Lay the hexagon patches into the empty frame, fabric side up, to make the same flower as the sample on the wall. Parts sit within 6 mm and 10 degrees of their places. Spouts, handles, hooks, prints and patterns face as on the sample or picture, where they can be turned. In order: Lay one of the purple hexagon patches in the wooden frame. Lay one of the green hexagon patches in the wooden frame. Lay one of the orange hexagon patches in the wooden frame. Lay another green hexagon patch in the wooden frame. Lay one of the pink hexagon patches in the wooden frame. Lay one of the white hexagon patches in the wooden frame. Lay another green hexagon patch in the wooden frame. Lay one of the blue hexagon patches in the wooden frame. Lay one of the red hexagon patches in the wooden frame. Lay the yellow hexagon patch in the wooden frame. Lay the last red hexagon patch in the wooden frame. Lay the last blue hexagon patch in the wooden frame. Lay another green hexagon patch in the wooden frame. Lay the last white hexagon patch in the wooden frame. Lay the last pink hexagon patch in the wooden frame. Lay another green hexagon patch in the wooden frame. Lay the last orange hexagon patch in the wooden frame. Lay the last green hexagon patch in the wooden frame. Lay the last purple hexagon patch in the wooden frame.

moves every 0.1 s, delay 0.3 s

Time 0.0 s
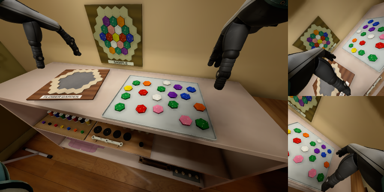C541 R542526305500600500539500592096t515488623i521606624m504606625e593494244 L431527329500600500461500408096t515512623i521394624m504394625e376530285 E524541

hold
L500499500
R500501500 L500497500
Re500497499 L500495499e500496500
Re501495498 L500492499e500493499
R500500500e501494498 L499490499e500490499
Re501493498 L500489500e500489499
Re501492498 L500487500e500487498
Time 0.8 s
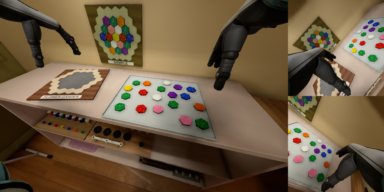C541 R542526305500600500539500592096t515488623i521606624m504606625e593493244 L431525329500600500461500408096t515512623i521394624m504394625e376528285 E524541

R500501500e500491497 L500484499e500485498
Re500491497 L500483499e500484499
Re500490497 L500481500501500500500e501483500
Re500489497 L500480500e501482500
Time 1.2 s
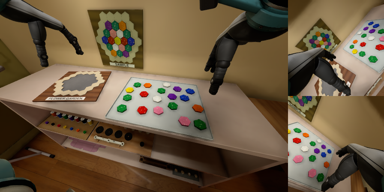C541 R544533307500600500541500591096t515488623i521606624m504606625e595496245 L434526333500600500459500409096t515512623i521394624m504394625e379529289 E524541

Re500489497 L500479500e501481499
Re500489497 L500479501e502481500
Re500489497 L500480501e502481500
Re499488497 L500480500e502481499
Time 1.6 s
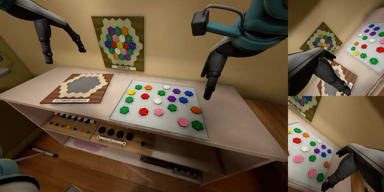C541 R546539310500600500540500592096t515488623i521606624m504606625e597498247 L435524335500600501460501408096t515512623i521394624m504394625e381528291 E524541

Re499489498 L500482500e501482499
Re499489498 L500481500e501481498
Re499488497 L500480500e502480499
Re498489498 L500481500e502482500
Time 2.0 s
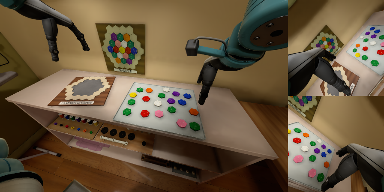C541 R550546311500600500540500592096t515488623i521606624m504606625e601501246 L439523335500600501461501408096t515512623i521394624m504394625e385528291 E524541

Re498489498 L500483500e502483500
Re498489498 L500483501e502483499
R500499500e499490498 L500484500e502484500
Re499490499 L501484500e502484499
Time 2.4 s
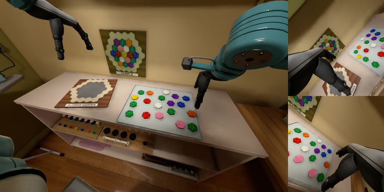C541 R548556317500600500540500592096t515488623i521606624m504606625e598506252 L437525342500600501460501408096t515512623i521394624m504394625e385530297 E524541

Re498488498 L501485501e500483497
Re498489499 L500487501e500485497
R499500500 L500490500499500500500e501490500
Re499495499 L500492500e503493501
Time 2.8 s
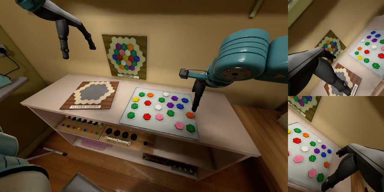C541 R552564322500600500541500591096t515488623i521606624m504606625e600508255 L442524349500600501459501409096t515512623i521394624m504394625e389529304 E524541

R500500500e499496499 L500494501e503497502
Re500496499 L500495501e503498502
Le502500502
hold
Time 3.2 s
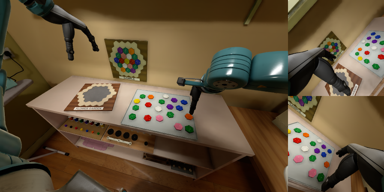C541 R553571324500600500540500592096t515488623i521606624m504606625e602512258 L443527349500600500460500408096t515512623i521394624m504394625e391532304 E524541

hold
L501499501
hold
hold
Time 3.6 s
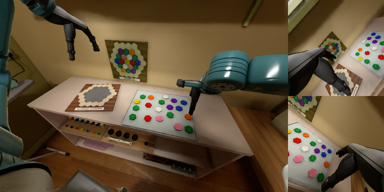C541 R554572325500600500540500592096t515488623i521606624m504606625e603514259 L443528350500600500460500408096t515512623i521394624m504394625e392534305 E524541

B501504501
B503511503
B506519505
B508527507
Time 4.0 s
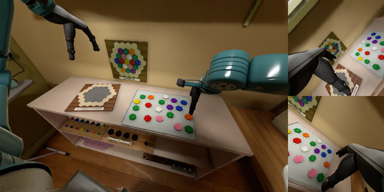C541 R554572325500600500540500592096t515488623i521606624m504606625e602514258 L443528350500600500460500408096t515512623i521394624m504394625e392534305 E524541

B510534509
B512541510
B514548512
B515553513
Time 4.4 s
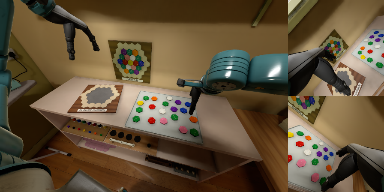C541 R551573326500600500541500591096t515488623i521606624m504606625e599515259 L441529353500600500459500409096t515512623i521394624m504394625e389535309 E524541

B516557514
B518560515
B518563516
B518565517
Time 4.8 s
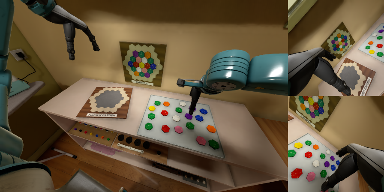C540 R552575330500600500539500592096t515488623i521606624m504606625e601517264 L441531354500600500461500408096t515512623i521394624m504394625e390537308 E524541

B519565517
B519565517
B518563516
B517561515
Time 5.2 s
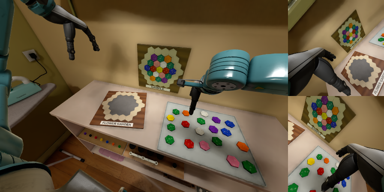C541 R546570329500600500539500592096t515488623i521606624m504606625e592512267 L435527353500600500461500408096t515512623i521394624m504394625e381533310 E524541

B516557515
B515553514
B514547512
B512541510
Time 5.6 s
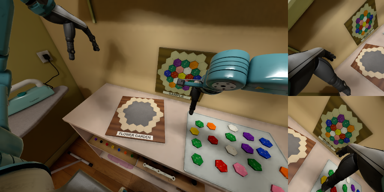C541 R549571334500600500539500592096t515488623i521606624m504606625e595513270 L438527359500600500461500408096t515512623i521394624m504394625e384533315 E524541

B510535509
B508528507
B506520505
B504512503
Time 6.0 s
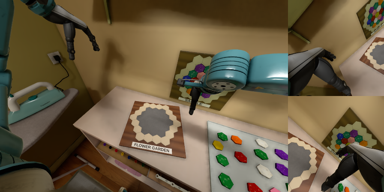C541 R548573327500600500539500592096t515488623i521606624m504606625e596515262 L438529351500600500461500408096t515512623i521394624m504394625e385535306 E524541

hold
hold
hold
hold
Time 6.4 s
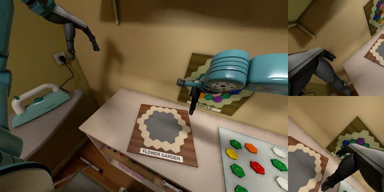C541 R552571326500600500541500591096t515488623i521606624m504606625e600513259 L442527353500600500459500409096t515512623i521394624m504394625e391533309 E524541

hold
E497500
E480502
E450505
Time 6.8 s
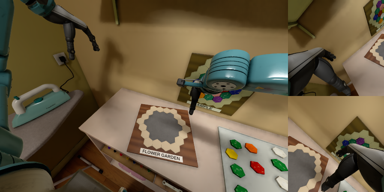C541 R552571326500600500541500591096t515488623i521606624m504606625e600513259 L442527353500600500459500409096t515512623i521394624m504394625e390533309 E524541

E416508
E389511
E374512
E375512
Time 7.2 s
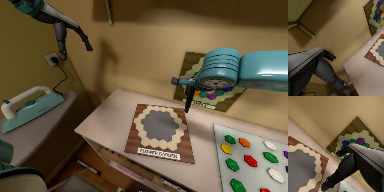C541 R548571328500600500537500593096t515488623i521606624m504606625e599513263 L437527350500600500463500407096t515512623i521394624m504394625e387533304 E519542

E392510
E423507
hold
hold
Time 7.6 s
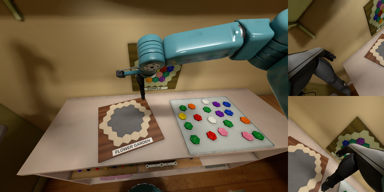C544 R498572339500600500489500599096t515488623i521606624m504606625e573514306 L390528307500600500511500401096t515512623i521394624m504394625e367534243 E486545

hold
hold
hold
hold
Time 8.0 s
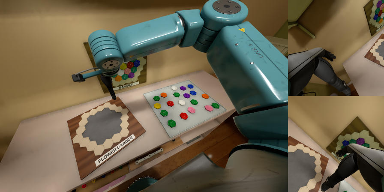C546 R467572333500600500458500591096t515488623i521606624m504606625e549514325 L375528267500600500542500409096t515512623i521394624m504394625e375535199 E474546

hold
R505500503t500505501i500495501m500495500
R511501507500502500500t500510501i500490501m500489500
R521502512500504500500t500511501i500488501m500488500
R529504517500507500500t500513500i500488500m500488500
R539507522500509500500t500512500i500489500m500488500
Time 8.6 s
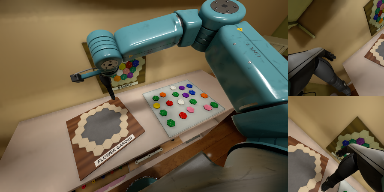C546 R467572333500600500457500590096t515491624i521602625m504603625e550514326 L374528266500600500543500410096t515512623i521394624m504394625e375535198 E474546

R546509526500510500500t500510501i500494501m500496500
R548511528500510500500t500502500i500499500m500499500
R548513528500510499500t500502500i500499500m500499500
R548514528501510499500t501517498i500489499m500493499e538508494
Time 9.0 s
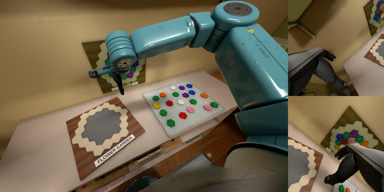C546 R479574339500600500465500594069t515505624i521588626m504589625e560516327 L374528266500600500543500410096t515512623i521394624m504394625e375535197 E474546

R548515528501511500500t500500499i500500499m500498500
R547515527500511500500t500496500i500502500m500499500
R547515527500510500500
R547517527500510499500i500501500
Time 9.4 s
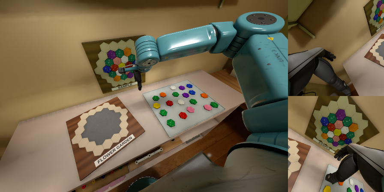C546 R500579351500600501480499598057t515512625i521583626m504586625e578520326 L374528265500600500543500410096t515512623i521394624m504394625e375535198 E474546

R546518527501510499500t500499500
R545519527501510500500e525511488
R546520527500511500500
R546519527500511500500
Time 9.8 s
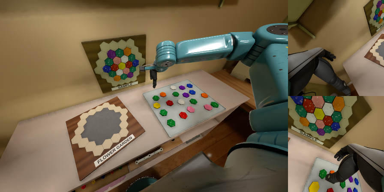C546 R514586364500600500495500600061t515509625i521585626m504585625e587526323 L369528265500600500544500410096t515512623i521394624m504394625e370534198 E474546

R546521526501510499500
R545521527501510500500
R545522526501510500500
R545523526501510500500
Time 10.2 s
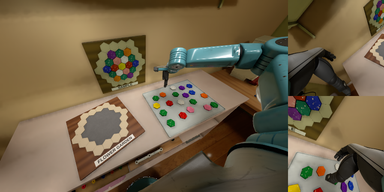C546 R540595375500600500511500599061t515509624i521585625m504585625e602532317 L374528266500600500543500410096t515512623i521394624m504394625e375535198 E474546

R544525525501510500500e502507499
R541526524500511500500e497506503
R537525522500510500500e494506505
R530524517501509499500
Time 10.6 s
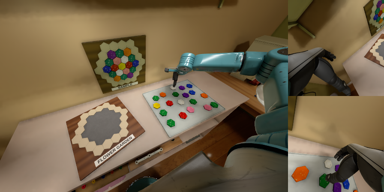C546 R560604386500600501526499597061t515509624i521585625m504585625e606537314 L374528265500600500543500410096t515512623i521394624m504394625e375535198 E474546

R522521512501508499500
R513518508501506500500
R506513505501504500500
R502508502
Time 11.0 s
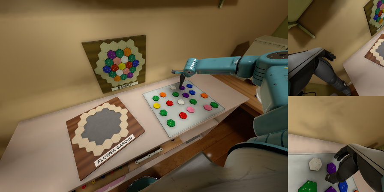C546 R577617396501600501541498591061t515509624i521585625m504585625e603540316 L375528265500600500543500410096t515512623i521394624m504394625e375534197 E474546

hold
R500501500
hold
hold
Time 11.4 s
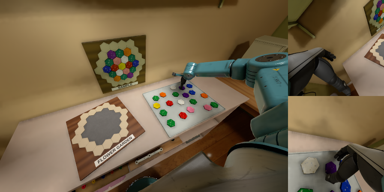C546 R580622397501600502546498589061t515509624i521585625m504585625e602542317 L374528265500600500543500410096t515512623i521394624m504394625e375535197 E474546

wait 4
R501505499
R501509497
R501509498
R500506499
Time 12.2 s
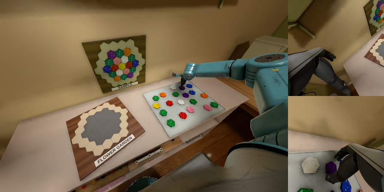C546 R580622398501600502545498589061t515509624i521585625m504585625e602542318 L374528266500600500543500410096t515512623i521394624m504394625e375535198 E474546

R500504500
R500504500
hold
hold
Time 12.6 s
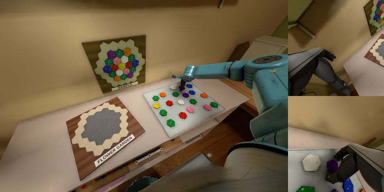C546 R580625397501600502546497589061t515509624i521585625m504585625e601543318 L374528266500600500543500410096t515512623i521394624m504394625e375535198 E474546

hold
R500502500t500506500i500494500m500494500
R500500500m500493500
R500501500i500497500m500499500
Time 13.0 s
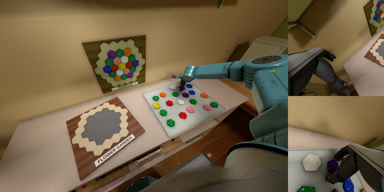C546 R580625397501600502545498589061t515509624i521585625m504585625e601543318 L374528266500600500543500410096t515512623i521394624m504394625e375535198 E474546

Rt501509500i500496500m500499500
R500502500500500500500t501509500i500496500m500498500
Rt501508499i500496499
Rt500507499i500495499m500496499
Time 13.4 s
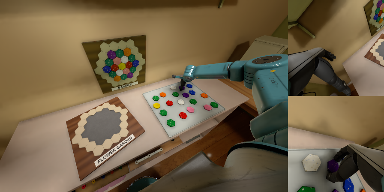C546 R580625397501600502546498589052t515513624i521580625m504580625e601543318 L374528265500600500543500410096t515512623i521394624m504394625e375535198 E474546

Rt500507499m500496499
Ri500496500m500497500
Ri500496500
Rt501507499m500498500
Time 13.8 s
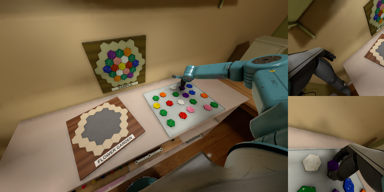C546 R580625397501600502546498589042t515519624i521575625m504577625e601543318 L374528266500600500543500410096t515512623i521394624m504394625e375535198 E474546

Ri500495500m500497500
Rt500505500i500496500m500498500
Rt500502500i500499500m500499500
R501501500t500499500i500501500m500501500
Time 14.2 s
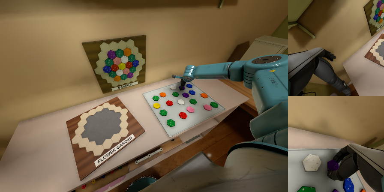C546 R580625397501600502546498589041t515520624i521575625m504576625e601543318 L374528266500600500543500410096t515512623i521394624m504394625e375535198 E474546

hold
R500500499
R500498499
R500496500t500501500
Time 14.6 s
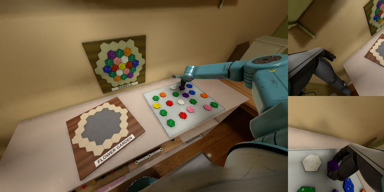C546 R580625397501600502546498589042t515519624i521576625m504577625e601543318 L374528266500600500543500410096t515512623i521394624m504394625e375535198 E474546

R500492501
R500489500m500499500
R500486500
R500486500
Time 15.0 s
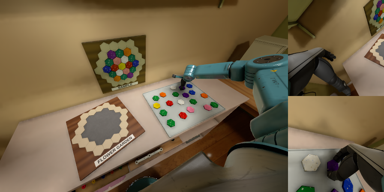C546 R580623397501600502545498589043t515519624i521576625m504577625e602543317 L374528266500600500543500410096t515512623i521394624m504394625e375535198 E474546

R500489500
R500493500
hold
hold
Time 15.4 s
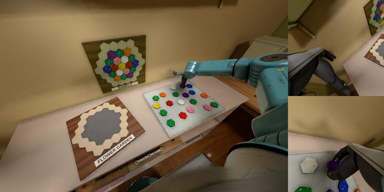C546 R580618397501600502546498589042t515519624i521576625m504576625e603541316 L374528266500600500543500410096t515512623i521394624m504394625e375535198 E474546

hold
R492499496500499500500
R482497491500498500500
R471495486500494500500
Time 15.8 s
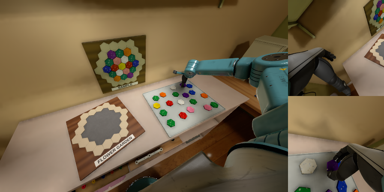C546 R580617397501600502545498589042t515519624i521576625m504576625e604541316 L374528266500600500543500410096t515512623i521394624m504394625e375535198 E474546

R462495483500491500500
R456496480500488500500e497494502
R453496478500486500500e494494504
R452495478500485501500e494496504
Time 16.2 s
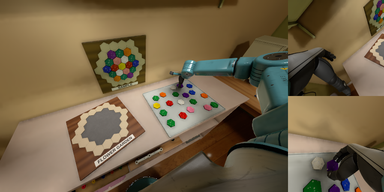C546 R568615392501600502538498592042t515519624i521576625m504576625e604540316 L374528265500600500543500410096t515512623i521394624m504394625e375535198 E474546

R452496478500485501500e491497506
R453497478500485500500e488497508
R452497478500485500500e485497509
R452497477500485501500e482497510
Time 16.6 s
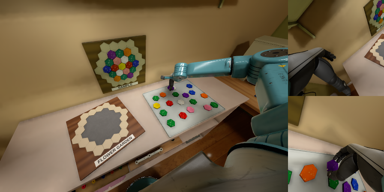C546 R548614382500600503517497598042t515519624i521576625m504576625e600538318 L374529265500600500543500410096t515512623i521394624m504394625e375535198 E474546

R452498477500485501500
R452498478500485501500
R452498478500485500500
R453498478500486500500
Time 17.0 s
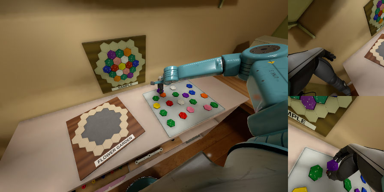C546 R527612372499600503495497600042t515519624i521576625m504576625e593537323 L374529265500600500543500410096t515512623i521394624m504394625e375535198 E474546

R453499477499485501500
R452499478500485501500
R452499478500485501500e468497508
R452499478500485500500
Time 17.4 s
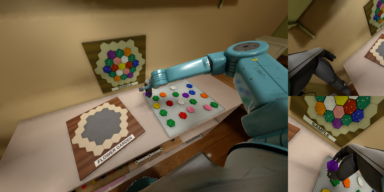C546 R509611364498600503476497597042t515519624i521576625m504576625e585537326 L374528265500600500543500410096t515512623i521394624m504394625e375535198 E474546

R452499478500485500500
R452501478500486501500
R452501478500486501500
R453501478500485501500
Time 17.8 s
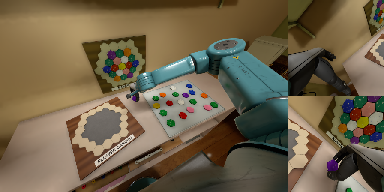C546 R485611353498600502452497588042t515519624i521576625m504576625e567536330 L374529266500600500543500410096t515512623i521394624m504394625e375535197 E474546

R453501478500485501500
R453502477500485501500e461501496
R452503478501485501500
R452504478501485501500
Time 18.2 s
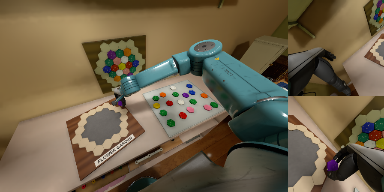C546 R465612344496600502434496575042t515519624i521576625m504576625e551538331 L374529266500600500543500410096t515512623i521394624m504394625e375535197 E474546

R453505478500485501500
R454506478500486500500
R456508480500486501500
R463510483500487501500
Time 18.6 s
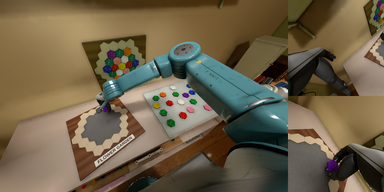C546 R447613335495600501421495561042t515519624i521576625m504576625e538538328 L374528265500600500543500410096t515512623i521394624m504394625e375535198 E474546

R472511487501489501500
R482512492501492501500
R491511496500495501500
R497507499500497500500e499512498
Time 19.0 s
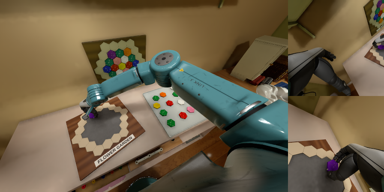C546 R428617327495600501410495542042t515519624i521576625m504576625e520544321 L375528266500600500543500410096t515512623i521394624m504394625e375535198 E474546

R499503500500499500500e502510500
Re501506500
hold
hold
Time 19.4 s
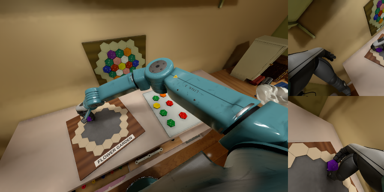C546 R425621325495600500407495537042t515519624i521576625m504576625e519548319 L374528266500600500543500410096t515512623i521394624m504394625e375535197 E474546

R501501500
hold
hold
hold
R501499500
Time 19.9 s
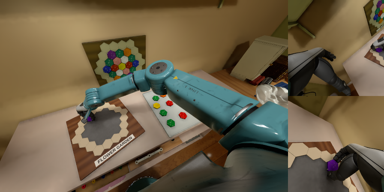C546 R425621326494600500407495538042t515519624i521576625m504576625e519549319 L374529266500600500543500410096t515512623i521394624m504394625e375535197 E474546

R502498499
R501501499
R500505499500499500500
R500507500
R500505500
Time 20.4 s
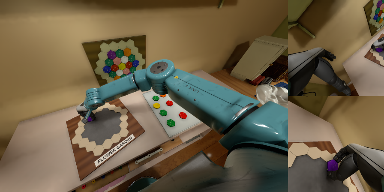C546 R426621326494600500408495538042t515519624i521576625m504576625e519549320 L374529266500600500543500410096t515512623i521394624m504394625e375535197 E474546

R500503500
hold
hold
hold
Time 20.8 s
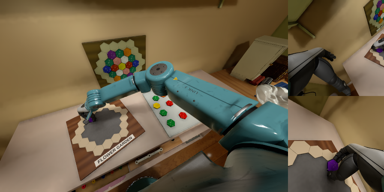C546 R426623325495600500407495537042t515519624i521576625m504576625e519550319 L374529266500600500543500410096t515512623i521394624m504394625e375535197 E474546

R500500500501500501500t500494500i500504500m500505500
Rt500488500i500508500m500508500
R498501501502500501500t500490500
R495501502t500495500i500505500m500504500
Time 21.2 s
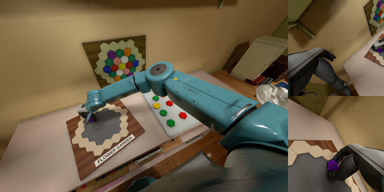C546 R426623325494600501407494537044t515518624i521577625m504577625e519550319 L374529266500600500543500410096t515512623i521394624m504394625e375535197 E474546

R494500502
R494500502e497506497
Re500508499
R498500500
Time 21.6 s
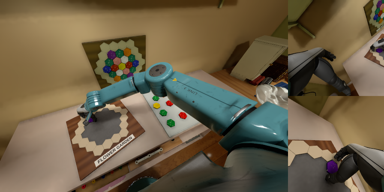C546 R424623326493600503407493537060t515509624i521584626m504584625e519551319 L374529266500600500543500410096t515512623i521394624m504394625e375535197 E474546

Re502506500
hold
Re503507500
hold
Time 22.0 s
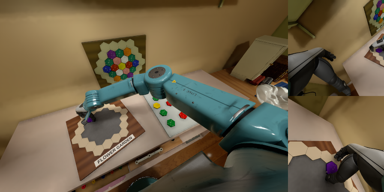C546 R423623326493600503407493537060t515509624i521584626m504584625e518553318 L374528265500600500543500410096t515512623i521394624m504394625e375534198 E474546

R501499500
R502496500
R505490502500501500500
R510485505500503500500
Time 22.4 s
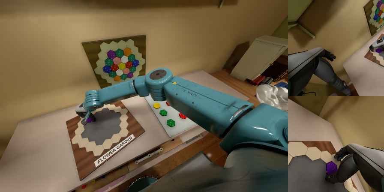C546 R423623326493600503407493537060t515509624i521584626m504584625e519555318 L374528265500600500543500410096t515512623i521394624m504394625e375534198 E474546

R521484509500507500500
R532485513500511500500
R541486518499514500500
R547489520499516499500
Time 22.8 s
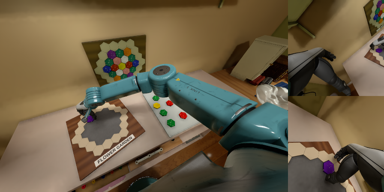C546 R428617328493600503409493542060t515509624i521584626m504584625e524551322 L374528265500600500543500410096t515512623i521394624m504394625e375535198 E474546

R549492520499517499500
R549494520499517499500
R549496521499517499500
R549497521499517499500e537493505
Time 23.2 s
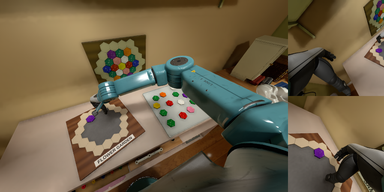C546 R445613335494600504419493559060t515509624i521585626m504584625e536548327 L374528265500600500543500410096t515512623i521394624m504394625e375535198 E474546

R549498521499517499500
R549499521499517499500
R549500521499516499500
R549501521499516499500
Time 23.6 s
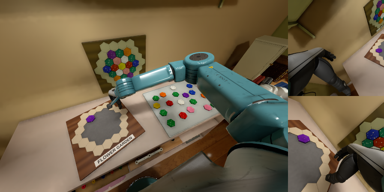C546 R469611345495600504439494579060t515509624i521585626m504584625e557546331 L374528265500600500543500410096t515512623i521394624m504394625e375534197 E474546

R549502521499517499500
R548504520499517499500
R548505520500517499500
R548506521500517499500
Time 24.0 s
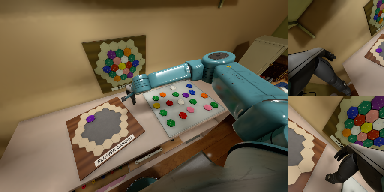C546 R490611354497600503461496592060t515509624i521585626m504584625e573546329 L374528265500600500543500410096t515512623i521394624m504394625e375535197 E474546

R547508520499517499500
R545510519499516499500e521499492
R537512516499515499500
R529513513499513499500
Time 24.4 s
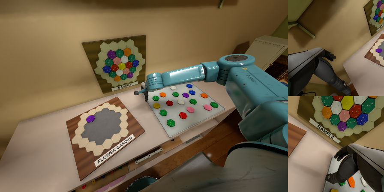C546 R508613362498600503482496598060t515509624i521585626m504584625e583546327 L374528266500600500543500410096t515512623i521394624m504394625e375535197 E474546

R518514508500510499500
R509512504500506499500
R503508501
R501505500500501500500
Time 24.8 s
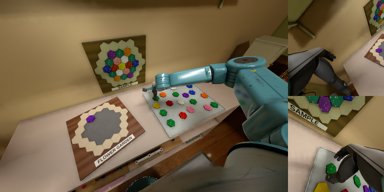C546 R524619368500600502505498600060t515509624i521585626m504584625e590547324 L374528266500600500543500410096t515512623i521394624m504394625e375535198 E474546

hold
R499501500
hold
hold
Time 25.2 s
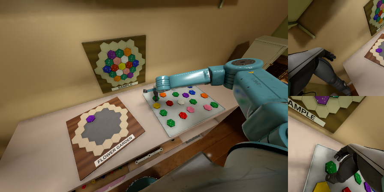C546 R525622369500600502507498600060t515509624i521585626m504584625e590549324 L374528266500600500543500410096t515512623i521394624m504394625e375535198 E474546

hold
R501505500500499500500t500507500i500495500m500495500
R501509500i500490500
R501509500500499500500t500506500i500495500m500495500
R500506500t500504500i500495500m500495500
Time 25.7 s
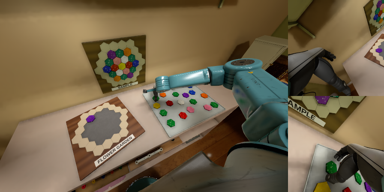C546 R525622369500600502507498600060t515509624i521584626m504584625e589549324 L374528266500600500543500410096t515512623i521394624m504394625e375535198 E474546

R500503500t500504500m500495500
hold
Ri500497500
Rt501508499i500495499m500498499
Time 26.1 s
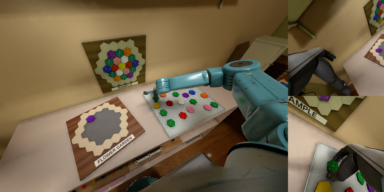C546 R525625369500600502506498600046t515515624i521576626m504577626e589550324 L374528265500600500543500410096t515512623i521394624m504394625e375535197 E474546

Rt501509499i500494499m500497499
hold
hold
Rt500504500i500498500m500499500
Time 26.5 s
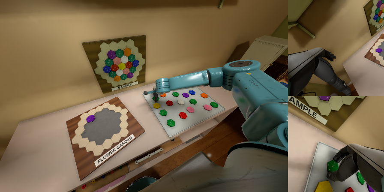C546 R525625369500600502506498600041t515517624i521573625m504574625e589550324 L374528266500600500543500410096t515512623i521394624m504394625e375535198 E474546

R500501501t499500500i500501500m500501500
R500500500t500499500
R500500500
R501498500
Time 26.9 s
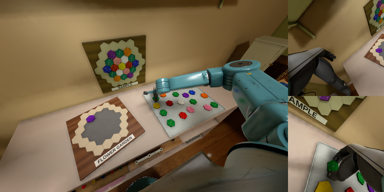C546 R525625369500600502506498600041t515517624i522573625m504574625e589550324 L374528266500600500543500410096t515512623i521394624m504394625e375535198 E474546

R501496500
R500492500
R500489500
R500487500
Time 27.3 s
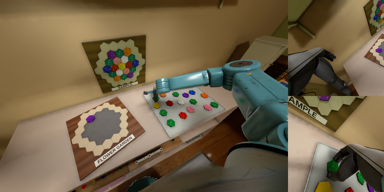C546 R525625369500600502506498600043t515516624i522574625m504575625e590550324 L374528265500600500543500410096t515512623i521394624m504394625e375535198 E474546

R500486500
R499488500
R499493500
R500497500
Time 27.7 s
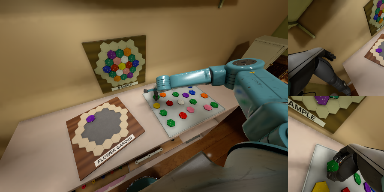C546 R525621369500600502506498600043t515516624i522574625m504575625e591548323 L374528266500600500543500410096t515512623i521394624m504394625e375535198 E474546

hold
hold
hold
R491498497500499500500
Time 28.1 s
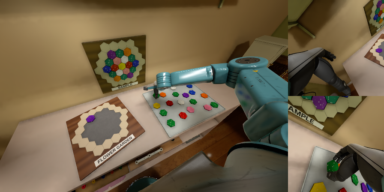C546 R525617369500600502506498600043t515516624i522574625m504575625e591547323 L374528266500600500543500410096t515512623i521394624m504394625e375535198 E474546

R481495493500497500500
R470493488500493500500
R462493484500488500500
R456493482500484501500e475495509
R454494482500482501500e475496508
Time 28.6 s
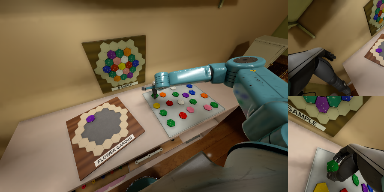C546 R521616367500600502504498600043t515516624i522574625m504575625e589547324 L374528266500600500543500410096t515512623i521394624m504394625e375535197 E474546

R454495481501482501500e474499507
R454496481500482501500
R454496481500481501500
R454497481500481501500
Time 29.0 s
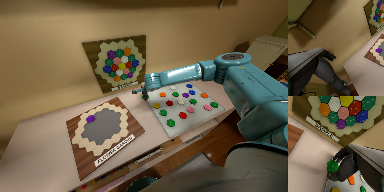C546 R501613359499600502479498598043t515516624i522574625m504575625e576546329 L374528266500600500543500410096t515512623i521394624m504394625e375534198 E474546

R454498481501482501500
R453498481501482501500
R453499481500482501500
R454501481500481501500
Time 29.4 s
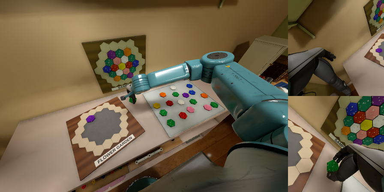C546 R483611352498600502456497590043t515516624i522574625m504575625e567546330 L374528266500600500543500410096t515512623i521394624m504394625e375535198 E474546

R454503481500481501500
R454504482500482501500
R454506482500482501500
R456509482501482501500
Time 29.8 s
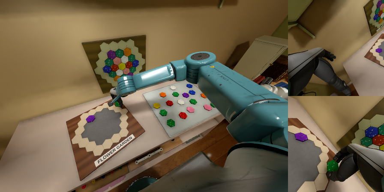C546 R460611343496600502430496572043t515516624i522574625m504575625e549547330 L374528266500600500543500410096t515512623i521394624m504394625e375535198 E474546

R463512485501483501500
R472514489500486501500
R483513493500490501500
R492512497500494501500
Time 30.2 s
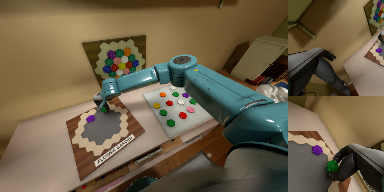C546 R443614336495600501415495553043t515516624i522574625m504575625e537548327 L374528266500600500543500410096t515512623i521394624m504394625e375535198 E474546

R497511499500497500500
R499509500
R499506500
R500505500
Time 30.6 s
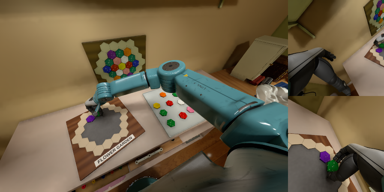C546 R434620332494600500408495538043t515516624i522574625m504575625e529552324 L374528266500600500543500410096t515512623i521394624m504394625e375535198 E474546

R500503500
hold
R500500500
hold
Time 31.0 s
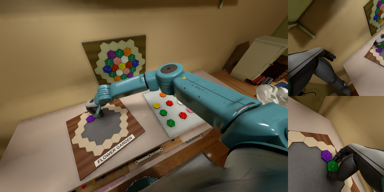C546 R434623332495600500408495538043t515516624i522574625m504575625e528554323 L374528266500600500543500410096t515512623i521394624m504394625e375535198 E474546

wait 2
R500500500501500501500t500498500i500502500m500503500
R499500500t500492500i500510500m500509500
R498501501502500501500t500492500m500509500
R496501501502500501500t500495500
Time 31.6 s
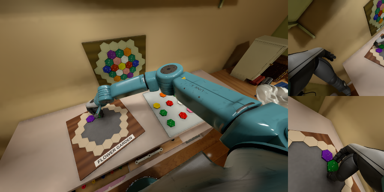C546 R434623333494600501408495538043t515516624i522574625m504575625e528554323 L374528266500600500543500410096t515512623i521394624m504394625e375535198 E474546

R496500501
R496500502i500501500
R497500502
hold
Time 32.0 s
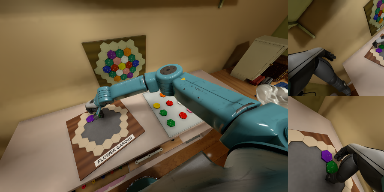C546 R433623333493600503408492538060t515509624i522584625m504584625e528554323 L374528266500600500543500410096t515512623i521394624m504394625e375535198 E474546

hold
hold
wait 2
R500498500
R501495500
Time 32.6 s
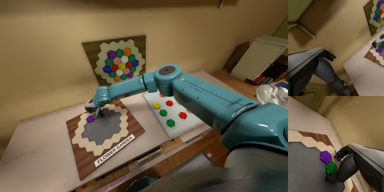C546 R432623333493600503408492538060t515509624i522584625m504584625e527554323 L374528266500600500543500410096t515512623i521394624m504394625e375535198 E474546

R505490502
R511486504500501500500
R522484509500503500500
R533484514500505500500
R543487518499506499500
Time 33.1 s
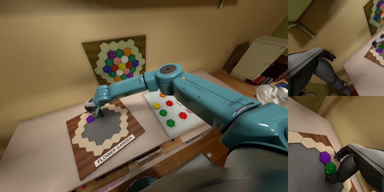C546 R433621334493600503408492538060t515509624i522584625m504584625e528553323 L374528266500600500543500410096t515512623i521394624m504394625e375535198 E474546

R549489520499507499500
R552492522499507499500
R552494522499507499500
R552496522499507499500e546490501
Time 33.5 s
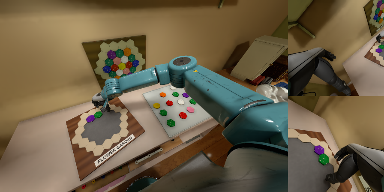C546 R449614340493600503411493545060t515509624i522584625m504584625e547547330 L374528266500600500543500410096t515512623i521394624m504394625e375535197 E474546

R552497521499507499500
R552498522499508499500
R552499522500508499500
R552500522500507499500
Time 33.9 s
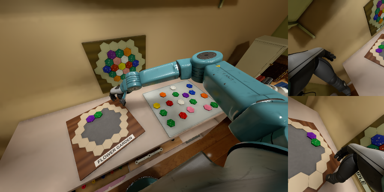C546 R469612348494600503416493553060t515509624i522584625m504584625e562545331 L374528266500600500543500410096t515512623i521394624m504394625e375535197 E474546

R553501522499507499500
R553502522499507499500
R552503522499507499500
R551505522500507499500e528496486
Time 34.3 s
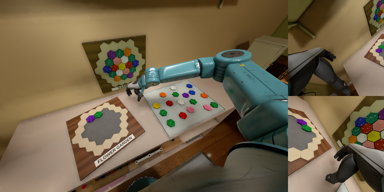C546 R494611359495600503423494563060t515509624i522584625m504584625e585543326 L374529266500600500543500410096t515512623i521394624m504394625e375535197 E474546

R551506521500507499500
R549508520499508499500
R546510519499508499500
R538512516500506499500
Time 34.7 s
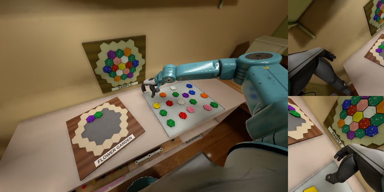C546 R514613367497600503429496570060t515509624i522584625m504584625e596542321 L374529266500600500543500410096t515512623i521394624m504394625e375535197 E474546

R529513513500505499500
R518513508500504499500
R509512504500503499500
R504509501
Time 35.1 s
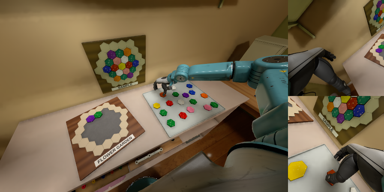C546 R535617376498600502438497578060t515509624i522584625m504584625e605543315 L374528266500600500543500410096t515512623i521394624m504394625e375535197 E474546

R501505500
R500502500
hold
hold
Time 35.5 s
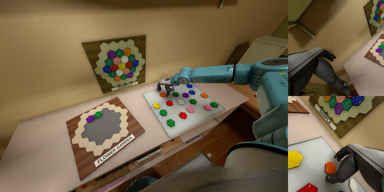C546 R539622377499600502440498580060t515509624i522584625m504584625e605544315 L374528266500600500543500410096t515512623i521394624m504394625e375535198 E474546

R500505500500501500500t500504500i500497500m500497500
R500510500500502500500t500506500i500495500m500495500
R500509500i500495500
R500505500500501500500t500505500i500495500m500495500
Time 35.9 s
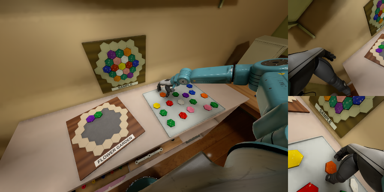C546 R539622377499600502440498580060t515509624i522584625m504584625e605544315 L374528266500600500543500410096t515512623i521394624m504394625e375535198 E474546

R500503500t500504500i500495500m500495500
Rt500504500
Rt500504500
R500502500t501501500m500500501
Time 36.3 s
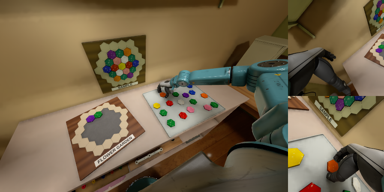C546 R539625377499600502442498582049t515514624i522578625m504578625e604546315 L374528265500600500543500410096t515512623i521394624m504394625e375535197 E474546

Rt501505500i499497500m500499500
Rt501508499i499495499m500497499
Rt501509499i500495499m500497499
Rt501508499i500495499m500497499
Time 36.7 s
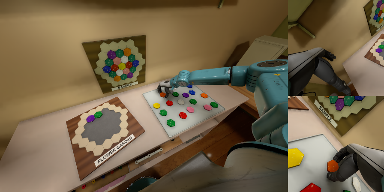C546 R539625377499600502442498582045t515515624i522575625m504576625e604546316 L374528266500600500543500410096t515512623i521394624m504394625e375535198 E474546

Rt500506500i500497500m500498500
Rt500502500i500499500m500499500
R501501500t500499500i500501500m500501500
hold
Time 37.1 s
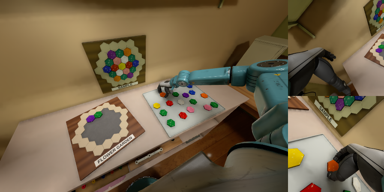C546 R539625377499600502442498582040t515517624i521573625m504573625e604546316 L374528266500600500543500410096t515512623i521394624m504394625e375535198 E474546

R501500500
R500498499
R500496500
R500492500
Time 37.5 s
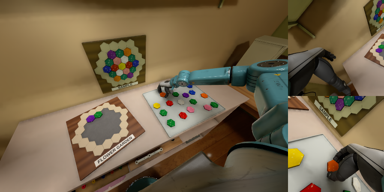C546 R539625377499600502442498582043t515517624i521574625m504574625e604546315 L374528266500600500543500410096t515512623i521394624m504394625e375535198 E474546

R500489500
R500486500
R500486500
R500489500
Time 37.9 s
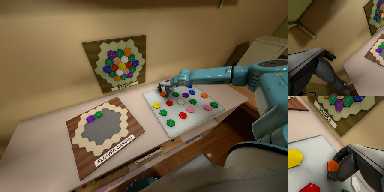C546 R539623377499600502442498582043t515516624i521574625m504574625e605545315 L374528266500600500543500410096t515512623i521394624m504394625e375535198 E474546

R500493500
R500497500
hold
hold
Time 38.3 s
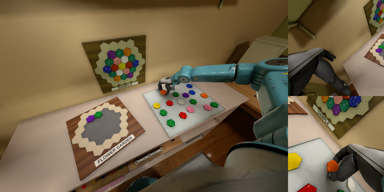C546 R539618377499600502442498582043t515516624i521574625m504574625e606543314 L374528266500600500543500410096t515512623i521394624m504394625e375535198 E474546

R491498497
R481495493500499500500e494496505
R470494488500496501500e487496510
R462493485500494501500
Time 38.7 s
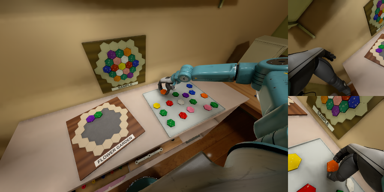C546 R539617377499600502442498582043t515516624i521574625m504574625e606543314 L374528266500600500543500410096t515512623i521394624m504394625e375535198 E474546

R455493481499493501500
R451493480500492501500
R450495480500492501500
R450496480500492501500
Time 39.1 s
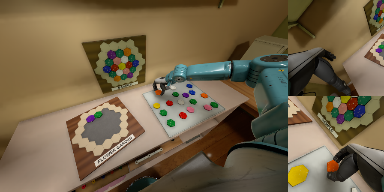C546 R525614371498600502437497578043t515516624i521574625m504574625e600542319 L374528266500600500543500410096t515512623i521394624m504394625e375535198 E474546

R450496479499492501500
R450496479500491501500e464498514
R450498480500491502500
R449498480500492502500
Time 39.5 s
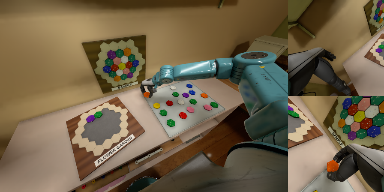C546 R503612363497600501428497570043t515516624i521574625m504574625e587543325 L374528266500600500543500410096t515512623i521394624m504394625e375535198 E474546

R450500480500492501500
R450501480500492501500
R450503480500492502500
R450504480500491502500
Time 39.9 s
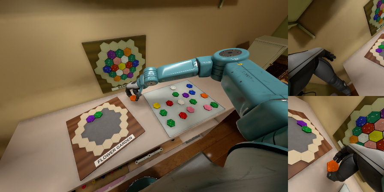C546 R481611354495600500420496560043t515516624i521574625m504574625e570543330 L375528266500600500543500410096t515512623i521394624m504394625e375535198 E474546

R452506480500491501500
R455509481500492501500e458505495
R463512485500493502500
R472513489500494502500
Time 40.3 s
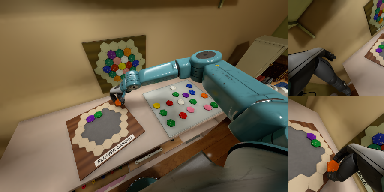C546 R462612346493600499414495551043t515516624i521574625m504574625e556545331 L374528266500600500543500410096t515512623i521394624m504394625e375535198 E474546

R483514494500496501500
R492513497500497501500
R497510499
R499508500
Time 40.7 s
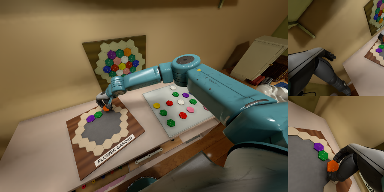C546 R446617340492600498409493541043t515516624i521574625m504574625e541549329 L374529266500600500543500410096t515512623i521394624m504394625e375535198 E474546

R499507501
R499505501
R499502501
R499501500
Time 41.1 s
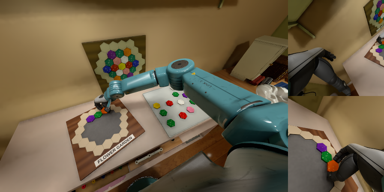C546 R443622339491600498408493539043t515516624i521574625m504574625e538552327 L374528266500600500543500410096t515512623i521394624m504394625e375535197 E474546

hold
hold
hold
R500500500501500499500t500495500i500506500m500506500
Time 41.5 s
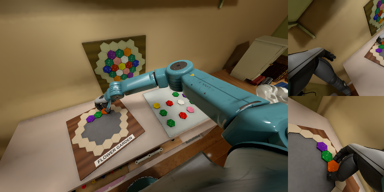C546 R443623339491600498408493539043t515516624i521574625m504574625e538553327 L374529266500600500543500410096t515512623i521394624m504394625e375535197 E474546

R499500500503500499500t500492500i500510500m500510500
R498500500504500499500i500509500
R497501501503500499500t500497500
R496501502t500499500i500502500
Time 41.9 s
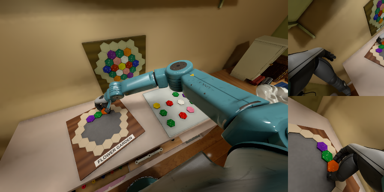C546 R443623339492600499408493539048t515514624i521577625m504577625e537552327 L374529266500600500543500410096t515512623i521394624m504394625e375535197 E474546

R496500502501500500500
R497500501
hold
hold
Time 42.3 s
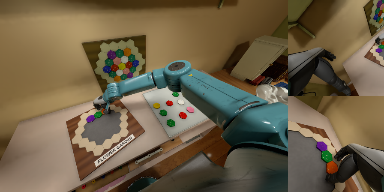C546 R441623340493600503408492539060t515509624i521584625m504584625e535553326 L374529266500600500543500410096t515512623i521394624m504394625e375535197 E474546

hold
Rt501500500
hold
R500498500
R501495499
R505490500500501500500
R510485500500503500500
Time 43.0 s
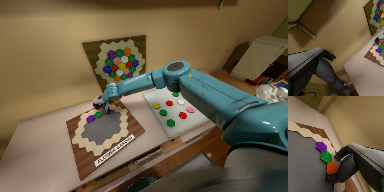C546 R441623340493600503408492538060t515509624i521584625m504584625e535552326 L374529266500600500543500410096t515512623i521394624m504394625e375535197 E474546

R522483500500506500500
R534483499499510499500
R543485499499513499500
R548489499499515499500
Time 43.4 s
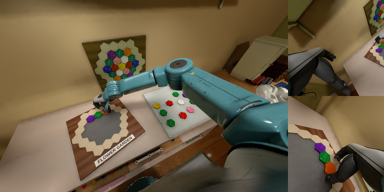C546 R444618340493600504409492541060t515509624i521584625m504584625e541549328 L374529266500600500543500410096t515512623i521394624m504394625e375535197 E474546

R550493499499515499500
R550495499499515499500
R550496499499516499500
R550498498499516499500
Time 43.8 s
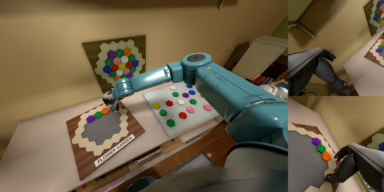C546 R463613339494600504419493559060t515509624i521584625m504584625e558547331 L374529266500600500543500410096t515512623i521394624m504394625e375535197 E474546

R550499498499515499500
R550501499499515499500
R550502499499516499500
R550503499499516498500e536497488
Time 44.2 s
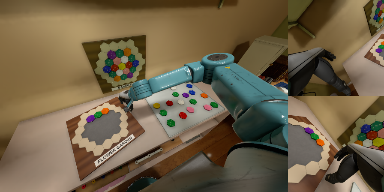C546 R484611339495600504435494576060t515509624i521584625m504584625e576547329 L374529266500600500543500410096t515512623i521394624m504394625e375535197 E474546

R550504499499515498500
R550506499499515499500
R549509499499516499500
R547511499499515499500
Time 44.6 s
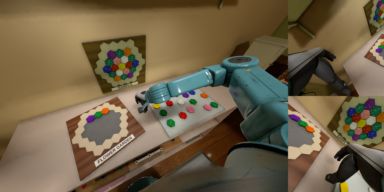C546 R506612338497600504454495589060t515509624i521584625m504584625e592547323 L374529266500600500543500410096t515512623i521394624m504394625e375535197 E474546

R540513499499514499500
R530514499499512499500
R518514500499508499500
R510513500500505499500
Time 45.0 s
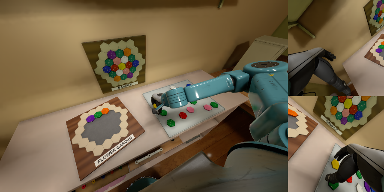C546 R525615338499600503473497596060t515509624i521584625m504584625e603548316 L374528266500600500543500410096t515512623i521394624m504394625e375535197 E474546

R504509500
R500505500500501500500
R499502500
hold
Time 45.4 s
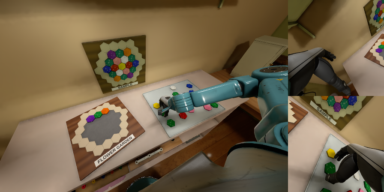C546 R534621337500600502486498599060t515509624i521584625m504584625e607550312 L374528266500600500543500410096t515512623i521394624m504394625e375535197 E474546

R500501500
hold
hold
hold
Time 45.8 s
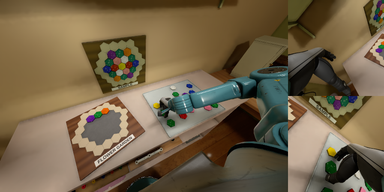C546 R534622337500600502487498599060t515509624i521584625m504584625e607550313 L374528266500600500543500410096t515512623i521394624m504394625e375535197 E474546

R500504500t500506500i500495500m500495500
R500508499
R500508499i500495500
R500505500t500504500i500495500m500496500
R500503500t500504500i500495500m500496500
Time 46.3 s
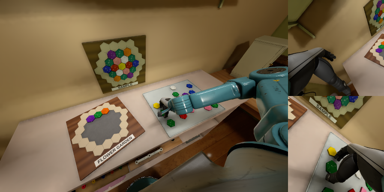C546 R534623337500600502487498599055t516511624i521582625m504582625e607550313 L374528266500600500543500410096t515512623i521394624m504394625e375535198 E474546

Rm500496500
Rt499500500i500500501m500501500
Rt500505500i500498500m500500501
Rt500508499i500495499m500498500
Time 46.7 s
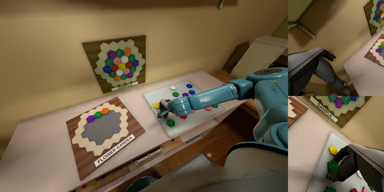C546 R534625337500600502487498599046t515515624i521576625m504576625e606551313 L374528266500600500543500410096t515512623i521394624m504394625e375535198 E474546

Rt501509499
Rt501508499i500495499m500497499
hold
Rt500505500i500497500m500498500
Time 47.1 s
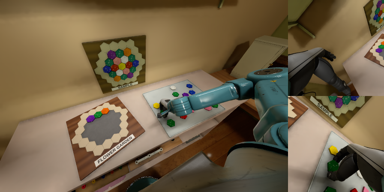C546 R534625337500600502487498599041t515518624i521573625m504575625e606551313 L374528266500600500543500410096t515512623i521394624m504394625e375535198 E474546

Rt500502500i500499500m500499500
R501500500t500499500i500501500m500501500
hold
R500499500
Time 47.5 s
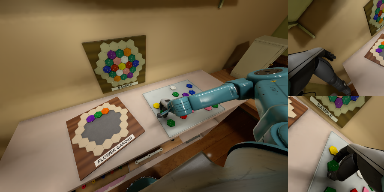C546 R534625337500600502487498599041t515518624i521573625m504575625e606551313 L374528266500600500543500410096t515512623i521394624m504394625e375535198 E474546

R500498500t500501500i500499500
R500495501
R500492501
R500489500
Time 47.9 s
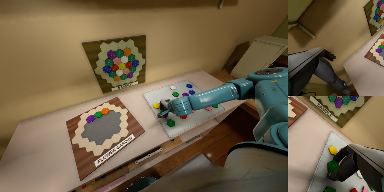C546 R534625337500600502487498599043t515517624i521574625m504576625e607551313 L374528266500600500543500410096t515512623i521394624m504394625e375535197 E474546

R500487500
R500486500
R500489500
R500493500
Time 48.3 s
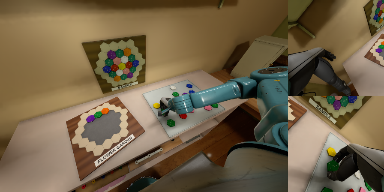C546 R534620337500600502487498599042t515517624i521574625m504576625e608549312 L374528266500600500543500410096t515512623i521394624m504394625e375535197 E474546

Rt500501500
R500499500
hold
Rt500501499
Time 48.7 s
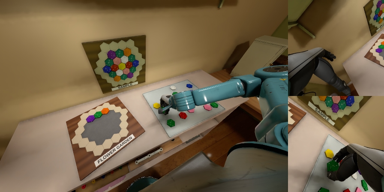C546 R534617337500600502487498599042t515517624i521574625m504576625e608548312 L374528266500600500543500410096t515512623i521394624m504394625e375535198 E474546

R498500499
R490498498e490498509
R481496496500498500500t500501500
R469494493500494500500
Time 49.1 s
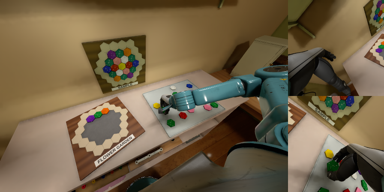C546 R534617337500600502487498599042t515518624i521574625m504576625e608548312 L374528266500600500543500410096t515512623i521394624m504394625e375535198 E474546

R459493491500491500500
R454493490501488500500
R452494489501486500500
R451495489500486500500e457499518
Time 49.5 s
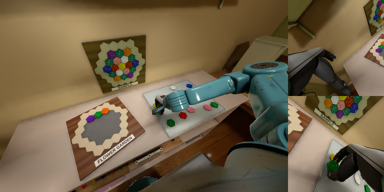C546 R524615335500600502481498598042t515518624i521574625m504576625e602548317 L374528265500600500543500410096t515512623i521394624m504394625e375535198 E474546

R451496489500486500500
R451496489501486500500t500500501
R451497488501486500500
R451498488501486500500
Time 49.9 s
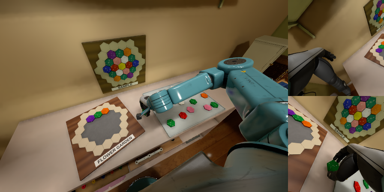C546 R501612330500600503460497591041t515518624i521574625m504576625e579549328 L374528266500600500543500410096t515512623i521394624m504394625e375535198 E474546

R451498489501486501500
R451498489500486501500
R451499489500486500500
R451500489501486500500t500501499
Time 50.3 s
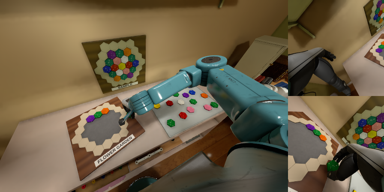C546 R482611325499600504444496582042t515518625i521574625m504576625e565549330 L374528265500600500543500410096t515512623i521394624m504394625e375535198 E474546

R451501489501486501500
R451502489501486501500
R451504489501486501500
R452507489501486501500
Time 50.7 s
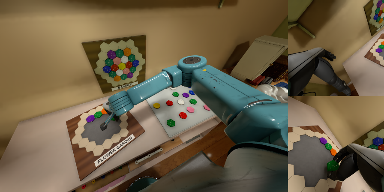C546 R458611320499600505426496567042t515518624i521574625m504576625e544549329 L374528265500600500543500410096t515512623i521394624m504394625e375535198 E474546

R454509489500486500500
R461512491500487500500
R470514494501489501500t499500500
R482514497501492501500
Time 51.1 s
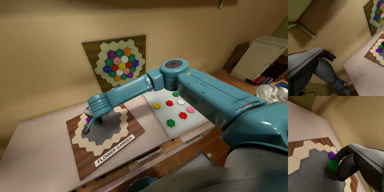C546 R437614315498600505413496550042t515518624i521574625m504576625e527550324 L374528265500600500543500410096t515512623i521394624m504394625e375535198 E474546

R492513499500495500500
R497511500
R499509500t501500500
R499507500
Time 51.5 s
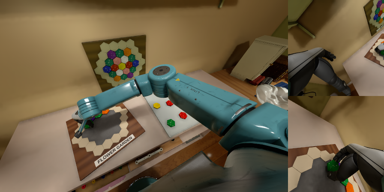C546 R428619314497600506408495539042t515518624i521574625m504576625e521553320 L374528266500600500543500410096t515512623i521394624m504394625e375535198 E474546

R499505501
hold
R500501500
Rt500500501
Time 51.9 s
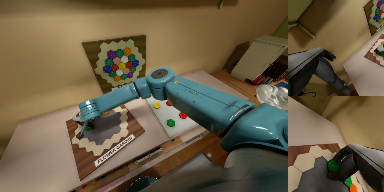C546 R427623314497600505408495538042t515518624i521574625m504576625e520555319 L374528265500600500543500410096t515512623i521394624m504394625e375535198 E474546

hold
hold
Rt500501500
Rt500501499
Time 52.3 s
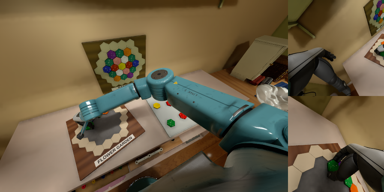C546 R427623314497600505408495538043t515517625i521574625m504576625e520556319 L374528265500600500543500410096t515512623i521394624m504394625e375535198 E474546

hold
R500500501
R500500502
hold
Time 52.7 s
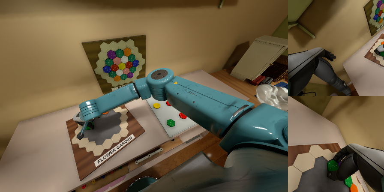C546 R427623314497600505408495538042t515518624i521574625m504576625e520556319 L374528265500600500543500410096t515512623i521394624m504394625e375535198 E474546

hold
hold
R500501499500500501500t500494500i500505500m500505500
R499501499499500503500t500489500i500510500m500508500
R498501500498499503500t500491500m500508500
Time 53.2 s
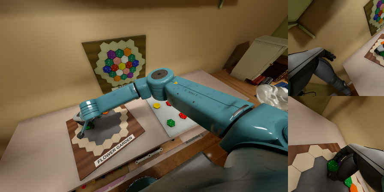C546 R427623314497600505408495538042t515518624i521574625m504576625e520556319 L374528265500600500543500410096t515512623i521394624m504394625e375535198 E474546

R496500502498499502500t500496500i500506500
R494500503499500501500
R493500503
hold
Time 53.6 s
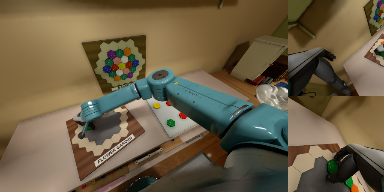C546 R426623314494600503408493538060t515509624i521583625m504584625e521557319 L374528266500600500543500410096t515512623i521394624m504394625e375535198 E474546

hold
hold
hold
hold
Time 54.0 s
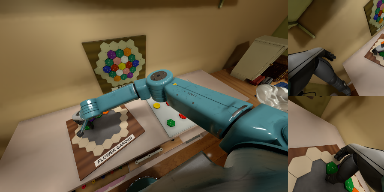C546 R424623315493600503408493538061t515509624i521584625m504585625e519557318 L374528266500600500543500410096t515512623i521394624m504394625e375535198 E474546

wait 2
R501498500
R502496500
R506491502500501500500
R511486505500502500500
R522485510500504500500
R533486515500506500500
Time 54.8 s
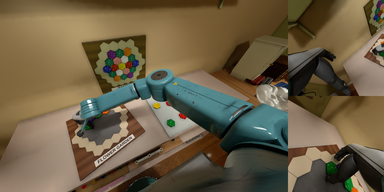C546 R425622315493600503408493538061t515509624i521584625m504585625e521556319 L374528265500600500543500410096t515512623i521394624m504394625e375535198 E474546

R542488518499508500500
R547490519499510499500
R549492519500511499500
R550494518500510499500
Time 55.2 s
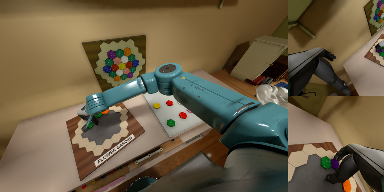C546 R436616320493600504411492544061t515509624i521584625m504585625e533552326 L375528266500600500543500410096t515512623i521394624m504394625e375535198 E474546

R551496517499510499500
R551496516499510499500
R551497515499510499500
R552498514499511499500
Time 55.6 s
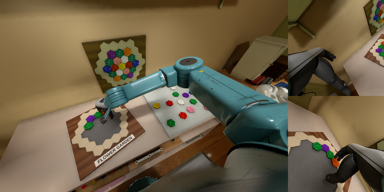C546 R455613327494600504418493556061t515509624i521584625m504585625e548550330 L374528265500600500543500410096t515512623i521394624m504394625e375535198 E474546

R552498513499511499500
R552499512500510499500
R552500511500510499500e545494488
R552500510499510499500e545494484
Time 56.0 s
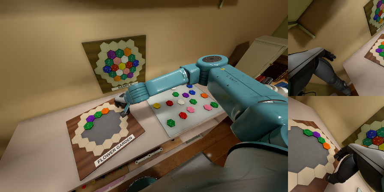C546 R480611334495600504429494570061t515509624i521584625m504585625e573548329 L374528265500600500543500410096t515512623i521394624m504394625e375535198 E474546

R552500509499510499500e544494481
R553501508499511499500
R553502508500511499500
R553502507500510499500
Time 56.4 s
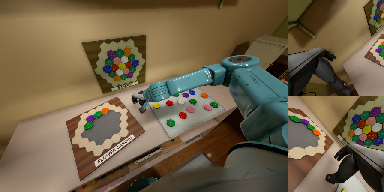C546 R500611338496600504439495579061t515509624i521584625m504585625e588546325 L374528266500600500543500410096t515512623i521394624m504394625e375534197 E474546

R553502506499510499500
R553503505499510499500
R553504504499510499500
R553504503500510499500
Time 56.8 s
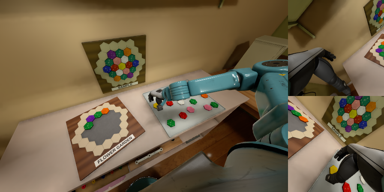C546 R523611341497600504452495587061t515509624i521584625m504585625e608545313 L374528265500600500543500410096t515512623i521394624m504394625e375535197 E474546

R553505502500511500500
R553506502500511500500
R552508502499510499500
R549509501499510499500e514496467
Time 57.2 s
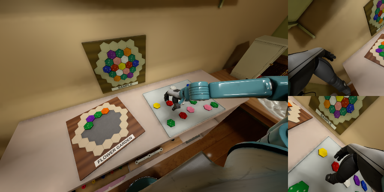C546 R549613343498600503467497594061t515509624i521584625m504585625e625543292 L374528265500600500543500410096t515512623i521394624m504394625e375535198 E474546

R541510500499509499500e510500473
R532510500500508500500e505500482
R521511500500506500500
R511511499500504499500
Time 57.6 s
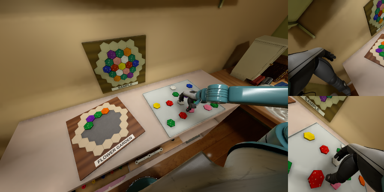C546 R569616343499600502480498598061t515509624i521584625m504585625e630541280 L374528266500600500543500410096t515512623i521394624m504394625e375535198 E474546

R505508500
R501504500
R500502500
R500502500
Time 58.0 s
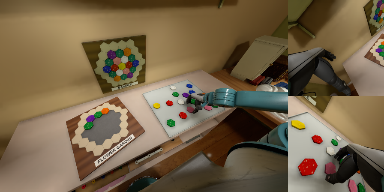C546 R579621343500600502490498599061t515509624i521584625m504585625e632541275 L374528266500600500543500410096t515512623i521394624m504394625e375535198 E474546

R500501500
hold
hold
hold
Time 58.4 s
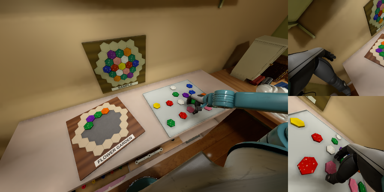C546 R579622343500600502490498599061t515509624i521584625m504585625e632541276 L374528266500600500543500410096t515512623i521394624m504394625e375535198 E474546

R500505500500502500500t500504500i500497500m500498500
R500509500t500507500i500495500m500492500
R500508500500502501500i500495500m500490500
R500506500t500505500i500495500m500495500
Rt500504500i500495500m500497500
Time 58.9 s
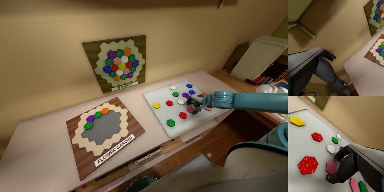C546 R579624343500600502491498600055t515512624i521582625m504582625e631542277 L374528266500600500543500410096t515512623i521394624m504394625e375535198 E474546

Ri500496500
R501501500t500504500
Ri500498500
Rt501508500i500496500m500498500
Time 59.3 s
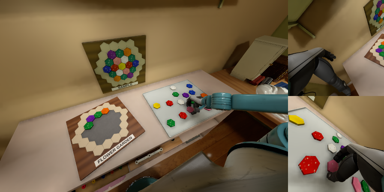C546 R579625343500600502493498600045t515515624i521576625m504575625e631542278 L374528266500600500543500410096t515512623i521394624m504394625e375535198 E474546

Ri500495500m500497500
Rt501508499m500497500
Rt500508499i500495499m500497500
Rt500506499i500497499
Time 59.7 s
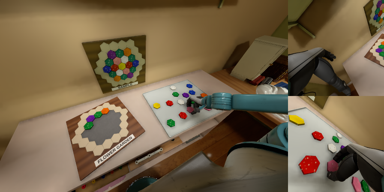C546 R579625343500600502492498600042t515517624i521574625m504574625e631542277 L374528266500600500543500410096t515512623i521394624m504394625e375535198 E474546

Rt500502500i500499500m500499500
R501500501t500499500i500501500m500501500
Rt500499500i500501500m500502500
R500499500t500499500i500501500
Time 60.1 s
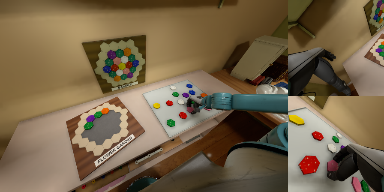C546 R579625343500600502493498600041t515518624i521573625m504574625e631542277 L374528266500600500543500410096t515512623i521394624m504394625e375535198 E474546

R500498500
R500496500
R500492500
R500489500
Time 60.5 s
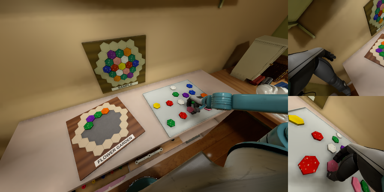C546 R579625343500600502493498600044t515516624i522575625m504575625e631542277 L374528265500600500543500410096t515512623i521394624m504394625e375535198 E474546

R500487500
R500486500
R500489500
R500493500
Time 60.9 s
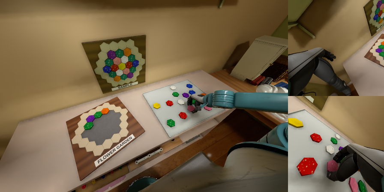C546 R579620343500600502492498600044t515516624i522575626m504576625e632541275 L374528266500600500543500410096t515512623i521394624m504394625e375535198 E474546

R500496500
hold
hold
hold
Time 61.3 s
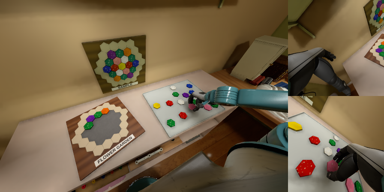C546 R579617343500600502493498600044t515516624i522575626m504576625e632540273 L374528266500600500543500410096t515512623i521394624m504394625e375535198 E474546

hold
hold
R490499499500499500500
R479497498500498500500
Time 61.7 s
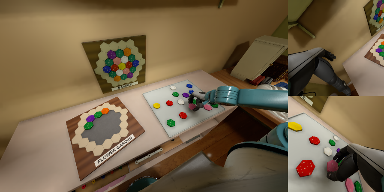C546 R579617343500600502493498600044t515516624i522575626m504576625e632540273 L374528266500600500543500410096t515512623i521394624m504394625e375535198 E474546

R468496497500495500500
R459495497500493500500
R453495498501491501500
R449495499501489501500
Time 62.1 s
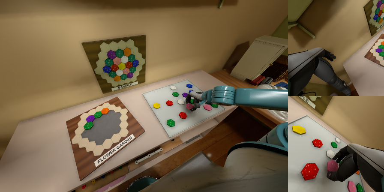C546 R573616343500600502490498600044t515516624i522575626m504576625e631540276 L374528266500600500543500410096t515512623i521394624m504394625e375535198 E474546

R448495499501488501500
R448496499501488501500
R448496500501489502500e472503539
R449497500500489502500
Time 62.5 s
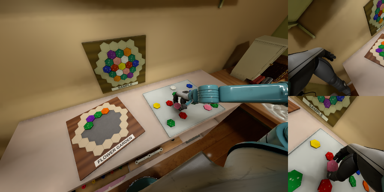C546 R552614342498600503476496597044t515516624i522575626m504576625e626543290 L374528266500600500543500410096t515512623i521394624m504394625e375535198 E474546

R449497499501488501500
R448498498501488501500
R448497497501489501500
R448497497501489502500
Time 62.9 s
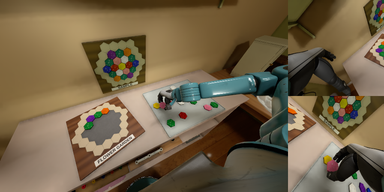C546 R527612342496600504458495590044t515516624i522575626m504576625e610545310 L374528266500600500543500410096t515512623i521394624m504394625e375535198 E474546

R449498496501488502500e459501523
R449499495501488501500e458499521
R449499494501489501500e457500518
R449500492500489502500
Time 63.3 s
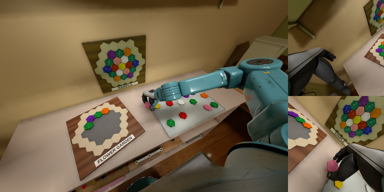C546 R505611340493600504443493582044t515516624i522575626m504576625e593546322 L374528266500600500543500410096t515512623i521394624m504394625e375535197 E474546

R449499491501488502500
R449500489501488501500
R450502487501489501500
R450502486501489502500
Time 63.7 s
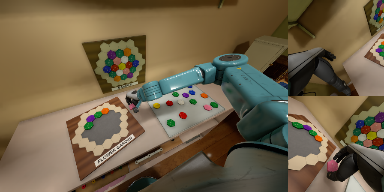C546 R485611338491600504432491572044t515516624i522575626m504576625e579546328 L374529266500600500543500410096t515512623i521394624m504394625e375535197 E474546

R451503485501489502500
R452504483501488502500
R454506481501488502500
R457508480501489501500e461503493
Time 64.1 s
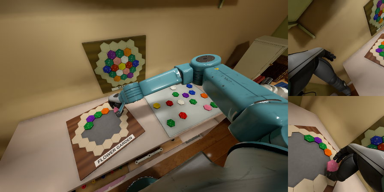C546 R463612332489599503420489559044t515516624i522575626m504576625e560548331 L374529266500600500543500410096t515512623i521394624m504394625e375535197 E474546

R464511482501490501500
R472512486501491502500
R483513491500494501500
R492512495500496501500
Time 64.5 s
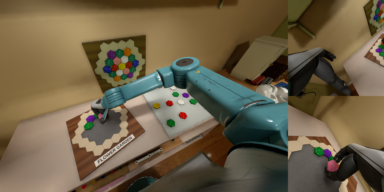C546 R442615323487599503411487543044t515516624i522575626m504576625e539551328 L374529266500600500543500410096t515512623i521394624m504394625e375535198 E474546

R497510498
R499508500
R499506501
R499505501
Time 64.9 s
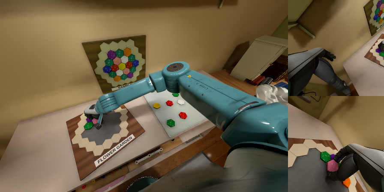C546 R437620321486599502408486537044t515516624i522575626m504576625e534553326 L374528266500600500543500410096t515512623i521394624m504394625e375535198 E474546

hold
R500501500
hold
hold
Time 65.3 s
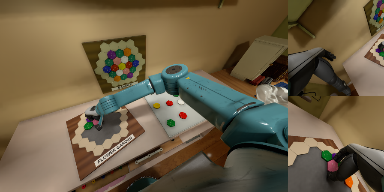C546 R436623321486599502408486537044t515516624i522575626m504576625e534555325 L374528266500600500543500410096t515512623i521394624m504394625e375535198 E474546

hold
hold
R500501500501500499500t500499500i500501500m500501500
R499501500t500494500i500508500m500507500
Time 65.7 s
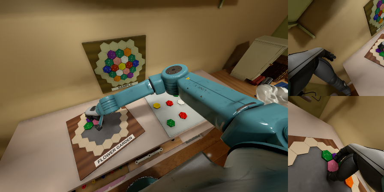C546 R436623321486599502408486537044t515516624i522575626m504576625e534555325 L374528266500600500543500410096t515512623i521394624m504394625e375535197 E474546

R496500501502500499500t500492500i500510500m500509500
R494500502502500498500t500494500
R494500502t500496500
R495500502
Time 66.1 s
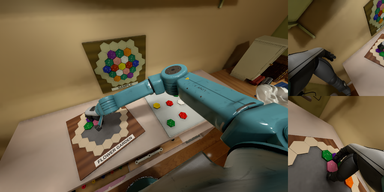C546 R436623321487599504408486537054t515512624i522581626m504581625e533555325 L374528266500600500543500410096t515512623i521394624m504394625e375535197 E474546

R496500501
R498500501
R499500501
hold
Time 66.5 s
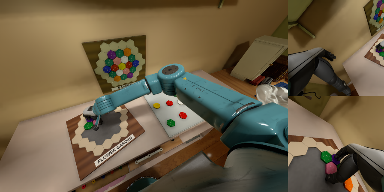C546 R434623322488599505408488537062t515508624i522585626m504585625e530555324 L374528266500600500543500410096t515512623i521394624m504394625e375535198 E474546

Rt500501500
hold
R500498500
R502496500
R506491501500501500500
R512487503500502500500
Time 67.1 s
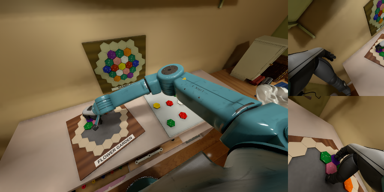C546 R433623322488599505408487537061t515508624i522585626m504585625e530555324 L374528266500600500543500410096t515512623i521394624m504394625e375535197 E474546

R523485506500504500500
R535486510500507500500
R545487513499510499500
R551490514499511499500
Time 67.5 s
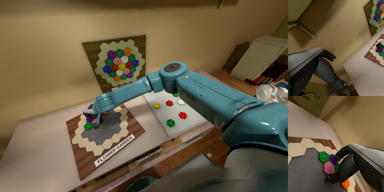C546 R437618323488599505409487539061t515509624i522585626m504585625e535551327 L374528266500600500543500410096t515512623i521394624m504394625e375535197 E474546

R553493515499511499500
R553494515498511499500
R553495515498511498500
R554497515499511498500
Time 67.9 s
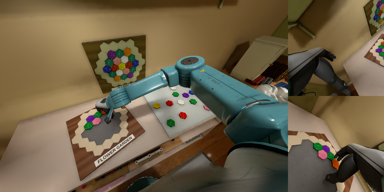C546 R454614328489599506414488550061t515509624i522585626m504585625e549549330 L374528266500600500543500410096t515512623i521394624m504394625e375535197 E474546

R554498515499511498500e547492493
R554498515499511499500e547493489
R553498516499511499500e547494486
R553500515499511498500
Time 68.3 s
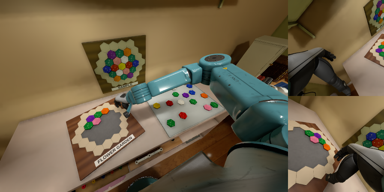C546 R481611335492600506425490565061t515509624i522585626m504585625e576546329 L374529266500600500543500410096t515512623i521394624m504394625e375535197 E474546

R553501515499511498500
R553501515499511499500
R554502515499511499500
R554502515498511499500
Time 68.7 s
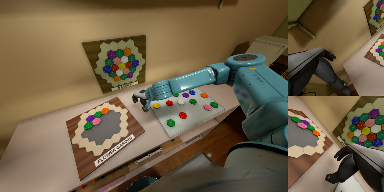C546 R501611341494600505435492576061t515509624i522585626m504585625e591545324 L374528266500600500543500410096t515512623i521394624m504394625e375535198 E474546

R553503515498511499500
R553504515499511499500
R553505516499511498500
R553506516499511498500
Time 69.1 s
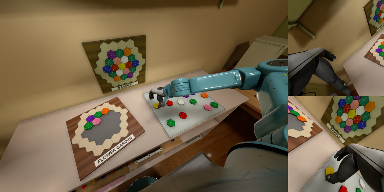C546 R524611347496600504448494585061t515509624i522585626m504585625e609544312 L374528266500600500543500410096t515512623i521394624m504394625e375535198 E474546

R551508515499511499500
R547510513499511499500
R539511511500510499500
R530512509500509499500
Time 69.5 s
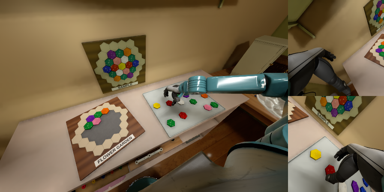C546 R547613353498600503463496593061t515509624i522585626m504585625e620543299 L374528266500600500543500410096t515512623i521394624m504394625e375535198 E474546

R520512506499506499500
R511511503500504499500
R504508501500502500500
R500505501
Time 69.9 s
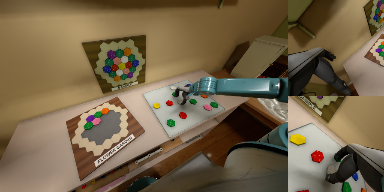C546 R566619358499600502478498598061t515509624i522585626m504585625e625543292 L374528265500600500543500410096t515512623i521394624m504394625e375535198 E474546

hold
R500501500
hold
hold
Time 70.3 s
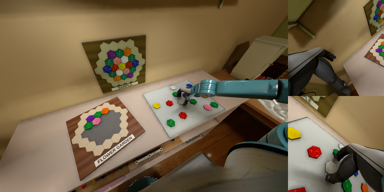C546 R568622359499600502480498598061t515509624i522585626m504585625e625543292 L374528265500600500543500410096t515512623i521394624m504394625e375535198 E474546

R500505499500502500500t500505500i500495500m500495500
R500510499500503500500i500490500
R501509499t500505500i500494500m500495500
R501506500t500504500i500495500m500495500
Rt500504500i500497500m500495500
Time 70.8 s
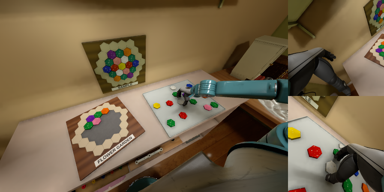C546 R568623359499600502482498598056t515511624i522582626m504582625e624544293 L374528265500600500543500410096t515512623i521394624m504394625e375535198 E474546

Rt500504500
Rt500504500
Rt500501500
Rt500505500i500497500m500498500
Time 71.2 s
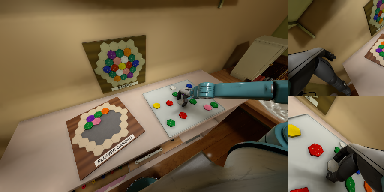C546 R568625359499600502483498599046t515514624i521575626m504576625e624544294 L374528265500600500543500410096t515512623i521394624m504394625e375535198 E474546

Rt501509499i499495499m500497499
hold
Rt501509499i500495499m500497499
Rt500506500i500496500m500498500
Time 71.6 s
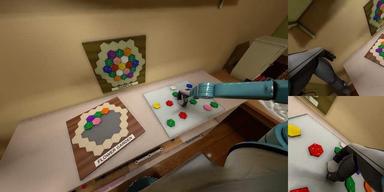C546 R568625359499600501483499599044t515514624i521573626m504574625e624544294 L374528266500600500543500410096t515512623i521394624m504394625e375535198 E474546

Rt500502500i500499500m500499500
R500501500t500499500i500501500m500501500
R500500500
Rm500501500
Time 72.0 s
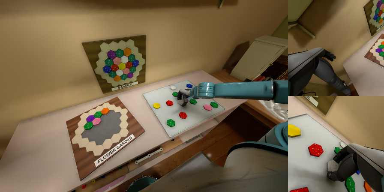C546 R568625359499600502483498599041t515516624i521572625m504573625e624544294 L374528266500600500543500410096t515512623i521394624m504394625e375535198 E474546

R500498500
R500496500
R500492500
R500489500
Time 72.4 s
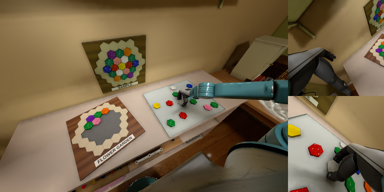C546 R568625358500600502483498599043t515515624i521573625m504574625e624544293 L374528265500600500543500410096t515512623i521394624m504394625e375535198 E474546

R500487500
R500486500
R500489500
R500493500
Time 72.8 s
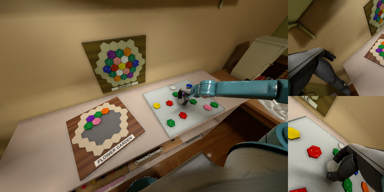C546 R568620359500600502483498599043t515515624i521573625m504574625e625543292 L374528265500600500543500410096t515512623i521394624m504394625e375535198 E474546

hold
hold
hold
R491498498
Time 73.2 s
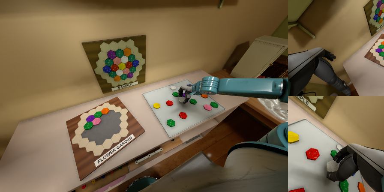C546 R568617359499600502483498599043t515515624i521573625m504574625e626543291 L374528266500600500543500410096t515512623i521394624m504394625e375535198 E474546

R480496495500498500500
R468494492501495500500
R460494490501492500500
R454494488501490500500
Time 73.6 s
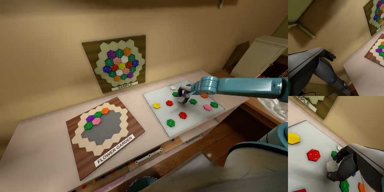C546 R564616358499600502482498598043t515515624i521573625m504574625e624543292 L374528266500600500543500410096t515512623i521394624m504394625e375535198 E474546

R450494487501489501500
R448495486501488501500
R447495486500488501500
R447496486500488501500e472503529
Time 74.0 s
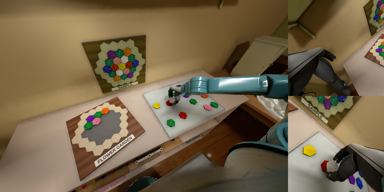C546 R545614353499600504469496595043t515515624i521573625m504574625e618545302 L374528266500600500543500410096t515512623i521394624m504394625e375535198 E474546

R448497486501488501500e467501529
R448497487501488501500
R448497487501488501500
R448498487501488501500
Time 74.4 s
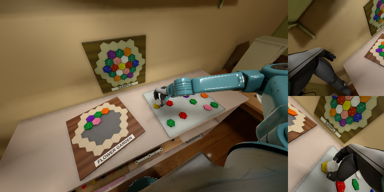C546 R522612347497600504452495588043t515515624i521573625m504574625e606546314 L374528266500600500543500410096t515512623i521394624m504394625e375535198 E474546

R448499486501488501500
R448499486501488502500
R448500486501488502500
R449501486501488501500e456501512
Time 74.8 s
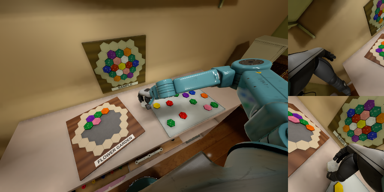C546 R502611342496600505439493579043t515515624i521573625m504574625e593548322 L374528266500600500543500410096t515512623i521394624m504394625e375535198 E474546

R448502487501488501500
R448502487501487501500
R449504486501488501500
R451506487501488502500
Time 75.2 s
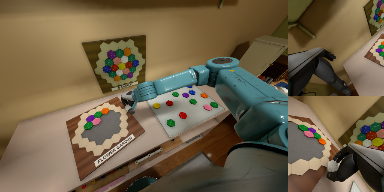C546 R476611336493600505424491565043t515515624i521573625m504574625e569550330 L374528265500600500543500410096t515512623i521394624m504394625e375534198 E474546

R453509488501488502500
R461511490501489501500
R471513493501491501500
R482513496501494501500
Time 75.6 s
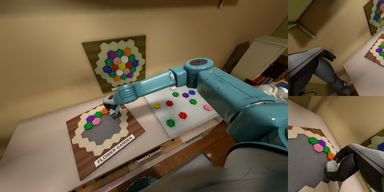C546 R457613331491599505415490552043t515515624i521573625m504574625e555551330 L374528266500600500543500410096t515512623i521394624m504394625e375535198 E474546

R491512498501496501500
R496510499
R499508500
R499506501
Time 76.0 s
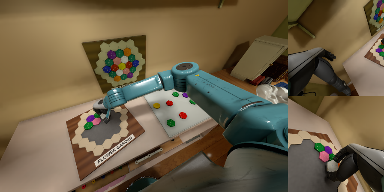C546 R446619328490599505410488541043t515515624i521573625m504574625e543554328 L374528266500600500543500410096t515512623i521394624m504394625e375535198 E474546

R499505501
hold
R500502500
hold
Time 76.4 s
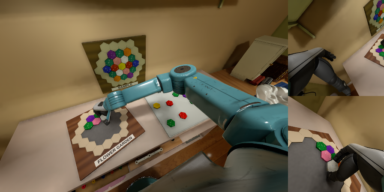C546 R445622328489599505409488540043t515515624i521573625m504574625e542557327 L374528266500600500543500410096t515512623i521394624m504394625e375535198 E474546

hold
hold
Rt500495500i500506500m500506500
Rt500491500i500511500m500510500
R497500501500500501500t500493500i500510500m500509500
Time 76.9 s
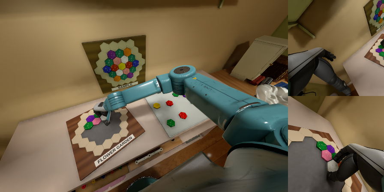C546 R445623328489599505409488540043t515515624i521573625m504574625e542557327 L374528266500600500543500410096t515512623i521394624m504394625e375535197 E474546

R495500502t500498500i500506500
R494500502
R495500503
R497500502
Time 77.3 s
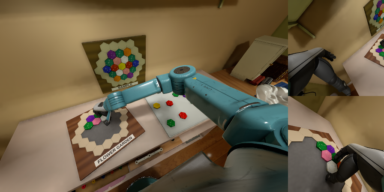C546 R444623328488599505409487540059t515509624i521582625m504583625e542557327 L374528266500600500543500410096t515512623i521394624m504394625e375535198 E474546

hold
R499500500
hold
hold
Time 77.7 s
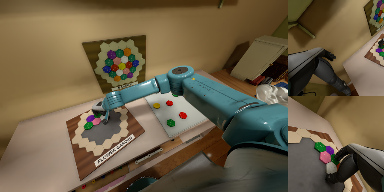C546 R443623329488599505409487540060t515509624i521584625m504584625e540557327 L374528266500600500543500410096t515512623i521394624m504394625e375535198 E474546

hold
R501498500
R502495500
R505491502
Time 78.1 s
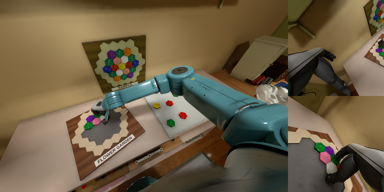C546 R442623329488599505409487540060t515509624i521584625m504584625e540557327 L374528266500600500543500410096t515512623i521394624m504394625e375535198 E474546

R511487504500502500500
R522485510500506500500
R533485514499509500500
R541488517499512499500
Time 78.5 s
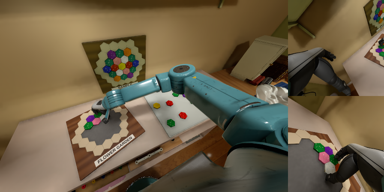C546 R445619330488599506410487541060t515509624i521584625m504584625e542555328 L374528266500600500543500410096t515512623i521394624m504394625e375535198 E474546

R545490518499514499500
R547492519498514499500
R548494520498514499500e539490500
R548495520499514499500e538492497
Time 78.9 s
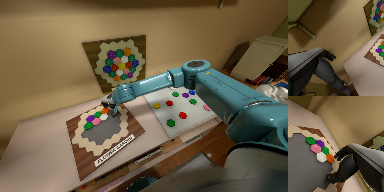C546 R459614336489599506417488554060t515509624i521584625m504584625e553553330 L374528266500600500543500410096t515512623i521394624m504394625e375535197 E474546

R547497520499515499500e537496494
R547498520499515499500e536496492
R547498519499514499500
R548499520498514498500
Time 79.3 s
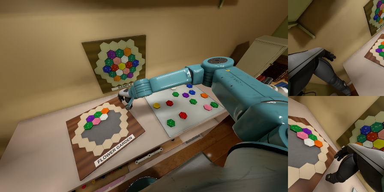C546 R482611345492599506432490573060t515509624i521584625m504584625e575549329 L374528265500600500543500410096t515512623i521394624m504394625e375534197 E474546

R548499520498514499500
R547500520499514499500
R547501520499515499500
R547501520499515499500
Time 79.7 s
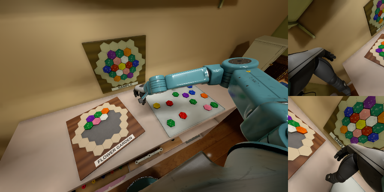C546 R500611353494600506447492584060t515509624i521584625m504584625e586548325 L374529266500600500543500410096t515512623i521394624m504394625e375535197 E474546

R548502520499514499500
R548503520499514499500
R548504520499514499500
R547505520499515499500
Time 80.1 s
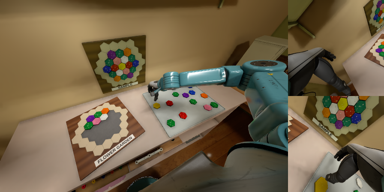C546 R524611362496600505468494595060t515509624i521584625m504584625e602547317 L374529266500600500543500410096t515512623i521394624m504394625e375535197 E474546

R547506520499515499500
R546508519499514499500
R544510518499514499500
R537511515499513499500
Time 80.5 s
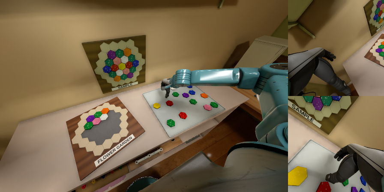C546 R542613370498600504487496599060t515509624i521584625m504584625e609546312 L374529266500600500543500410096t515512623i521394624m504394625e375535197 E474546

R529512512499511499500e501499499
R519512508499508499500e498500502
R509511504500505499500e497502503
R503508501e498502502
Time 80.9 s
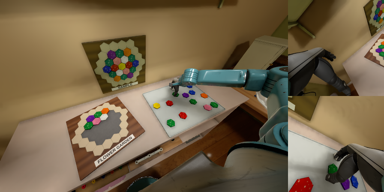C546 R559617377500600502507498600060t515509624i521584625m504584625e613546308 L374529266500600500543500410096t515512623i521394624m504394625e375535197 E474546

R501504501
R500502501
hold
R499501500
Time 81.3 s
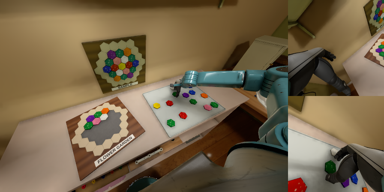C546 R564621378501600502513498599060t515509624i521584625m504584625e612547308 L374528265500600500543500410096t515512623i521394624m504394625e375535197 E474546

hold
hold
hold
R499505499t500506500i500495500m500495500
R499509499
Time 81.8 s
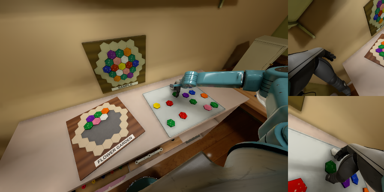C546 R563622378501600502513498599060t515509624i521584625m504584625e612547309 L374528266500600500543500410096t515512623i521394624m504394625e375535198 E474546

R499509500t500506500i500495500m500495500
R500506500t500504500i500495500m500495500
Rt500504500i500495500m500495500
R501502500
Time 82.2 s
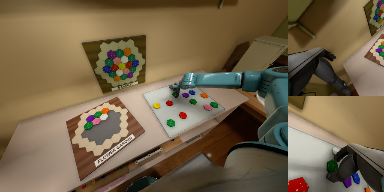C546 R563625378501600502513498599050t515515624i521579625m504580625e611548309 L374528266500600500543500410096t515512623i521394624m504394625e375535198 E474546

Rm499500500
Rt500508499i500496499m500499500
Rt500509499i500495499m500498500
hold
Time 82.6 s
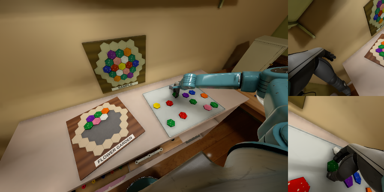C546 R563625378501600502513498599044t515516624i521575625m504575625e611548309 L374528266500600500543500410096t515512623i521394624m504394625e375535198 E474546

Rt501508499i500495500m500498500
hold
Rt501506500i500497500
R501501500t500502500i500499500m500499500
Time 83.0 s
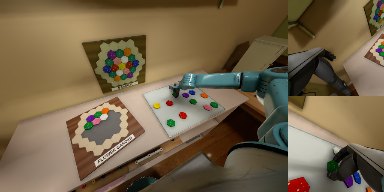C546 R563625378501600502513498599041t515518624i521573625m504574625e611548309 L374528266500600500543500410096t515512623i521394624m504394625e375535198 E474546

R501500500t500499500i500501500m500501500
hold
hold
R500498500
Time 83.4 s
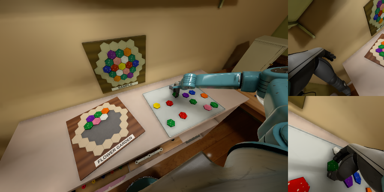C546 R563625378501600502513498599042t515517624i521574626m504575625e611548309 L374528266500600500543500410096t515512623i521394624m504394625e375535198 E474546

R500495500i500499499
R500492501
R500489500
R500486500
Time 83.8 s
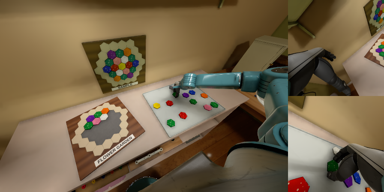C546 R563624378501600502513498599043t515517624i521574625m504575625e611548309 L374528266500600500543500410096t515512623i521394624m504394625e375535198 E474546

R500486500
R500489500
R500493500
R500497500
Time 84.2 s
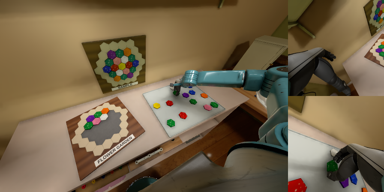C546 R563619378501600502513498599043t515517624i521574625m504575625e613546308 L374528266500600500543500410096t515512623i521394624m504394625e375535198 E474546

hold
hold
hold
hold
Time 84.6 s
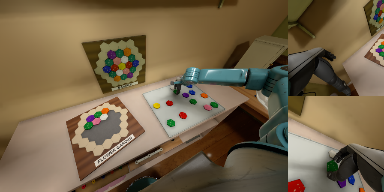C546 R563617378501600502513498599043t515517624i521574625m504575625e613546308 L374528266500600500543500410096t515512623i521394624m504394625e375535198 E474546

R491498497500499500500
R481496492500497500500
R470494488500493501500
R461494484501489501500
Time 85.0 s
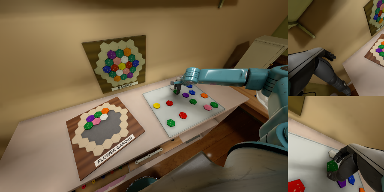C546 R562617378501600502512498599043t515517624i521574625m504575625e613546308 L375528266500600500543500410096t515512623i521394624m504394625e375535198 E474546

R454494481501485501500
R450494479501483501500e485499513
R449494479501482501500
R449495479501482501500
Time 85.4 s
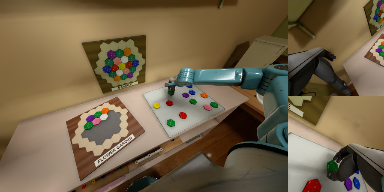C546 R549614372499600503501497600043t515517624i521574625m504575625e610546310 L374528266500600500543500410096t515512623i521394624m504394625e375535198 E474546

R449496479501482501500
R448496479501482501500
R448497479501483501500
R449498479501483501500e470501516
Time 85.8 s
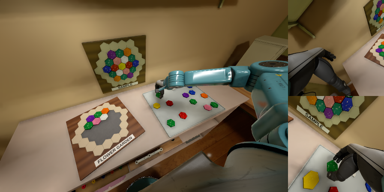C546 R527612363498600504474495596043t515517624i521574625m504575625e604546316 L374528266500600500543500410096t515512623i521394624m504394625e375535198 E474546

R449499479501482501500e469501515
R449499479501482501500e467501514
R449500479501482501500e466503512
R449501479502482501500e463504510
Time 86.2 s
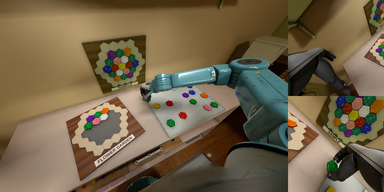C546 R501611353495600505447493585043t515517624i521574625m504575625e588548325 L374528266500600500543500410096t515512623i521394624m504394625e375535198 E474546

R449503479501483501500e461503509
R449505479501483501500e460503507
R451507480501482502500e462504504
R455508481501482502500
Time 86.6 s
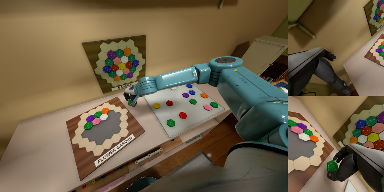C546 R479611344493600506427491567043t515517624i521574625m504575625e572549329 L374528265500600500543500410096t515512623i521394624m504394625e375535198 E474546

R463511485501484501500
R472513489501487501500
R483513493501491501500
R492512497501494501500
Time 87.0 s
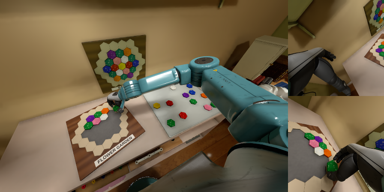C546 R459615336490599505412489546043t515517624i521574625m504575625e556550330 L374528265500600500543500410096t515512623i521394624m504394625e375534198 E474546

R497510499
R498508500500499500500
R498506501
R499505500
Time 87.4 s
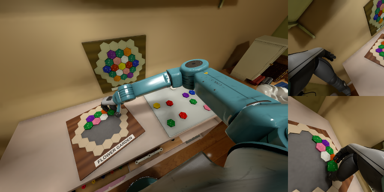C546 R455620334489599505408488537043t515517624i521574625m504575625e552552330 L375528265500600500543500410096t515512623i521394624m504394625e375535198 E474546

R500503500
R500502500
hold
hold
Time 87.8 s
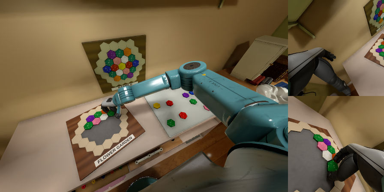C546 R454622334489599505408488537043t515517624i521574625m504575625e551554329 L374528265500600500543500410096t515512623i521394624m504394625e375535198 E474546

hold
Rt500495500i500506500m500506500
R499500501500500501500t500492500i500510501m500509500
R497500502i500509501m500508500
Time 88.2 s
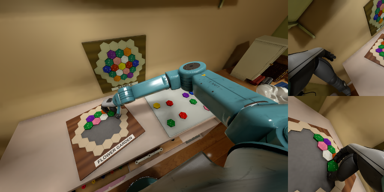C546 R454622334489599505408488537043t515517624i521574625m504575625e551555329 L374528265500600500543500410096t515512623i521394624m504394625e375535198 E474546

R496500502
R495500502i500502500
R495500502
R496500501
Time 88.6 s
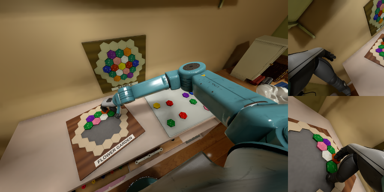C546 R453622335488599505408487537059t515510624i521584626m504584625e550555329 L374528265500600500543500410096t515512623i521394624m504394625e375535198 E474546

hold
R499500500
hold
hold
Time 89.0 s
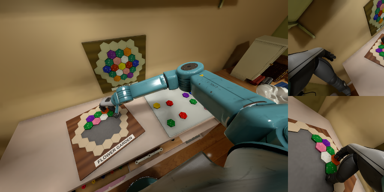C546 R451622336488599505408487537060t515509624i521584626m504584625e549555329 L374528265500600500543500410096t515512623i521394624m504394625e375535198 E474546

hold
R501498500
R502496500
R506491502500501500500
R512487504500502500500
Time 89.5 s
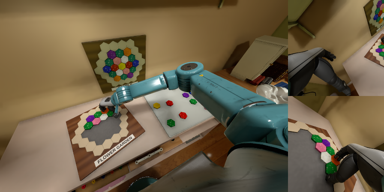C546 R451622336488599505408487537060t515509624i521584626m504584625e548555329 L374528265500600500543500410096t515512623i521394624m504394625e375535198 E474546

R523485508500505500500
R534486511499507500500
R544489515499509499500
R550490517499511499500
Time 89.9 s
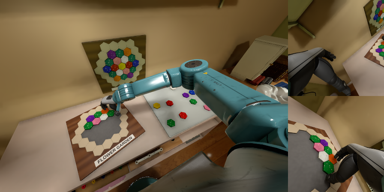C546 R457617337488599505409487540060t515509624i521584626m504584625e555552330 L374528265500600500543500410096t515512623i521394624m504394625e375535198 E474546

R553492518499512499500
R553494518499512499500
R553496518499512499500
R553496518499512499500e542491486
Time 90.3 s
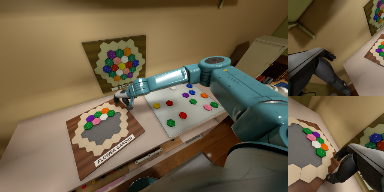C546 R475613343489599506416488552060t515509624i521584626m504584625e568549330 L374528265500600500543500410096t515512623i521394624m504394625e375535198 E474546

R553497517499512499500
R553498517499512499500
R553499518498512498500
R553499518498511498500
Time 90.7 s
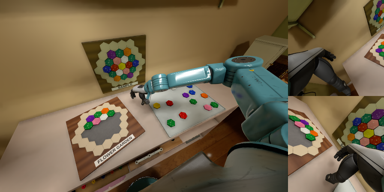C546 R501611352491599506428489568060t515509624i521584626m504584625e592546323 L374528265500600500543500410096t515512623i521394624m504394625e375535198 E474546

R553499518499511499500
R553500518499512499500
R553501518499512499500
R553501518499512499500
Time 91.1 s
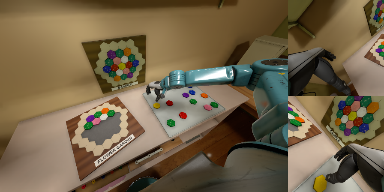C546 R524610359494600505440492580060t515509624i521584626m504584625e608544313 L374528265500600500543500410096t515512623i521394624m504394625e375535198 E474546

R553502518499512499500
R553503518499512499500
R553503518499512499500
R553504518499512499500
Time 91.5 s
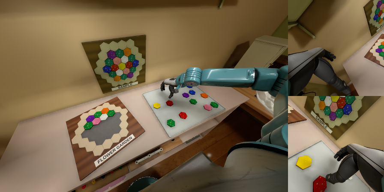C546 R547611367496600504456494589060t515509624i521584626m504584625e617544303 L374528265500600500543500410096t515512623i521394624m504394625e375535198 E474546

R553505518499512499500
R553506518500512499500
R550508517500512499500
R546510516499511499500
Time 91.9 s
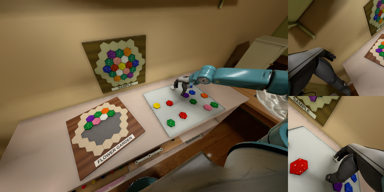C546 R570613375497600503472496596060t515509624i521584626m504584625e622543296 L374528265500600500543500410096t515512623i521394624m504394625e375535198 E474546

R539510514499510499500
R530511510499509499500
R519511506500507499500
R510511504500504499500
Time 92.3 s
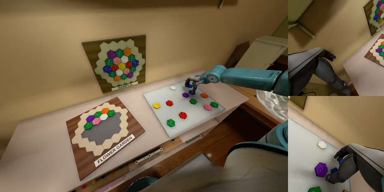C546 R588616381499600503487497599060t515509624i521584626m504584625e623543295 L374528265500600500543500410096t515512623i521394624m504394625e375535198 E474546

R504508502500502499500
R501505501
hold
R500501500
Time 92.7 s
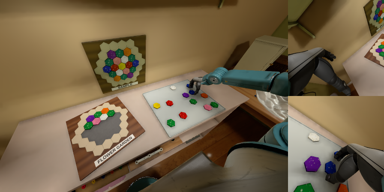C546 R596621383500600502496498600060t515509624i521584626m504584625e622544296 L374528266500600500543500410096t515512623i521394624m504394625e375535198 E474546

R500501500
hold
hold
hold
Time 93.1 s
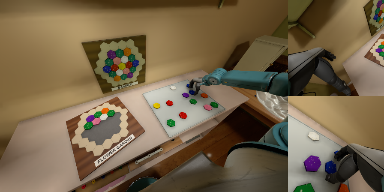C546 R596622383500600502496498600060t515509624i521584626m504584625e622544297 L374528265500600500543500410096t515512623i521394624m504394625e375535198 E474546

R500504499t500506500i500495500m500495500
R500509499500499500500i500490500
R500509500i500495500m500495500
R500506500t500504500i500495500m500495500
Rt500504500m500495500
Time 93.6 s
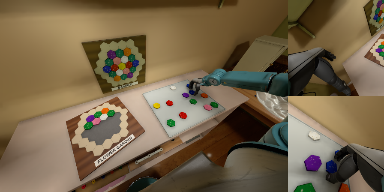C546 R596624383500600502495498600052t515513624i521580626m504581625e622544297 L374528265500600500543500410096t515512623i521394624m504394625e375535198 E474546

hold
Rt500501500i500498500m500499500
Rt500505500i500496500m500499500
Rt501509499i499494499m500497499
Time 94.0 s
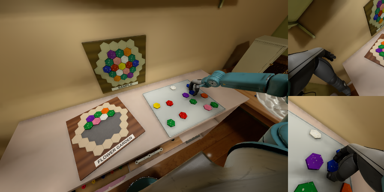C546 R596625383500600502495498600044t515516624i521575626m504575625e621545298 L374528265500600500543500410096t515512623i521394624m504394625e375535198 E474546

hold
Ri500494499m500497500
Rt500506499i500495499
Rt500504500i500497500m500499500
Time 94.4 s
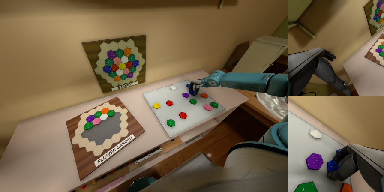C546 R596625383500600502495498600041t515517624i521573625m504574625e621545298 L374528265500600500543500410096t515512623i521394624m504394625e375535198 E474546

Rt500502500i500499500
R500500500t500499500i500501500m500501499
hold
R500499500m500501500
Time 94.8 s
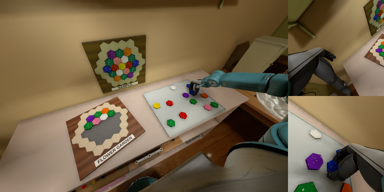C546 R596625383500600502495498600041t515517624i521573626m504574625e621545297 L374528265500600500543500410096t515512623i521394624m504394625e375535198 E474546

R500497500
R500495501
R500492501
R500489500
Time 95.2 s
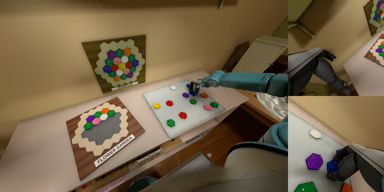C546 R596624383500600502495498600043t515516624i521574625m504575625e622545297 L374528265500600500543500410096t515512623i521394624m504394625e375535198 E474546

R500487500
R500487500
R500489500
R500492500
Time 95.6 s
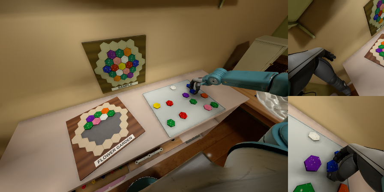C546 R596620383500600502495498600043t515516624i521574625m504575625e622544296 L374528265500600500543500410096t515512623i521394624m504394625e375534198 E474546

hold
hold
hold
hold
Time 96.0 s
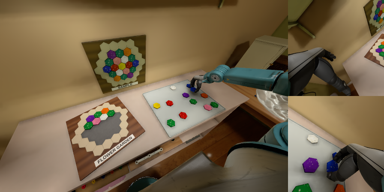C546 R596616383500600502495498600043t515516624i521574625m504575625e623543295 L374528265500600500543500410096t515512623i521394624m504394625e375535198 E474546

R492499496
R482497491500499500500
R470496486500496500500
R462496482500494501500
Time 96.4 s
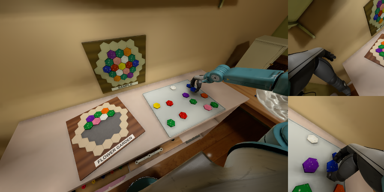C546 R594616382500600502495498600043t515516624i521574625m504575625e623543295 L375528265500600500543500410096t515512623i521394624m504394625e375535198 E474546

R456495479500492501500
R453495477500491501500
R452496476500490501500
R452497476500490500500
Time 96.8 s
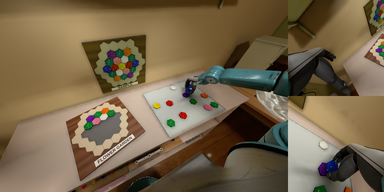C546 R582615376500600502489498599043t515516624i521574625m504575625e624543294 L374528265500600500543500410096t515512623i521394624m504394625e375535198 E474546

R452497476500490500500
R451497477500490501500
R452497477500491501500
R452497477500491501500e486501519
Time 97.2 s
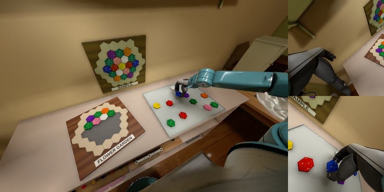C546 R558613365499600503472497596043t515516624i521574625m504575625e621544298 L374528265500600500543500410096t515512623i521394624m504394625e375535198 E474546

R452498476500490501500e482502521
R452497477501490501500
R452499476500490501500
R452498477500491501500
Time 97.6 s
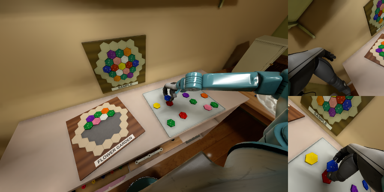C546 R537611355497600503459496591043t515516624i521574625m504575625e615545306 L374528265500600500543500410096t515512623i521394624m504394625e375534198 E474546

R452499477500491500500
R451499476500490500500
R451499477500490501500e462505523
R452499477500491501500e460504521
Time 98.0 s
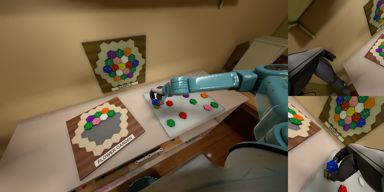C546 R516611345496600503447495585043t515516624i521574625m504575625e603549316 L374528266500600500543500410096t515512623i521394624m504394625e375535198 E474546

R453500477501491501500e458506518
R452500476501490501500
R452500476500490501500
R452501477500490500500
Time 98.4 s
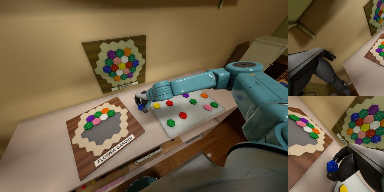C546 R495611335495600503435494576043t515516624i521574625m504575625e586551325 L374528265500600500543500410096t515512623i521394624m504394625e375535198 E474546

R452502477500490500500
R452501476500491501500
R452502476501491501500
R452503477501490501500
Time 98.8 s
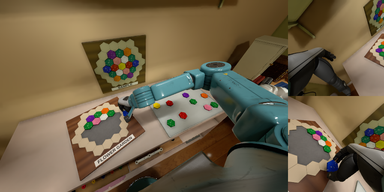C546 R474611325495600503425494566043t515516624i521574625m504575625e565554329 L374528265500600500543500410096t515512623i521394624m504394625e375535198 E474546

R452504477500490501500
R453505477500491501500
R454506477500491501500
R456508479501491501500
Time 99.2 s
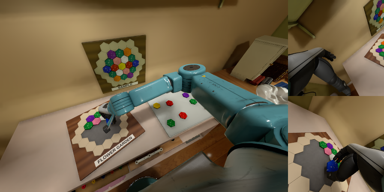C546 R456612316494600503417493556043t515516624i521574625m504575625e550556329 L374528265500600500543500410096t515512623i521394624m504394625e375535198 E474546

R463509482501491502500
R471511486500492502500
R482512492500495501500
R491511496500497500500
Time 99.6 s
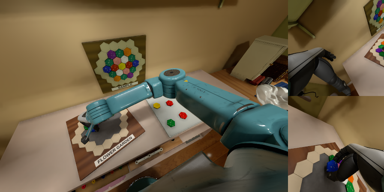C546 R435616306492600502410492543043t515516624i521574625m504575625e528559322 L374528265500600500543500410096t515512623i521394624m504394625e375535198 E474546

R495509498
R498508500
R499506501
R499505501
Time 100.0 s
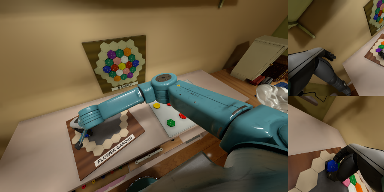C546 R429620303492600502408492538043t515516624i521574625m504575625e524561319 L374528266500600500543500410096t515512623i521394624m504394625e375535198 E474546

R499503501
hold
R500500500
hold
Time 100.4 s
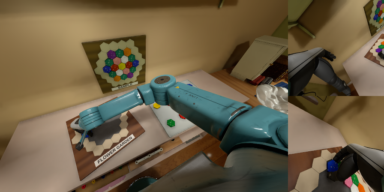C546 R429623304492600502408492538043t515516624i521574625m504575625e523562318 L374528265500600500543500410096t515512623i521394624m504394625e375535198 E474546

hold
R500500501
R500500502
R500500503
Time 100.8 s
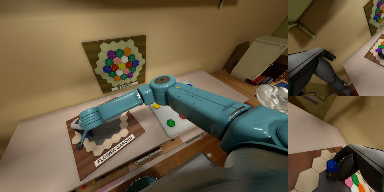C546 R429623304492600502408492538043t515516624i521574625m504575625e523562318 L374528265500600500543500410096t515512623i521394624m504394625e375535198 E474546

hold
hold
hold
R500501498501500500500t500495500i500506500m500505500
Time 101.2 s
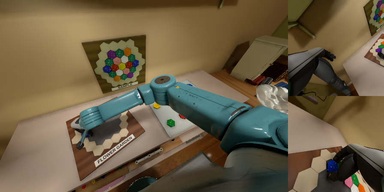C546 R429623304492600502408492538043t515516624i521574625m504575625e523562319 L374528265500600500543500410096t515512623i521394624m504394625e375535198 E474546

R499501497t500492500i500511500m500509500
R497501498501499499500
R495501501t500497500m500505500
R495500502
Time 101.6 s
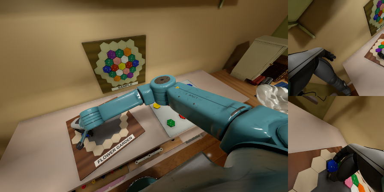C546 R428623304492600502408491537052t515512624i521579626m504580625e523562318 L374528265500600500543500410096t515512623i521394624m504394625e375535198 E474546

R496500502
R497500501
R498500500
R499500500
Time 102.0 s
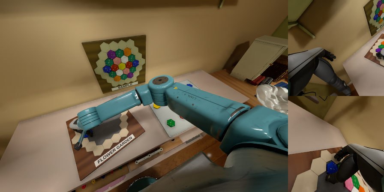C546 R427623304493600503407492537060t515509624i521584625m504584625e521562317 L374528266500600500543500410096t515512623i521394624m504394625e375535198 E474546

hold
hold
hold
R500498500
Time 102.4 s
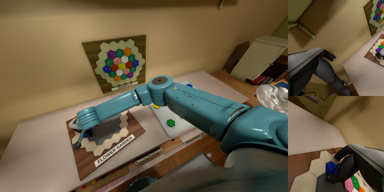C546 R426623305493600503407492537060t515509624i521584625m504584625e521562317 L374528266500600500543500410096t515512623i521394624m504394625e375535198 E474546

R502495500
R506491502500501500500
R511487504
R522485510500502499500
R533485515500504499500
R541487518500505499500
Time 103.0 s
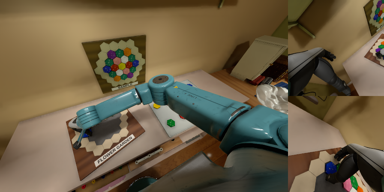C546 R427621305492600503407492537060t515509624i521584625m504584625e522561318 L374528265500600500543500410096t515512623i521394624m504394625e375535198 E474546

R545489520499506500500
R547492520499506499500
R548494521499505499500
R548495521500505499500
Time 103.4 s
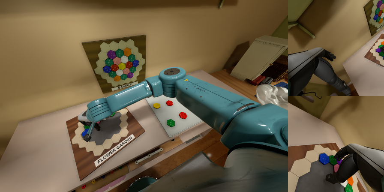C546 R443614311493600504410492543060t515509624i521584625m504584625e538556327 L374528266500600500543500410096t515512623i521394624m504394625e375535198 E474546

R548496521500506499500
R548498521499506499500
R548498521499506499500
R548499520499505499500
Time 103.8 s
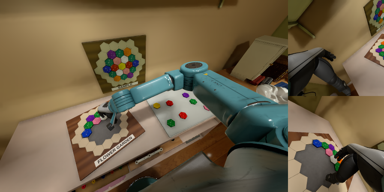C546 R461612319494600503413493549060t515509624i521584625m504584625e554554330 L374528266500600500543500410096t515512623i521394624m504394625e375535198 E474546

R548499520500505499500
R548500521500506499500
R547501521499506499500
R547502521499506499500
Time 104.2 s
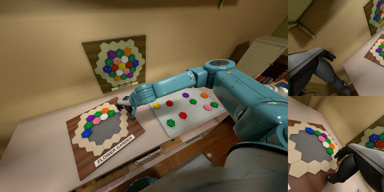C546 R482611328495600503418494557060t515509624i521584625m504584625e575551328 L374528265500600500543500410096t515512623i521394624m504394625e375535198 E474546

R548502521500506499500
R549503521500506498500
R548504521499505499500
R547505521499505499500
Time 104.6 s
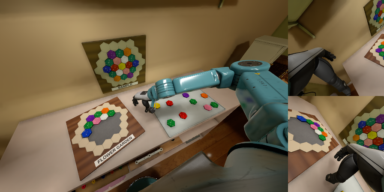C546 R502611337496600503423495564060t515509624i521584625m504584625e595549321 L374528266500600500543500410096t515512623i521394624m504394625e375535198 E474546

R548506521500506499500
R547508520500506499500
R544510519499506499500
R537511517499505499500
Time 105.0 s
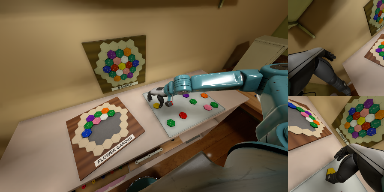C546 R526613347497600502429497570060t515509624i521584625m504584625e613546307 L374528266500600500543500410096t515512623i521394624m504394625e375535198 E474546

R529512513500504500500
R519512508500503500500
R510511504500502499500
R503508502
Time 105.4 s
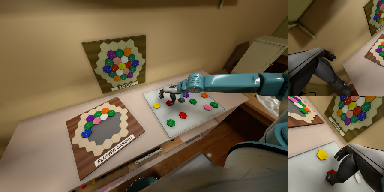C546 R544617355498600501435498576060t515509624i521584625m504584625e619545300 L374528266500600500543500410096t515512623i521394624m504394625e375535198 E474546

R501505501500501500500
R500503500
hold
hold
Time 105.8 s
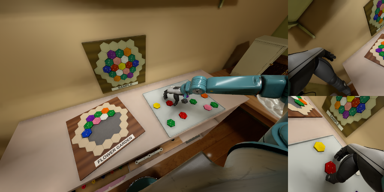C546 R548621356499600501437498577060t515509624i521584625m504584625e619545300 L374528266500600500543500410096t515512623i521394624m504394625e375535198 E474546

hold
R500505499500501500500t500507500i500495500m500495500
R500510499500502500500i500490500
R501509499i500495500m500495500
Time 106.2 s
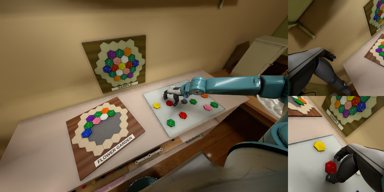C546 R548622356499600501437498578060t515509624i521584625m504584625e619545300 L374528266500600500543500410096t515512623i521394624m504394625e375535198 E474546

R500506500t500504500i500495500m500495500
Rt500504500m500495500
Rt501501500i500498500m501500500
Rt501506500i500496500m500499500
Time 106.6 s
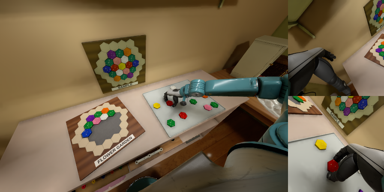C546 R548625356499600501439498579048t515515624i521577626m504579625e619546301 L374528266500600500543500410096t515512623i521394624m504394625e375535198 E474546

Rt501509499i500494499m500499499
hold
Rt501509499i500495499m500497500
Rt501508499
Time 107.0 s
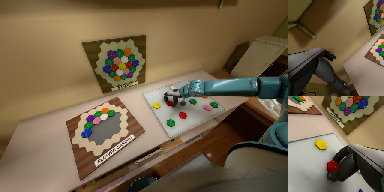C546 R548625356499600501439498579044t515516624i521574626m504577625e619546301 L374528266500600500543500410096t515512623i521394624m504394625e375535198 E474546

hold
Rt501506500i500496500
Rt500502500i500499500m500500499
R500501500t500499500i500501500m500501500
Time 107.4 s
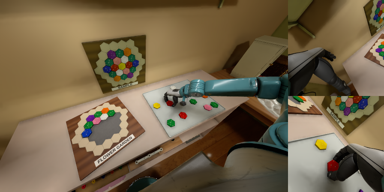C546 R548625356499600501439498579041t515518624i521573625m504575625e619546301 L374528266500600500543500410096t515512623i521394624m504394625e375535198 E474546

R501500500m500501500
hold
R500498500
R500496500
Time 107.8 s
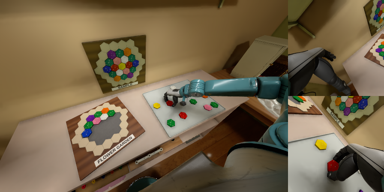C546 R548625356499600501439498579042t515517624i521574625m504576625e619546301 L374528266500600500543500410096t515512623i521394624m504394625e375535198 E474546

R500492500
R500489500
R500487500
R500486500
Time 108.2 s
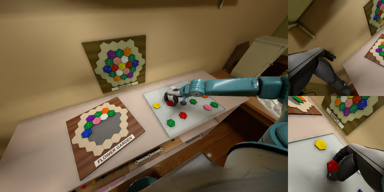C546 R548624356499600501439498579043t515517624i521574625m504576625e619546300 L374528265500600500543500410096t515512623i521394624m504394625e375535198 E474546

R500488500
R500493500
R500497500
hold
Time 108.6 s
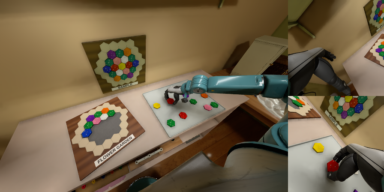C546 R548618356499600502438498579043t515517624i521574625m504576625e620544299 L374528265500600500543500410096t515512623i521394624m504394625e375535198 E474546

hold
hold
R491498497
R481496492500499500500
R470495487501497500500e490500514
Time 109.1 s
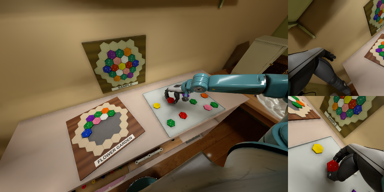C546 R548617356499600502439498579043t515517624i521574625m504576625e621544298 L374528265500600500543500410096t515512623i521394624m504394625e375535198 E474546

R462494483501496501500
R454493481501495501500
R450494478500494501500
R448494477501493501500
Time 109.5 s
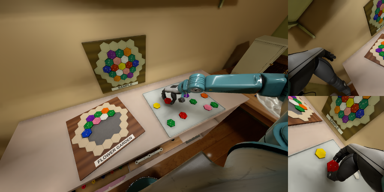C546 R538615352499600502436497577043t515517624i521574625m504576625e616545304 L374528265500600500543500410096t515512623i521394624m504394625e375535198 E474546

R448495477501493501500
R448496477501493502500e462505527
R448497477500493502500
R448497478500493501500
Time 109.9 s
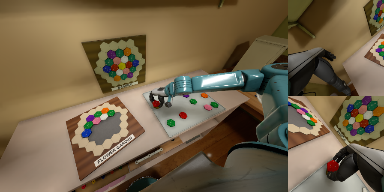C546 R511612344497600503429496570043t515517624i521574625m504576625e598547318 L369528265500600500544500410096t515512623i521394624m504394625e370535198 E474546

R448498478501493501500
R448499477501494501500
R449499477501494502500
R449500477501493502500
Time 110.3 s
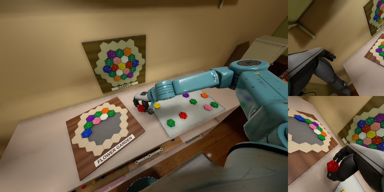C546 R497611334495600503424494564043t515517624i521574625m504576625e590549324 L374528265500600500543500410096t515512623i521394624m504394625e375534198 E474546

R448501478501493501500e447504505
R448503478501493501500
R449504478501493502500
R451506478501493502500
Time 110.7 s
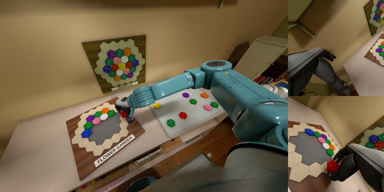C546 R472611323493600504417492555043t515517624i521574625m504576625e562553330 L375528265500600500543500410096t515512623i521394624m504394625e375534198 E474546

R455508480501494502500
R463511484501494501500
R472513488501495501500
R483513492500496501500
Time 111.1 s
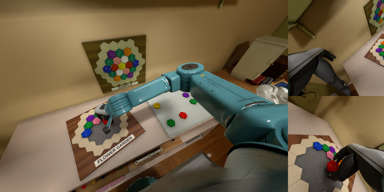C546 R452613315491599505413490548043t515517624i521574625m504576625e545555328 L375528265500600500543500410096t515512623i521394624m504394625e375534198 E474546

R491512496
R497511500500499501500
R498509500
R499506501
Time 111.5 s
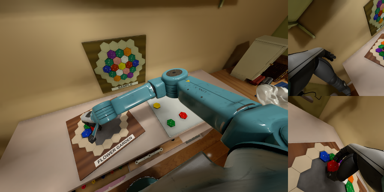C546 R439618309490599505409489541043t515517624i521574625m504576625e533560324 L375528265500600500543500410096t515512623i521394624m504394625e375534198 E474546

R499504500
R500503500
hold
hold
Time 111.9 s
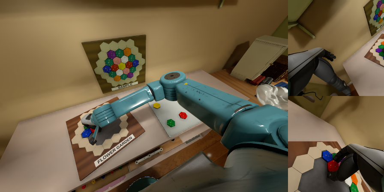C546 R438622309489599505409488540043t515517624i521574625m504576625e533562323 L374528265500600500543500410096t515512623i521394624m504394625e375534198 E474546

hold
R499500500t500495500i500505500m500505500
R498500501t500492500i500510500m500509500
R497501502501500501500
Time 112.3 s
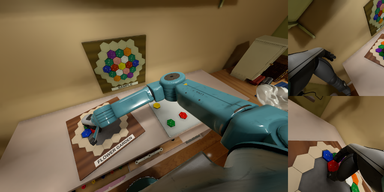C546 R438622309489599505409488540043t515517624i521574625m504576625e533562323 L374528265500600500543500410096t515512623i521394624m504394625e375534198 E474546

R495500503
R494500502i500502500
R494500502t501500500
R496500502
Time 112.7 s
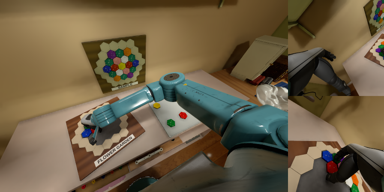C546 R437622310488599506409487540059t514510624i521583625m504584625e532562323 L374528265500600500543500410096t515512623i521394624m504394625e375534198 E474546

hold
hold
R499500500
hold
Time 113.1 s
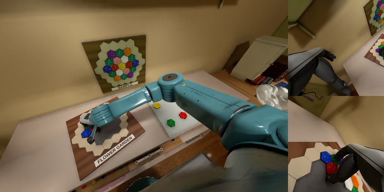C546 R435622311488599506409487540060t515509624i521584625m504584625e531562322 L374528265500600500543500410096t515512623i521394624m504394625e375534198 E474546

R500500500
R501498500
R502496500
R505490502500501500500
R510486504500502500500
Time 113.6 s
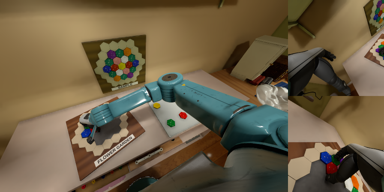C546 R435622311488599506409487540060t515509624i521584625m504584625e531562322 L374528265500600500543500410096t515512623i521394624m504394625e375534198 E474546

R521483509499504499500
R532484515499506499500
R541487519499507499500
R546489521499508499500
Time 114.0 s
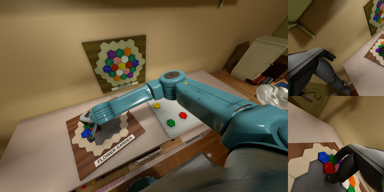C546 R438618312488599506410487542060t515509624i521584625m504584625e535559325 L374528265500600500543500410096t515512623i521394624m504394625e375534198 E474546

R548492521499509498500
R548494522499509498500
R548496522499509498500
R548498522498509498500
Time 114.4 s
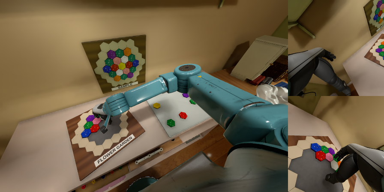C546 R456612320490599506415489552060t515509624i521584625m504584625e553555329 L374528265500600500543500410096t515512623i521394624m504394625e375535198 E474546

R549499522498509498500
R549500522499509498500
R548502522499508498500
R548503522499508498500
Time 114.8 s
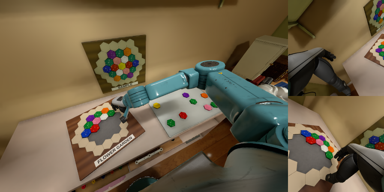C546 R475611328493600505422491562060t515509624i521584625m504584625e568553329 L374528265500600500543500410096t515512623i521394624m504394625e375535198 E474546

R548504522499509499500
R548506522499509499500
R547509521499509498500e532493482
R544511520499509498500
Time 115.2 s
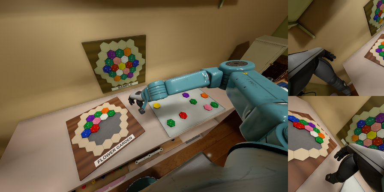C546 R499611339496600504431494573060t515509624i521584625m504584625e592550322 L374528265500600500543500410096t515512623i521394624m504394625e375535198 E474546

R536512517499508499500
R529514513499507499500
R518514508499505499500
R509512504500503499500
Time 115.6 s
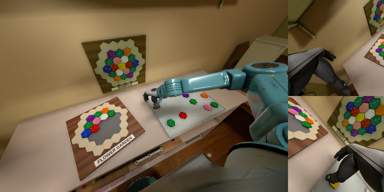C546 R516614347498600503440496580060t515509624i521584625m504584625e603548316 L374528265500600500543500410096t515512623i521394624m504394625e375535198 E474546

R503509502
R500505500
hold
R500501500
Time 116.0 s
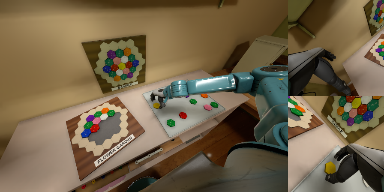C546 R525621351499600502447498585060t515509624i521584625m504584625e607549313 L374528265500600500543500410096t515512623i521394624m504394625e375535198 E474546

R500501500
hold
hold
R500504500500502500500t500503500i500497500m500497500
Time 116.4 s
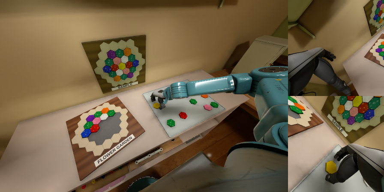C546 R525622351499600502447498585060t515509624i521584625m504584625e606550313 L374528265500600500543500410096t515512623i521394624m504394625e375535198 E474546

R500508500500503500500t500506500i500495500m500492500
R500509500m500495500
R500506500t500505500i500495500m500495500
R500503500t500504500i500495500m500496500
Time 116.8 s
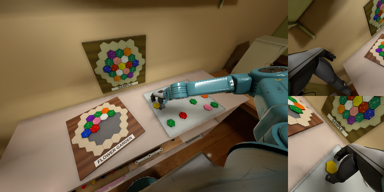C546 R525623351499600502448498586057t515510624i521583625m504583625e606551314 L374528265500600500543500410096t515512623i521394624m504394625e375535198 E474546

Rt500504500
Rt500504500i500497500
R500501501500500500500t500501500
Rt500506500i500496500m500499500
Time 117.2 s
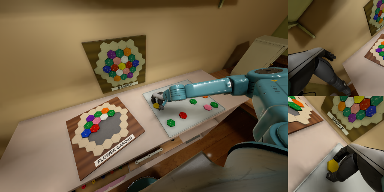C546 R525625351499600502449498586047t515514624i521576625m504576625e605551314 L374528265500600500543500410096t515512623i521394624m504394625e375535198 E474546

Rt500509499i500495499m500497500
hold
Rt501508499i499495499m500497500
Rt500505500i500496500
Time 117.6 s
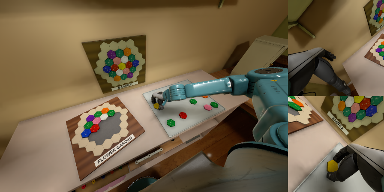C546 R525625351499600502449498586044t515515624i521574625m504575625e605551314 L374528265500600500543500410096t515512623i521394624m504394625e375535198 E474546

Rt500502500i500499500m500499500
R500500500t500499500i500501500m500501500
Rt500499500m500502500
R500499500
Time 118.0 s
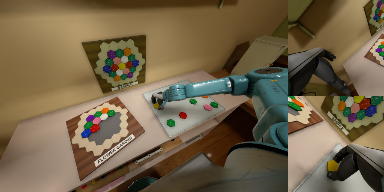C546 R525625351499600502449498586040t515517624i521573625m504573625e605551314 L374528265500600500543500410096t515512623i521394624m504394625e375535198 E474546

R500498500
R500496500
R500492500
R500489500
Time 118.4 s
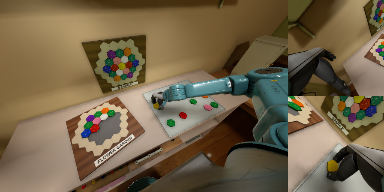C546 R525625351499600502449498586043t515516624i521574625m504575625e605551314 L374528265500600500543500410096t515512623i521394624m504394625e375535198 E474546

R500487500
R500486500
R500489500
R500493500
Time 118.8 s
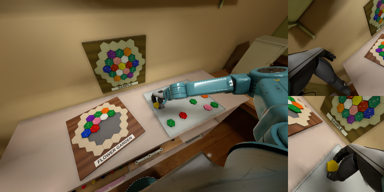C546 R525622351499600502449498586043t515516624i521574625m504575625e606550313 L374528265500600500543500410096t515512623i521394624m504394625e375534198 E474546

R500496500
hold
hold
hold
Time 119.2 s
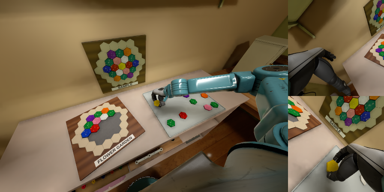C546 R525617351499600502449498586043t515516624i521574625m504575625e607548313 L374528265500600500543500410096t515512623i521394624m504394625e375535198 E474546

R491498496
R481495492500498500500
R470493487500496501500
R463492483501493501500e475500517
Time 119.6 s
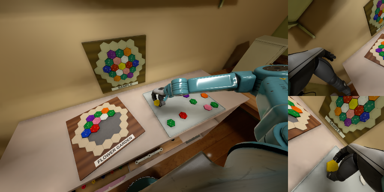C546 R525616350499600502449498586043t515516624i521574625m504575625e607548313 L374528265500600500543500410096t515512623i521394624m504394625e375535198 E474546

R458493481501491501500
R456493481501490501500
R455494480501490501500
R455495480501489501500
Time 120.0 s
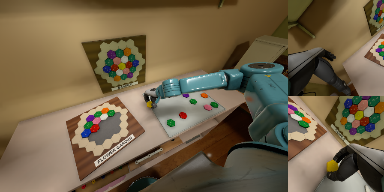C546 R509613343498600503441496581043t515516624i521574625m504575625e596549320 L374528265500600500543500410096t515512623i521394624m504394625e375534198 E474546

R455497480501489502500
R456498480501489502500
R456499480501489502500e461501509
R455499480501490502500
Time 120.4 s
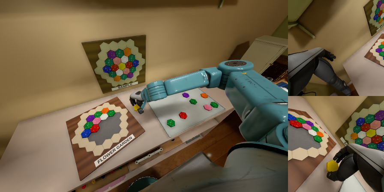C546 R489611335496600504429494570043t515516624i521574625m504575625e581551327 L374528265500600500543500410096t515512623i521394624m504394625e375535198 E474546

R455501480501490502500
R455503480501489502500
R456506480501489501500
R458508481501490501500
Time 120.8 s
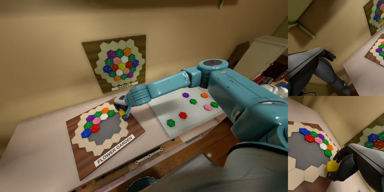C546 R472611327493600504420492560043t515516624i521574625m504575625e567552330 L374528265500600500543500410096t515512623i521394624m504394625e375534198 E474546

R464512484501491502500
R473515488501492502500
R484515493501494501500
R493513497501496501500
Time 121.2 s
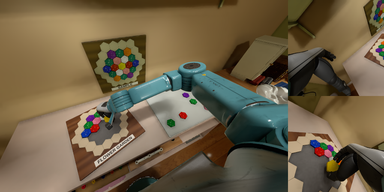C546 R452614318491599505411490545043t515516624i521574625m504575625e547556328 L374528265500600500543500410096t515512623i521394624m504394625e375534198 E474546

R497510499
R499508500
R499507500
R499505501
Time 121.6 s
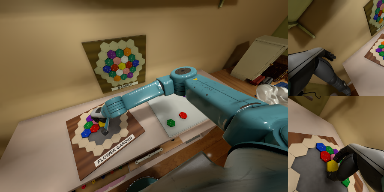C546 R447620316489599505409488539043t515516624i521574625m504575625e543559327 L375528265500600500543500410096t515512623i521394624m504394625e375534198 E474546

R500503500
R500501500
hold
hold
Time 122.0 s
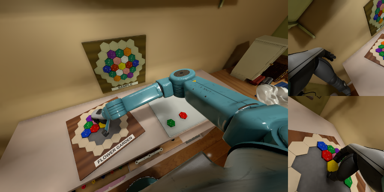C546 R447622317489599505409488539043t515516624i521574625m504575625e542561326 L374528265500600500543500410096t515512623i521394624m504394625e375534198 E474546

hold
Rt500495500i500506500m500505500
Rt500491500i500510500m500510500
R498500501500500501500t500493500i500509500
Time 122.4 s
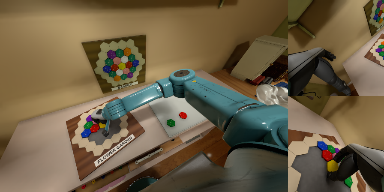C546 R447622317489599505409488539043t515516624i521574625m504575625e542561326 L374528265500600500543500410096t515512623i521394624m504394625e375534198 E474546

R495501502t500497500
R494501502i500502500
R495500502
R497500502i500501500
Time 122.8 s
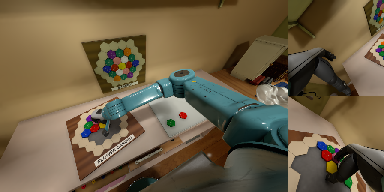C546 R446622317488599505409487539060t515509625i521583625m504584625e542561326 L375528265500600500543500410096t515512623i521394624m504394625e375534198 E474546

hold
hold
hold
hold
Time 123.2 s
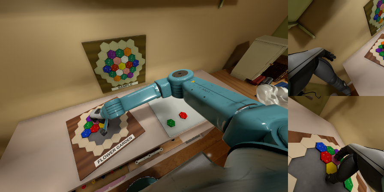C546 R444622318488599505409487539061t515509624i521584625m504585625e541561326 L374528265500600500543500410096t515512623i521394624m504394625e375534198 E474546

hold
R500498500
R501495500
R503489500
R507483501
R518480503500502499500
R530479505499504499500
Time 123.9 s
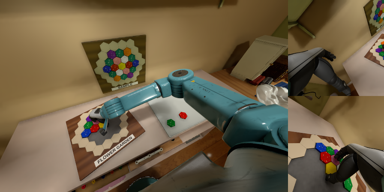C546 R445621318488599505409487539061t515509625i521585625m504585625e541559326 L374528265500600500543500410096t515512623i521394624m504394625e375534198 E474546

R543484507499505499500
R552491509499506498500
R555497510499506498500
R555500509499506498500
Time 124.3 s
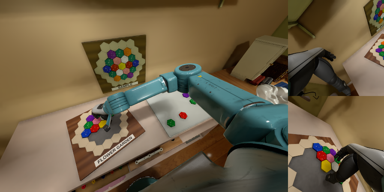C546 R454612319489599505411488543061t515509625i521585625m504585625e553554330 L375528265500600500543500410096t515512623i521394624m504394625e375534198 E474546

R556503509498506498500
R556504509498506498500
R555505509499506498500
R555505509499506497500
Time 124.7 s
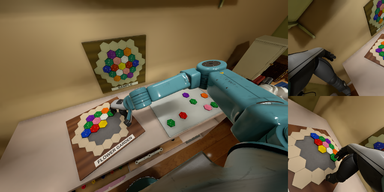C546 R478611323492600505415490551061t515509625i521585625m504585625e576552328 L374528265500600500543500410096t515512623i521394624m504394625e375535198 E474546

R555505510499506497500e549489476
R555506510499506498500
R554505509499506498500
R552504508498506498500
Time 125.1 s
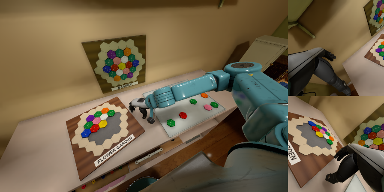C546 R502613327495600504419494559061t515509625i521585625m504585625e598549319 L374528265500600500543500410096t515512623i521394624m504394625e375534198 E474546

R545503508499506498500
R537502507499505498500
R527501505499503499500
R519500504500502500500
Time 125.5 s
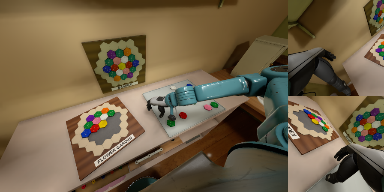C546 R523615330497600502424496565061t515509625i521585625m504585625e613547308 L374528265500600500543500410096t515512623i521394624m504394625e375535198 E474546

R510500502
hold
hold
B499499500
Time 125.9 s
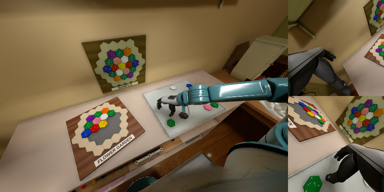C546 R536615332498600502428497569061t515509625i521585625m504585625e622544297 L374528265500600500543500410096t515512623i521394624m504394625e375535198 E474546

B495491500
B489478500
B482466500
B477458500
B477458499
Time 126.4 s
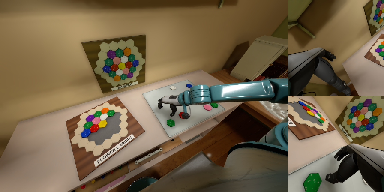C546 R538615332499600502428498569061t515509625i521585625m504585625e626544297 L376529265501600500543500410096t515512623i521394624m504394625e380534198 E474546

B481465499
B487477500
B495491501
hold
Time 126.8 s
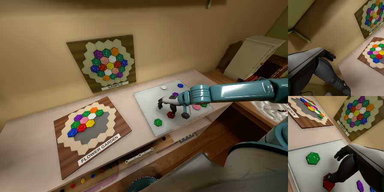C546 R536615326498600502429497570061t515509625i521585625m504585625e623544290 L374528262500600500542500409096t515512623i521394624m504394625e375535194 E474546

hold
hold
hold
hold
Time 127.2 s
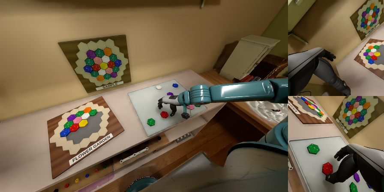C546 R533614331498600502428497569061t515509625i521585625m504585625e618543296 L371527265500600500543500410096t515512623i521394624m504394625e371533197 E474546

hold
R500505500
R501511500
R501513501
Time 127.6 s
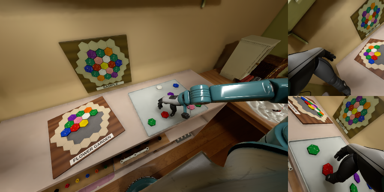C546 R532617330498600502428497569061t515509625i521585625m504585625e617546294 L370530263500600500543500410096t515512623i521394624m504394625e370536195 E474546

R500512501
R500509500
R500505500
R500502500499501500500
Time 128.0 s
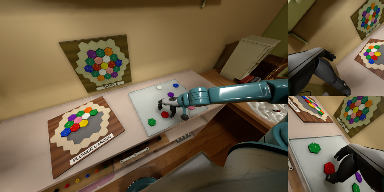C546 R532621330498600502428497569061t515509625i521585625m504585625e617547295 L370530263500600500543500410096t515512623i521394624m504394625e370536195 E474546

R500501500
R500501500500500500500
hold
hold
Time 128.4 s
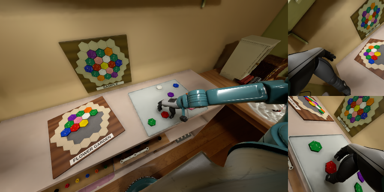C546 R532623330498600501429498570061t515509625i521585625m504585625e616547296 L370530263500600500543500410096t515512623i521394624m504394625e371536195 E474546

hold
hold
hold
R499500500
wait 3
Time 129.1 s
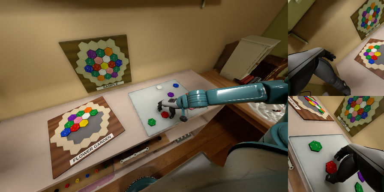C546 R532623330498600501428498570061t515509625i521585625m504585625e616548296 L370530263500600500543500410096t515512623i521394624m504394625e371536195 E474546

R501504500500499500500t500505500i500495500m500494500
R501509501t500510500m500490500
R501509501500499500500t500505500i500495500m500495500
R500506500t500504500i500495500m500495500
Rt500503500i500495500
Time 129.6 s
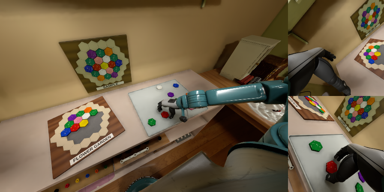C546 R532625330498600501428498569052t515513625i521581625m504580626e616548296 L370530263500600500543500410096t515512623i521394624m504394625e371536196 E474546

Rt501501500i500499500m500499500
Rt501506499i500497499m500498499
Rt501509499i500496499m500497499
hold
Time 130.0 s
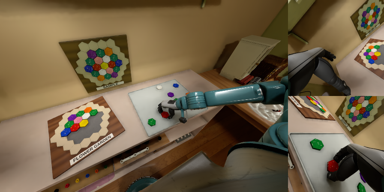C546 R532626330498600501427498569044t514516625i521576625m504575625e615548297 L370530263500600500543500410096t515512623i521394624m504394625e371536196 E474546

Ri500496500m500497500
Rt501507499m500497500
Rm500496500
Rt500506500i500497500m500497500
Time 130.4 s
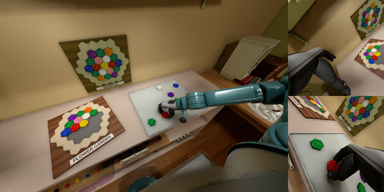C546 R532627330498600501427498569040t515519624i521575625m504574625e615548297 L370530263500600500543500410096t515512623i521394624m504394625e371536196 E474546

Rt500502500i500499500m500499500
R500500501t500499500i500501500m500501500
hold
R501499500
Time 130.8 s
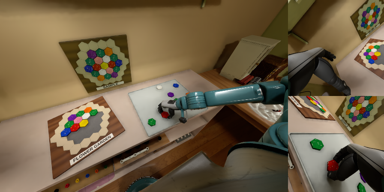C546 R532626330498600501427498569040t515519624i521574625m504574626e615548297 L370530263500600500543500410096t515512623i521394624m504394625e371536196 E474546

R501497500
R500495500
R499492500
R500490500
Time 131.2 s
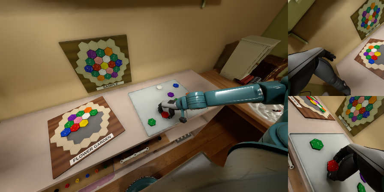C546 R533626330498600501427498569043t515517624i521575625m504575626e616548297 L370530263500600500543500410096t515512623i521394624m504394625e371536195 E474546

R500487500
R500486500
R500489500
R500493500
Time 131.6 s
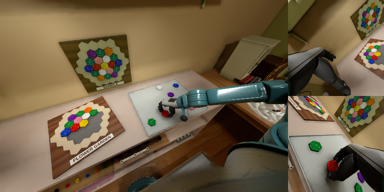C546 R533623330498600501427498569043t515517624i521575625m504575626e616547296 L370530263500600500543500410096t515512623i521394624m504394625e371536195 E474546

hold
R500499500
hold
hold
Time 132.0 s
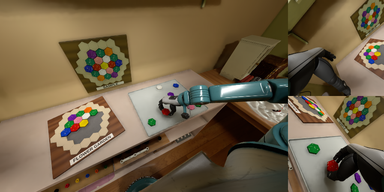C546 R532618330498600501427498569043t515517624i521575625m504575626e617546294 L370530263500600500543500410096t515512623i521394624m504394625e371536195 E474546

R491498499
R480496498500499500500
R467494498500498500500
R459493497501497501500
R454493496501495501500e465505534
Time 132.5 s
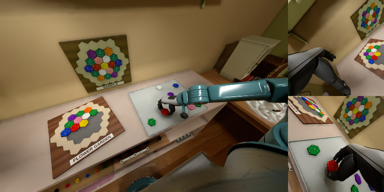C546 R528617330498600501427498568043t515517624i521575625m504575626e615547298 L370530263500600500543500410096t515512623i521394624m504394625e370536196 E474546

R451494495501495501500e461505534
R450495495501495501500e457504532
R451496495501495501500
R451496496501494502500
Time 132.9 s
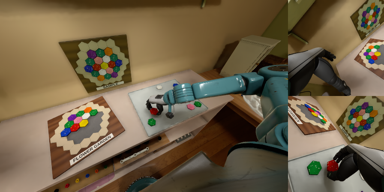C546 R512615329497600502424497564043t515517624i521575625m504575626e605549308 L370530263500600500543500410096t515512623i521394624m504394625e370536196 E474546

R450496496500494502500
R451497496500495501500
R450497496501495501500
R450498495501495502500
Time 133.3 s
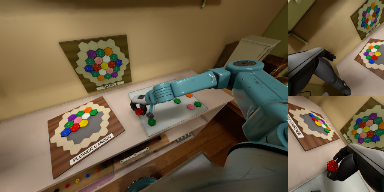C546 R488613327495600503418495557043t515517624i521575625m504575626e581552322 L370530263500600500543500410096t515512623i521394624m504394625e371536195 E474546

R451499495501495502500
R451501496501495502500
R450501496501494502500
R450502496501494502500
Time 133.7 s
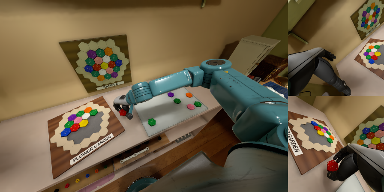C546 R466612325494600503414493551043t515517624i521575625m504575626e561554327 L370530263500600500543500410096t515512623i521394624m504394625e371536195 E474546

R451504496501495502500
R452507495501495502500
R453509495501495502500
R460512497501495501500
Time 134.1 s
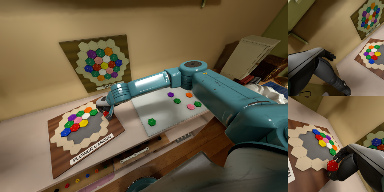C546 R444613323491600504411491544043t515517624i521575625m504575626e541555326 L370530263500600500543500410096t515512623i521394624m504394625e371536195 E474546

R470514498501496501500
R482514499501497501500
R492512499
R497510500500499501500
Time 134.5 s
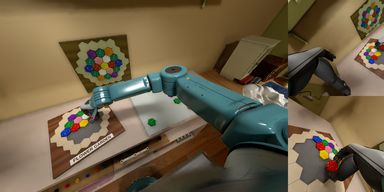C546 R427618322490599504408489537043t515517624i521575625m504575626e526558320 L370530263500600500543500410096t515512623i521394624m504394625e371536196 E474546

R498508501
R499507501
R499505500
R499503500
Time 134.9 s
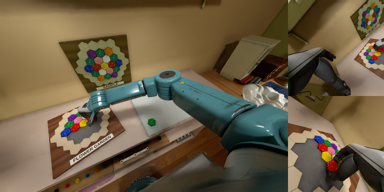C546 R424622322489599504407488535043t515517624i521575625m504575626e523561319 L370530263500600500543500410096t515512623i521394624m504394625e371536195 E474546

hold
hold
hold
R501500501
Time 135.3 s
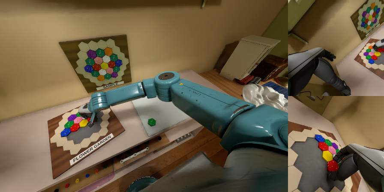C546 R424624322489599504407488535043t515517624i521575625m504575626e523562318 L370530263500600500543500410096t515512623i521394624m504394625e371536195 E474546

R502500502
hold
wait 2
R499501500t500495500i500505500m500505500
R498501500t500492500i500509500m500510500
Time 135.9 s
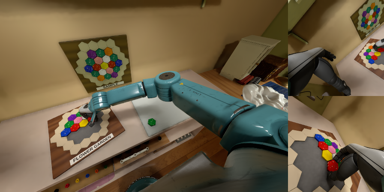C546 R424624322489599504407488535043t515517624i521575625m504575626e523562318 L370530263500600500543500410096t515512623i521394624m504394625e371536195 E474546

R496501500500500501500
R494500501
R493500502t500498500
R493499503
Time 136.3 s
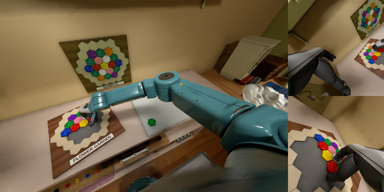C546 R423624322488599504407487535057t515511624i521583625m504583626e522562318 L370530263500600500543500410096t515512623i521394624m504394625e371536195 E474546

R495500502
hold
hold
hold
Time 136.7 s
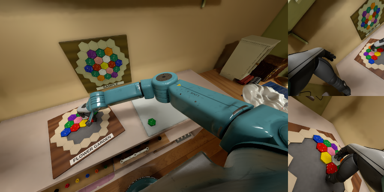C546 R421624323488599504407487535060t515509624i521584625m504585626e520562317 L370530263500600500543500410096t515512623i521394624m504394625e371536195 E474546

R501498500
R502495500
R506491503501501500500
R511488506500502500500
R521486511499504500500
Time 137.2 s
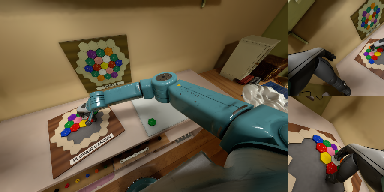C546 R421624323488599504407487535060t515509624i521584625m504585626e520562317 L370530263500600500543500410096t515512623i521394624m504394625e371536195 E474546

R532486518499506499500
R541488523500508499500
R547491525499510499500
R549493526499510499500
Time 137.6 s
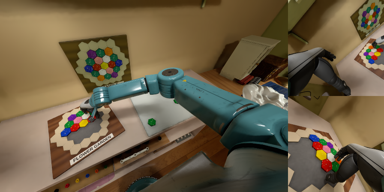C546 R430618328488599505409487541060t515509624i521584625m504585626e529558322 L370530263500600500543500410096t515512623i521394624m504394625e371536195 E474546

R549494527499510499500
R549495527499510499500
R549496527499510499500
R549497527499510499500
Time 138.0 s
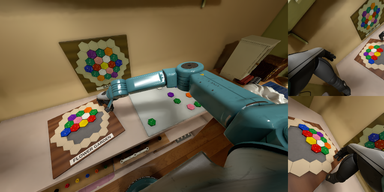C546 R448614338490599505415488552060t515509624i521584625m504585626e543556326 L370530263500600500543500410096t515512623i521394624m504394625e371536195 E474546

R549497527499511499500
R549498527499510499500e538492495
R549499527499510499500e535490494
R549499527499510499500
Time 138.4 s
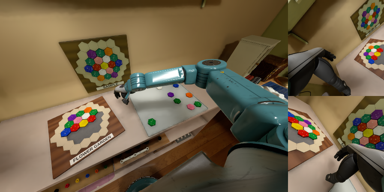C546 R472613351491599506426490566060t515509624i521584625m504585626e566553326 L370530263500600500543500410096t515512623i521394624m504394625e371536195 E474546

R549500526499510499500
R549500527499510499500
R549500527499510499500
R549501527499510499500
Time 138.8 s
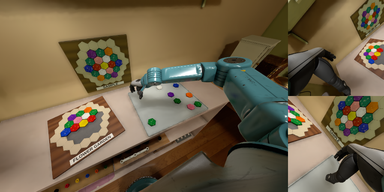C546 R493610363493600505435492576060t515509624i521584625m504585626e580548326 L372528266500600500543500410096t515512623i521394624m504394625e371534198 E474546

R549502527499511499500
R549502527499511499500
R549502527499510499500
R549504527499510498500
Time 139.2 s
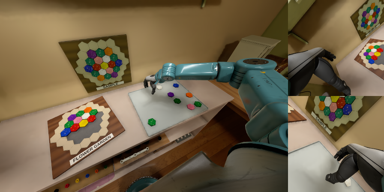C546 R517610376495600504449494586060t515509624i521584625m504585626e594546319 L372528266500600500543500410096t515512623i521394624m504394625e371534198 E474546

R549505527499510499500
R549505527500510499500e508497494
R549506527500510499500e506497495
R547508525499510499500
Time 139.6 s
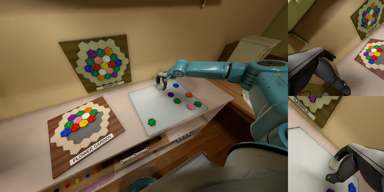C546 R538612387497600503462496593060t515509624i521584625m504585626e601546315 L371528266500600500543500410096t515512623i521394624m504394625e371534198 E474546

R543510523499510499500
R535510520500509499500
R527511516500508499500
R518511510500506499500
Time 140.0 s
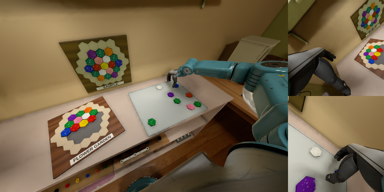C546 R555617395498600502475497597060t515509624i521584625m504585626e601548312 L370530263500600500543500410096t515512623i521394624m504394625e370536195 E474546

R510510506500504500500
R504507503500502500500
R501505501
hold
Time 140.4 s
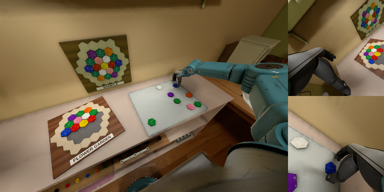C546 R566622400499600502485498599060t515509624i521584625m504585626e599551313 L370530263500600500543500410096t515512623i521394624m504394625e371536195 E474546

R500502500
hold
hold
hold
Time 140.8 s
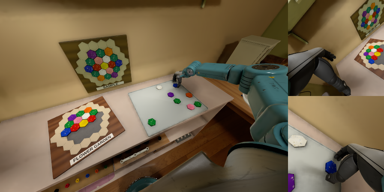C546 R566623401499600502486498599060t515509624i521584625m504585626e598551314 L370530263500600500543500410096t515512623i521394624m504394625e371536195 E474546

R499504499t500506500i500495500m500495500
R500508499
R500509500i500495500m500495500
R500506500t500504500i500495500m500495500
R500503500t500504500i500495500m500494500
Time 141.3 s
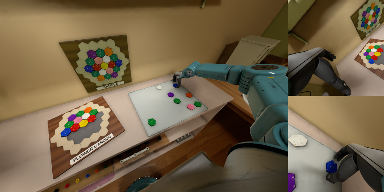C546 R566625401499600502486498599055t515512624i521582625m504582626e598551314 L370530263500600500543500410096t515512623i521394624m504394625e371536195 E474546

hold
Rt500501500i500499500m500499500
Rt500506499i500497499m500498499
Rt501509499i500495499m500497499
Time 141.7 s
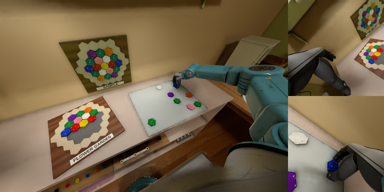C546 R566627401499600502486498599044t515516624i521575625m504575626e597552314 L370530263500600500543500410096t515512623i521394624m504394625e371536195 E474546

hold
Ri500496500
Ri500495500m500497499
Rt500505500i500497500m500498500
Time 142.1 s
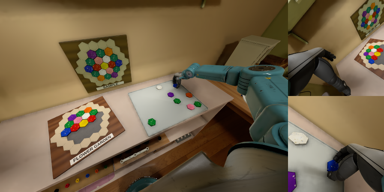C546 R566627401499600502486498599040t515518624i521574625m504574625e597552314 L370530263500600500543500410096t515512623i521394624m504394625e371536195 E474546

Rt500502500i500499500m500499500
R500500500t500499500i500501500m500501500
hold
R500499500
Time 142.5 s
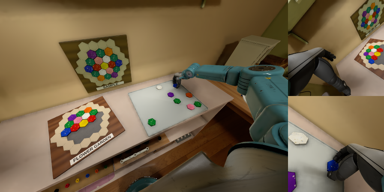C546 R566627401499600502486498599041t515518624i521573625m504574625e597552314 L370530263500600500543500410096t515512623i521394624m504394625e371536195 E474546

R500497500
R500495500t500501500
R500492500
R500489500
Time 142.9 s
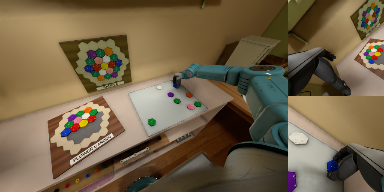C546 R566626401499600502486498599043t515517624i522575625m504575625e597552314 L370530263500600500543500410096t515512623i521394624m504394625e371536195 E474546

R500487500
R500486500
R500489500
R500492501
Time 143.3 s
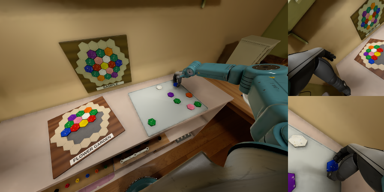C546 R566622401499600502486498599042t515517624i522575625m504575625e599551313 L370530263500600500543500410096t515512623i521394624m504394625e371536195 E474546

hold
R500499500
hold
hold
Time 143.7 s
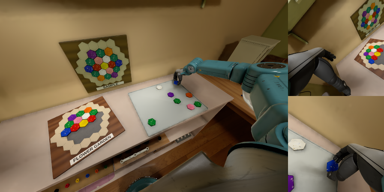C546 R566618401499600502486498599042t515517624i522575625m504575625e599549313 L370530263500600500543500410096t515512623i521394624m504394625e371536195 E474546

R492499495
R482497490500499500500
R471496485500496500500
R464495480500493500500
R457494476500491500500e499495501
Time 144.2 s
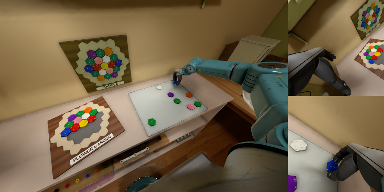C546 R563618399499600502486498599042t515517624i522575625m504575625e600549313 L370530263500600500543500410096t515512623i521394624m504394625e370536195 E474546

R454494475500490500500e496495504
R452495474500489501500
R452497474500489501500
R452496474500489501500
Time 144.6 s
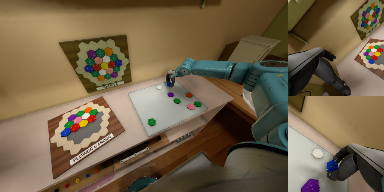C546 R547616390499600502475497597042t515517624i522575625m504575625e600548313 L370530263500600500543500410096t515512623i521394624m504394625e370536195 E474546

R453497474500489500500
R452497474499489500500
R452498474499489501500
R452498473500489501500
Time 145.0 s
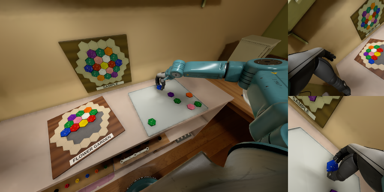C546 R525611380498600503458497591042t515517624i522575625m504575625e596545318 L372527266500600500543500410096t515512623i521394624m504394625e371534198 E474546

R453499473500489500500e474499512
R452499474500489500500
R452499474500490501500
R453500474500490501500
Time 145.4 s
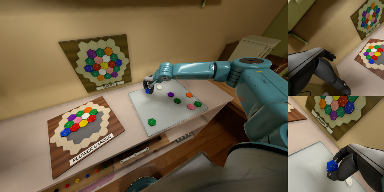C546 R505610369498600502444497583042t515517624i522575625m504575625e587546323 L372527266500600500543500410096t515512623i521394624m504394625e372534198 E474546

R453500474500489501500
R452500474500489501500
R452501474500489501500
R452502474500489500500
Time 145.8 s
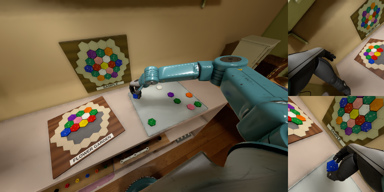C546 R482613356497600502431496573042t515517624i522575625m504575625e572550326 L370530263500600500543500410096t515512623i521394624m504394625e371536195 E474546

R453503474500489500500
R453503474500490501500
R453504474500490501500
R454507475501489501500e458503494
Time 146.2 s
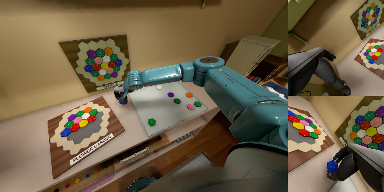C546 R461613344496600501420497560042t515517624i522575625m504575625e555552327 L370530263500600500543500410096t515512623i521394624m504394625e371536196 E474546

R457509477501489501500
R464510481500490501500
R473512484500492501500
R483512490500494501500
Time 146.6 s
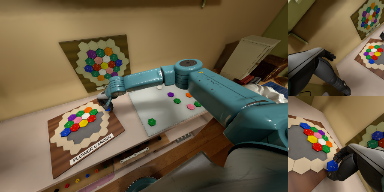C546 R441616334495600501412495547042t515517624i522575625m504575625e537554325 L370530263500600500543500410096t515512623i521394624m504394625e371536196 E474546

R491511495500496500500
R496509499
R498507500
R499504501
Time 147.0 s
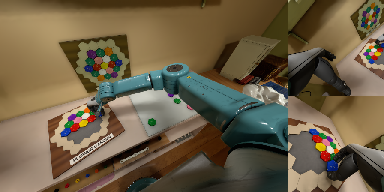C546 R433621329495600500408495538042t515517624i522575625m504575625e529557322 L370530263500600500543500410096t515512623i521394624m504394625e371536196 E474546

R499502501
hold
R500501500
hold
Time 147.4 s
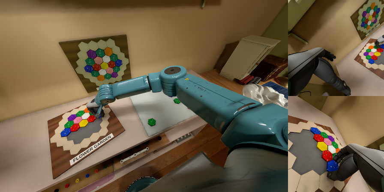C546 R432623329495600500408495538042t515517624i522575625m504575625e528558321 L370530263500600500543500410096t515512623i521394624m504394625e371536195 E474546

hold
hold
R500500500501500501500t500495500i500505500m500505500
Rt500491500i500509500m500510500
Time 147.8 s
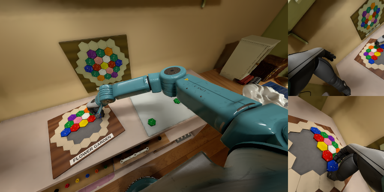C546 R432624329495600500408495538042t515517624i522575625m504575625e528558321 L370530263500600500543500410096t515512623i521394624m504394625e371536195 E474546

R498501501501500500500t500492500
R495500502502500500500i500505500
R493500503
R494500503
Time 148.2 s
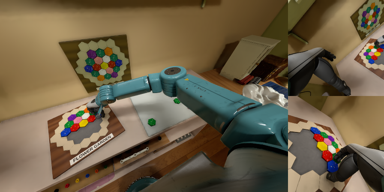C546 R432624329494600501408494538057t515510624i522582625m504583625e528558321 L370530263500600500543500410096t515512623i521394624m504394625e371536195 E474546

R496500501
R498500501
hold
hold
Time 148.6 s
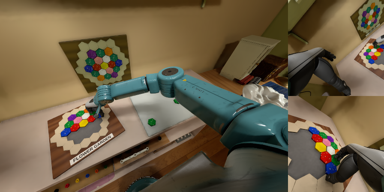C546 R430624331494600503408493538060t515509624i522584625m504584625e526558320 L370530263500600500543500410096t515512623i521394624m504394625e371536195 E474546

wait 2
R500498500
R501495499
R505490499
R511485499
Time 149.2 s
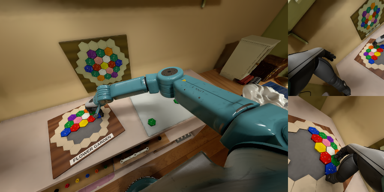C546 R429623331494600503408493538060t515509624i522584625m504585625e525558320 L370530263500600500543500410096t515512623i521394624m504394625e371536195 E474546

R523483497500499500500
R534484495499498500500
R543486494499497499500
R547490493500497499500
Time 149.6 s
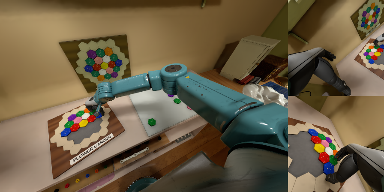C546 R435618330494600503408493537060t515509624i522584625m504585625e531555323 L370530263500600500543500410096t515512623i521394624m504394625e371536195 E474546

R549493492500496499500
R550496492499496499500
R551498492499496498500
R550499492499497498500
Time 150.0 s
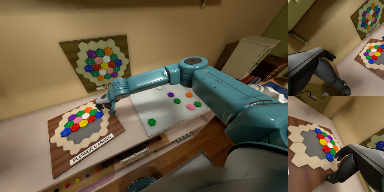C546 R454613327494600503406493533060t515509624i522584625m504585625e550551327 L370530263500600500543500410096t515512623i521394624m504394625e371536195 E474546

R550501492499497499500
R550502493499496499500
R550504493499496498500
R549506492500496498500
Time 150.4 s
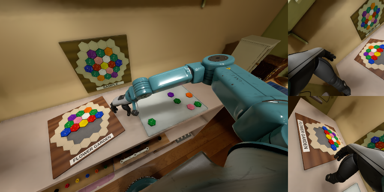C546 R475612323495600502404495529060t515509624i522584625m504585625e572549326 L370530263500600500543500410096t515512623i521394624m504394625e371536195 E474546

R549509492500497499500
R547511493499497499500
R540513494499497499500
R530515496500497499500
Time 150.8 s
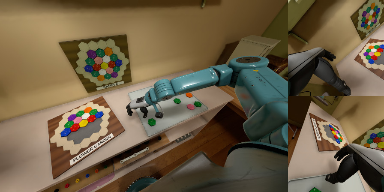C546 R497615319496600501403496523060t515509624i522584625m504585625e592548318 L370530263500600500543500410096t515512623i521394624m504394625e371536195 E474546

R518515497
R509513499499499499500
R503509500
R501506500
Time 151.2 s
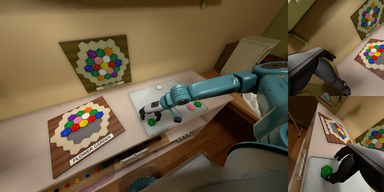C546 R510620318497600501402497520060t515509624i522584625m504585625e602548311 L370530263500600500543500410096t515512623i521394624m504394625e370536195 E474546

hold
R500501500
hold
hold
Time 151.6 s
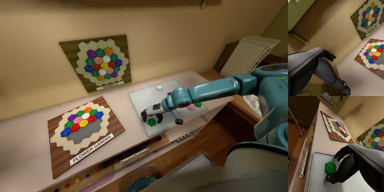C546 R511623317498600500402498519060t515509624i522584625m504585625e603549310 L370530263500600500543500410096t515512623i521394624m504394625e371536195 E474546

R500505501t500504500i500497500m500497500
R501509501t500506500i500495500m500492500e497501502
R501509500i500495500m500495500e498500502
R500506500t500505500i500495500m500495500
Rt500504500i500495500m500496500
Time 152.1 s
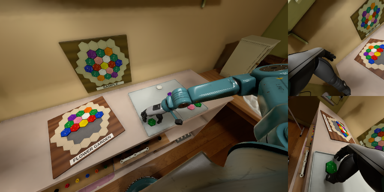C546 R511625317498600500402498519057t515510624i522582625m504583625e603550310 L370530263500600500543500410096t515512623i521394624m504394625e371536196 E474546

hold
Rt500504500
Rt501502500
Rt501506500i499496500m500498500
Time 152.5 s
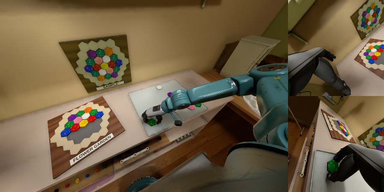C546 R511627318498600500402498519046t515514624i522575625m504575625e602550311 L370530263500600500543500410096t515512623i521394624m504394625e371536196 E474546

Rt501509499i499494499m500497500
hold
Rt501509499i500495499m500497500
Rt500506500i500497500m500498500
R500501500t500502500i500499500m500499500
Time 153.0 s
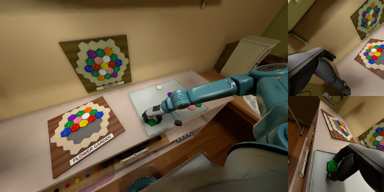C546 R511627318498600500402498519041t515517624i521573625m504573625e602550311 L370530263500600500543500410096t515512623i521394624m504394625e370536196 E474546

Rt500499500i500501500m500501500
R500500500t500499500m500502500
hold
R501498500
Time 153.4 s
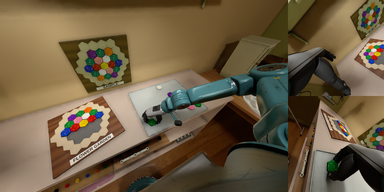C546 R511626318498600500402498519041t515517625i521573625m504573625e602550311 L370530263500600500543500410096t515512623i521394624m504394625e371536196 E474546

R501496500
R500492500
R500489500500499500500
R500487500
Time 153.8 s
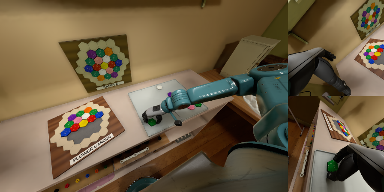C546 R511626317498600500402498519043t515516625i521574625m504575626e603550310 L370530263500600500543500410096t515512623i521394624m504394625e371536195 E474546

R500486500
R500489500
R500493500
R500496500
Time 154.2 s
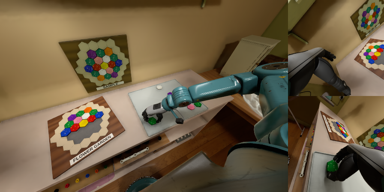C546 R512622317498600500402498519043t515516625i521574625m504575626e604548310 L370530263500600500543500410096t515512623i521394624m504394625e371536195 E474546

hold
hold
hold
hold
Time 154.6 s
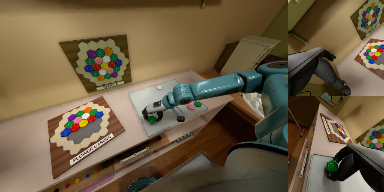C546 R512618317498600500402498519043t515516625i521574625m504575626e604547309 L370530263500600500543500410096t515512623i521394624m504394625e371536196 E474546

R490499498
R480496496500501500500
R469494494
R459493492501502501500
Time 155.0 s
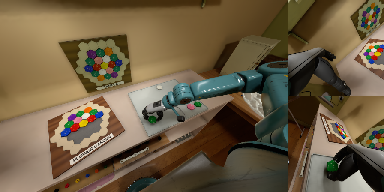C546 R510618317498600500402498518043t515516625i521574625m504575626e603547310 L371530263500600500543500410096t515512623i521394624m504394625e371536195 E474546

R452493490501503502500
R447493490501503502500e448507524
R445494489500503502500e444505521
R445494489500503502500e442507515
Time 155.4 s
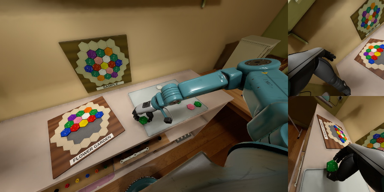C546 R496616315497600501402497521043t515516625i521574625m504575626e593549317 L370530263500600500543500410096t515512623i521394624m504394625e370536196 E474546

R445496489501503502500
R445497489501503502500
R445498488500503502500
R445498489501503502500
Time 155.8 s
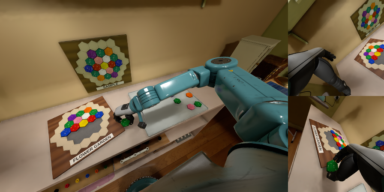C546 R471611312495600502404495526043t515516625i521574625m504575626e565550329 L372528266500600500543500410096t515512623i521394624m504394625e372534198 E474546

R446499489501503502500
R446500489501503502500
R445503489501503502500
R446505489501503502500
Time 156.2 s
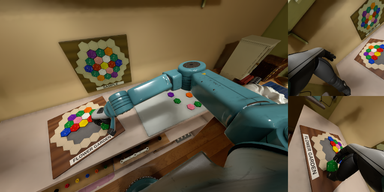C546 R450610308493600503405493530043t515516625i521574625m504575626e546553328 L372528266500600500543500410096t515512623i521394624m504394625e371534198 E474546

R448506490501503502500
R452508491501502502500e461516472
R461512493501502502500e470519473
R471515495500502502500
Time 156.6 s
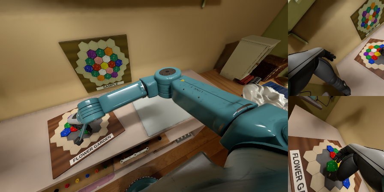C546 R423612303491600504407490535043t515516625i521574625m504575626e519556318 L372528266500600500543500410096t515512623i521394624m504394625e372534198 E474546

R482514498
R492513500501501501500
R497511501
R498509501
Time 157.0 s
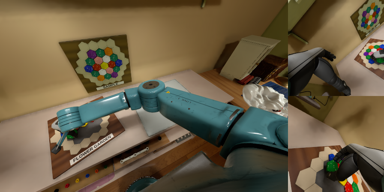C546 R409619298489599504408489537044t515516625i521574625m504575626e506564307 L370530263500600500543500410096t515512623i521394624m504394625e371536196 E474546

R498507501
R499505500
R500503501
R500502501
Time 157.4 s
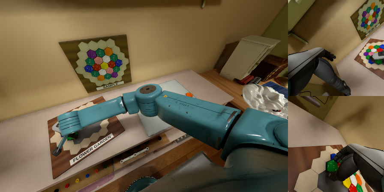C546 R407623298489599505408488537044t515516625i521574625m504575626e506566305 L370530263500600500543500410096t515512623i521394624m504394625e371536195 E474546

hold
hold
hold
Rt500495500i500505500m500505500
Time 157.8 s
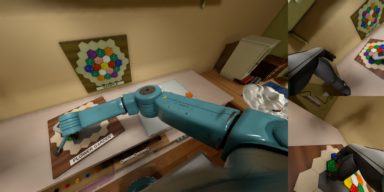C546 R407624298489599505408488537044t515516625i521574625m504575626e505567304 L370530263500600500543500410096t515512623i521394624m504394625e371536195 E474546

Rt500492500i500510500m500510500
R498500500500500501500i500510500
R495500501t500497500
R494501502
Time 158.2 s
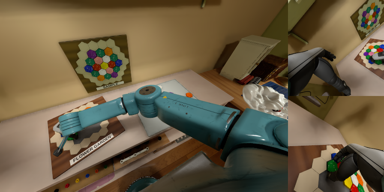C546 R407624298489599505408488537052t515512625i521578625m504580626e505567304 L370530263500600500543500410096t515512623i521394624m504394625e371536195 E474546

R495500503
R497500501
hold
hold
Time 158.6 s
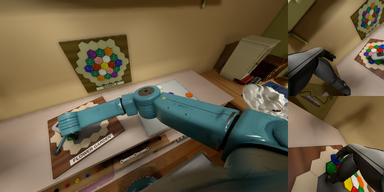C546 R405624299488599505408487537061t515508625i521584625m504585626e504567303 L370530263500600500543500410096t515512623i521394624m504394625e371536195 E474546

hold
R500498500
R502496501
R505491504500501500500
R510487508500502500500
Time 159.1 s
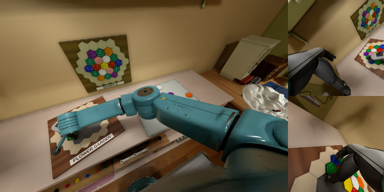C546 R405624299488599505408487537061t515509625i521585625m504585626e504566303 L370530263500600500543500410096t515512623i521394624m504394625e371536195 E474546

R520486515500504500500
R529486522500506499500
R536488528499508499500
R540490531499510499500e536498524
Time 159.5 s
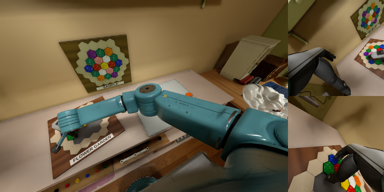C546 R407621301488599505409487539061t515509625i521585625m504585626e506565306 L370530263500600500543500410096t515512623i521394624m504394625e371536195 E474546

R542493533499510499500
R542495533499510499500
R542495533499511499500
R542496532499510499500
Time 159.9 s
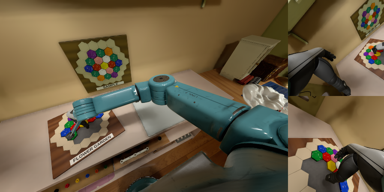C546 R424615313490599506415488551061t515509625i521585625m504585626e523563318 L370530263500600500543500410096t515512623i521394624m504394625e371536196 E474546

R542497533499510499500
R542498533499510499500
R542498533499510499500
R542498533499510499500
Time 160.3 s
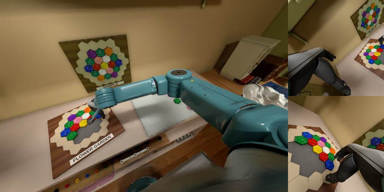C546 R442611328491599506422489562061t515509625i521585625m504585626e537559325 L372528266500600500543500410096t515512623i521394624m504394625e371534198 E474546

R542499533499511499500
R542500533499511498500
R542501533499510498500
R542501533499510499500
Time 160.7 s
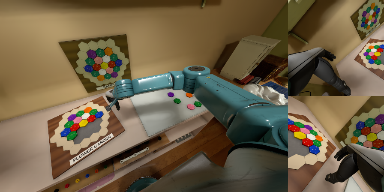C546 R463610344493600506434491575061t515509625i521585625m504585626e557556328 L372528266500600500543500410096t515512623i521394624m504394625e371534198 E474546

R542501532499510499500
R542501533499510499500
R542502533499510499500
R542503533499510499500
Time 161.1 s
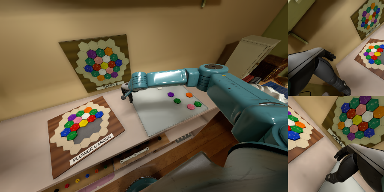C546 R479610356495600505445493583061t515509625i521585625m504585626e568555328 L372528266500600500543500410096t515512623i521394624m504394625e372534198 E474546

R542503533499510499500
R542504533500511499500
R542505533500511499500
R542506532499510499500
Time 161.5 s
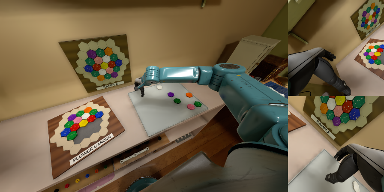C546 R500611372497600504459496591061t515509625i521585625m504585626e581553324 L372528266500600500543500410096t515512623i521394624m504394625e371534198 E474546

R540507532499510500500
R538509530500510500500
R533511525500509499500
R526512520500508499500
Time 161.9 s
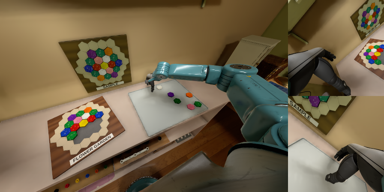C546 R518613386499600502474497597061t515509625i521585625m504585626e587553322 L372528266500600500543500410096t515512623i521394624m504394625e371534198 E474546

R516511513500506499500
R508510507500504499500
R504508503
R501505501500500500500
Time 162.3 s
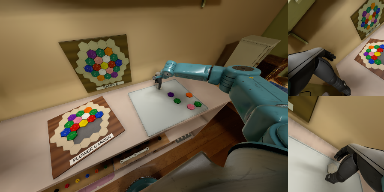C546 R531618396499600502487498599061t515509625i521585625m504585626e587554322 L372528266500600500543500410096t515512623i521394624m504394625e371534198 E474546

R500503500
hold
hold
hold
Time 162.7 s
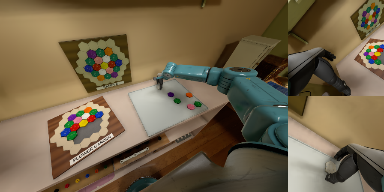C546 R533621397500600502489498599061t515509625i521585625m504585626e586555322 L372528266500600500543500410096t515512623i521394624m504394625e372534198 E474546

R499499499495501500500
R499499498489502499500
R499498498487502498500
R499499498488501498500
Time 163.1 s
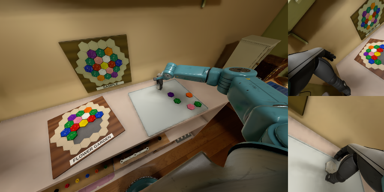C546 R533621397500600499489501599061t515509625i521585625m504585626e586555322 L372528266500600500543500410096t515512623i521394624m504394625e371534198 E474546

R500500499492501499500
R500502499
R500502498500500500500
R500503497
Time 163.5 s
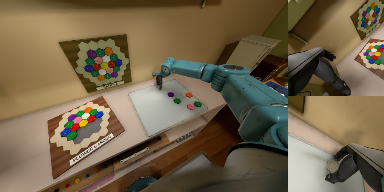C546 R532621395502599484491517598061t515509625i521585625m504585626e581554324 L372528266500600500543500410096t515512623i521394624m504394625e372534198 E474546

R501503496
R501503495
R501503494
R501503493
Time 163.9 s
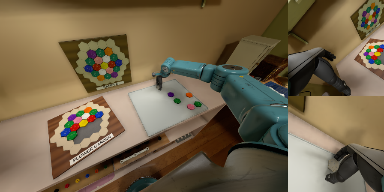C546 R532621394502598483492517598061t515509625i521585625m504585625e580554325 L372528266500600500543500410096t515512623i521394624m504394625e371534198 E474546

R501502493
R501501494
R501500496
R500500497
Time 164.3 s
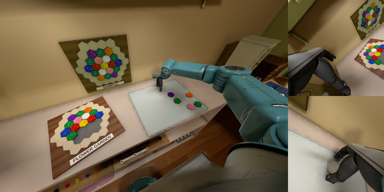C546 R533623391502598483492517598061t515509625i521585625m504585625e583554323 L372528266500600500543500410096t515512623i521394624m504394625e371534198 E474546

hold
hold
R500497500
R500495501501500500500
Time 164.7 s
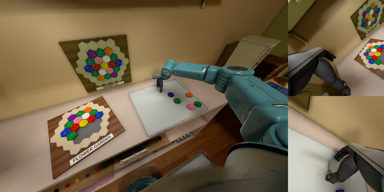C546 R533623390502598483492517598061t515509625i521585625m504585625e584554323 L372528266500600500543500410096t515512623i521394624m504394625e371534198 E474546

R500496502505500501500
R500499502510500501500
R501501502513500501500
R500501501512500501500
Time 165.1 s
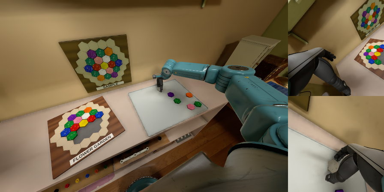C546 R533621390502599484492516598061t515509625i521585625m504585625e584554323 L372528266500600500543500410096t515512623i521394624m504394625e371534198 E474546

R500500500507500501500
R500498500
hold
hold
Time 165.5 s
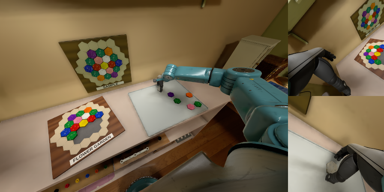C546 R533622391500600501492499600061t515509625i521585625m504585625e589555321 L372528266500600500543500410096t515512623i521394624m504394625e371534198 E474546

hold
R502501501501498500500t500505500i500495500m500494500
R504503501501496500500t500510500m500490500
R504506500500497500500t500505500i500495500m500495500
R501507499t500504500i500495500m500495500
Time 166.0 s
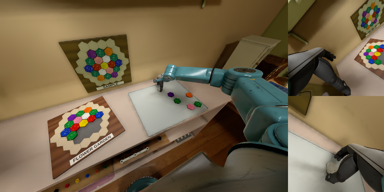C546 R533621392500600502491498600061t515509625i521585625m504585625e589555320 L372528266500600500543500410096t515512623i521394624m504394625e371534198 E474546

R500507499t500503500i500495500
R500505500t500500499i500499500m500499500
R500503501t500505499i500497500m500498499
Rt501508499i500495500m500496499
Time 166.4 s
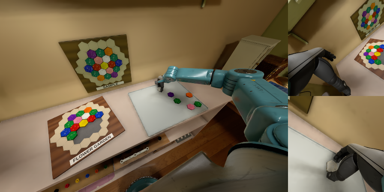C546 R534624392500600502488498599045t515517625i521577625m504576626e590556320 L371528266500600500543500410096t515512623i521394624m504394625e371534198 E474546

R500501500
Rt501508499i500496499
Rm500496499
Rt500507499
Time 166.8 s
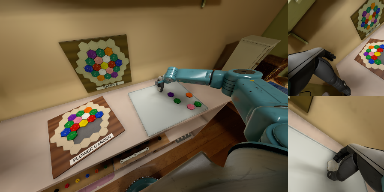C545 R534624392500600502488498599041t515518624i521574625m504574625e590556320 L372528266500600500543500410096t515512623i521394624m504394625e371534198 E474546

Ri500497500
Rm500497500
Rt500505500i500498500
Rt500502500i500499500m500499500
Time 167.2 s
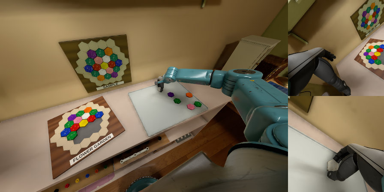C545 R534624392500600502488498599040t515519624i521574625m504574625e590556320 L372528266500600500543500410096t515512623i521394624m504394625e371534198 E474546

R500500500t500499500i500500499m500500499
Ri500501500m500501500
hold
R500498500
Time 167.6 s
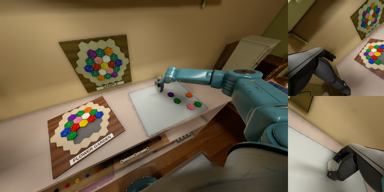C545 R534624392500600502488498599041t515518624i521574625m504574625e590556320 L372528266500600500543500410096t515512623i521394624m504394625e372534198 E474546

R500495500
R500491500
R500489500
R500487500
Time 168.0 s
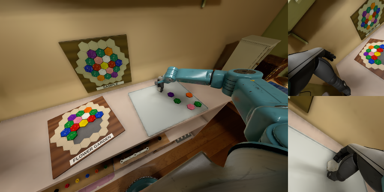C546 R534624392500600502488498599043t515517624i521575625m504576625e590556320 L372528266500600500543500410096t515512623i521394624m504394625e371534198 E474546

R500486500
R500489500
R500493500
R500497500
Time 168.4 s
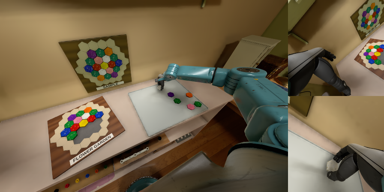C546 R534619392500600502488498599043t515517624i521575625m504576625e591554320 L372528266500600500543500410096t515512623i521394624m504394625e371534198 E474546

hold
hold
R493498495500499500500
R484497488500498500500
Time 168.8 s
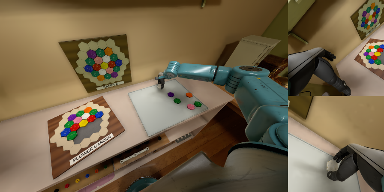C546 R534616392500600502488498599043t515517624i521575625m504576625e592553320 L372528266500600500543500410096t515512623i521394624m504394625e371534198 E474546

R474495481500495500500e495497503
R466494475500492501500e493497504
R460494470501490501500e492499504
R457495466501489501500
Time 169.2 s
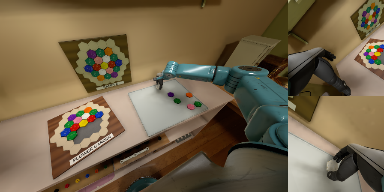C546 R529615388500600502486498599043t515517624i521575625m504576625e591553320 L372528266500600500543500410096t515512623i521394624m504394625e371534198 E474546

R455495465501489501500
R454495466501489501500
R455497466500488500500
R455497466500488500500
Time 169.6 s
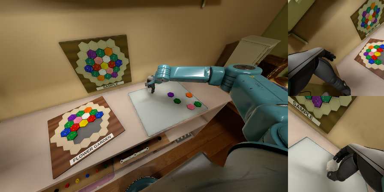C546 R510615373498600504471496595043t515517624i521575625m504576625e586555320 L370530263500600500543500410096t515512623i521394624m504394625e371536195 E474546

R455497466501488501500
R455497466501489501500
R455498465500489501500
R455498466501488501500
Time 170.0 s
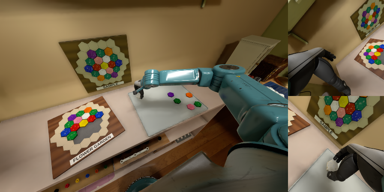C546 R488613357497600505453494588043t515517624i521575625m504576625e574557324 L370530263500600500543500410096t515512623i521394624m504394625e371536195 E474546

R455499466501488501500
R455500466501489501500
R455500466501489501500
R455500466501488501500
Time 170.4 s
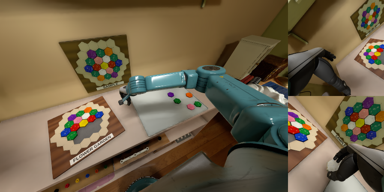C546 R468612342495600505438493578043t515517624i521575625m504576625e559559326 L370530263500600500543500410096t515512623i521394624m504394625e371536195 E474546

R455501466501488501500
R456502466500489501500
R456504466500489501500
R456505466501488501500
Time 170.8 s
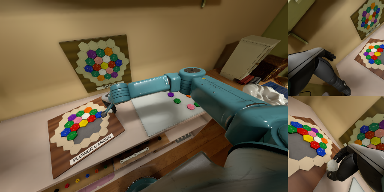C546 R451612329493600506427491568043t515517624i521575625m504576625e546561325 L370530263500600500543500410096t515512623i521394624m504394625e371536196 E474546

R457507468501488501500
R461508470501489501500
R468510475501490502500
R475512481501491502500
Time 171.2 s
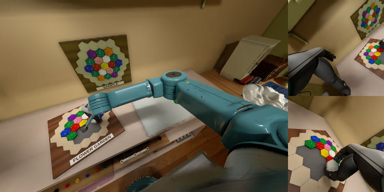C546 R432614315492600505417490554043t515517624i521575625m504576625e529562321 L370530263500600500543500410096t515512623i521394624m504394625e371536195 E474546

R484512489500493501500
R492511494500496500500
R497510498
R498508499
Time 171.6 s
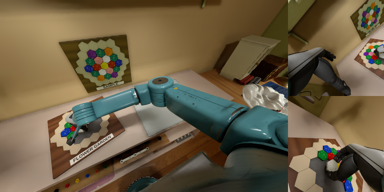C546 R418620305490599505409488541043t515517624i521575625m504576625e515564313 L370530263500600500543500410096t515512623i521394624m504394625e371536196 E474546

R499507501500500501500
R499505501
R500503501
hold
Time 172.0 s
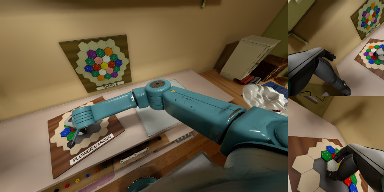C546 R417623304489599505409488540043t515517624i521575625m504576625e514566312 L370530263500600500543500410096t515512623i521394624m504394625e371536195 E474546

hold
hold
Rt500495500i500505500m500505500
R500501501t500492500i500509500m500509500
R497501502
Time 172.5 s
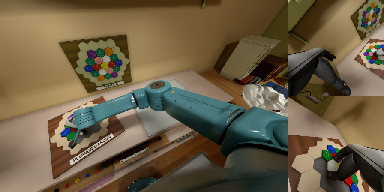C546 R417624304489599505409488540043t515517624i521575625m504576625e514567312 L370530263500600500543500410096t515512623i521394624m504394625e371536195 E474546

R495500502
R493500503501500501500
R493500503i500501500
R496500502500500500500
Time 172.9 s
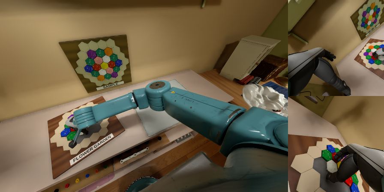C546 R416624305489599505409488540058t515510624i521583625m504584625e514567311 L370530263500600500543500410096t515512623i521394624m504394625e371536195 E474546

hold
hold
R500500500
hold
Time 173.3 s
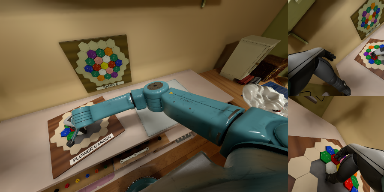C546 R414624306488599505409487540060t515509624i521584625m504584625e512567310 L370530263500600500543500410096t515512623i521394624m504394625e370536196 E474546

hold
R500498500
R502496500
R506491502
R512487504500501500500
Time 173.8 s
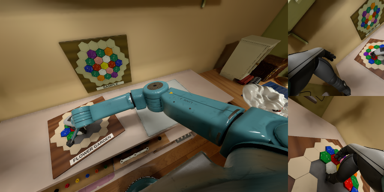C546 R414624306488599505409487540060t515509624i521584625m504584625e512566310 L370530263500600500543500410096t515512623i521394624m504394625e371536195 E474546

R523486508500503500500
R534487513499504499500
R543488516499505499500
R547490517499506499500
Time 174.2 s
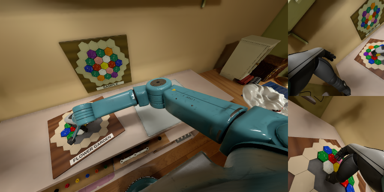C546 R420619308488599506410487541060t515509624i521584625m504584625e517564315 L370530263500600500543500410096t515512623i521394624m504394625e371536195 E474546

R549493517499506499500
R550495517499506499500
R551496517499507499500
R551496516499507498500
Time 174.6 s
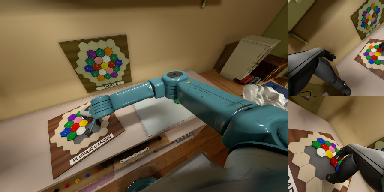C546 R436615314489599505413488548060t515509624i521584625m504584625e530562321 L370530263500600500543500410096t515512623i521394624m504394625e371536195 E474546

R551497516499506498500
R550497515499506499500
R551498515499507499500
R551499514499507498500
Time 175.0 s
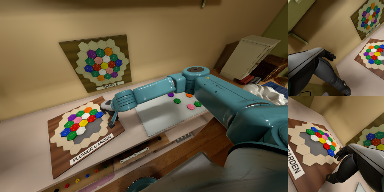C546 R461613321491599505419490557060t515509624i521584625m504584625e556559326 L370530263500600500543500410096t515512623i521394624m504394625e371536195 E474546

R551500514499506498500
R551500514499506499500
R551500513499507499500
R551500513499507499500
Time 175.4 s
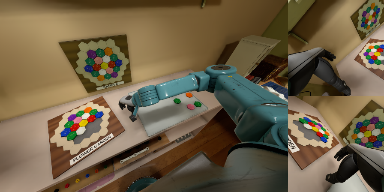C546 R481612327493600505424491564060t515509624i521584625m504584625e572558324 L370530263500600500543500410096t515512623i521394624m504394625e371536195 E474546

R551501512499506499500
R551501512499506499500
R551501512499506498500
R551502511500506499500
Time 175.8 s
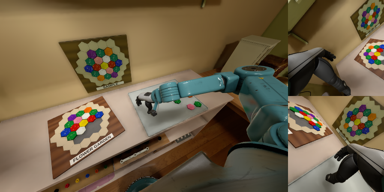C546 R503612332494600504430493571060t515509624i521585625m504584625e593554316 L370530263500600500543500410096t515512623i521394624m504394625e371536195 E474546

R552503511500507499500
R552503511499507499500
R552503511499507499500
R552504510499506499500
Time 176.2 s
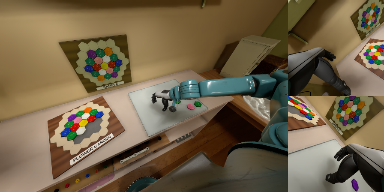C546 R528613337496600504438494578060t515509624i521584625m504584625e614548298 L370530263500600500543500410096t515512623i521394624m504394625e371536195 E474546

R552505509499506499500
R551506509499507499500
R550508508499507499500e511494473
R548509508499506499500e507495479
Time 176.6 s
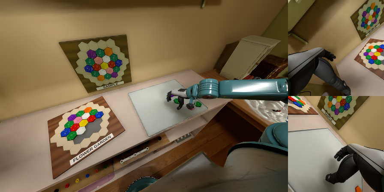C546 R551615341497600503446496584060t515509624i521584625m504584625e623542283 L370530263500600500543500410096t515512623i521394624m504394625e371536195 E474546

R541510507500506499500e504495486
R532511505500505499500e503495491
R520511503500503499500
R511510502500502499500
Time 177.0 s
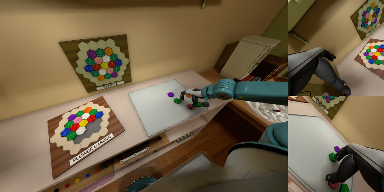C546 R571615346498600502453497588060t515509624i521585625m504584625e628537277 L372527266500600500543500410096t515512623i521394624m504394625e371534198 E474546

R505508500
R501504500
R500502500
hold
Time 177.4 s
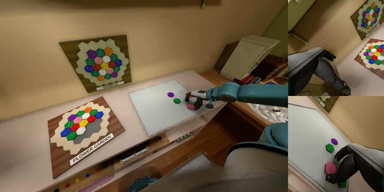C546 R577623345499600502457498590060t515509624i521585625m504584625e627539274 L370530263500600500543500410096t515512623i521394624m504394625e371536195 E474546

R500501500
hold
hold
hold
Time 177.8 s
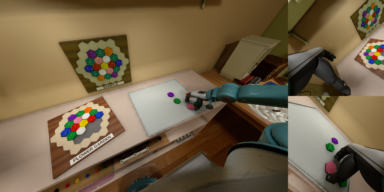C546 R577623345499600502457498590060t515509624i521585625m504584625e627539274 L370530263500600500543500410096t515512623i521394624m504394625e371536195 E474546

R500505500t500506500i500495500m500495500
R500509499
R500508499i500495500m500495500
R500505500t500504500i500495500m500495500
R500503500t500504500i500495500m500495500
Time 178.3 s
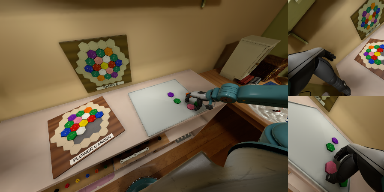C546 R577624345499600502457498590058t515510624i521584625m504583625e627539274 L370530263500600500543500410096t515512623i521394624m504394625e371536195 E474546

Ri500496500
Rt500501500i500499500m500499500
Rt501506500i500497500m500498500
Rt501509499i500495499m500497499
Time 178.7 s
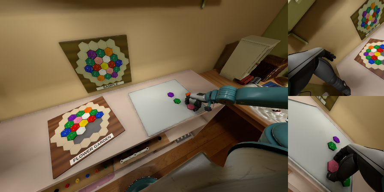C546 R577627345499600502457498590046t515515624i521577625m504576625e627540275 L370530263500600500543500410096t515512623i521394624m504394625e371536195 E474546

hold
Rt501508499i500495499m500497499
hold
Rt500506500i500497500m500498500
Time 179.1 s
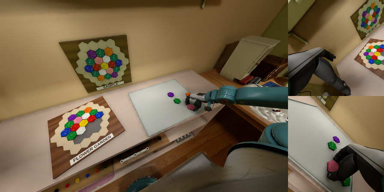C546 R577627345500600502457498590042t515517624i521574625m504574625e627540275 L370530263500600500543500410096t515512623i521394624m504394625e371536196 E474546

R501501501t500502500i500499500m500499500
R501500501t500499500i500501500m500501500
hold
hold
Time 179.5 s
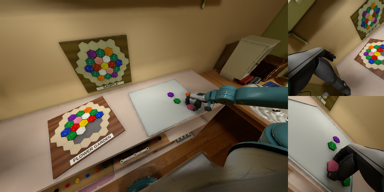C546 R577627345499600502457498590040t515518624i521573625m504573625e627540275 L370530263500600500543500410096t515512623i521394624m504394625e371536196 E474546

R500498500
R500496500
R500492500
R500489499
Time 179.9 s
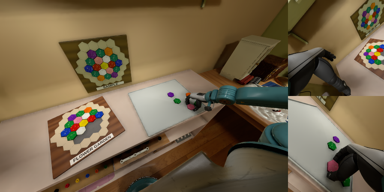C546 R577626345499600502457498590043t515516624i521574625m504574625e627540275 L370530263500600500543500410096t515512623i521394624m504394625e371536195 E474546

R500486500
R500486500
R500489500
R500493500
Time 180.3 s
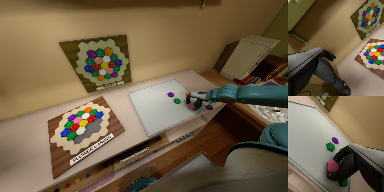C546 R577623345499600502457498590043t515516624i521574625m504574625e627538273 L370530263500600500543500410096t515512623i521394624m504394625e371536195 E474546

R500497500
hold
hold
R491498498
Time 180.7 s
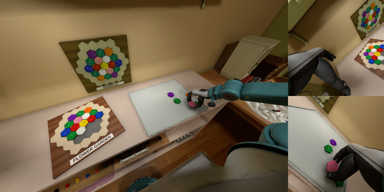C546 R577619345499600502457498590043t515516624i521574625m504574625e627537272 L370530263500600500543500410096t515512623i521394624m504394625e371536195 E474546

R480497495500499500500
R468496493500497500500
R459495491500495501500
R451494489501493501500
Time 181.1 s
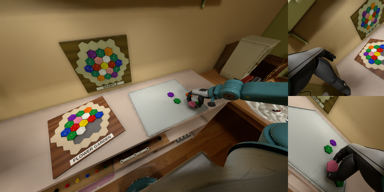C546 R575618344499600502457498590043t515516624i521574625m504574625e627538273 L370530263500600500543500410096t515512623i521394624m504394625e371536195 E474546

R447495487501492501500
R446495487500492501500
R445495487500492501500
R445496487501492501500
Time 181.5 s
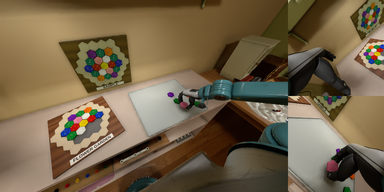C546 R556616340498600503450497586043t515516624i521574625m504574625e624541282 L370530263500600500543500410096t515512623i521394624m504394625e371536195 E474546

R445497487501492501500
R445497488501493501500e468514540
R445497487501493501500e463511540
R445497487501492501500e459509538
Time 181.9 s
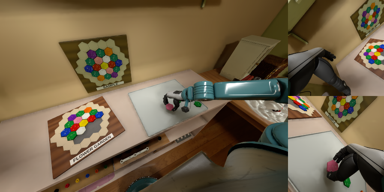C546 R535614336497600503441496581043t515516624i521574625m504574625e618546293 L370530263500600500543500410096t515512623i521394624m504394625e371536195 E474546

R445498487500492501500e455511534
R445499487500492501500
R446499487501492501500
R446499487501492501500
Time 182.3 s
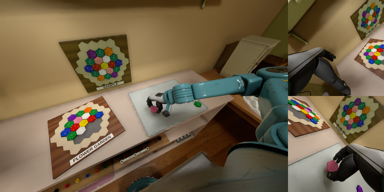C546 R509613330496600504431494572043t515516624i521574625m504574625e597552314 L370530263500600500543500410096t515512623i521394624m504394625e371536195 E474546

R445500488501492501500
R445500488501492501500
R445501487501492502500
R445501487501492502500e448503505
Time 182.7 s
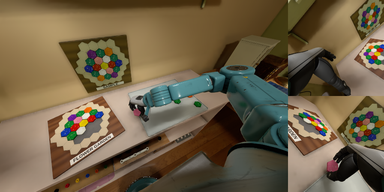C546 R485613324494600504423493564043t515516624i521574625m504574625e575558324 L370530263500600500543500410096t515512623i521394624m504394625e371536195 E474546

R446502487501492501500
R446503487501492501500
R446505487501492501500
R448507488501492502500
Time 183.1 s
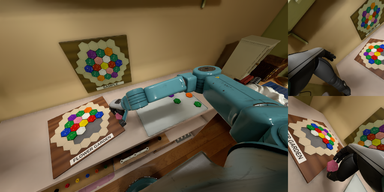C546 R461613319492600505416491554043t515516624i521574625m504574625e552559326 L370530263500600500543500410096t515512623i521394624m504394625e370536196 E474546

R452509489500493502500
R461511491500493501500
R470512493501494501500
R481512496501496501500
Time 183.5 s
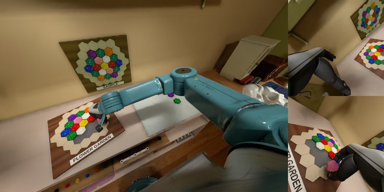C546 R438615314491599505411490544043t515516624i521574625m504574625e532561322 L370530263500600500543500410096t515512623i521394624m504394625e371536195 E474546

R491511499501497501500
R497510500
R499508500
R499506500
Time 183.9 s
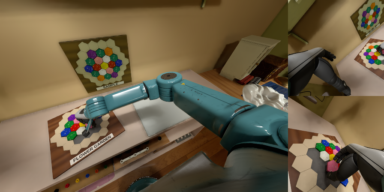C546 R426620311490599505408489537043t515516624i521574625m504574625e524563318 L370530263500600500543500410096t515512623i521394624m504394625e371536196 E474546

R499505501
hold
R500501500
hold
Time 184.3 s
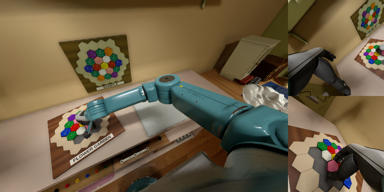C546 R425623311489599505407488536043t515516624i521574625m504574625e523565318 L370530263500600500543500410096t515512623i521394624m504394625e371536195 E474546

hold
R500501499t500495500i500506500m500506500
Rt500492500i500510500m500510500
R498500500500500501500t500493500
R495500502
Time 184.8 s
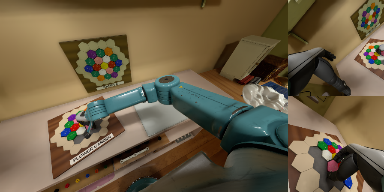C546 R425624311489599505407488536043t515516624i521574625m504574625e523565317 L370530263500600500543500410096t515512623i521394624m504394625e371536195 E474546

R494500502t500499500
R495500502
R497500502
hold
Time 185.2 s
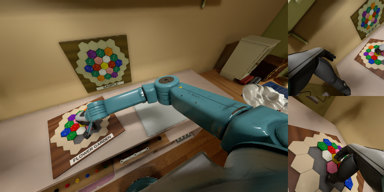C546 R424624312488599505408487536060t515509624i521584625m504584625e522565317 L370530263500600500543500410096t515512623i521394624m504394625e371536195 E474546

R499500500
hold
hold
hold
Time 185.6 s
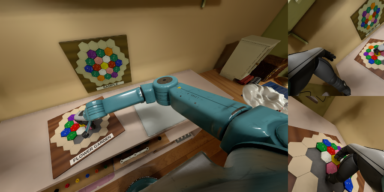C546 R423624312488599505408487536060t515509624i521584625m504584625e521565316 L370530263500600500543500410096t515512623i521394624m504394625e371536195 E474546

R501498500
R502496500
R506491502500501500500
R512487504500503500500
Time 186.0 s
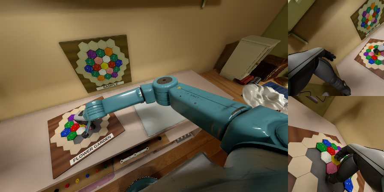C546 R423624312488599505408487536060t515509624i521584625m504584625e521565316 L370530263500600500543500410096t515512623i521394624m504394625e371536195 E474546

R523485509499506500500
R533486512499510500500
R542488515499513499500
R547490516499515499500
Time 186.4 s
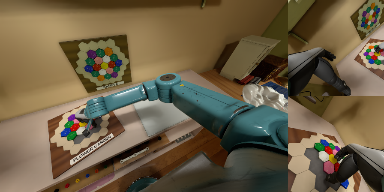C546 R427620313488599505409487539060t515509624i521584625m504584625e524563318 L370530263500600500543500410096t515512623i521394624m504394625e371536195 E474546

R549492517499516499500
R549494518499516499500
R549496518498516499500
R549497517498516499500
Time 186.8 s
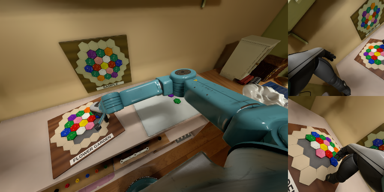C546 R448614321490599506420488559060t515509624i521584625m504584625e543561325 L370530263500600500543500410096t515512623i521394624m504394625e371536195 E474546

R549498517499516498500
R549498517499515498500
R549499518499515499500
R549499518499516499500
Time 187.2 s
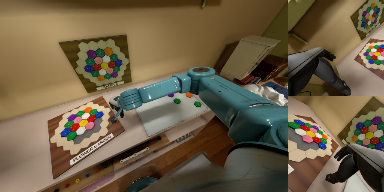C546 R469613328492599506436490576060t515509624i521584625m504584625e560560326 L370530263500600500543500410096t515512623i521394624m504394625e371536195 E474546

R549500517498516499500
R548500517498516499500
R548501517499516499500
R549501518499516499500
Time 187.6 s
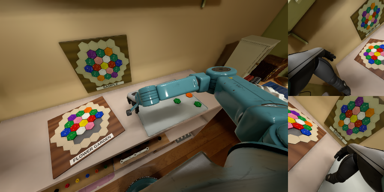C546 R488612334494600506453492588060t515509624i521584625m504584625e573559324 L370530263500600500543500410096t515512623i521394624m504394625e370536195 E474546

R549502518499515499500
R549502518499515499500
R549503517499516499500
R549504517499516499500
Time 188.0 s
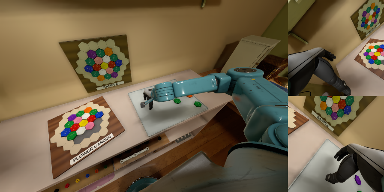C546 R512613343496600505477494597060t515509624i521584625m504584625e593556316 L370530263500600500543500410096t515512623i521394624m504394625e371536195 E474546

R549505517499516499500
R548506518499516499500
R547508518499516499500
R545510516499515499500
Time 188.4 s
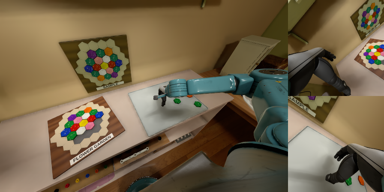C546 R533614350498600504501496600060t515509624i521584625m504584625e605553308 L370530263500600500543500410096t515512623i521394624m504394625e371536195 E474546

R539511514499514499500
R530511511499512499500
R519511507499508499500
R510511504500505500500
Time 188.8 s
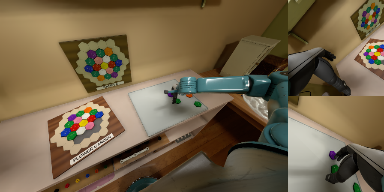C546 R551618356500600503521497598060t515509624i521584625m504584625e610551303 L370530263500600500543500410096t515512623i521394624m504394625e371536195 E474546

R504508501500503500500
R501505500
R499503500
hold
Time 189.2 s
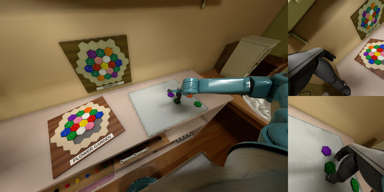C546 R558623359501600502532498595060t515509624i521584625m504584625e612551301 L370530263500600500543500410096t515512623i521394624m504394625e371536195 E474546

hold
hold
R500505500t500506500i500494500m500495500
R500510500500499500500
R500509500i500495500m500495500
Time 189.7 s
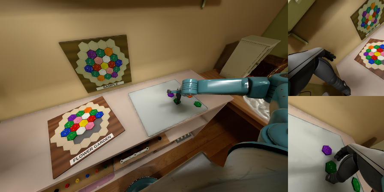C546 R558623359501600501532498595060t515509624i521584625m504584625e611551302 L370530263500600500543500410096t515512623i521394624m504394625e371536195 E474546

R500505500t500504500i500495500m500495500
R499502500t500504500m500496500
Rm500497500
Rt501501500i500500501m500500501
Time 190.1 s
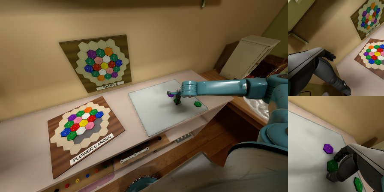C546 R558626359501600501532498595050t515514624i521578625m504579625e611552302 L370530263500600500543500410096t515512623i521394624m504394625e371536195 E474546

Rt501505500i500497500m500499500
Rt501509499i500495499m500498499
Ri500494499m500497499
Rt501508499m500497500
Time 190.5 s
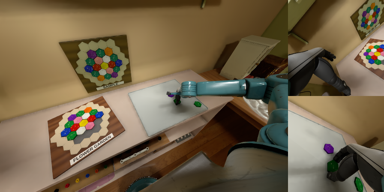C546 R558627359501600501531499595045t514515624i521575625m504576625e611553302 L370530263500600500543500410096t515512623i521394624m504394625e371536196 E474546

hold
Rt501506500
Rt500502500i500499500m500500499
Rt500499500i500501500m500501500
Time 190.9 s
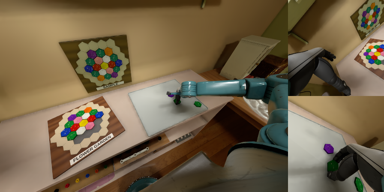C546 R558627359501600501532499595041t515518624i521573625m504574625e611553302 L370530263500600500543500410096t515512623i521394624m504394625e371536196 E474546

R500500500m500501500
hold
R500498500
R500496500
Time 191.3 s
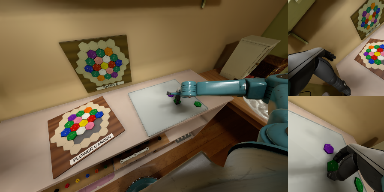C546 R558627359501600501532498595042t515518624i521574625m504575625e611553302 L370530263500600500543500410096t515512623i521394624m504394625e371536196 E474546

R500492500
R500489500
R500486500
R500486500
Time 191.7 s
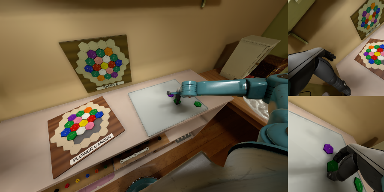C546 R558626359501600501532498595043t515517624i521574625m504575625e611552302 L370530263500600500543500410096t515512623i521394624m504394625e371536195 E474546

R500489500
R500493501
R500497500
R500499500
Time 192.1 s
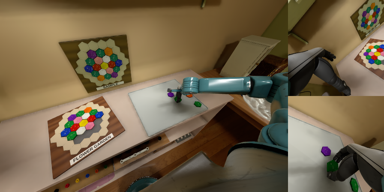C546 R558620359501600502532498595043t515517624i521574625m504575625e612550301 L370530263500600500543500410096t515512623i521394624m504394625e371536195 E474546

hold
hold
R491499497500499500500
R481497493500497500500
R469495490500493500500e488501513
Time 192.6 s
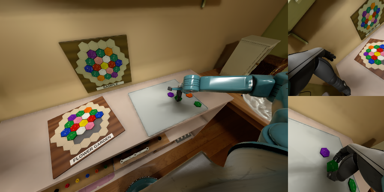C546 R558618359501600501532498595043t515517624i521574625m504575625e612550301 L370530263500600500543500410096t515512623i521394624m504394625e371536195 E474546

R461494487500488500500
R453494484501484500500
R449494482500483501500
R447495482500482501500
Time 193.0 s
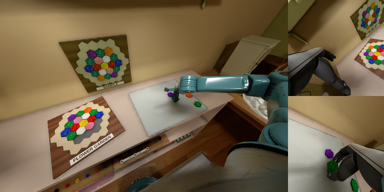C546 R548617356500600502524498597043t515517624i521574625m504575625e608551305 L370530263500600500543500410096t515512623i521394624m504394625e370536195 E474546

R447495483500481500500
R447496483500482501500
R447496482500482501500
R447497482500482501500
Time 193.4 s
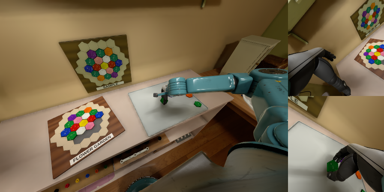C546 R526615348500600502498498600043t515517624i521574625m504575625e597555314 L370530263500600500543500410096t515512623i521394624m504394625e371536196 E474546

R447498482500481501500e463503516
R446498482501481501500
R447499482501482501500
R447500482500482501500
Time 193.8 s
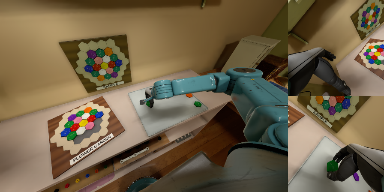C546 R506613342499600502475498597043t515517624i521574625m504575625e586557319 L370530263500600500543500410096t515512623i521394624m504394625e371536196 E474546

R447500482500482500500
R447501482500482501500
R447502482500482501500
R447503483500482501500
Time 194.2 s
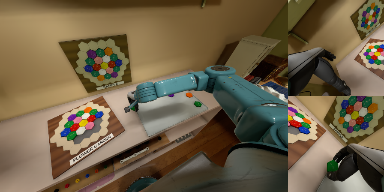C546 R481610335497600502447497584043t515517624i521574625m504575625e565557328 L372528266500600500543500410096t515512623i521394624m504394625e372534198 E474546

R447504483500481501500
R450507483501481501500
R454509484501482501500
R462511487500484501500
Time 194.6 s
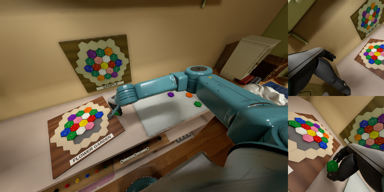C546 R461611329497600501428497570043t515517624i521574625m504575625e552557328 L372528266500600500543500410096t515512623i521394624m504394625e371534198 E474546

R471512491500486501500
R483513495500490501500
R492512497500494501500
R496510499500497501500
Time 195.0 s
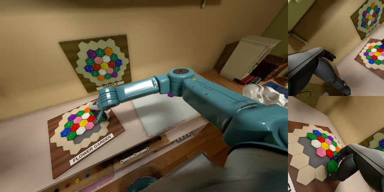C546 R439615322496600501411496546043t515517624i521574625m504575625e533559324 L372528266500600500543500410096t515512623i521394624m504394625e372534198 E474546

R498507501
R498505501
hold
hold
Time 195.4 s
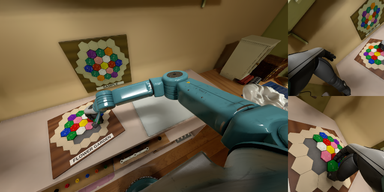C546 R435620321495600501408495538043t515517624i521574625m504575625e532560323 L372528266500600500543500410096t515512623i521394624m504394625e371534198 E474546

R500501500
hold
hold
hold
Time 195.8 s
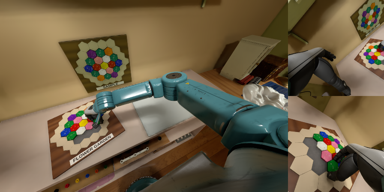C546 R435621321495600501408495538043t515517624i521574625m504575625e531561323 L372528266500600500543500410096t515512623i521394624m504394625e371534198 E474546

Rt500495500i500505500m500505500
R499500500501500500500t500492500i500510500m500509500
R497500501502500501500
R495500502
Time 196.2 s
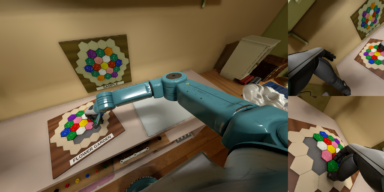C546 R435621321495600501408495538043t515517624i521574625m504575625e531561323 L372528266500600500543500410096t515512623i521394624m504394625e371534198 E474546

R494500502i500502500m500502500
R494500503
hold
hold
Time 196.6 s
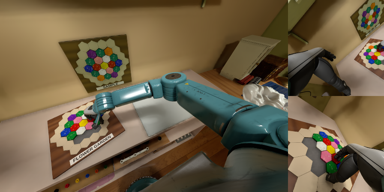C546 R434621321494600502408493538059t515509624i521584625m504584625e530562322 L372528266500600500543500410096t515512623i521394624m504394625e371534198 E474546

hold
hold
R500498500
R501496500
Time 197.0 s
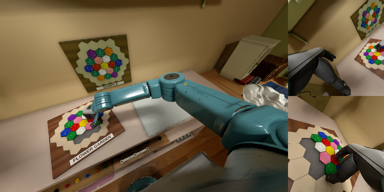C546 R432621322494600502408493538061t515509624i521584625m504585625e529561322 L372528266500600500543500410096t515512623i521394624m504394625e372534198 E474546

R506491502
R513488504500501500500
R524487508500504500500
R534487512500506500500
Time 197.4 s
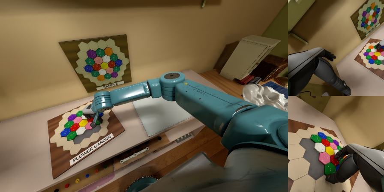C546 R433620322494600502408493538061t515509624i521584625m504585625e529561322 L372528266500600500543500410096t515512623i521394624m504394625e372534198 E474546

R543489516500507499500
R549491518499507499500
R552493518499508499500
R552494518500508499500
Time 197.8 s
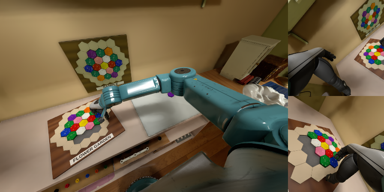C546 R447614327494600503411493545061t515509624i521584625m504585625e543557327 L372528266500600500543500410096t515512623i521394624m504394625e372534198 E474546

R551495518500508499500
R551496519499508499500
R552497519499508499500
R552498519500508500500
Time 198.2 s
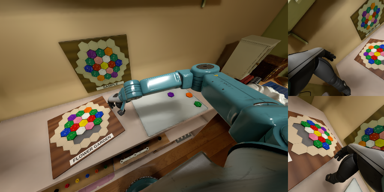C546 R469611335495600503417494555061t515509624i521584625m504585625e565555328 L372528266500600500543500410096t515512623i521394624m504394625e371534198 E474546

R552499518500508500500
R552499518499508499500
R551499518499508499500
R551500519499508499500
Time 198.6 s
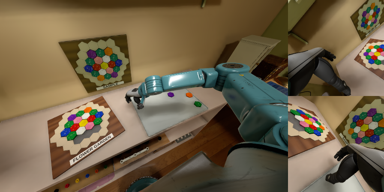C546 R492610343495600504424494565061t515509624i521584625m504585625e586552323 L372528266500600500543500410096t515512623i521394624m504394625e371534198 E474546

R552501519499508499500
R552501519500508499500
R552501519500508499500
R552501519500508499500
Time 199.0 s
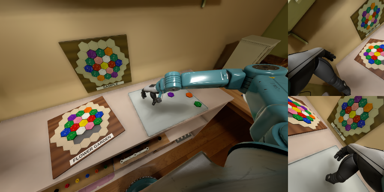C546 R512610349497600503431496573061t515509624i521584625m504585625e599549316 L372528266500600500543500410096t515512623i521394624m504394625e371534198 E474546

R552502518500508500500
R551503518500509500500
R551504519499509499500
R551504519499508499500
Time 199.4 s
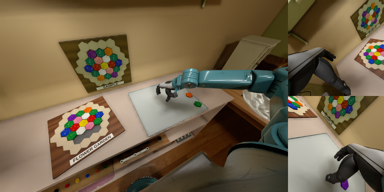C546 R537610358497600503442496581061t515509624i521584625m504585625e614545302 L372528266500600500543500410096t515512623i521394624m504394625e371534198 E474546

R552505519500508499500
R552506518500508499500
R549508517500508500500
R546509517500508500500
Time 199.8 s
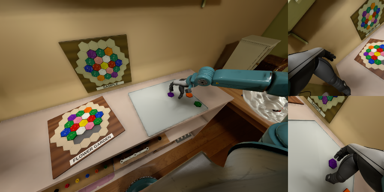C546 R560612366499600502453497588061t515509624i521584625m504585625e620543294 L372528266500600500543500410096t515512623i521394624m504394625e371534198 E474546

R539511514500508499500
R530511511500506499500
R519511507500504500500
R510510504500503500500
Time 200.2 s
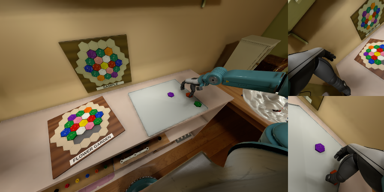C546 R580616373499600502463498593061t515509624i521584625m504585625e622542291 L372528266500600500543500410096t515512623i521394624m504394625e371534198 E474546

R504508501
R501505500
R500503500
hold
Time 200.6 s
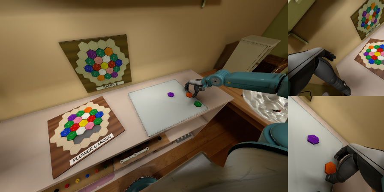C546 R585620375499600502468498595061t515509624i521584625m504585625e621542292 L372528266500600500543500410096t515512623i521394624m504394625e371534198 E474546

hold
hold
R500505500t500505500i500495500m500495500
R501509500500499500500m500490500
R501509500t500505500i500495500m500495500
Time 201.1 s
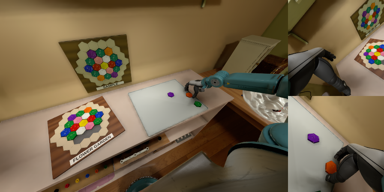C546 R585621375499600502468498595061t515509624i521584625m504585625e621543292 L372528266500600500543500410096t515512623i521394624m504394625e371534198 E474546

R500506500t500504500i500495500m500495500
Rt500504500i500495500
hold
Rt501505500
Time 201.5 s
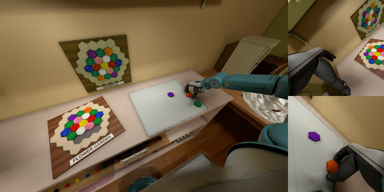C546 R586624375499600502467498594050t515513624i521579625m504577625e621543293 L372528266500600500543500410096t515512623i521394624m504394625e371534198 E474546

Rt501502500
Rt501506500i500496500m500498500
Rt501508499i500494499m500497499
Rt501509499
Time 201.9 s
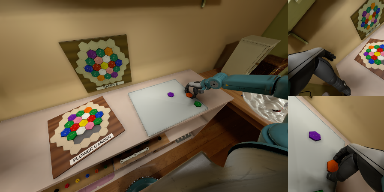C545 R586624375499600502467498594045t514515624i521575625m504575625e621543293 L372528266500600500543500410096t515512623i521394624m504394625e372534198 E474546

Rt501509499i500495499m500497500
Rt500506499i500497499m500498500
R500501500t500502500i500499500m500499500
R500500500t500499500i500501500m500501500
hold
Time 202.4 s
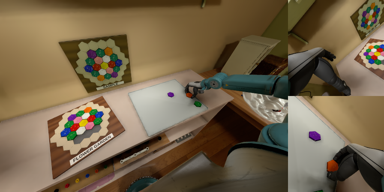C545 R586624375499600502467498594041t515517624i521572625m504573625e621543293 L372528266500600500543500410096t515512623i521394624m504394625e372534198 E474546

R500499500
R500498500
R500496500
R500492500
R500489500
R500487500
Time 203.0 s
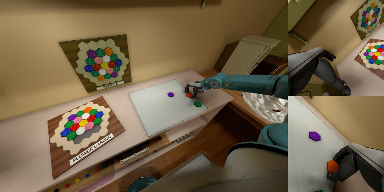C546 R586624374499600502467498594043t515516624i521574625m504574625e621543292 L372528266500600500543500410096t515512623i521394624m504394625e371534198 E474546

R500486500
R500488500
R500493500
R500496500
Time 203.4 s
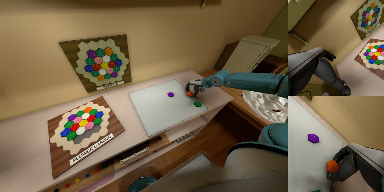C546 R586620374499600502467498594043t515516624i521574625m504574625e622542291 L372528266500600500543500410096t515512623i521394624m504394625e371534198 E474546

hold
R500500500
hold
R499500500
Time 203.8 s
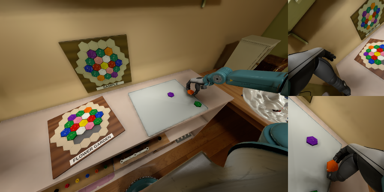C546 R586616374499600502467498594043t515516624i521574625m504574625e622541290 L372528266500600500543500410096t515512623i521394624m504394625e371534198 E474546

R491499496500499500500
R482498491
R472497486500497500500
R463495482500495500500
R456495479500494500500
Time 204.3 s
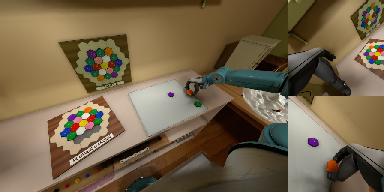C546 R583616373499600502466498594043t515516624i521574625m504574625e622541290 L372528266500600500543500410096t515512623i521394624m504394625e371534198 E474546

R452495477500494500500
R451496476500493500500
R452497476501493500500
R452497477501493500500
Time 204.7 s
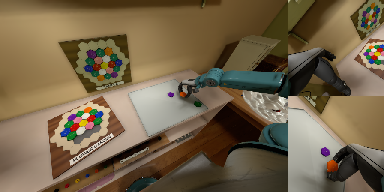C546 R564613364500600502458498591043t515516624i521574625m504574625e622542291 L372528266500600500543500410096t515512623i521394624m504394625e371534198 E474546

R452497477500493500500
R452497477500493500500t501500500
R452497476500493500500e481508523
R452497476500493500500
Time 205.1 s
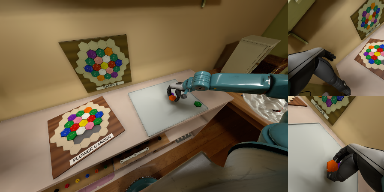C545 R545612356500600504450497587043t515516624i521574625m504574625e619544296 L372528266500600500543500410096t515512623i521394624m504394625e371534198 E474546

R452497477500492500500
R452499477500492500500
R452499477501493500500
R452499476501493500500t499500500
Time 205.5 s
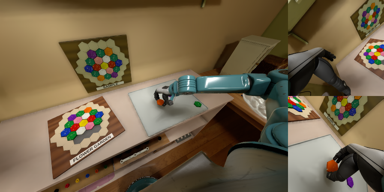C546 R523613344500600504441497581043t516516624i521574625m504574625e609550304 L370530263500600500543500410096t515512623i521394624m504394625e370536196 E474546

R452499476500493500500e458510524
R452499477500493500500
R452499477501493500500
R452499476501493500500
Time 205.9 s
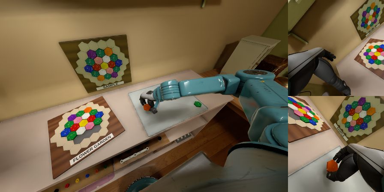C546 R499613332499600504432496573043t515515624i521574625m504574625e590558317 L370530263500600500543500410096t515512623i521394624m504394625e371536196 E474546

R452500476500493500500
R452500477500493500500
R452501477500493500500
R452501476501493501500
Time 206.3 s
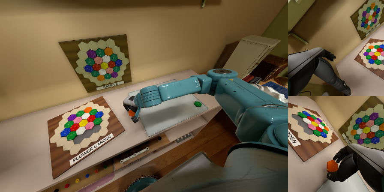C546 R482610326499600505426496567043t515515624i521574625m504574625e575559325 L372528266500600500543500410096t515512623i521394624m504394625e371534198 E474546

R453501476501493501500
R453502477501493500500
R452503477500493500500
R452504477500493501500
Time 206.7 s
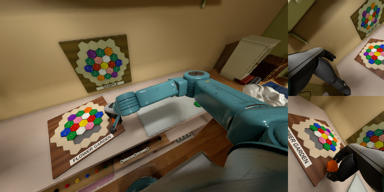C546 R462610316499600506419496559043t515515624i521574625m504574625e553562327 L372528266500600500543500410096t515512623i521394624m504394625e371534198 E474546

R453505477501493501500
R454506477501493500500
R456508478500493500500
R463510482500493501500
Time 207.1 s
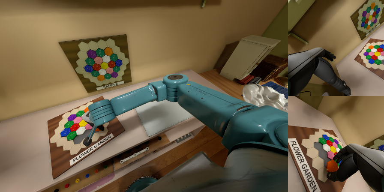C546 R441612306498600506413496550043t515515624i521574625m504574625e532563323 L372528266500600500543500410096t515512623i521394624m504394625e372534198 E474546

R471511486501494501500
R482511491501496501500
R490511496500498501500
R496509499
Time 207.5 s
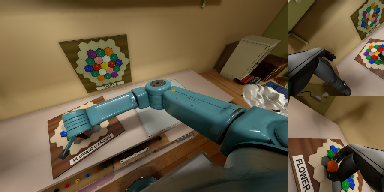C545 R423616298498600507409496541043t515515624i521574625m504574625e515563314 L372528266500600500543500410096t515512623i521394624m504394625e372534198 E474546

R498507501
R498505501
R498503501
hold
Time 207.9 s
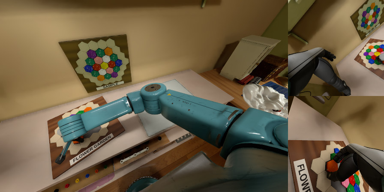C546 R419620296497600507408495538043t515515624i521574625m504574625e511565310 L372528266500600500543500410096t515512623i521394624m504394625e371534198 E474546

hold
R500500500
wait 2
R500501500499499501500t500495500i500506500m500506500
R500501500498499502500t500492500i500511500m500510500
R498501501497500502500t500494500m500509500
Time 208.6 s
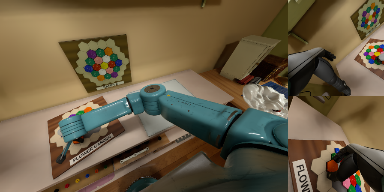C546 R418621296497600507408495538043t515515624i521574625m504574625e511566310 L372528266500600500543500410096t515512623i521394624m504394625e371534198 E474546

R496501502497500502500
R495501503m500502500
R496500503
R497499501
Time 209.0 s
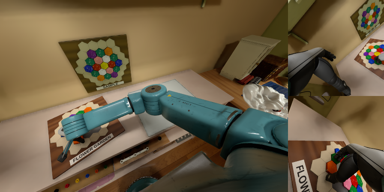C546 R417621296494600503408493538060t515509624i522584625m504584625e512567310 L372528266500600500543500410096t515512623i521394624m504394625e371534198 E474546

hold
hold
hold
R500498500
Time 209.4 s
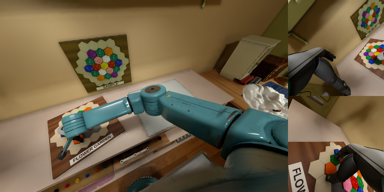C546 R416621297494600503408493538061t515508624i522584625m504584625e511566310 L372528266500600500543500410096t515512623i521394624m504394625e371534198 E474546

R502496500
R506492503500501500500
R512488507500502500500e511499509
R522487513500504500500
R532488518499507500500
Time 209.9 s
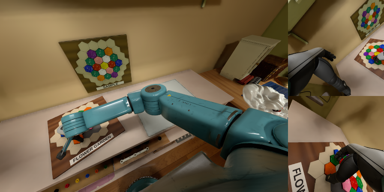C546 R417619297494600503408493538061t515508624i522584625m504584625e512565311 L372528266500600500543500410096t515512623i521394624m504394625e372534198 E474546

R541489523499509500500
R546492525500510499500
R548494525500511499500
R549494525499511499500
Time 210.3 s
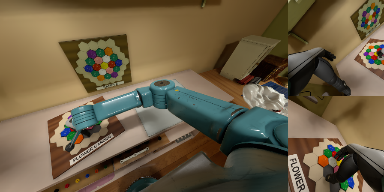C546 R430614305493600503412493547061t515508624i522584625m504584625e524565318 L372528266500600500543500410096t515512623i521394624m504394625e372534198 E474546

R550495524499511499500
R550497523500511499500e546500508
R550498523500511499500
R551498522499511499500
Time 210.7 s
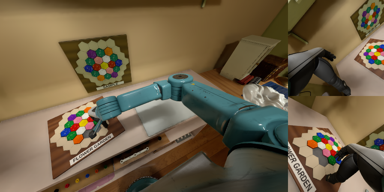C546 R451611315494600503420494560061t515508624i522584625m504584625e543563325 L372528266500600500543500410096t515512623i521394624m504394625e372534198 E474546

R551498521499511499500
R551498520499511499500
R551499520500511499500
R552499519500511499500
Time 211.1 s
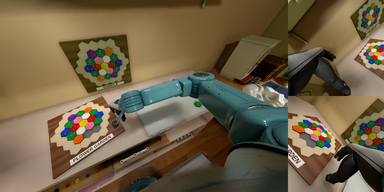C546 R469613321495600503430494571061t515508624i522584625m504584625e557565324 L370530263500600500543500410096t515512623i521394624m504394625e371536195 E474546

R552500518500511499500
R552500518499511499500
R552500517499510500500
R553501516500510500500
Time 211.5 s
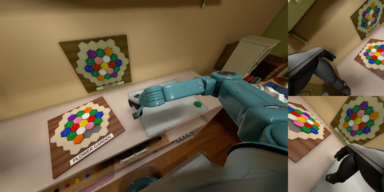C546 R495612330497600504444495583061t515508624i522584625m504584625e583561320 L370530263500600500543500410096t515512623i521394624m504394625e371536195 E474546

R553502515500511499500
R553501515499511499500
R553502514499511499500
R553502514500511499500
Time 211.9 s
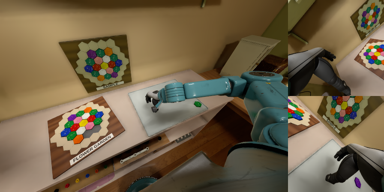C546 R518612337497600504458496591061t515508624i522584625m504584625e602555309 L370530263500600500543500410096t515512623i521394624m504394625e371536195 E474546

R553502513500511500500
R554503512500511500500
R554504511500511499500
R554505511499511499500
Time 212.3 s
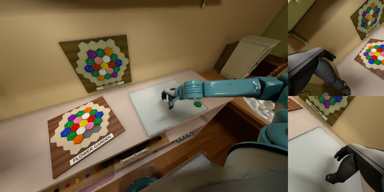C546 R541613343498600503473497596061t515508624i522584625m504584625e616548296 L370530263500600500543500410096t515512623i521394624m504394625e371536195 E474546

R554505510499511500500
R554506509500511500500e511490474
R552507508500511499500e508491479
R548508508500511500500e506493483
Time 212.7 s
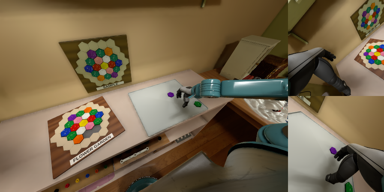C546 R564615347499600502489498599061t515508624i522584625m504584625e624540283 L370530263500600500543500410096t515512623i521394624m504394625e371536195 E474546

R541510506500510500500
R532511504500508499500
R521511503499506499500
R512509502500504500500
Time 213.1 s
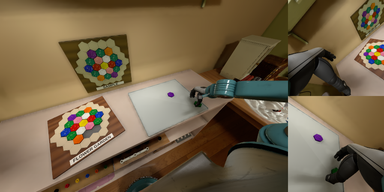C546 R586616352499600502506498600061t515508624i522584625m504584625e628535277 L372528266500600500543500410096t515512623i521394624m504394625e371534198 E474546

R505507501
R501505500
hold
hold
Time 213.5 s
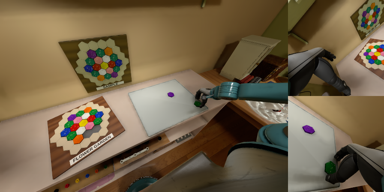C546 R593620353500600502512498599061t515508624i522584625m504584625e628534277 L372528266500600500543500410096t515512623i521394624m504394625e371534198 E474546

R500501500
hold
hold
hold
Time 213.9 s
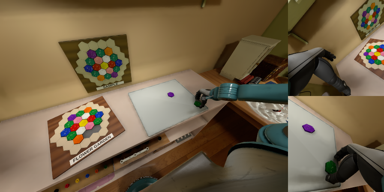C546 R593621353500600502512498599061t515508624i522584625m504584625e627535278 L372527266500600500543500410096t515512623i521394624m504394625e371534198 E474546

R499501500t501506500i500494500m500495500
R499502500t501511500
R500505500t500505500i500495500m500495500
R500507500t500504500i500495500m500495500
R500507500t500503500i500495500m500495500
R500505501i500498500m500499500
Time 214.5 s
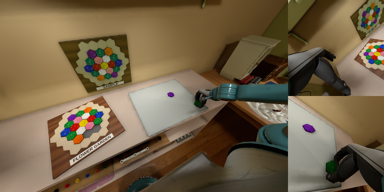C546 R593622353500600502512498599052t515513624i521580625m504581625e627535278 L372528266500600500543500410096t515512623i521394624m504394625e371534198 E474546

R500503500t500501500i500499500m500498500
Rt500501500i500499500m500499500
Rt500505500i499496500m500498500
Rt501507499i499495499m500498499
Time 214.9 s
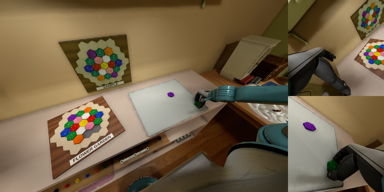C546 R593624353500600502512498599043t515517624i521575625m504576625e627536279 L372527266500600500543500410096t515512623i521394624m504394625e371534198 E474546

hold
Rt501508499i500495500m500497500
Rt500507499i500496500m500497500
hold
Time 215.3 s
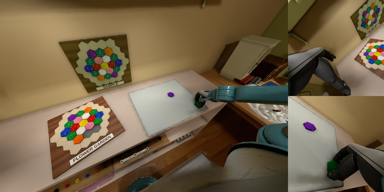C545 R593624353500600502511498599041t515519624i521574625m504575625e627536279 L372528266500600500543500410096t515512623i521394624m504394625e372534198 E474546

Rt500505499i500497499m500498499
R500501500t500502500i500499500m500499500
R500500500t500499500i500501500m500501500
Rt500499500i500501500m500502500
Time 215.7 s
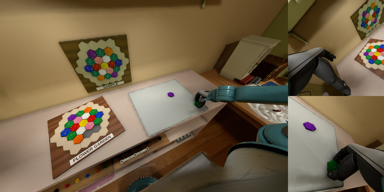C545 R593624353500600502511498599040t515519624i521574625m504574625e627536279 L372528266500600500543500410096t515512623i521394624m504394625e372534198 E474546

R500499500i500501500
R500498500
R500495500
R500492500
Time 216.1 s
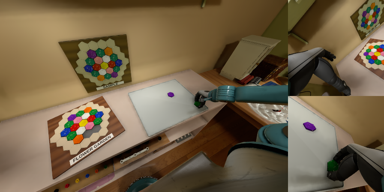C546 R593624353500600502512498599043t515517624i521575625m504576625e627536279 L372528266500600500543500410096t515512623i521394624m504394625e371534198 E474546

R500489500
R500487500
R501486500
R500489500
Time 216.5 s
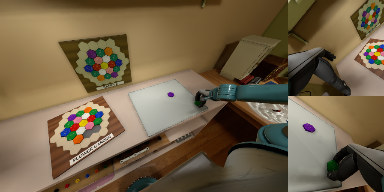C546 R593621353500600502512498599044t515517624i521575625m504576625e627535278 L372527266500600500543500410096t515512623i521394624m504394625e371534198 E474546

R500493500
hold
R500499500
hold
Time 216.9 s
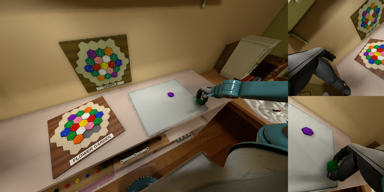C545 R593616353500600502511498599044t515517624i521575625m504576625e628533276 L372528266500600500543500410096t515512623i521394624m504394625e371534198 E474546

hold
hold
R491499498
R480497495500498500500
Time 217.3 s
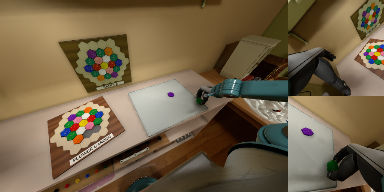C546 R593616353500600502512498599044t515517624i521575625m504576625e628533276 L372528266500600500543500410096t515512623i521394624m504394625e371534198 E474546

R468496492500495500500
R459495491500493500500
R452495490500491500500
R449496490500489500500
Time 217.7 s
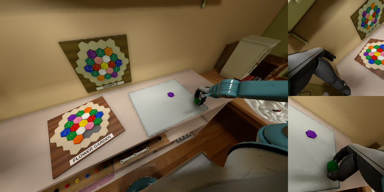C546 R587615352500600502510498600044t515517624i521576625m504576625e628534277 L372528266500600500543500410096t515512623i521394624m504394625e371534198 E474546

R448496490499488501500
R447496491499488501500
R447497491500488501500
R447497491500488501500
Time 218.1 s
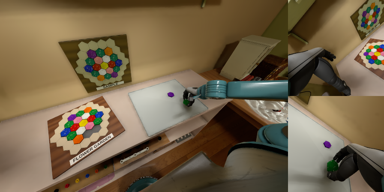C546 R563613347499600502493498600044t515517624i521576625m504576625e624539286 L372528266500600500543500410096t515512623i521394624m504394625e371534198 E474546

R447497491500489501500
R447497490500489501500e472516533
R448498490500488500500
R448497490500488500500
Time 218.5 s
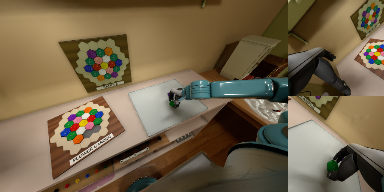C546 R540611343498600502476498597044t515517624i521575625m504576625e616547299 L372527266500600500543500410096t515512623i521394624m504394625e371534198 E474546

R448498488500489501500
R448498488501489501500
R448499487500488501500
R448500486500488501500
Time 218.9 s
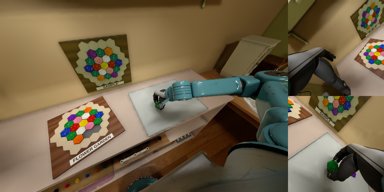C546 R517610339498600501459498591044t515517624i521576625m504576625e602553313 L372527266500600500543500410096t515512623i521394624m504394625e371534198 E474546

R449500485500488501500e456508518
R449500484500488501500e455507515
R449500484500489501500e454506512
R450500482500489501500
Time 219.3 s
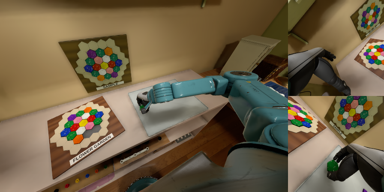C546 R498610334497600501446497584044t515517624i521576625m504576625e588558320 L372527266500600500543500410096t515512623i521394624m504394625e371534198 E474546

R450500481500488501500
R451502480500488501500
R451502478500489501500
R452503477501489501500
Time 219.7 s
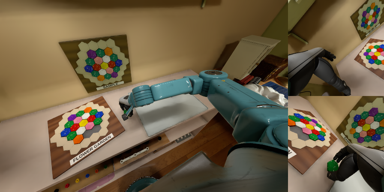C546 R471613324496600500430497572044t515517624i521576625m504576625e562563325 L370530263500600500543500410096t515512623i521394624m504394625e371536196 E474546

R452504476501488501500
R453505476500488501500
R455506475500488501500
R459508475500489501500
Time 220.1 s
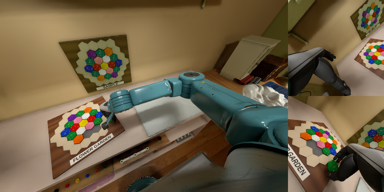C546 R450614314495600500419496559044t515517624i521576625m504576625e542565323 L370530263500600500543500410096t515512623i521394624m504394625e371536196 E474546

R466510478500490501500
R473511482500491501500
R483511489500494501500
R491511494500496501500
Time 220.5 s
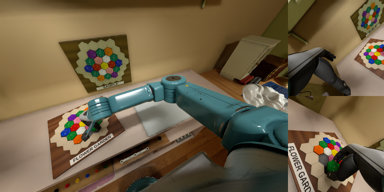C546 R434617305495600499411496546044t515517624i521576625m504576625e529566320 L370530263500600500543500410096t515512623i521394624m504394625e371536196 E474546

R496510498
R498507500
R499504501
R498502501
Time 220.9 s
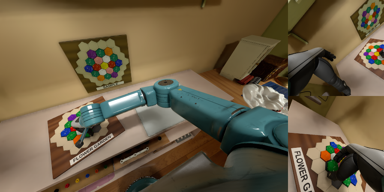C546 R427622300494600499408495538044t515517624i521576625m504576625e522568315 L370530263500600500543500410096t515512623i521394624m504394625e371536196 E474546

hold
hold
hold
hold
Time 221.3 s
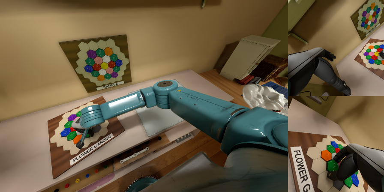C546 R427623301494600499408495538044t515517624i521576625m504576625e522569315 L370530263500600500543500410096t515512623i521394624m504394625e371536196 E474546

R500501500501500500500t500494500i500506500m500505500
R500501500502500500500t500491500i500509500m500508500
R497501501503500500500t500493500
R495500502m500504500
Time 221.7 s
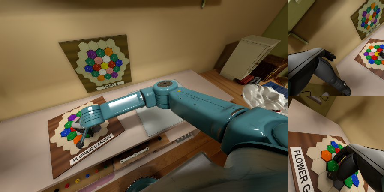C546 R427623301494600499408495538046t515516624i521577625m504577625e521569315 L370530263500600500543500410096t515512623i521394624m504394625e371536196 E474546

R494500502501500500500
R494500502
R496500501
hold
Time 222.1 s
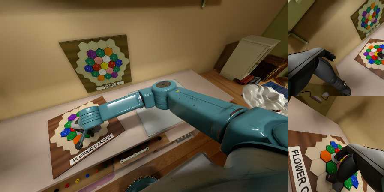C546 R425624301494600502408494538059t515510624i521584625m504584625e520569314 L370530263500600500543500410096t515512623i521394624m504394625e371536196 E474546

hold
R500500501
hold
hold
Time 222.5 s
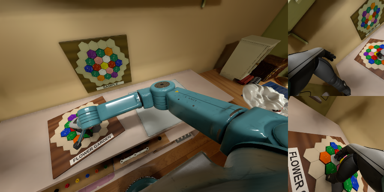C546 R424624302494600502408493538060t515509624i521584625m504584625e519568314 L370530263500600500543500410096t515512623i521394624m504394625e371536196 E474546

R500498500
R501495500
R505491502
R511487506500501500500
R522486512500503500500
R532487518500504500500e530496516
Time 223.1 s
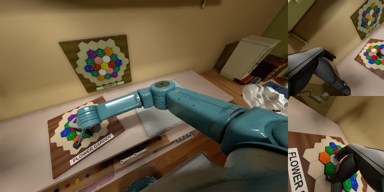C546 R424622302494600502408493538060t515509624i521584625m504584625e520567315 L370530263500600500543500410096t515512623i521394624m504394625e371536196 E474546

R539489523500505499500e538497516
R543491526500506499500
R545493527500506499500
R546494527499506499500
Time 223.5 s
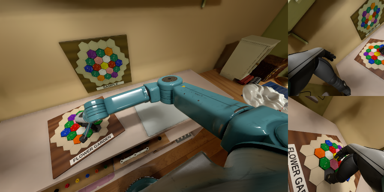C546 R433617307494600503409493541060t515509624i521584625m504584625e528566319 L370530263500600500543500410096t515512623i521394624m504394625e371536196 E474546

R546495527499506499500
R546496527499506499500
R545497527500506499500
R545498527500507499500
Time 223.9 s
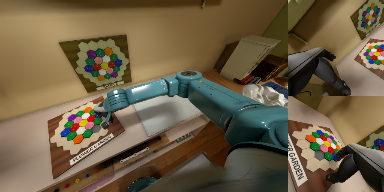C546 R455613319495600503414494550060t515509624i521584625m504584625e552562325 L370530263500600500543500410096t515512623i521394624m504394625e371536195 E474546

R546499527499507499500
R546500527499506499500
R546500527500506500500
R546500527500506500500
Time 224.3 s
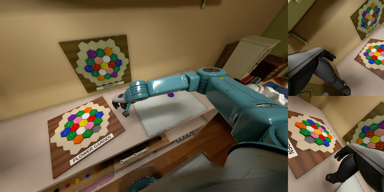C546 R474612331496600503419495558060t515509624i521584625m504584625e572559324 L370530263500600500543500410096t515512623i521394624m504394625e371536195 E474546

R545501526500506499500
R545502526500506499500
R546502527499507499500
R546502528499507499500
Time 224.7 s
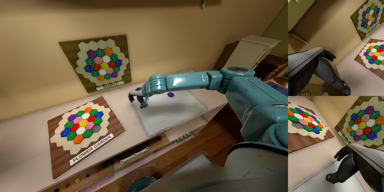C546 R495612342496600503424495565060t515509624i521584625m504584625e589556318 L370530263500600500543500410096t515512623i521394624m504394625e371536195 E474546

R546503527500506499500
R546504527500506499500
R546505527500506500500
R545506527500506500500
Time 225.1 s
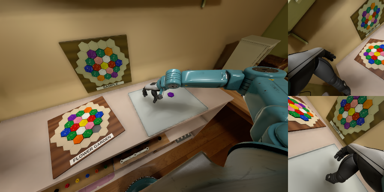C546 R515613354497600502431497572060t515509624i521584625m504584625e602552311 L370530263500600500543500410096t515512623i521394624m504394625e371536195 E474546

R544508526500507499500
R542510525500506499500
R535511521500505499500
R527512516500505500500
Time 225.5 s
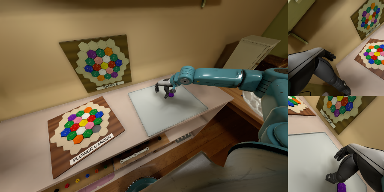C546 R534615365498600502438497578060t515509624i521584625m504584625e609550304 L370530263500600500543500410096t515512623i521394624m504394625e371536195 E474546

R517512510500504500500
R510511505
R504508502500501499500
R501505501
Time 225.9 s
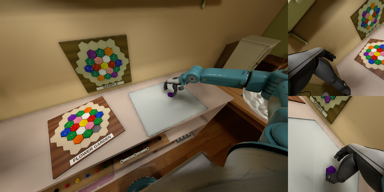C546 R548620373498600502444498583060t515509624i521584625m504584625e610550303 L370530263500600500543500410096t515512623i521394624m504394625e370536196 E474546

hold
R499501500
hold
hold
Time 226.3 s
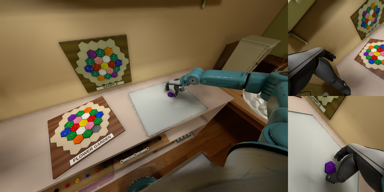C546 R550623374499600502445498584060t515509624i521584625m504584625e610551303 L370530263500600500543500410096t515512623i521394624m504394625e371536196 E474546

hold
R501505499500499500500t500506500i500495500m500495500
R501510499i500490500
R501509499500499500500t500506500i500495500m500495500
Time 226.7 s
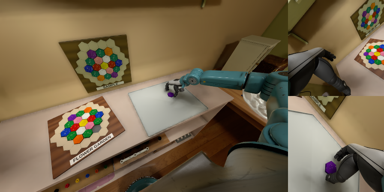C546 R550623374499600502445498584060t515509624i521584625m504584625e610551303 L370530263500600500543500410096t515512623i521394624m504394625e371536196 E474546

R500506500t500504500i500495500m500495500
Rt500504500m500495500
Rt501500500i500499500m500501500
Rt501505500i500497500m500499500
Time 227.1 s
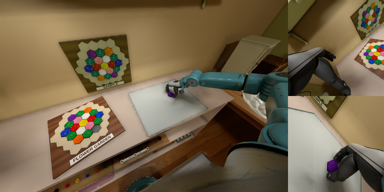C546 R550626374499600502444498583047t515515624i521577625m504578625e609552303 L370530263500600500543500410096t515512623i521394624m504394625e371536195 E474546

Rt501508499i500495499m500498499
Ri500495499
Rt500508499i500495499m500497500
hold
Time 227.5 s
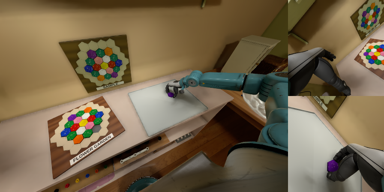C546 R550627374499600502444498583042t515517624i521574625m504576625e609552304 L370530263500600500543500410096t515512623i521394624m504394625e371536196 E474546

Ri500495499
Rt500505500i500496500
Rt500502500i500499500m500499500
R500501500t500499500i500501500m500501500
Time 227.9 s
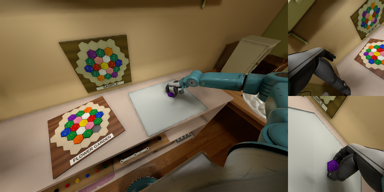C546 R550627374499600502444498583040t515518624i521573625m504575625e609552304 L370530263500600500543500410096t515512623i521394624m504394625e371536196 E474546

R501500500
hold
R500498500
R500496500
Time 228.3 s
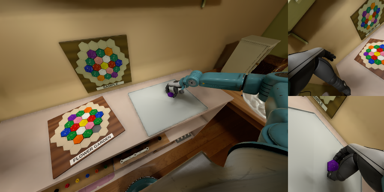C546 R550626374499600502444498583043t515517624i521575625m504575625e609552304 L370530263500600500543500410096t515512623i521394624m504394625e371536196 E474546

R500492500t500501500
R500489500
R500486500
R500486500
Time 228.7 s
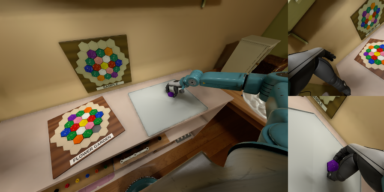C546 R550625374499600502444498583043t515517624i521575625m504576625e610552303 L370530263500600500543500410096t515512623i521394624m504394625e371536196 E474546

R500489500
R500493500
R500496500
hold
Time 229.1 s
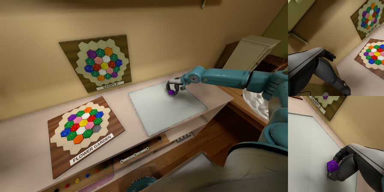C546 R550619374499600502444498583043t515517624i521575625m504576625e611550302 L370530263500600500543500410096t515512623i521394624m504394625e371536196 E474546

hold
hold
R492499495
R482497490500499500500e498497503
R472495483500497500500
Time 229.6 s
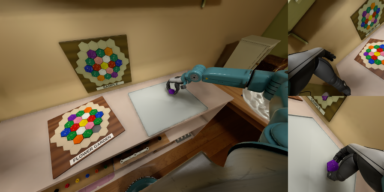C546 R550618374499600502444498583043t515517624i521575625m504576625e611550302 L370530263500600500543500410096t515512623i521394624m504394625e371536196 E474546

R465494479500496501500
R459495475500495501500
R457495474500494501500t501501499
R456495474500493500500
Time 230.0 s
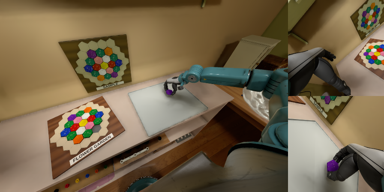C546 R545615372499600502443498582043t515517624i521575625m504576625e611547305 L372528266500600500543500410096t515512623i521394624m504394625e371534198 E474546

R456496474500493500500
R457496474501494501500
R457496474501494501500
R457497473500493501500e474505517
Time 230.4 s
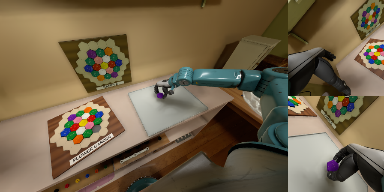C546 R524612360498600502435497576042t516518623i521575625m504576625e605550311 L372527266500600500543500410096t515512623i521394624m504394625e371534198 E474546

R456498473500493501500t500501501
R456498474500494501500
R456499474500494501500t499501501
R457499474500494501500
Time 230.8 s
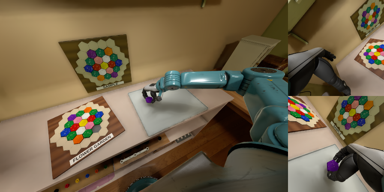C546 R507611350497600503429496570042t516518623i521575625m504576625e597552316 L372527266500600500543500410096t515512623i521394624m504394625e371534198 E474546

R457499474501493500500t499500500
R456500474501493500500
R456500474501494501500
R456501473500494501500
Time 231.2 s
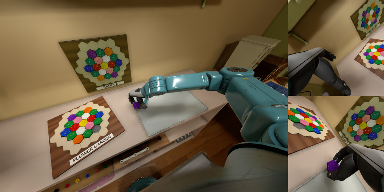C546 R486610337495600503422495562042t515518625i521575625m504576625e578557325 L372528266500600500543500410096t515512623i521394624m504394625e371534198 E474546

R457502474500494501500
R457503474500493501500
R457505474501493501500
R457507474501494501500
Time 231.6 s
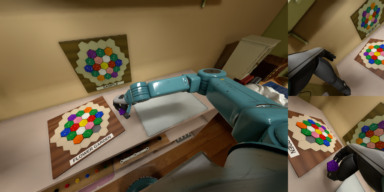C546 R469610328495600503417494556042t515518624i521575625m504576625e564560327 L372528266500600500543500410096t515512623i521394624m504394625e371534198 E474546

R459509475500494501500
R465511479500494501500
R474512484501495501500
R484512490501496501500
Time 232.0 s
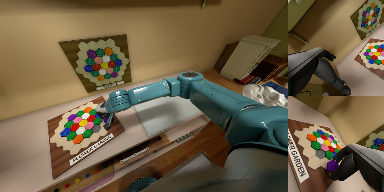C546 R450613317494600504412493547042t515518624i521575625m504576625e545563326 L372528266500600500543500410096t515512623i521394624m504394625e371534198 E474546

R492512495
R496510498
R497508500
R498505501
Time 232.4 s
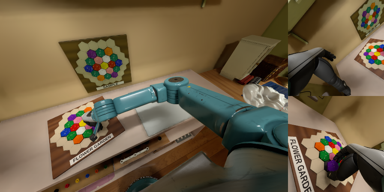C546 R438618309493600504409492540042t515518624i521575625m504576625e533567321 L372528266500600500543500410096t515512623i521394624m504394625e372534198 E474546

R499503501
R499502500
hold
Rt501500500
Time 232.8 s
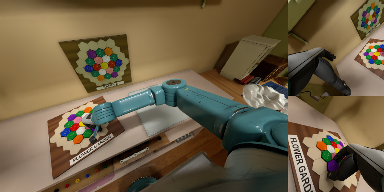C546 R437621309492600504409492540042t515518624i521575625m504576625e532568321 L372528266500600500543500410096t515512623i521394624m504394625e371534198 E474546

hold
hold
Rt501495499i500505500m500505500
R499500501499500499500t501489499i500510500m500509500
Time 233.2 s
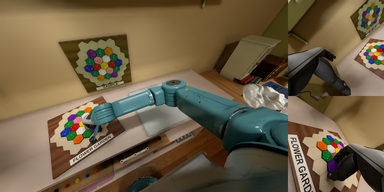C546 R436621309492600504409492540043t515518624i521575625m504576625e532568321 L372528266500600500543500410096t515512623i521394624m504394625e371534198 E474546

R497500502t500490500
R494499502t500495500
R494499502
R495500503t500501500
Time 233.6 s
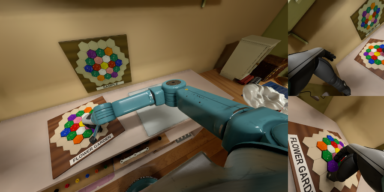C546 R436621310493600503409493540056t516511624i521581625m504582625e531568321 L372528266500600500543500410096t515512623i521394624m504394625e371534198 E474546

R496500502
hold
R499500500
hold
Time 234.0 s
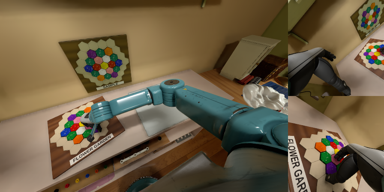C546 R434621311493600503409493540061t515508624i521584625m504584625e530567320 L372528266500600500543500410096t515512623i521394624m504394625e372534198 E474546

hold
hold
R501498500
R501496500500500499500
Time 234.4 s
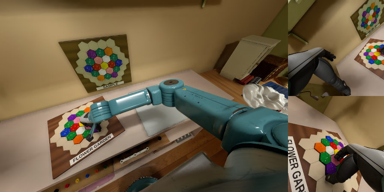C546 R434621311493600503409493540061t515509624i521584625m504584625e529567320 L372528266500600500543500410096t515512623i521394624m504394625e371534198 E474546

R500492502
R498488505
R497480512499499499500
R495474520499499498500
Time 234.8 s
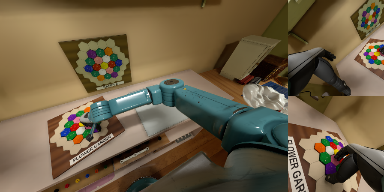C546 R434620311494600503409493540061t515509624i521584625m504584625e529566320 L372528266500600500543500410096t515512623i521394624m504394625e371534198 E474546

R493469527499499497500
R492467530499499497500
R492470530499499498500
R493476528499499498500
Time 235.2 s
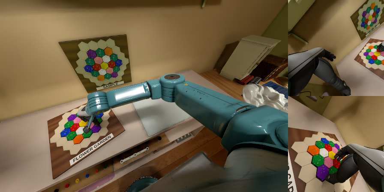C546 R432611317496600502408496539061t515509624i521584625m504584625e528558322 L372528266500600500543500410096t515512623i521394624m504394625e371534198 E474546

R495483522
R496489516500500499500
R498495509
hold
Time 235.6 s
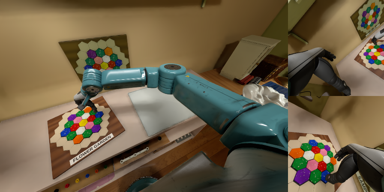C546 R430600328499600500407499538061t515509624i521584625m504584625e525552323 L372528266500600500543500410096t515512623i521394624m504394625e371534198 E474546

R500500500
hold
hold
hold
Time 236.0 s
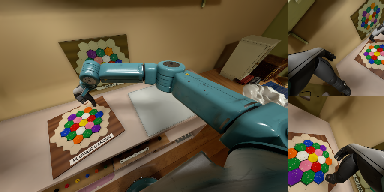C546 R429597333500600500407500538061t515509624i521584625m504584625e524550322 L372528266500600500543500410096t515512623i521394624m504394625e372534198 E474546

hold
hold
hold
hold
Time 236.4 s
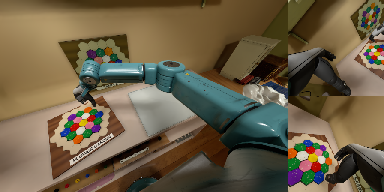C546 R429597333500600500407500538061t515509624i521584625m504584625e524550322 L372528266500600500543500410096t515512623i521394624m504394625e371534198 E474546

hold
hold
hold
hold
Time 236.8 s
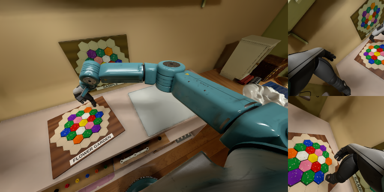C546 R429597333500600500407500538061t515509624i521584625m504584625e524550322 L372528266500600500543500410096t515512623i521394624m504394625e371534198 E474546

done
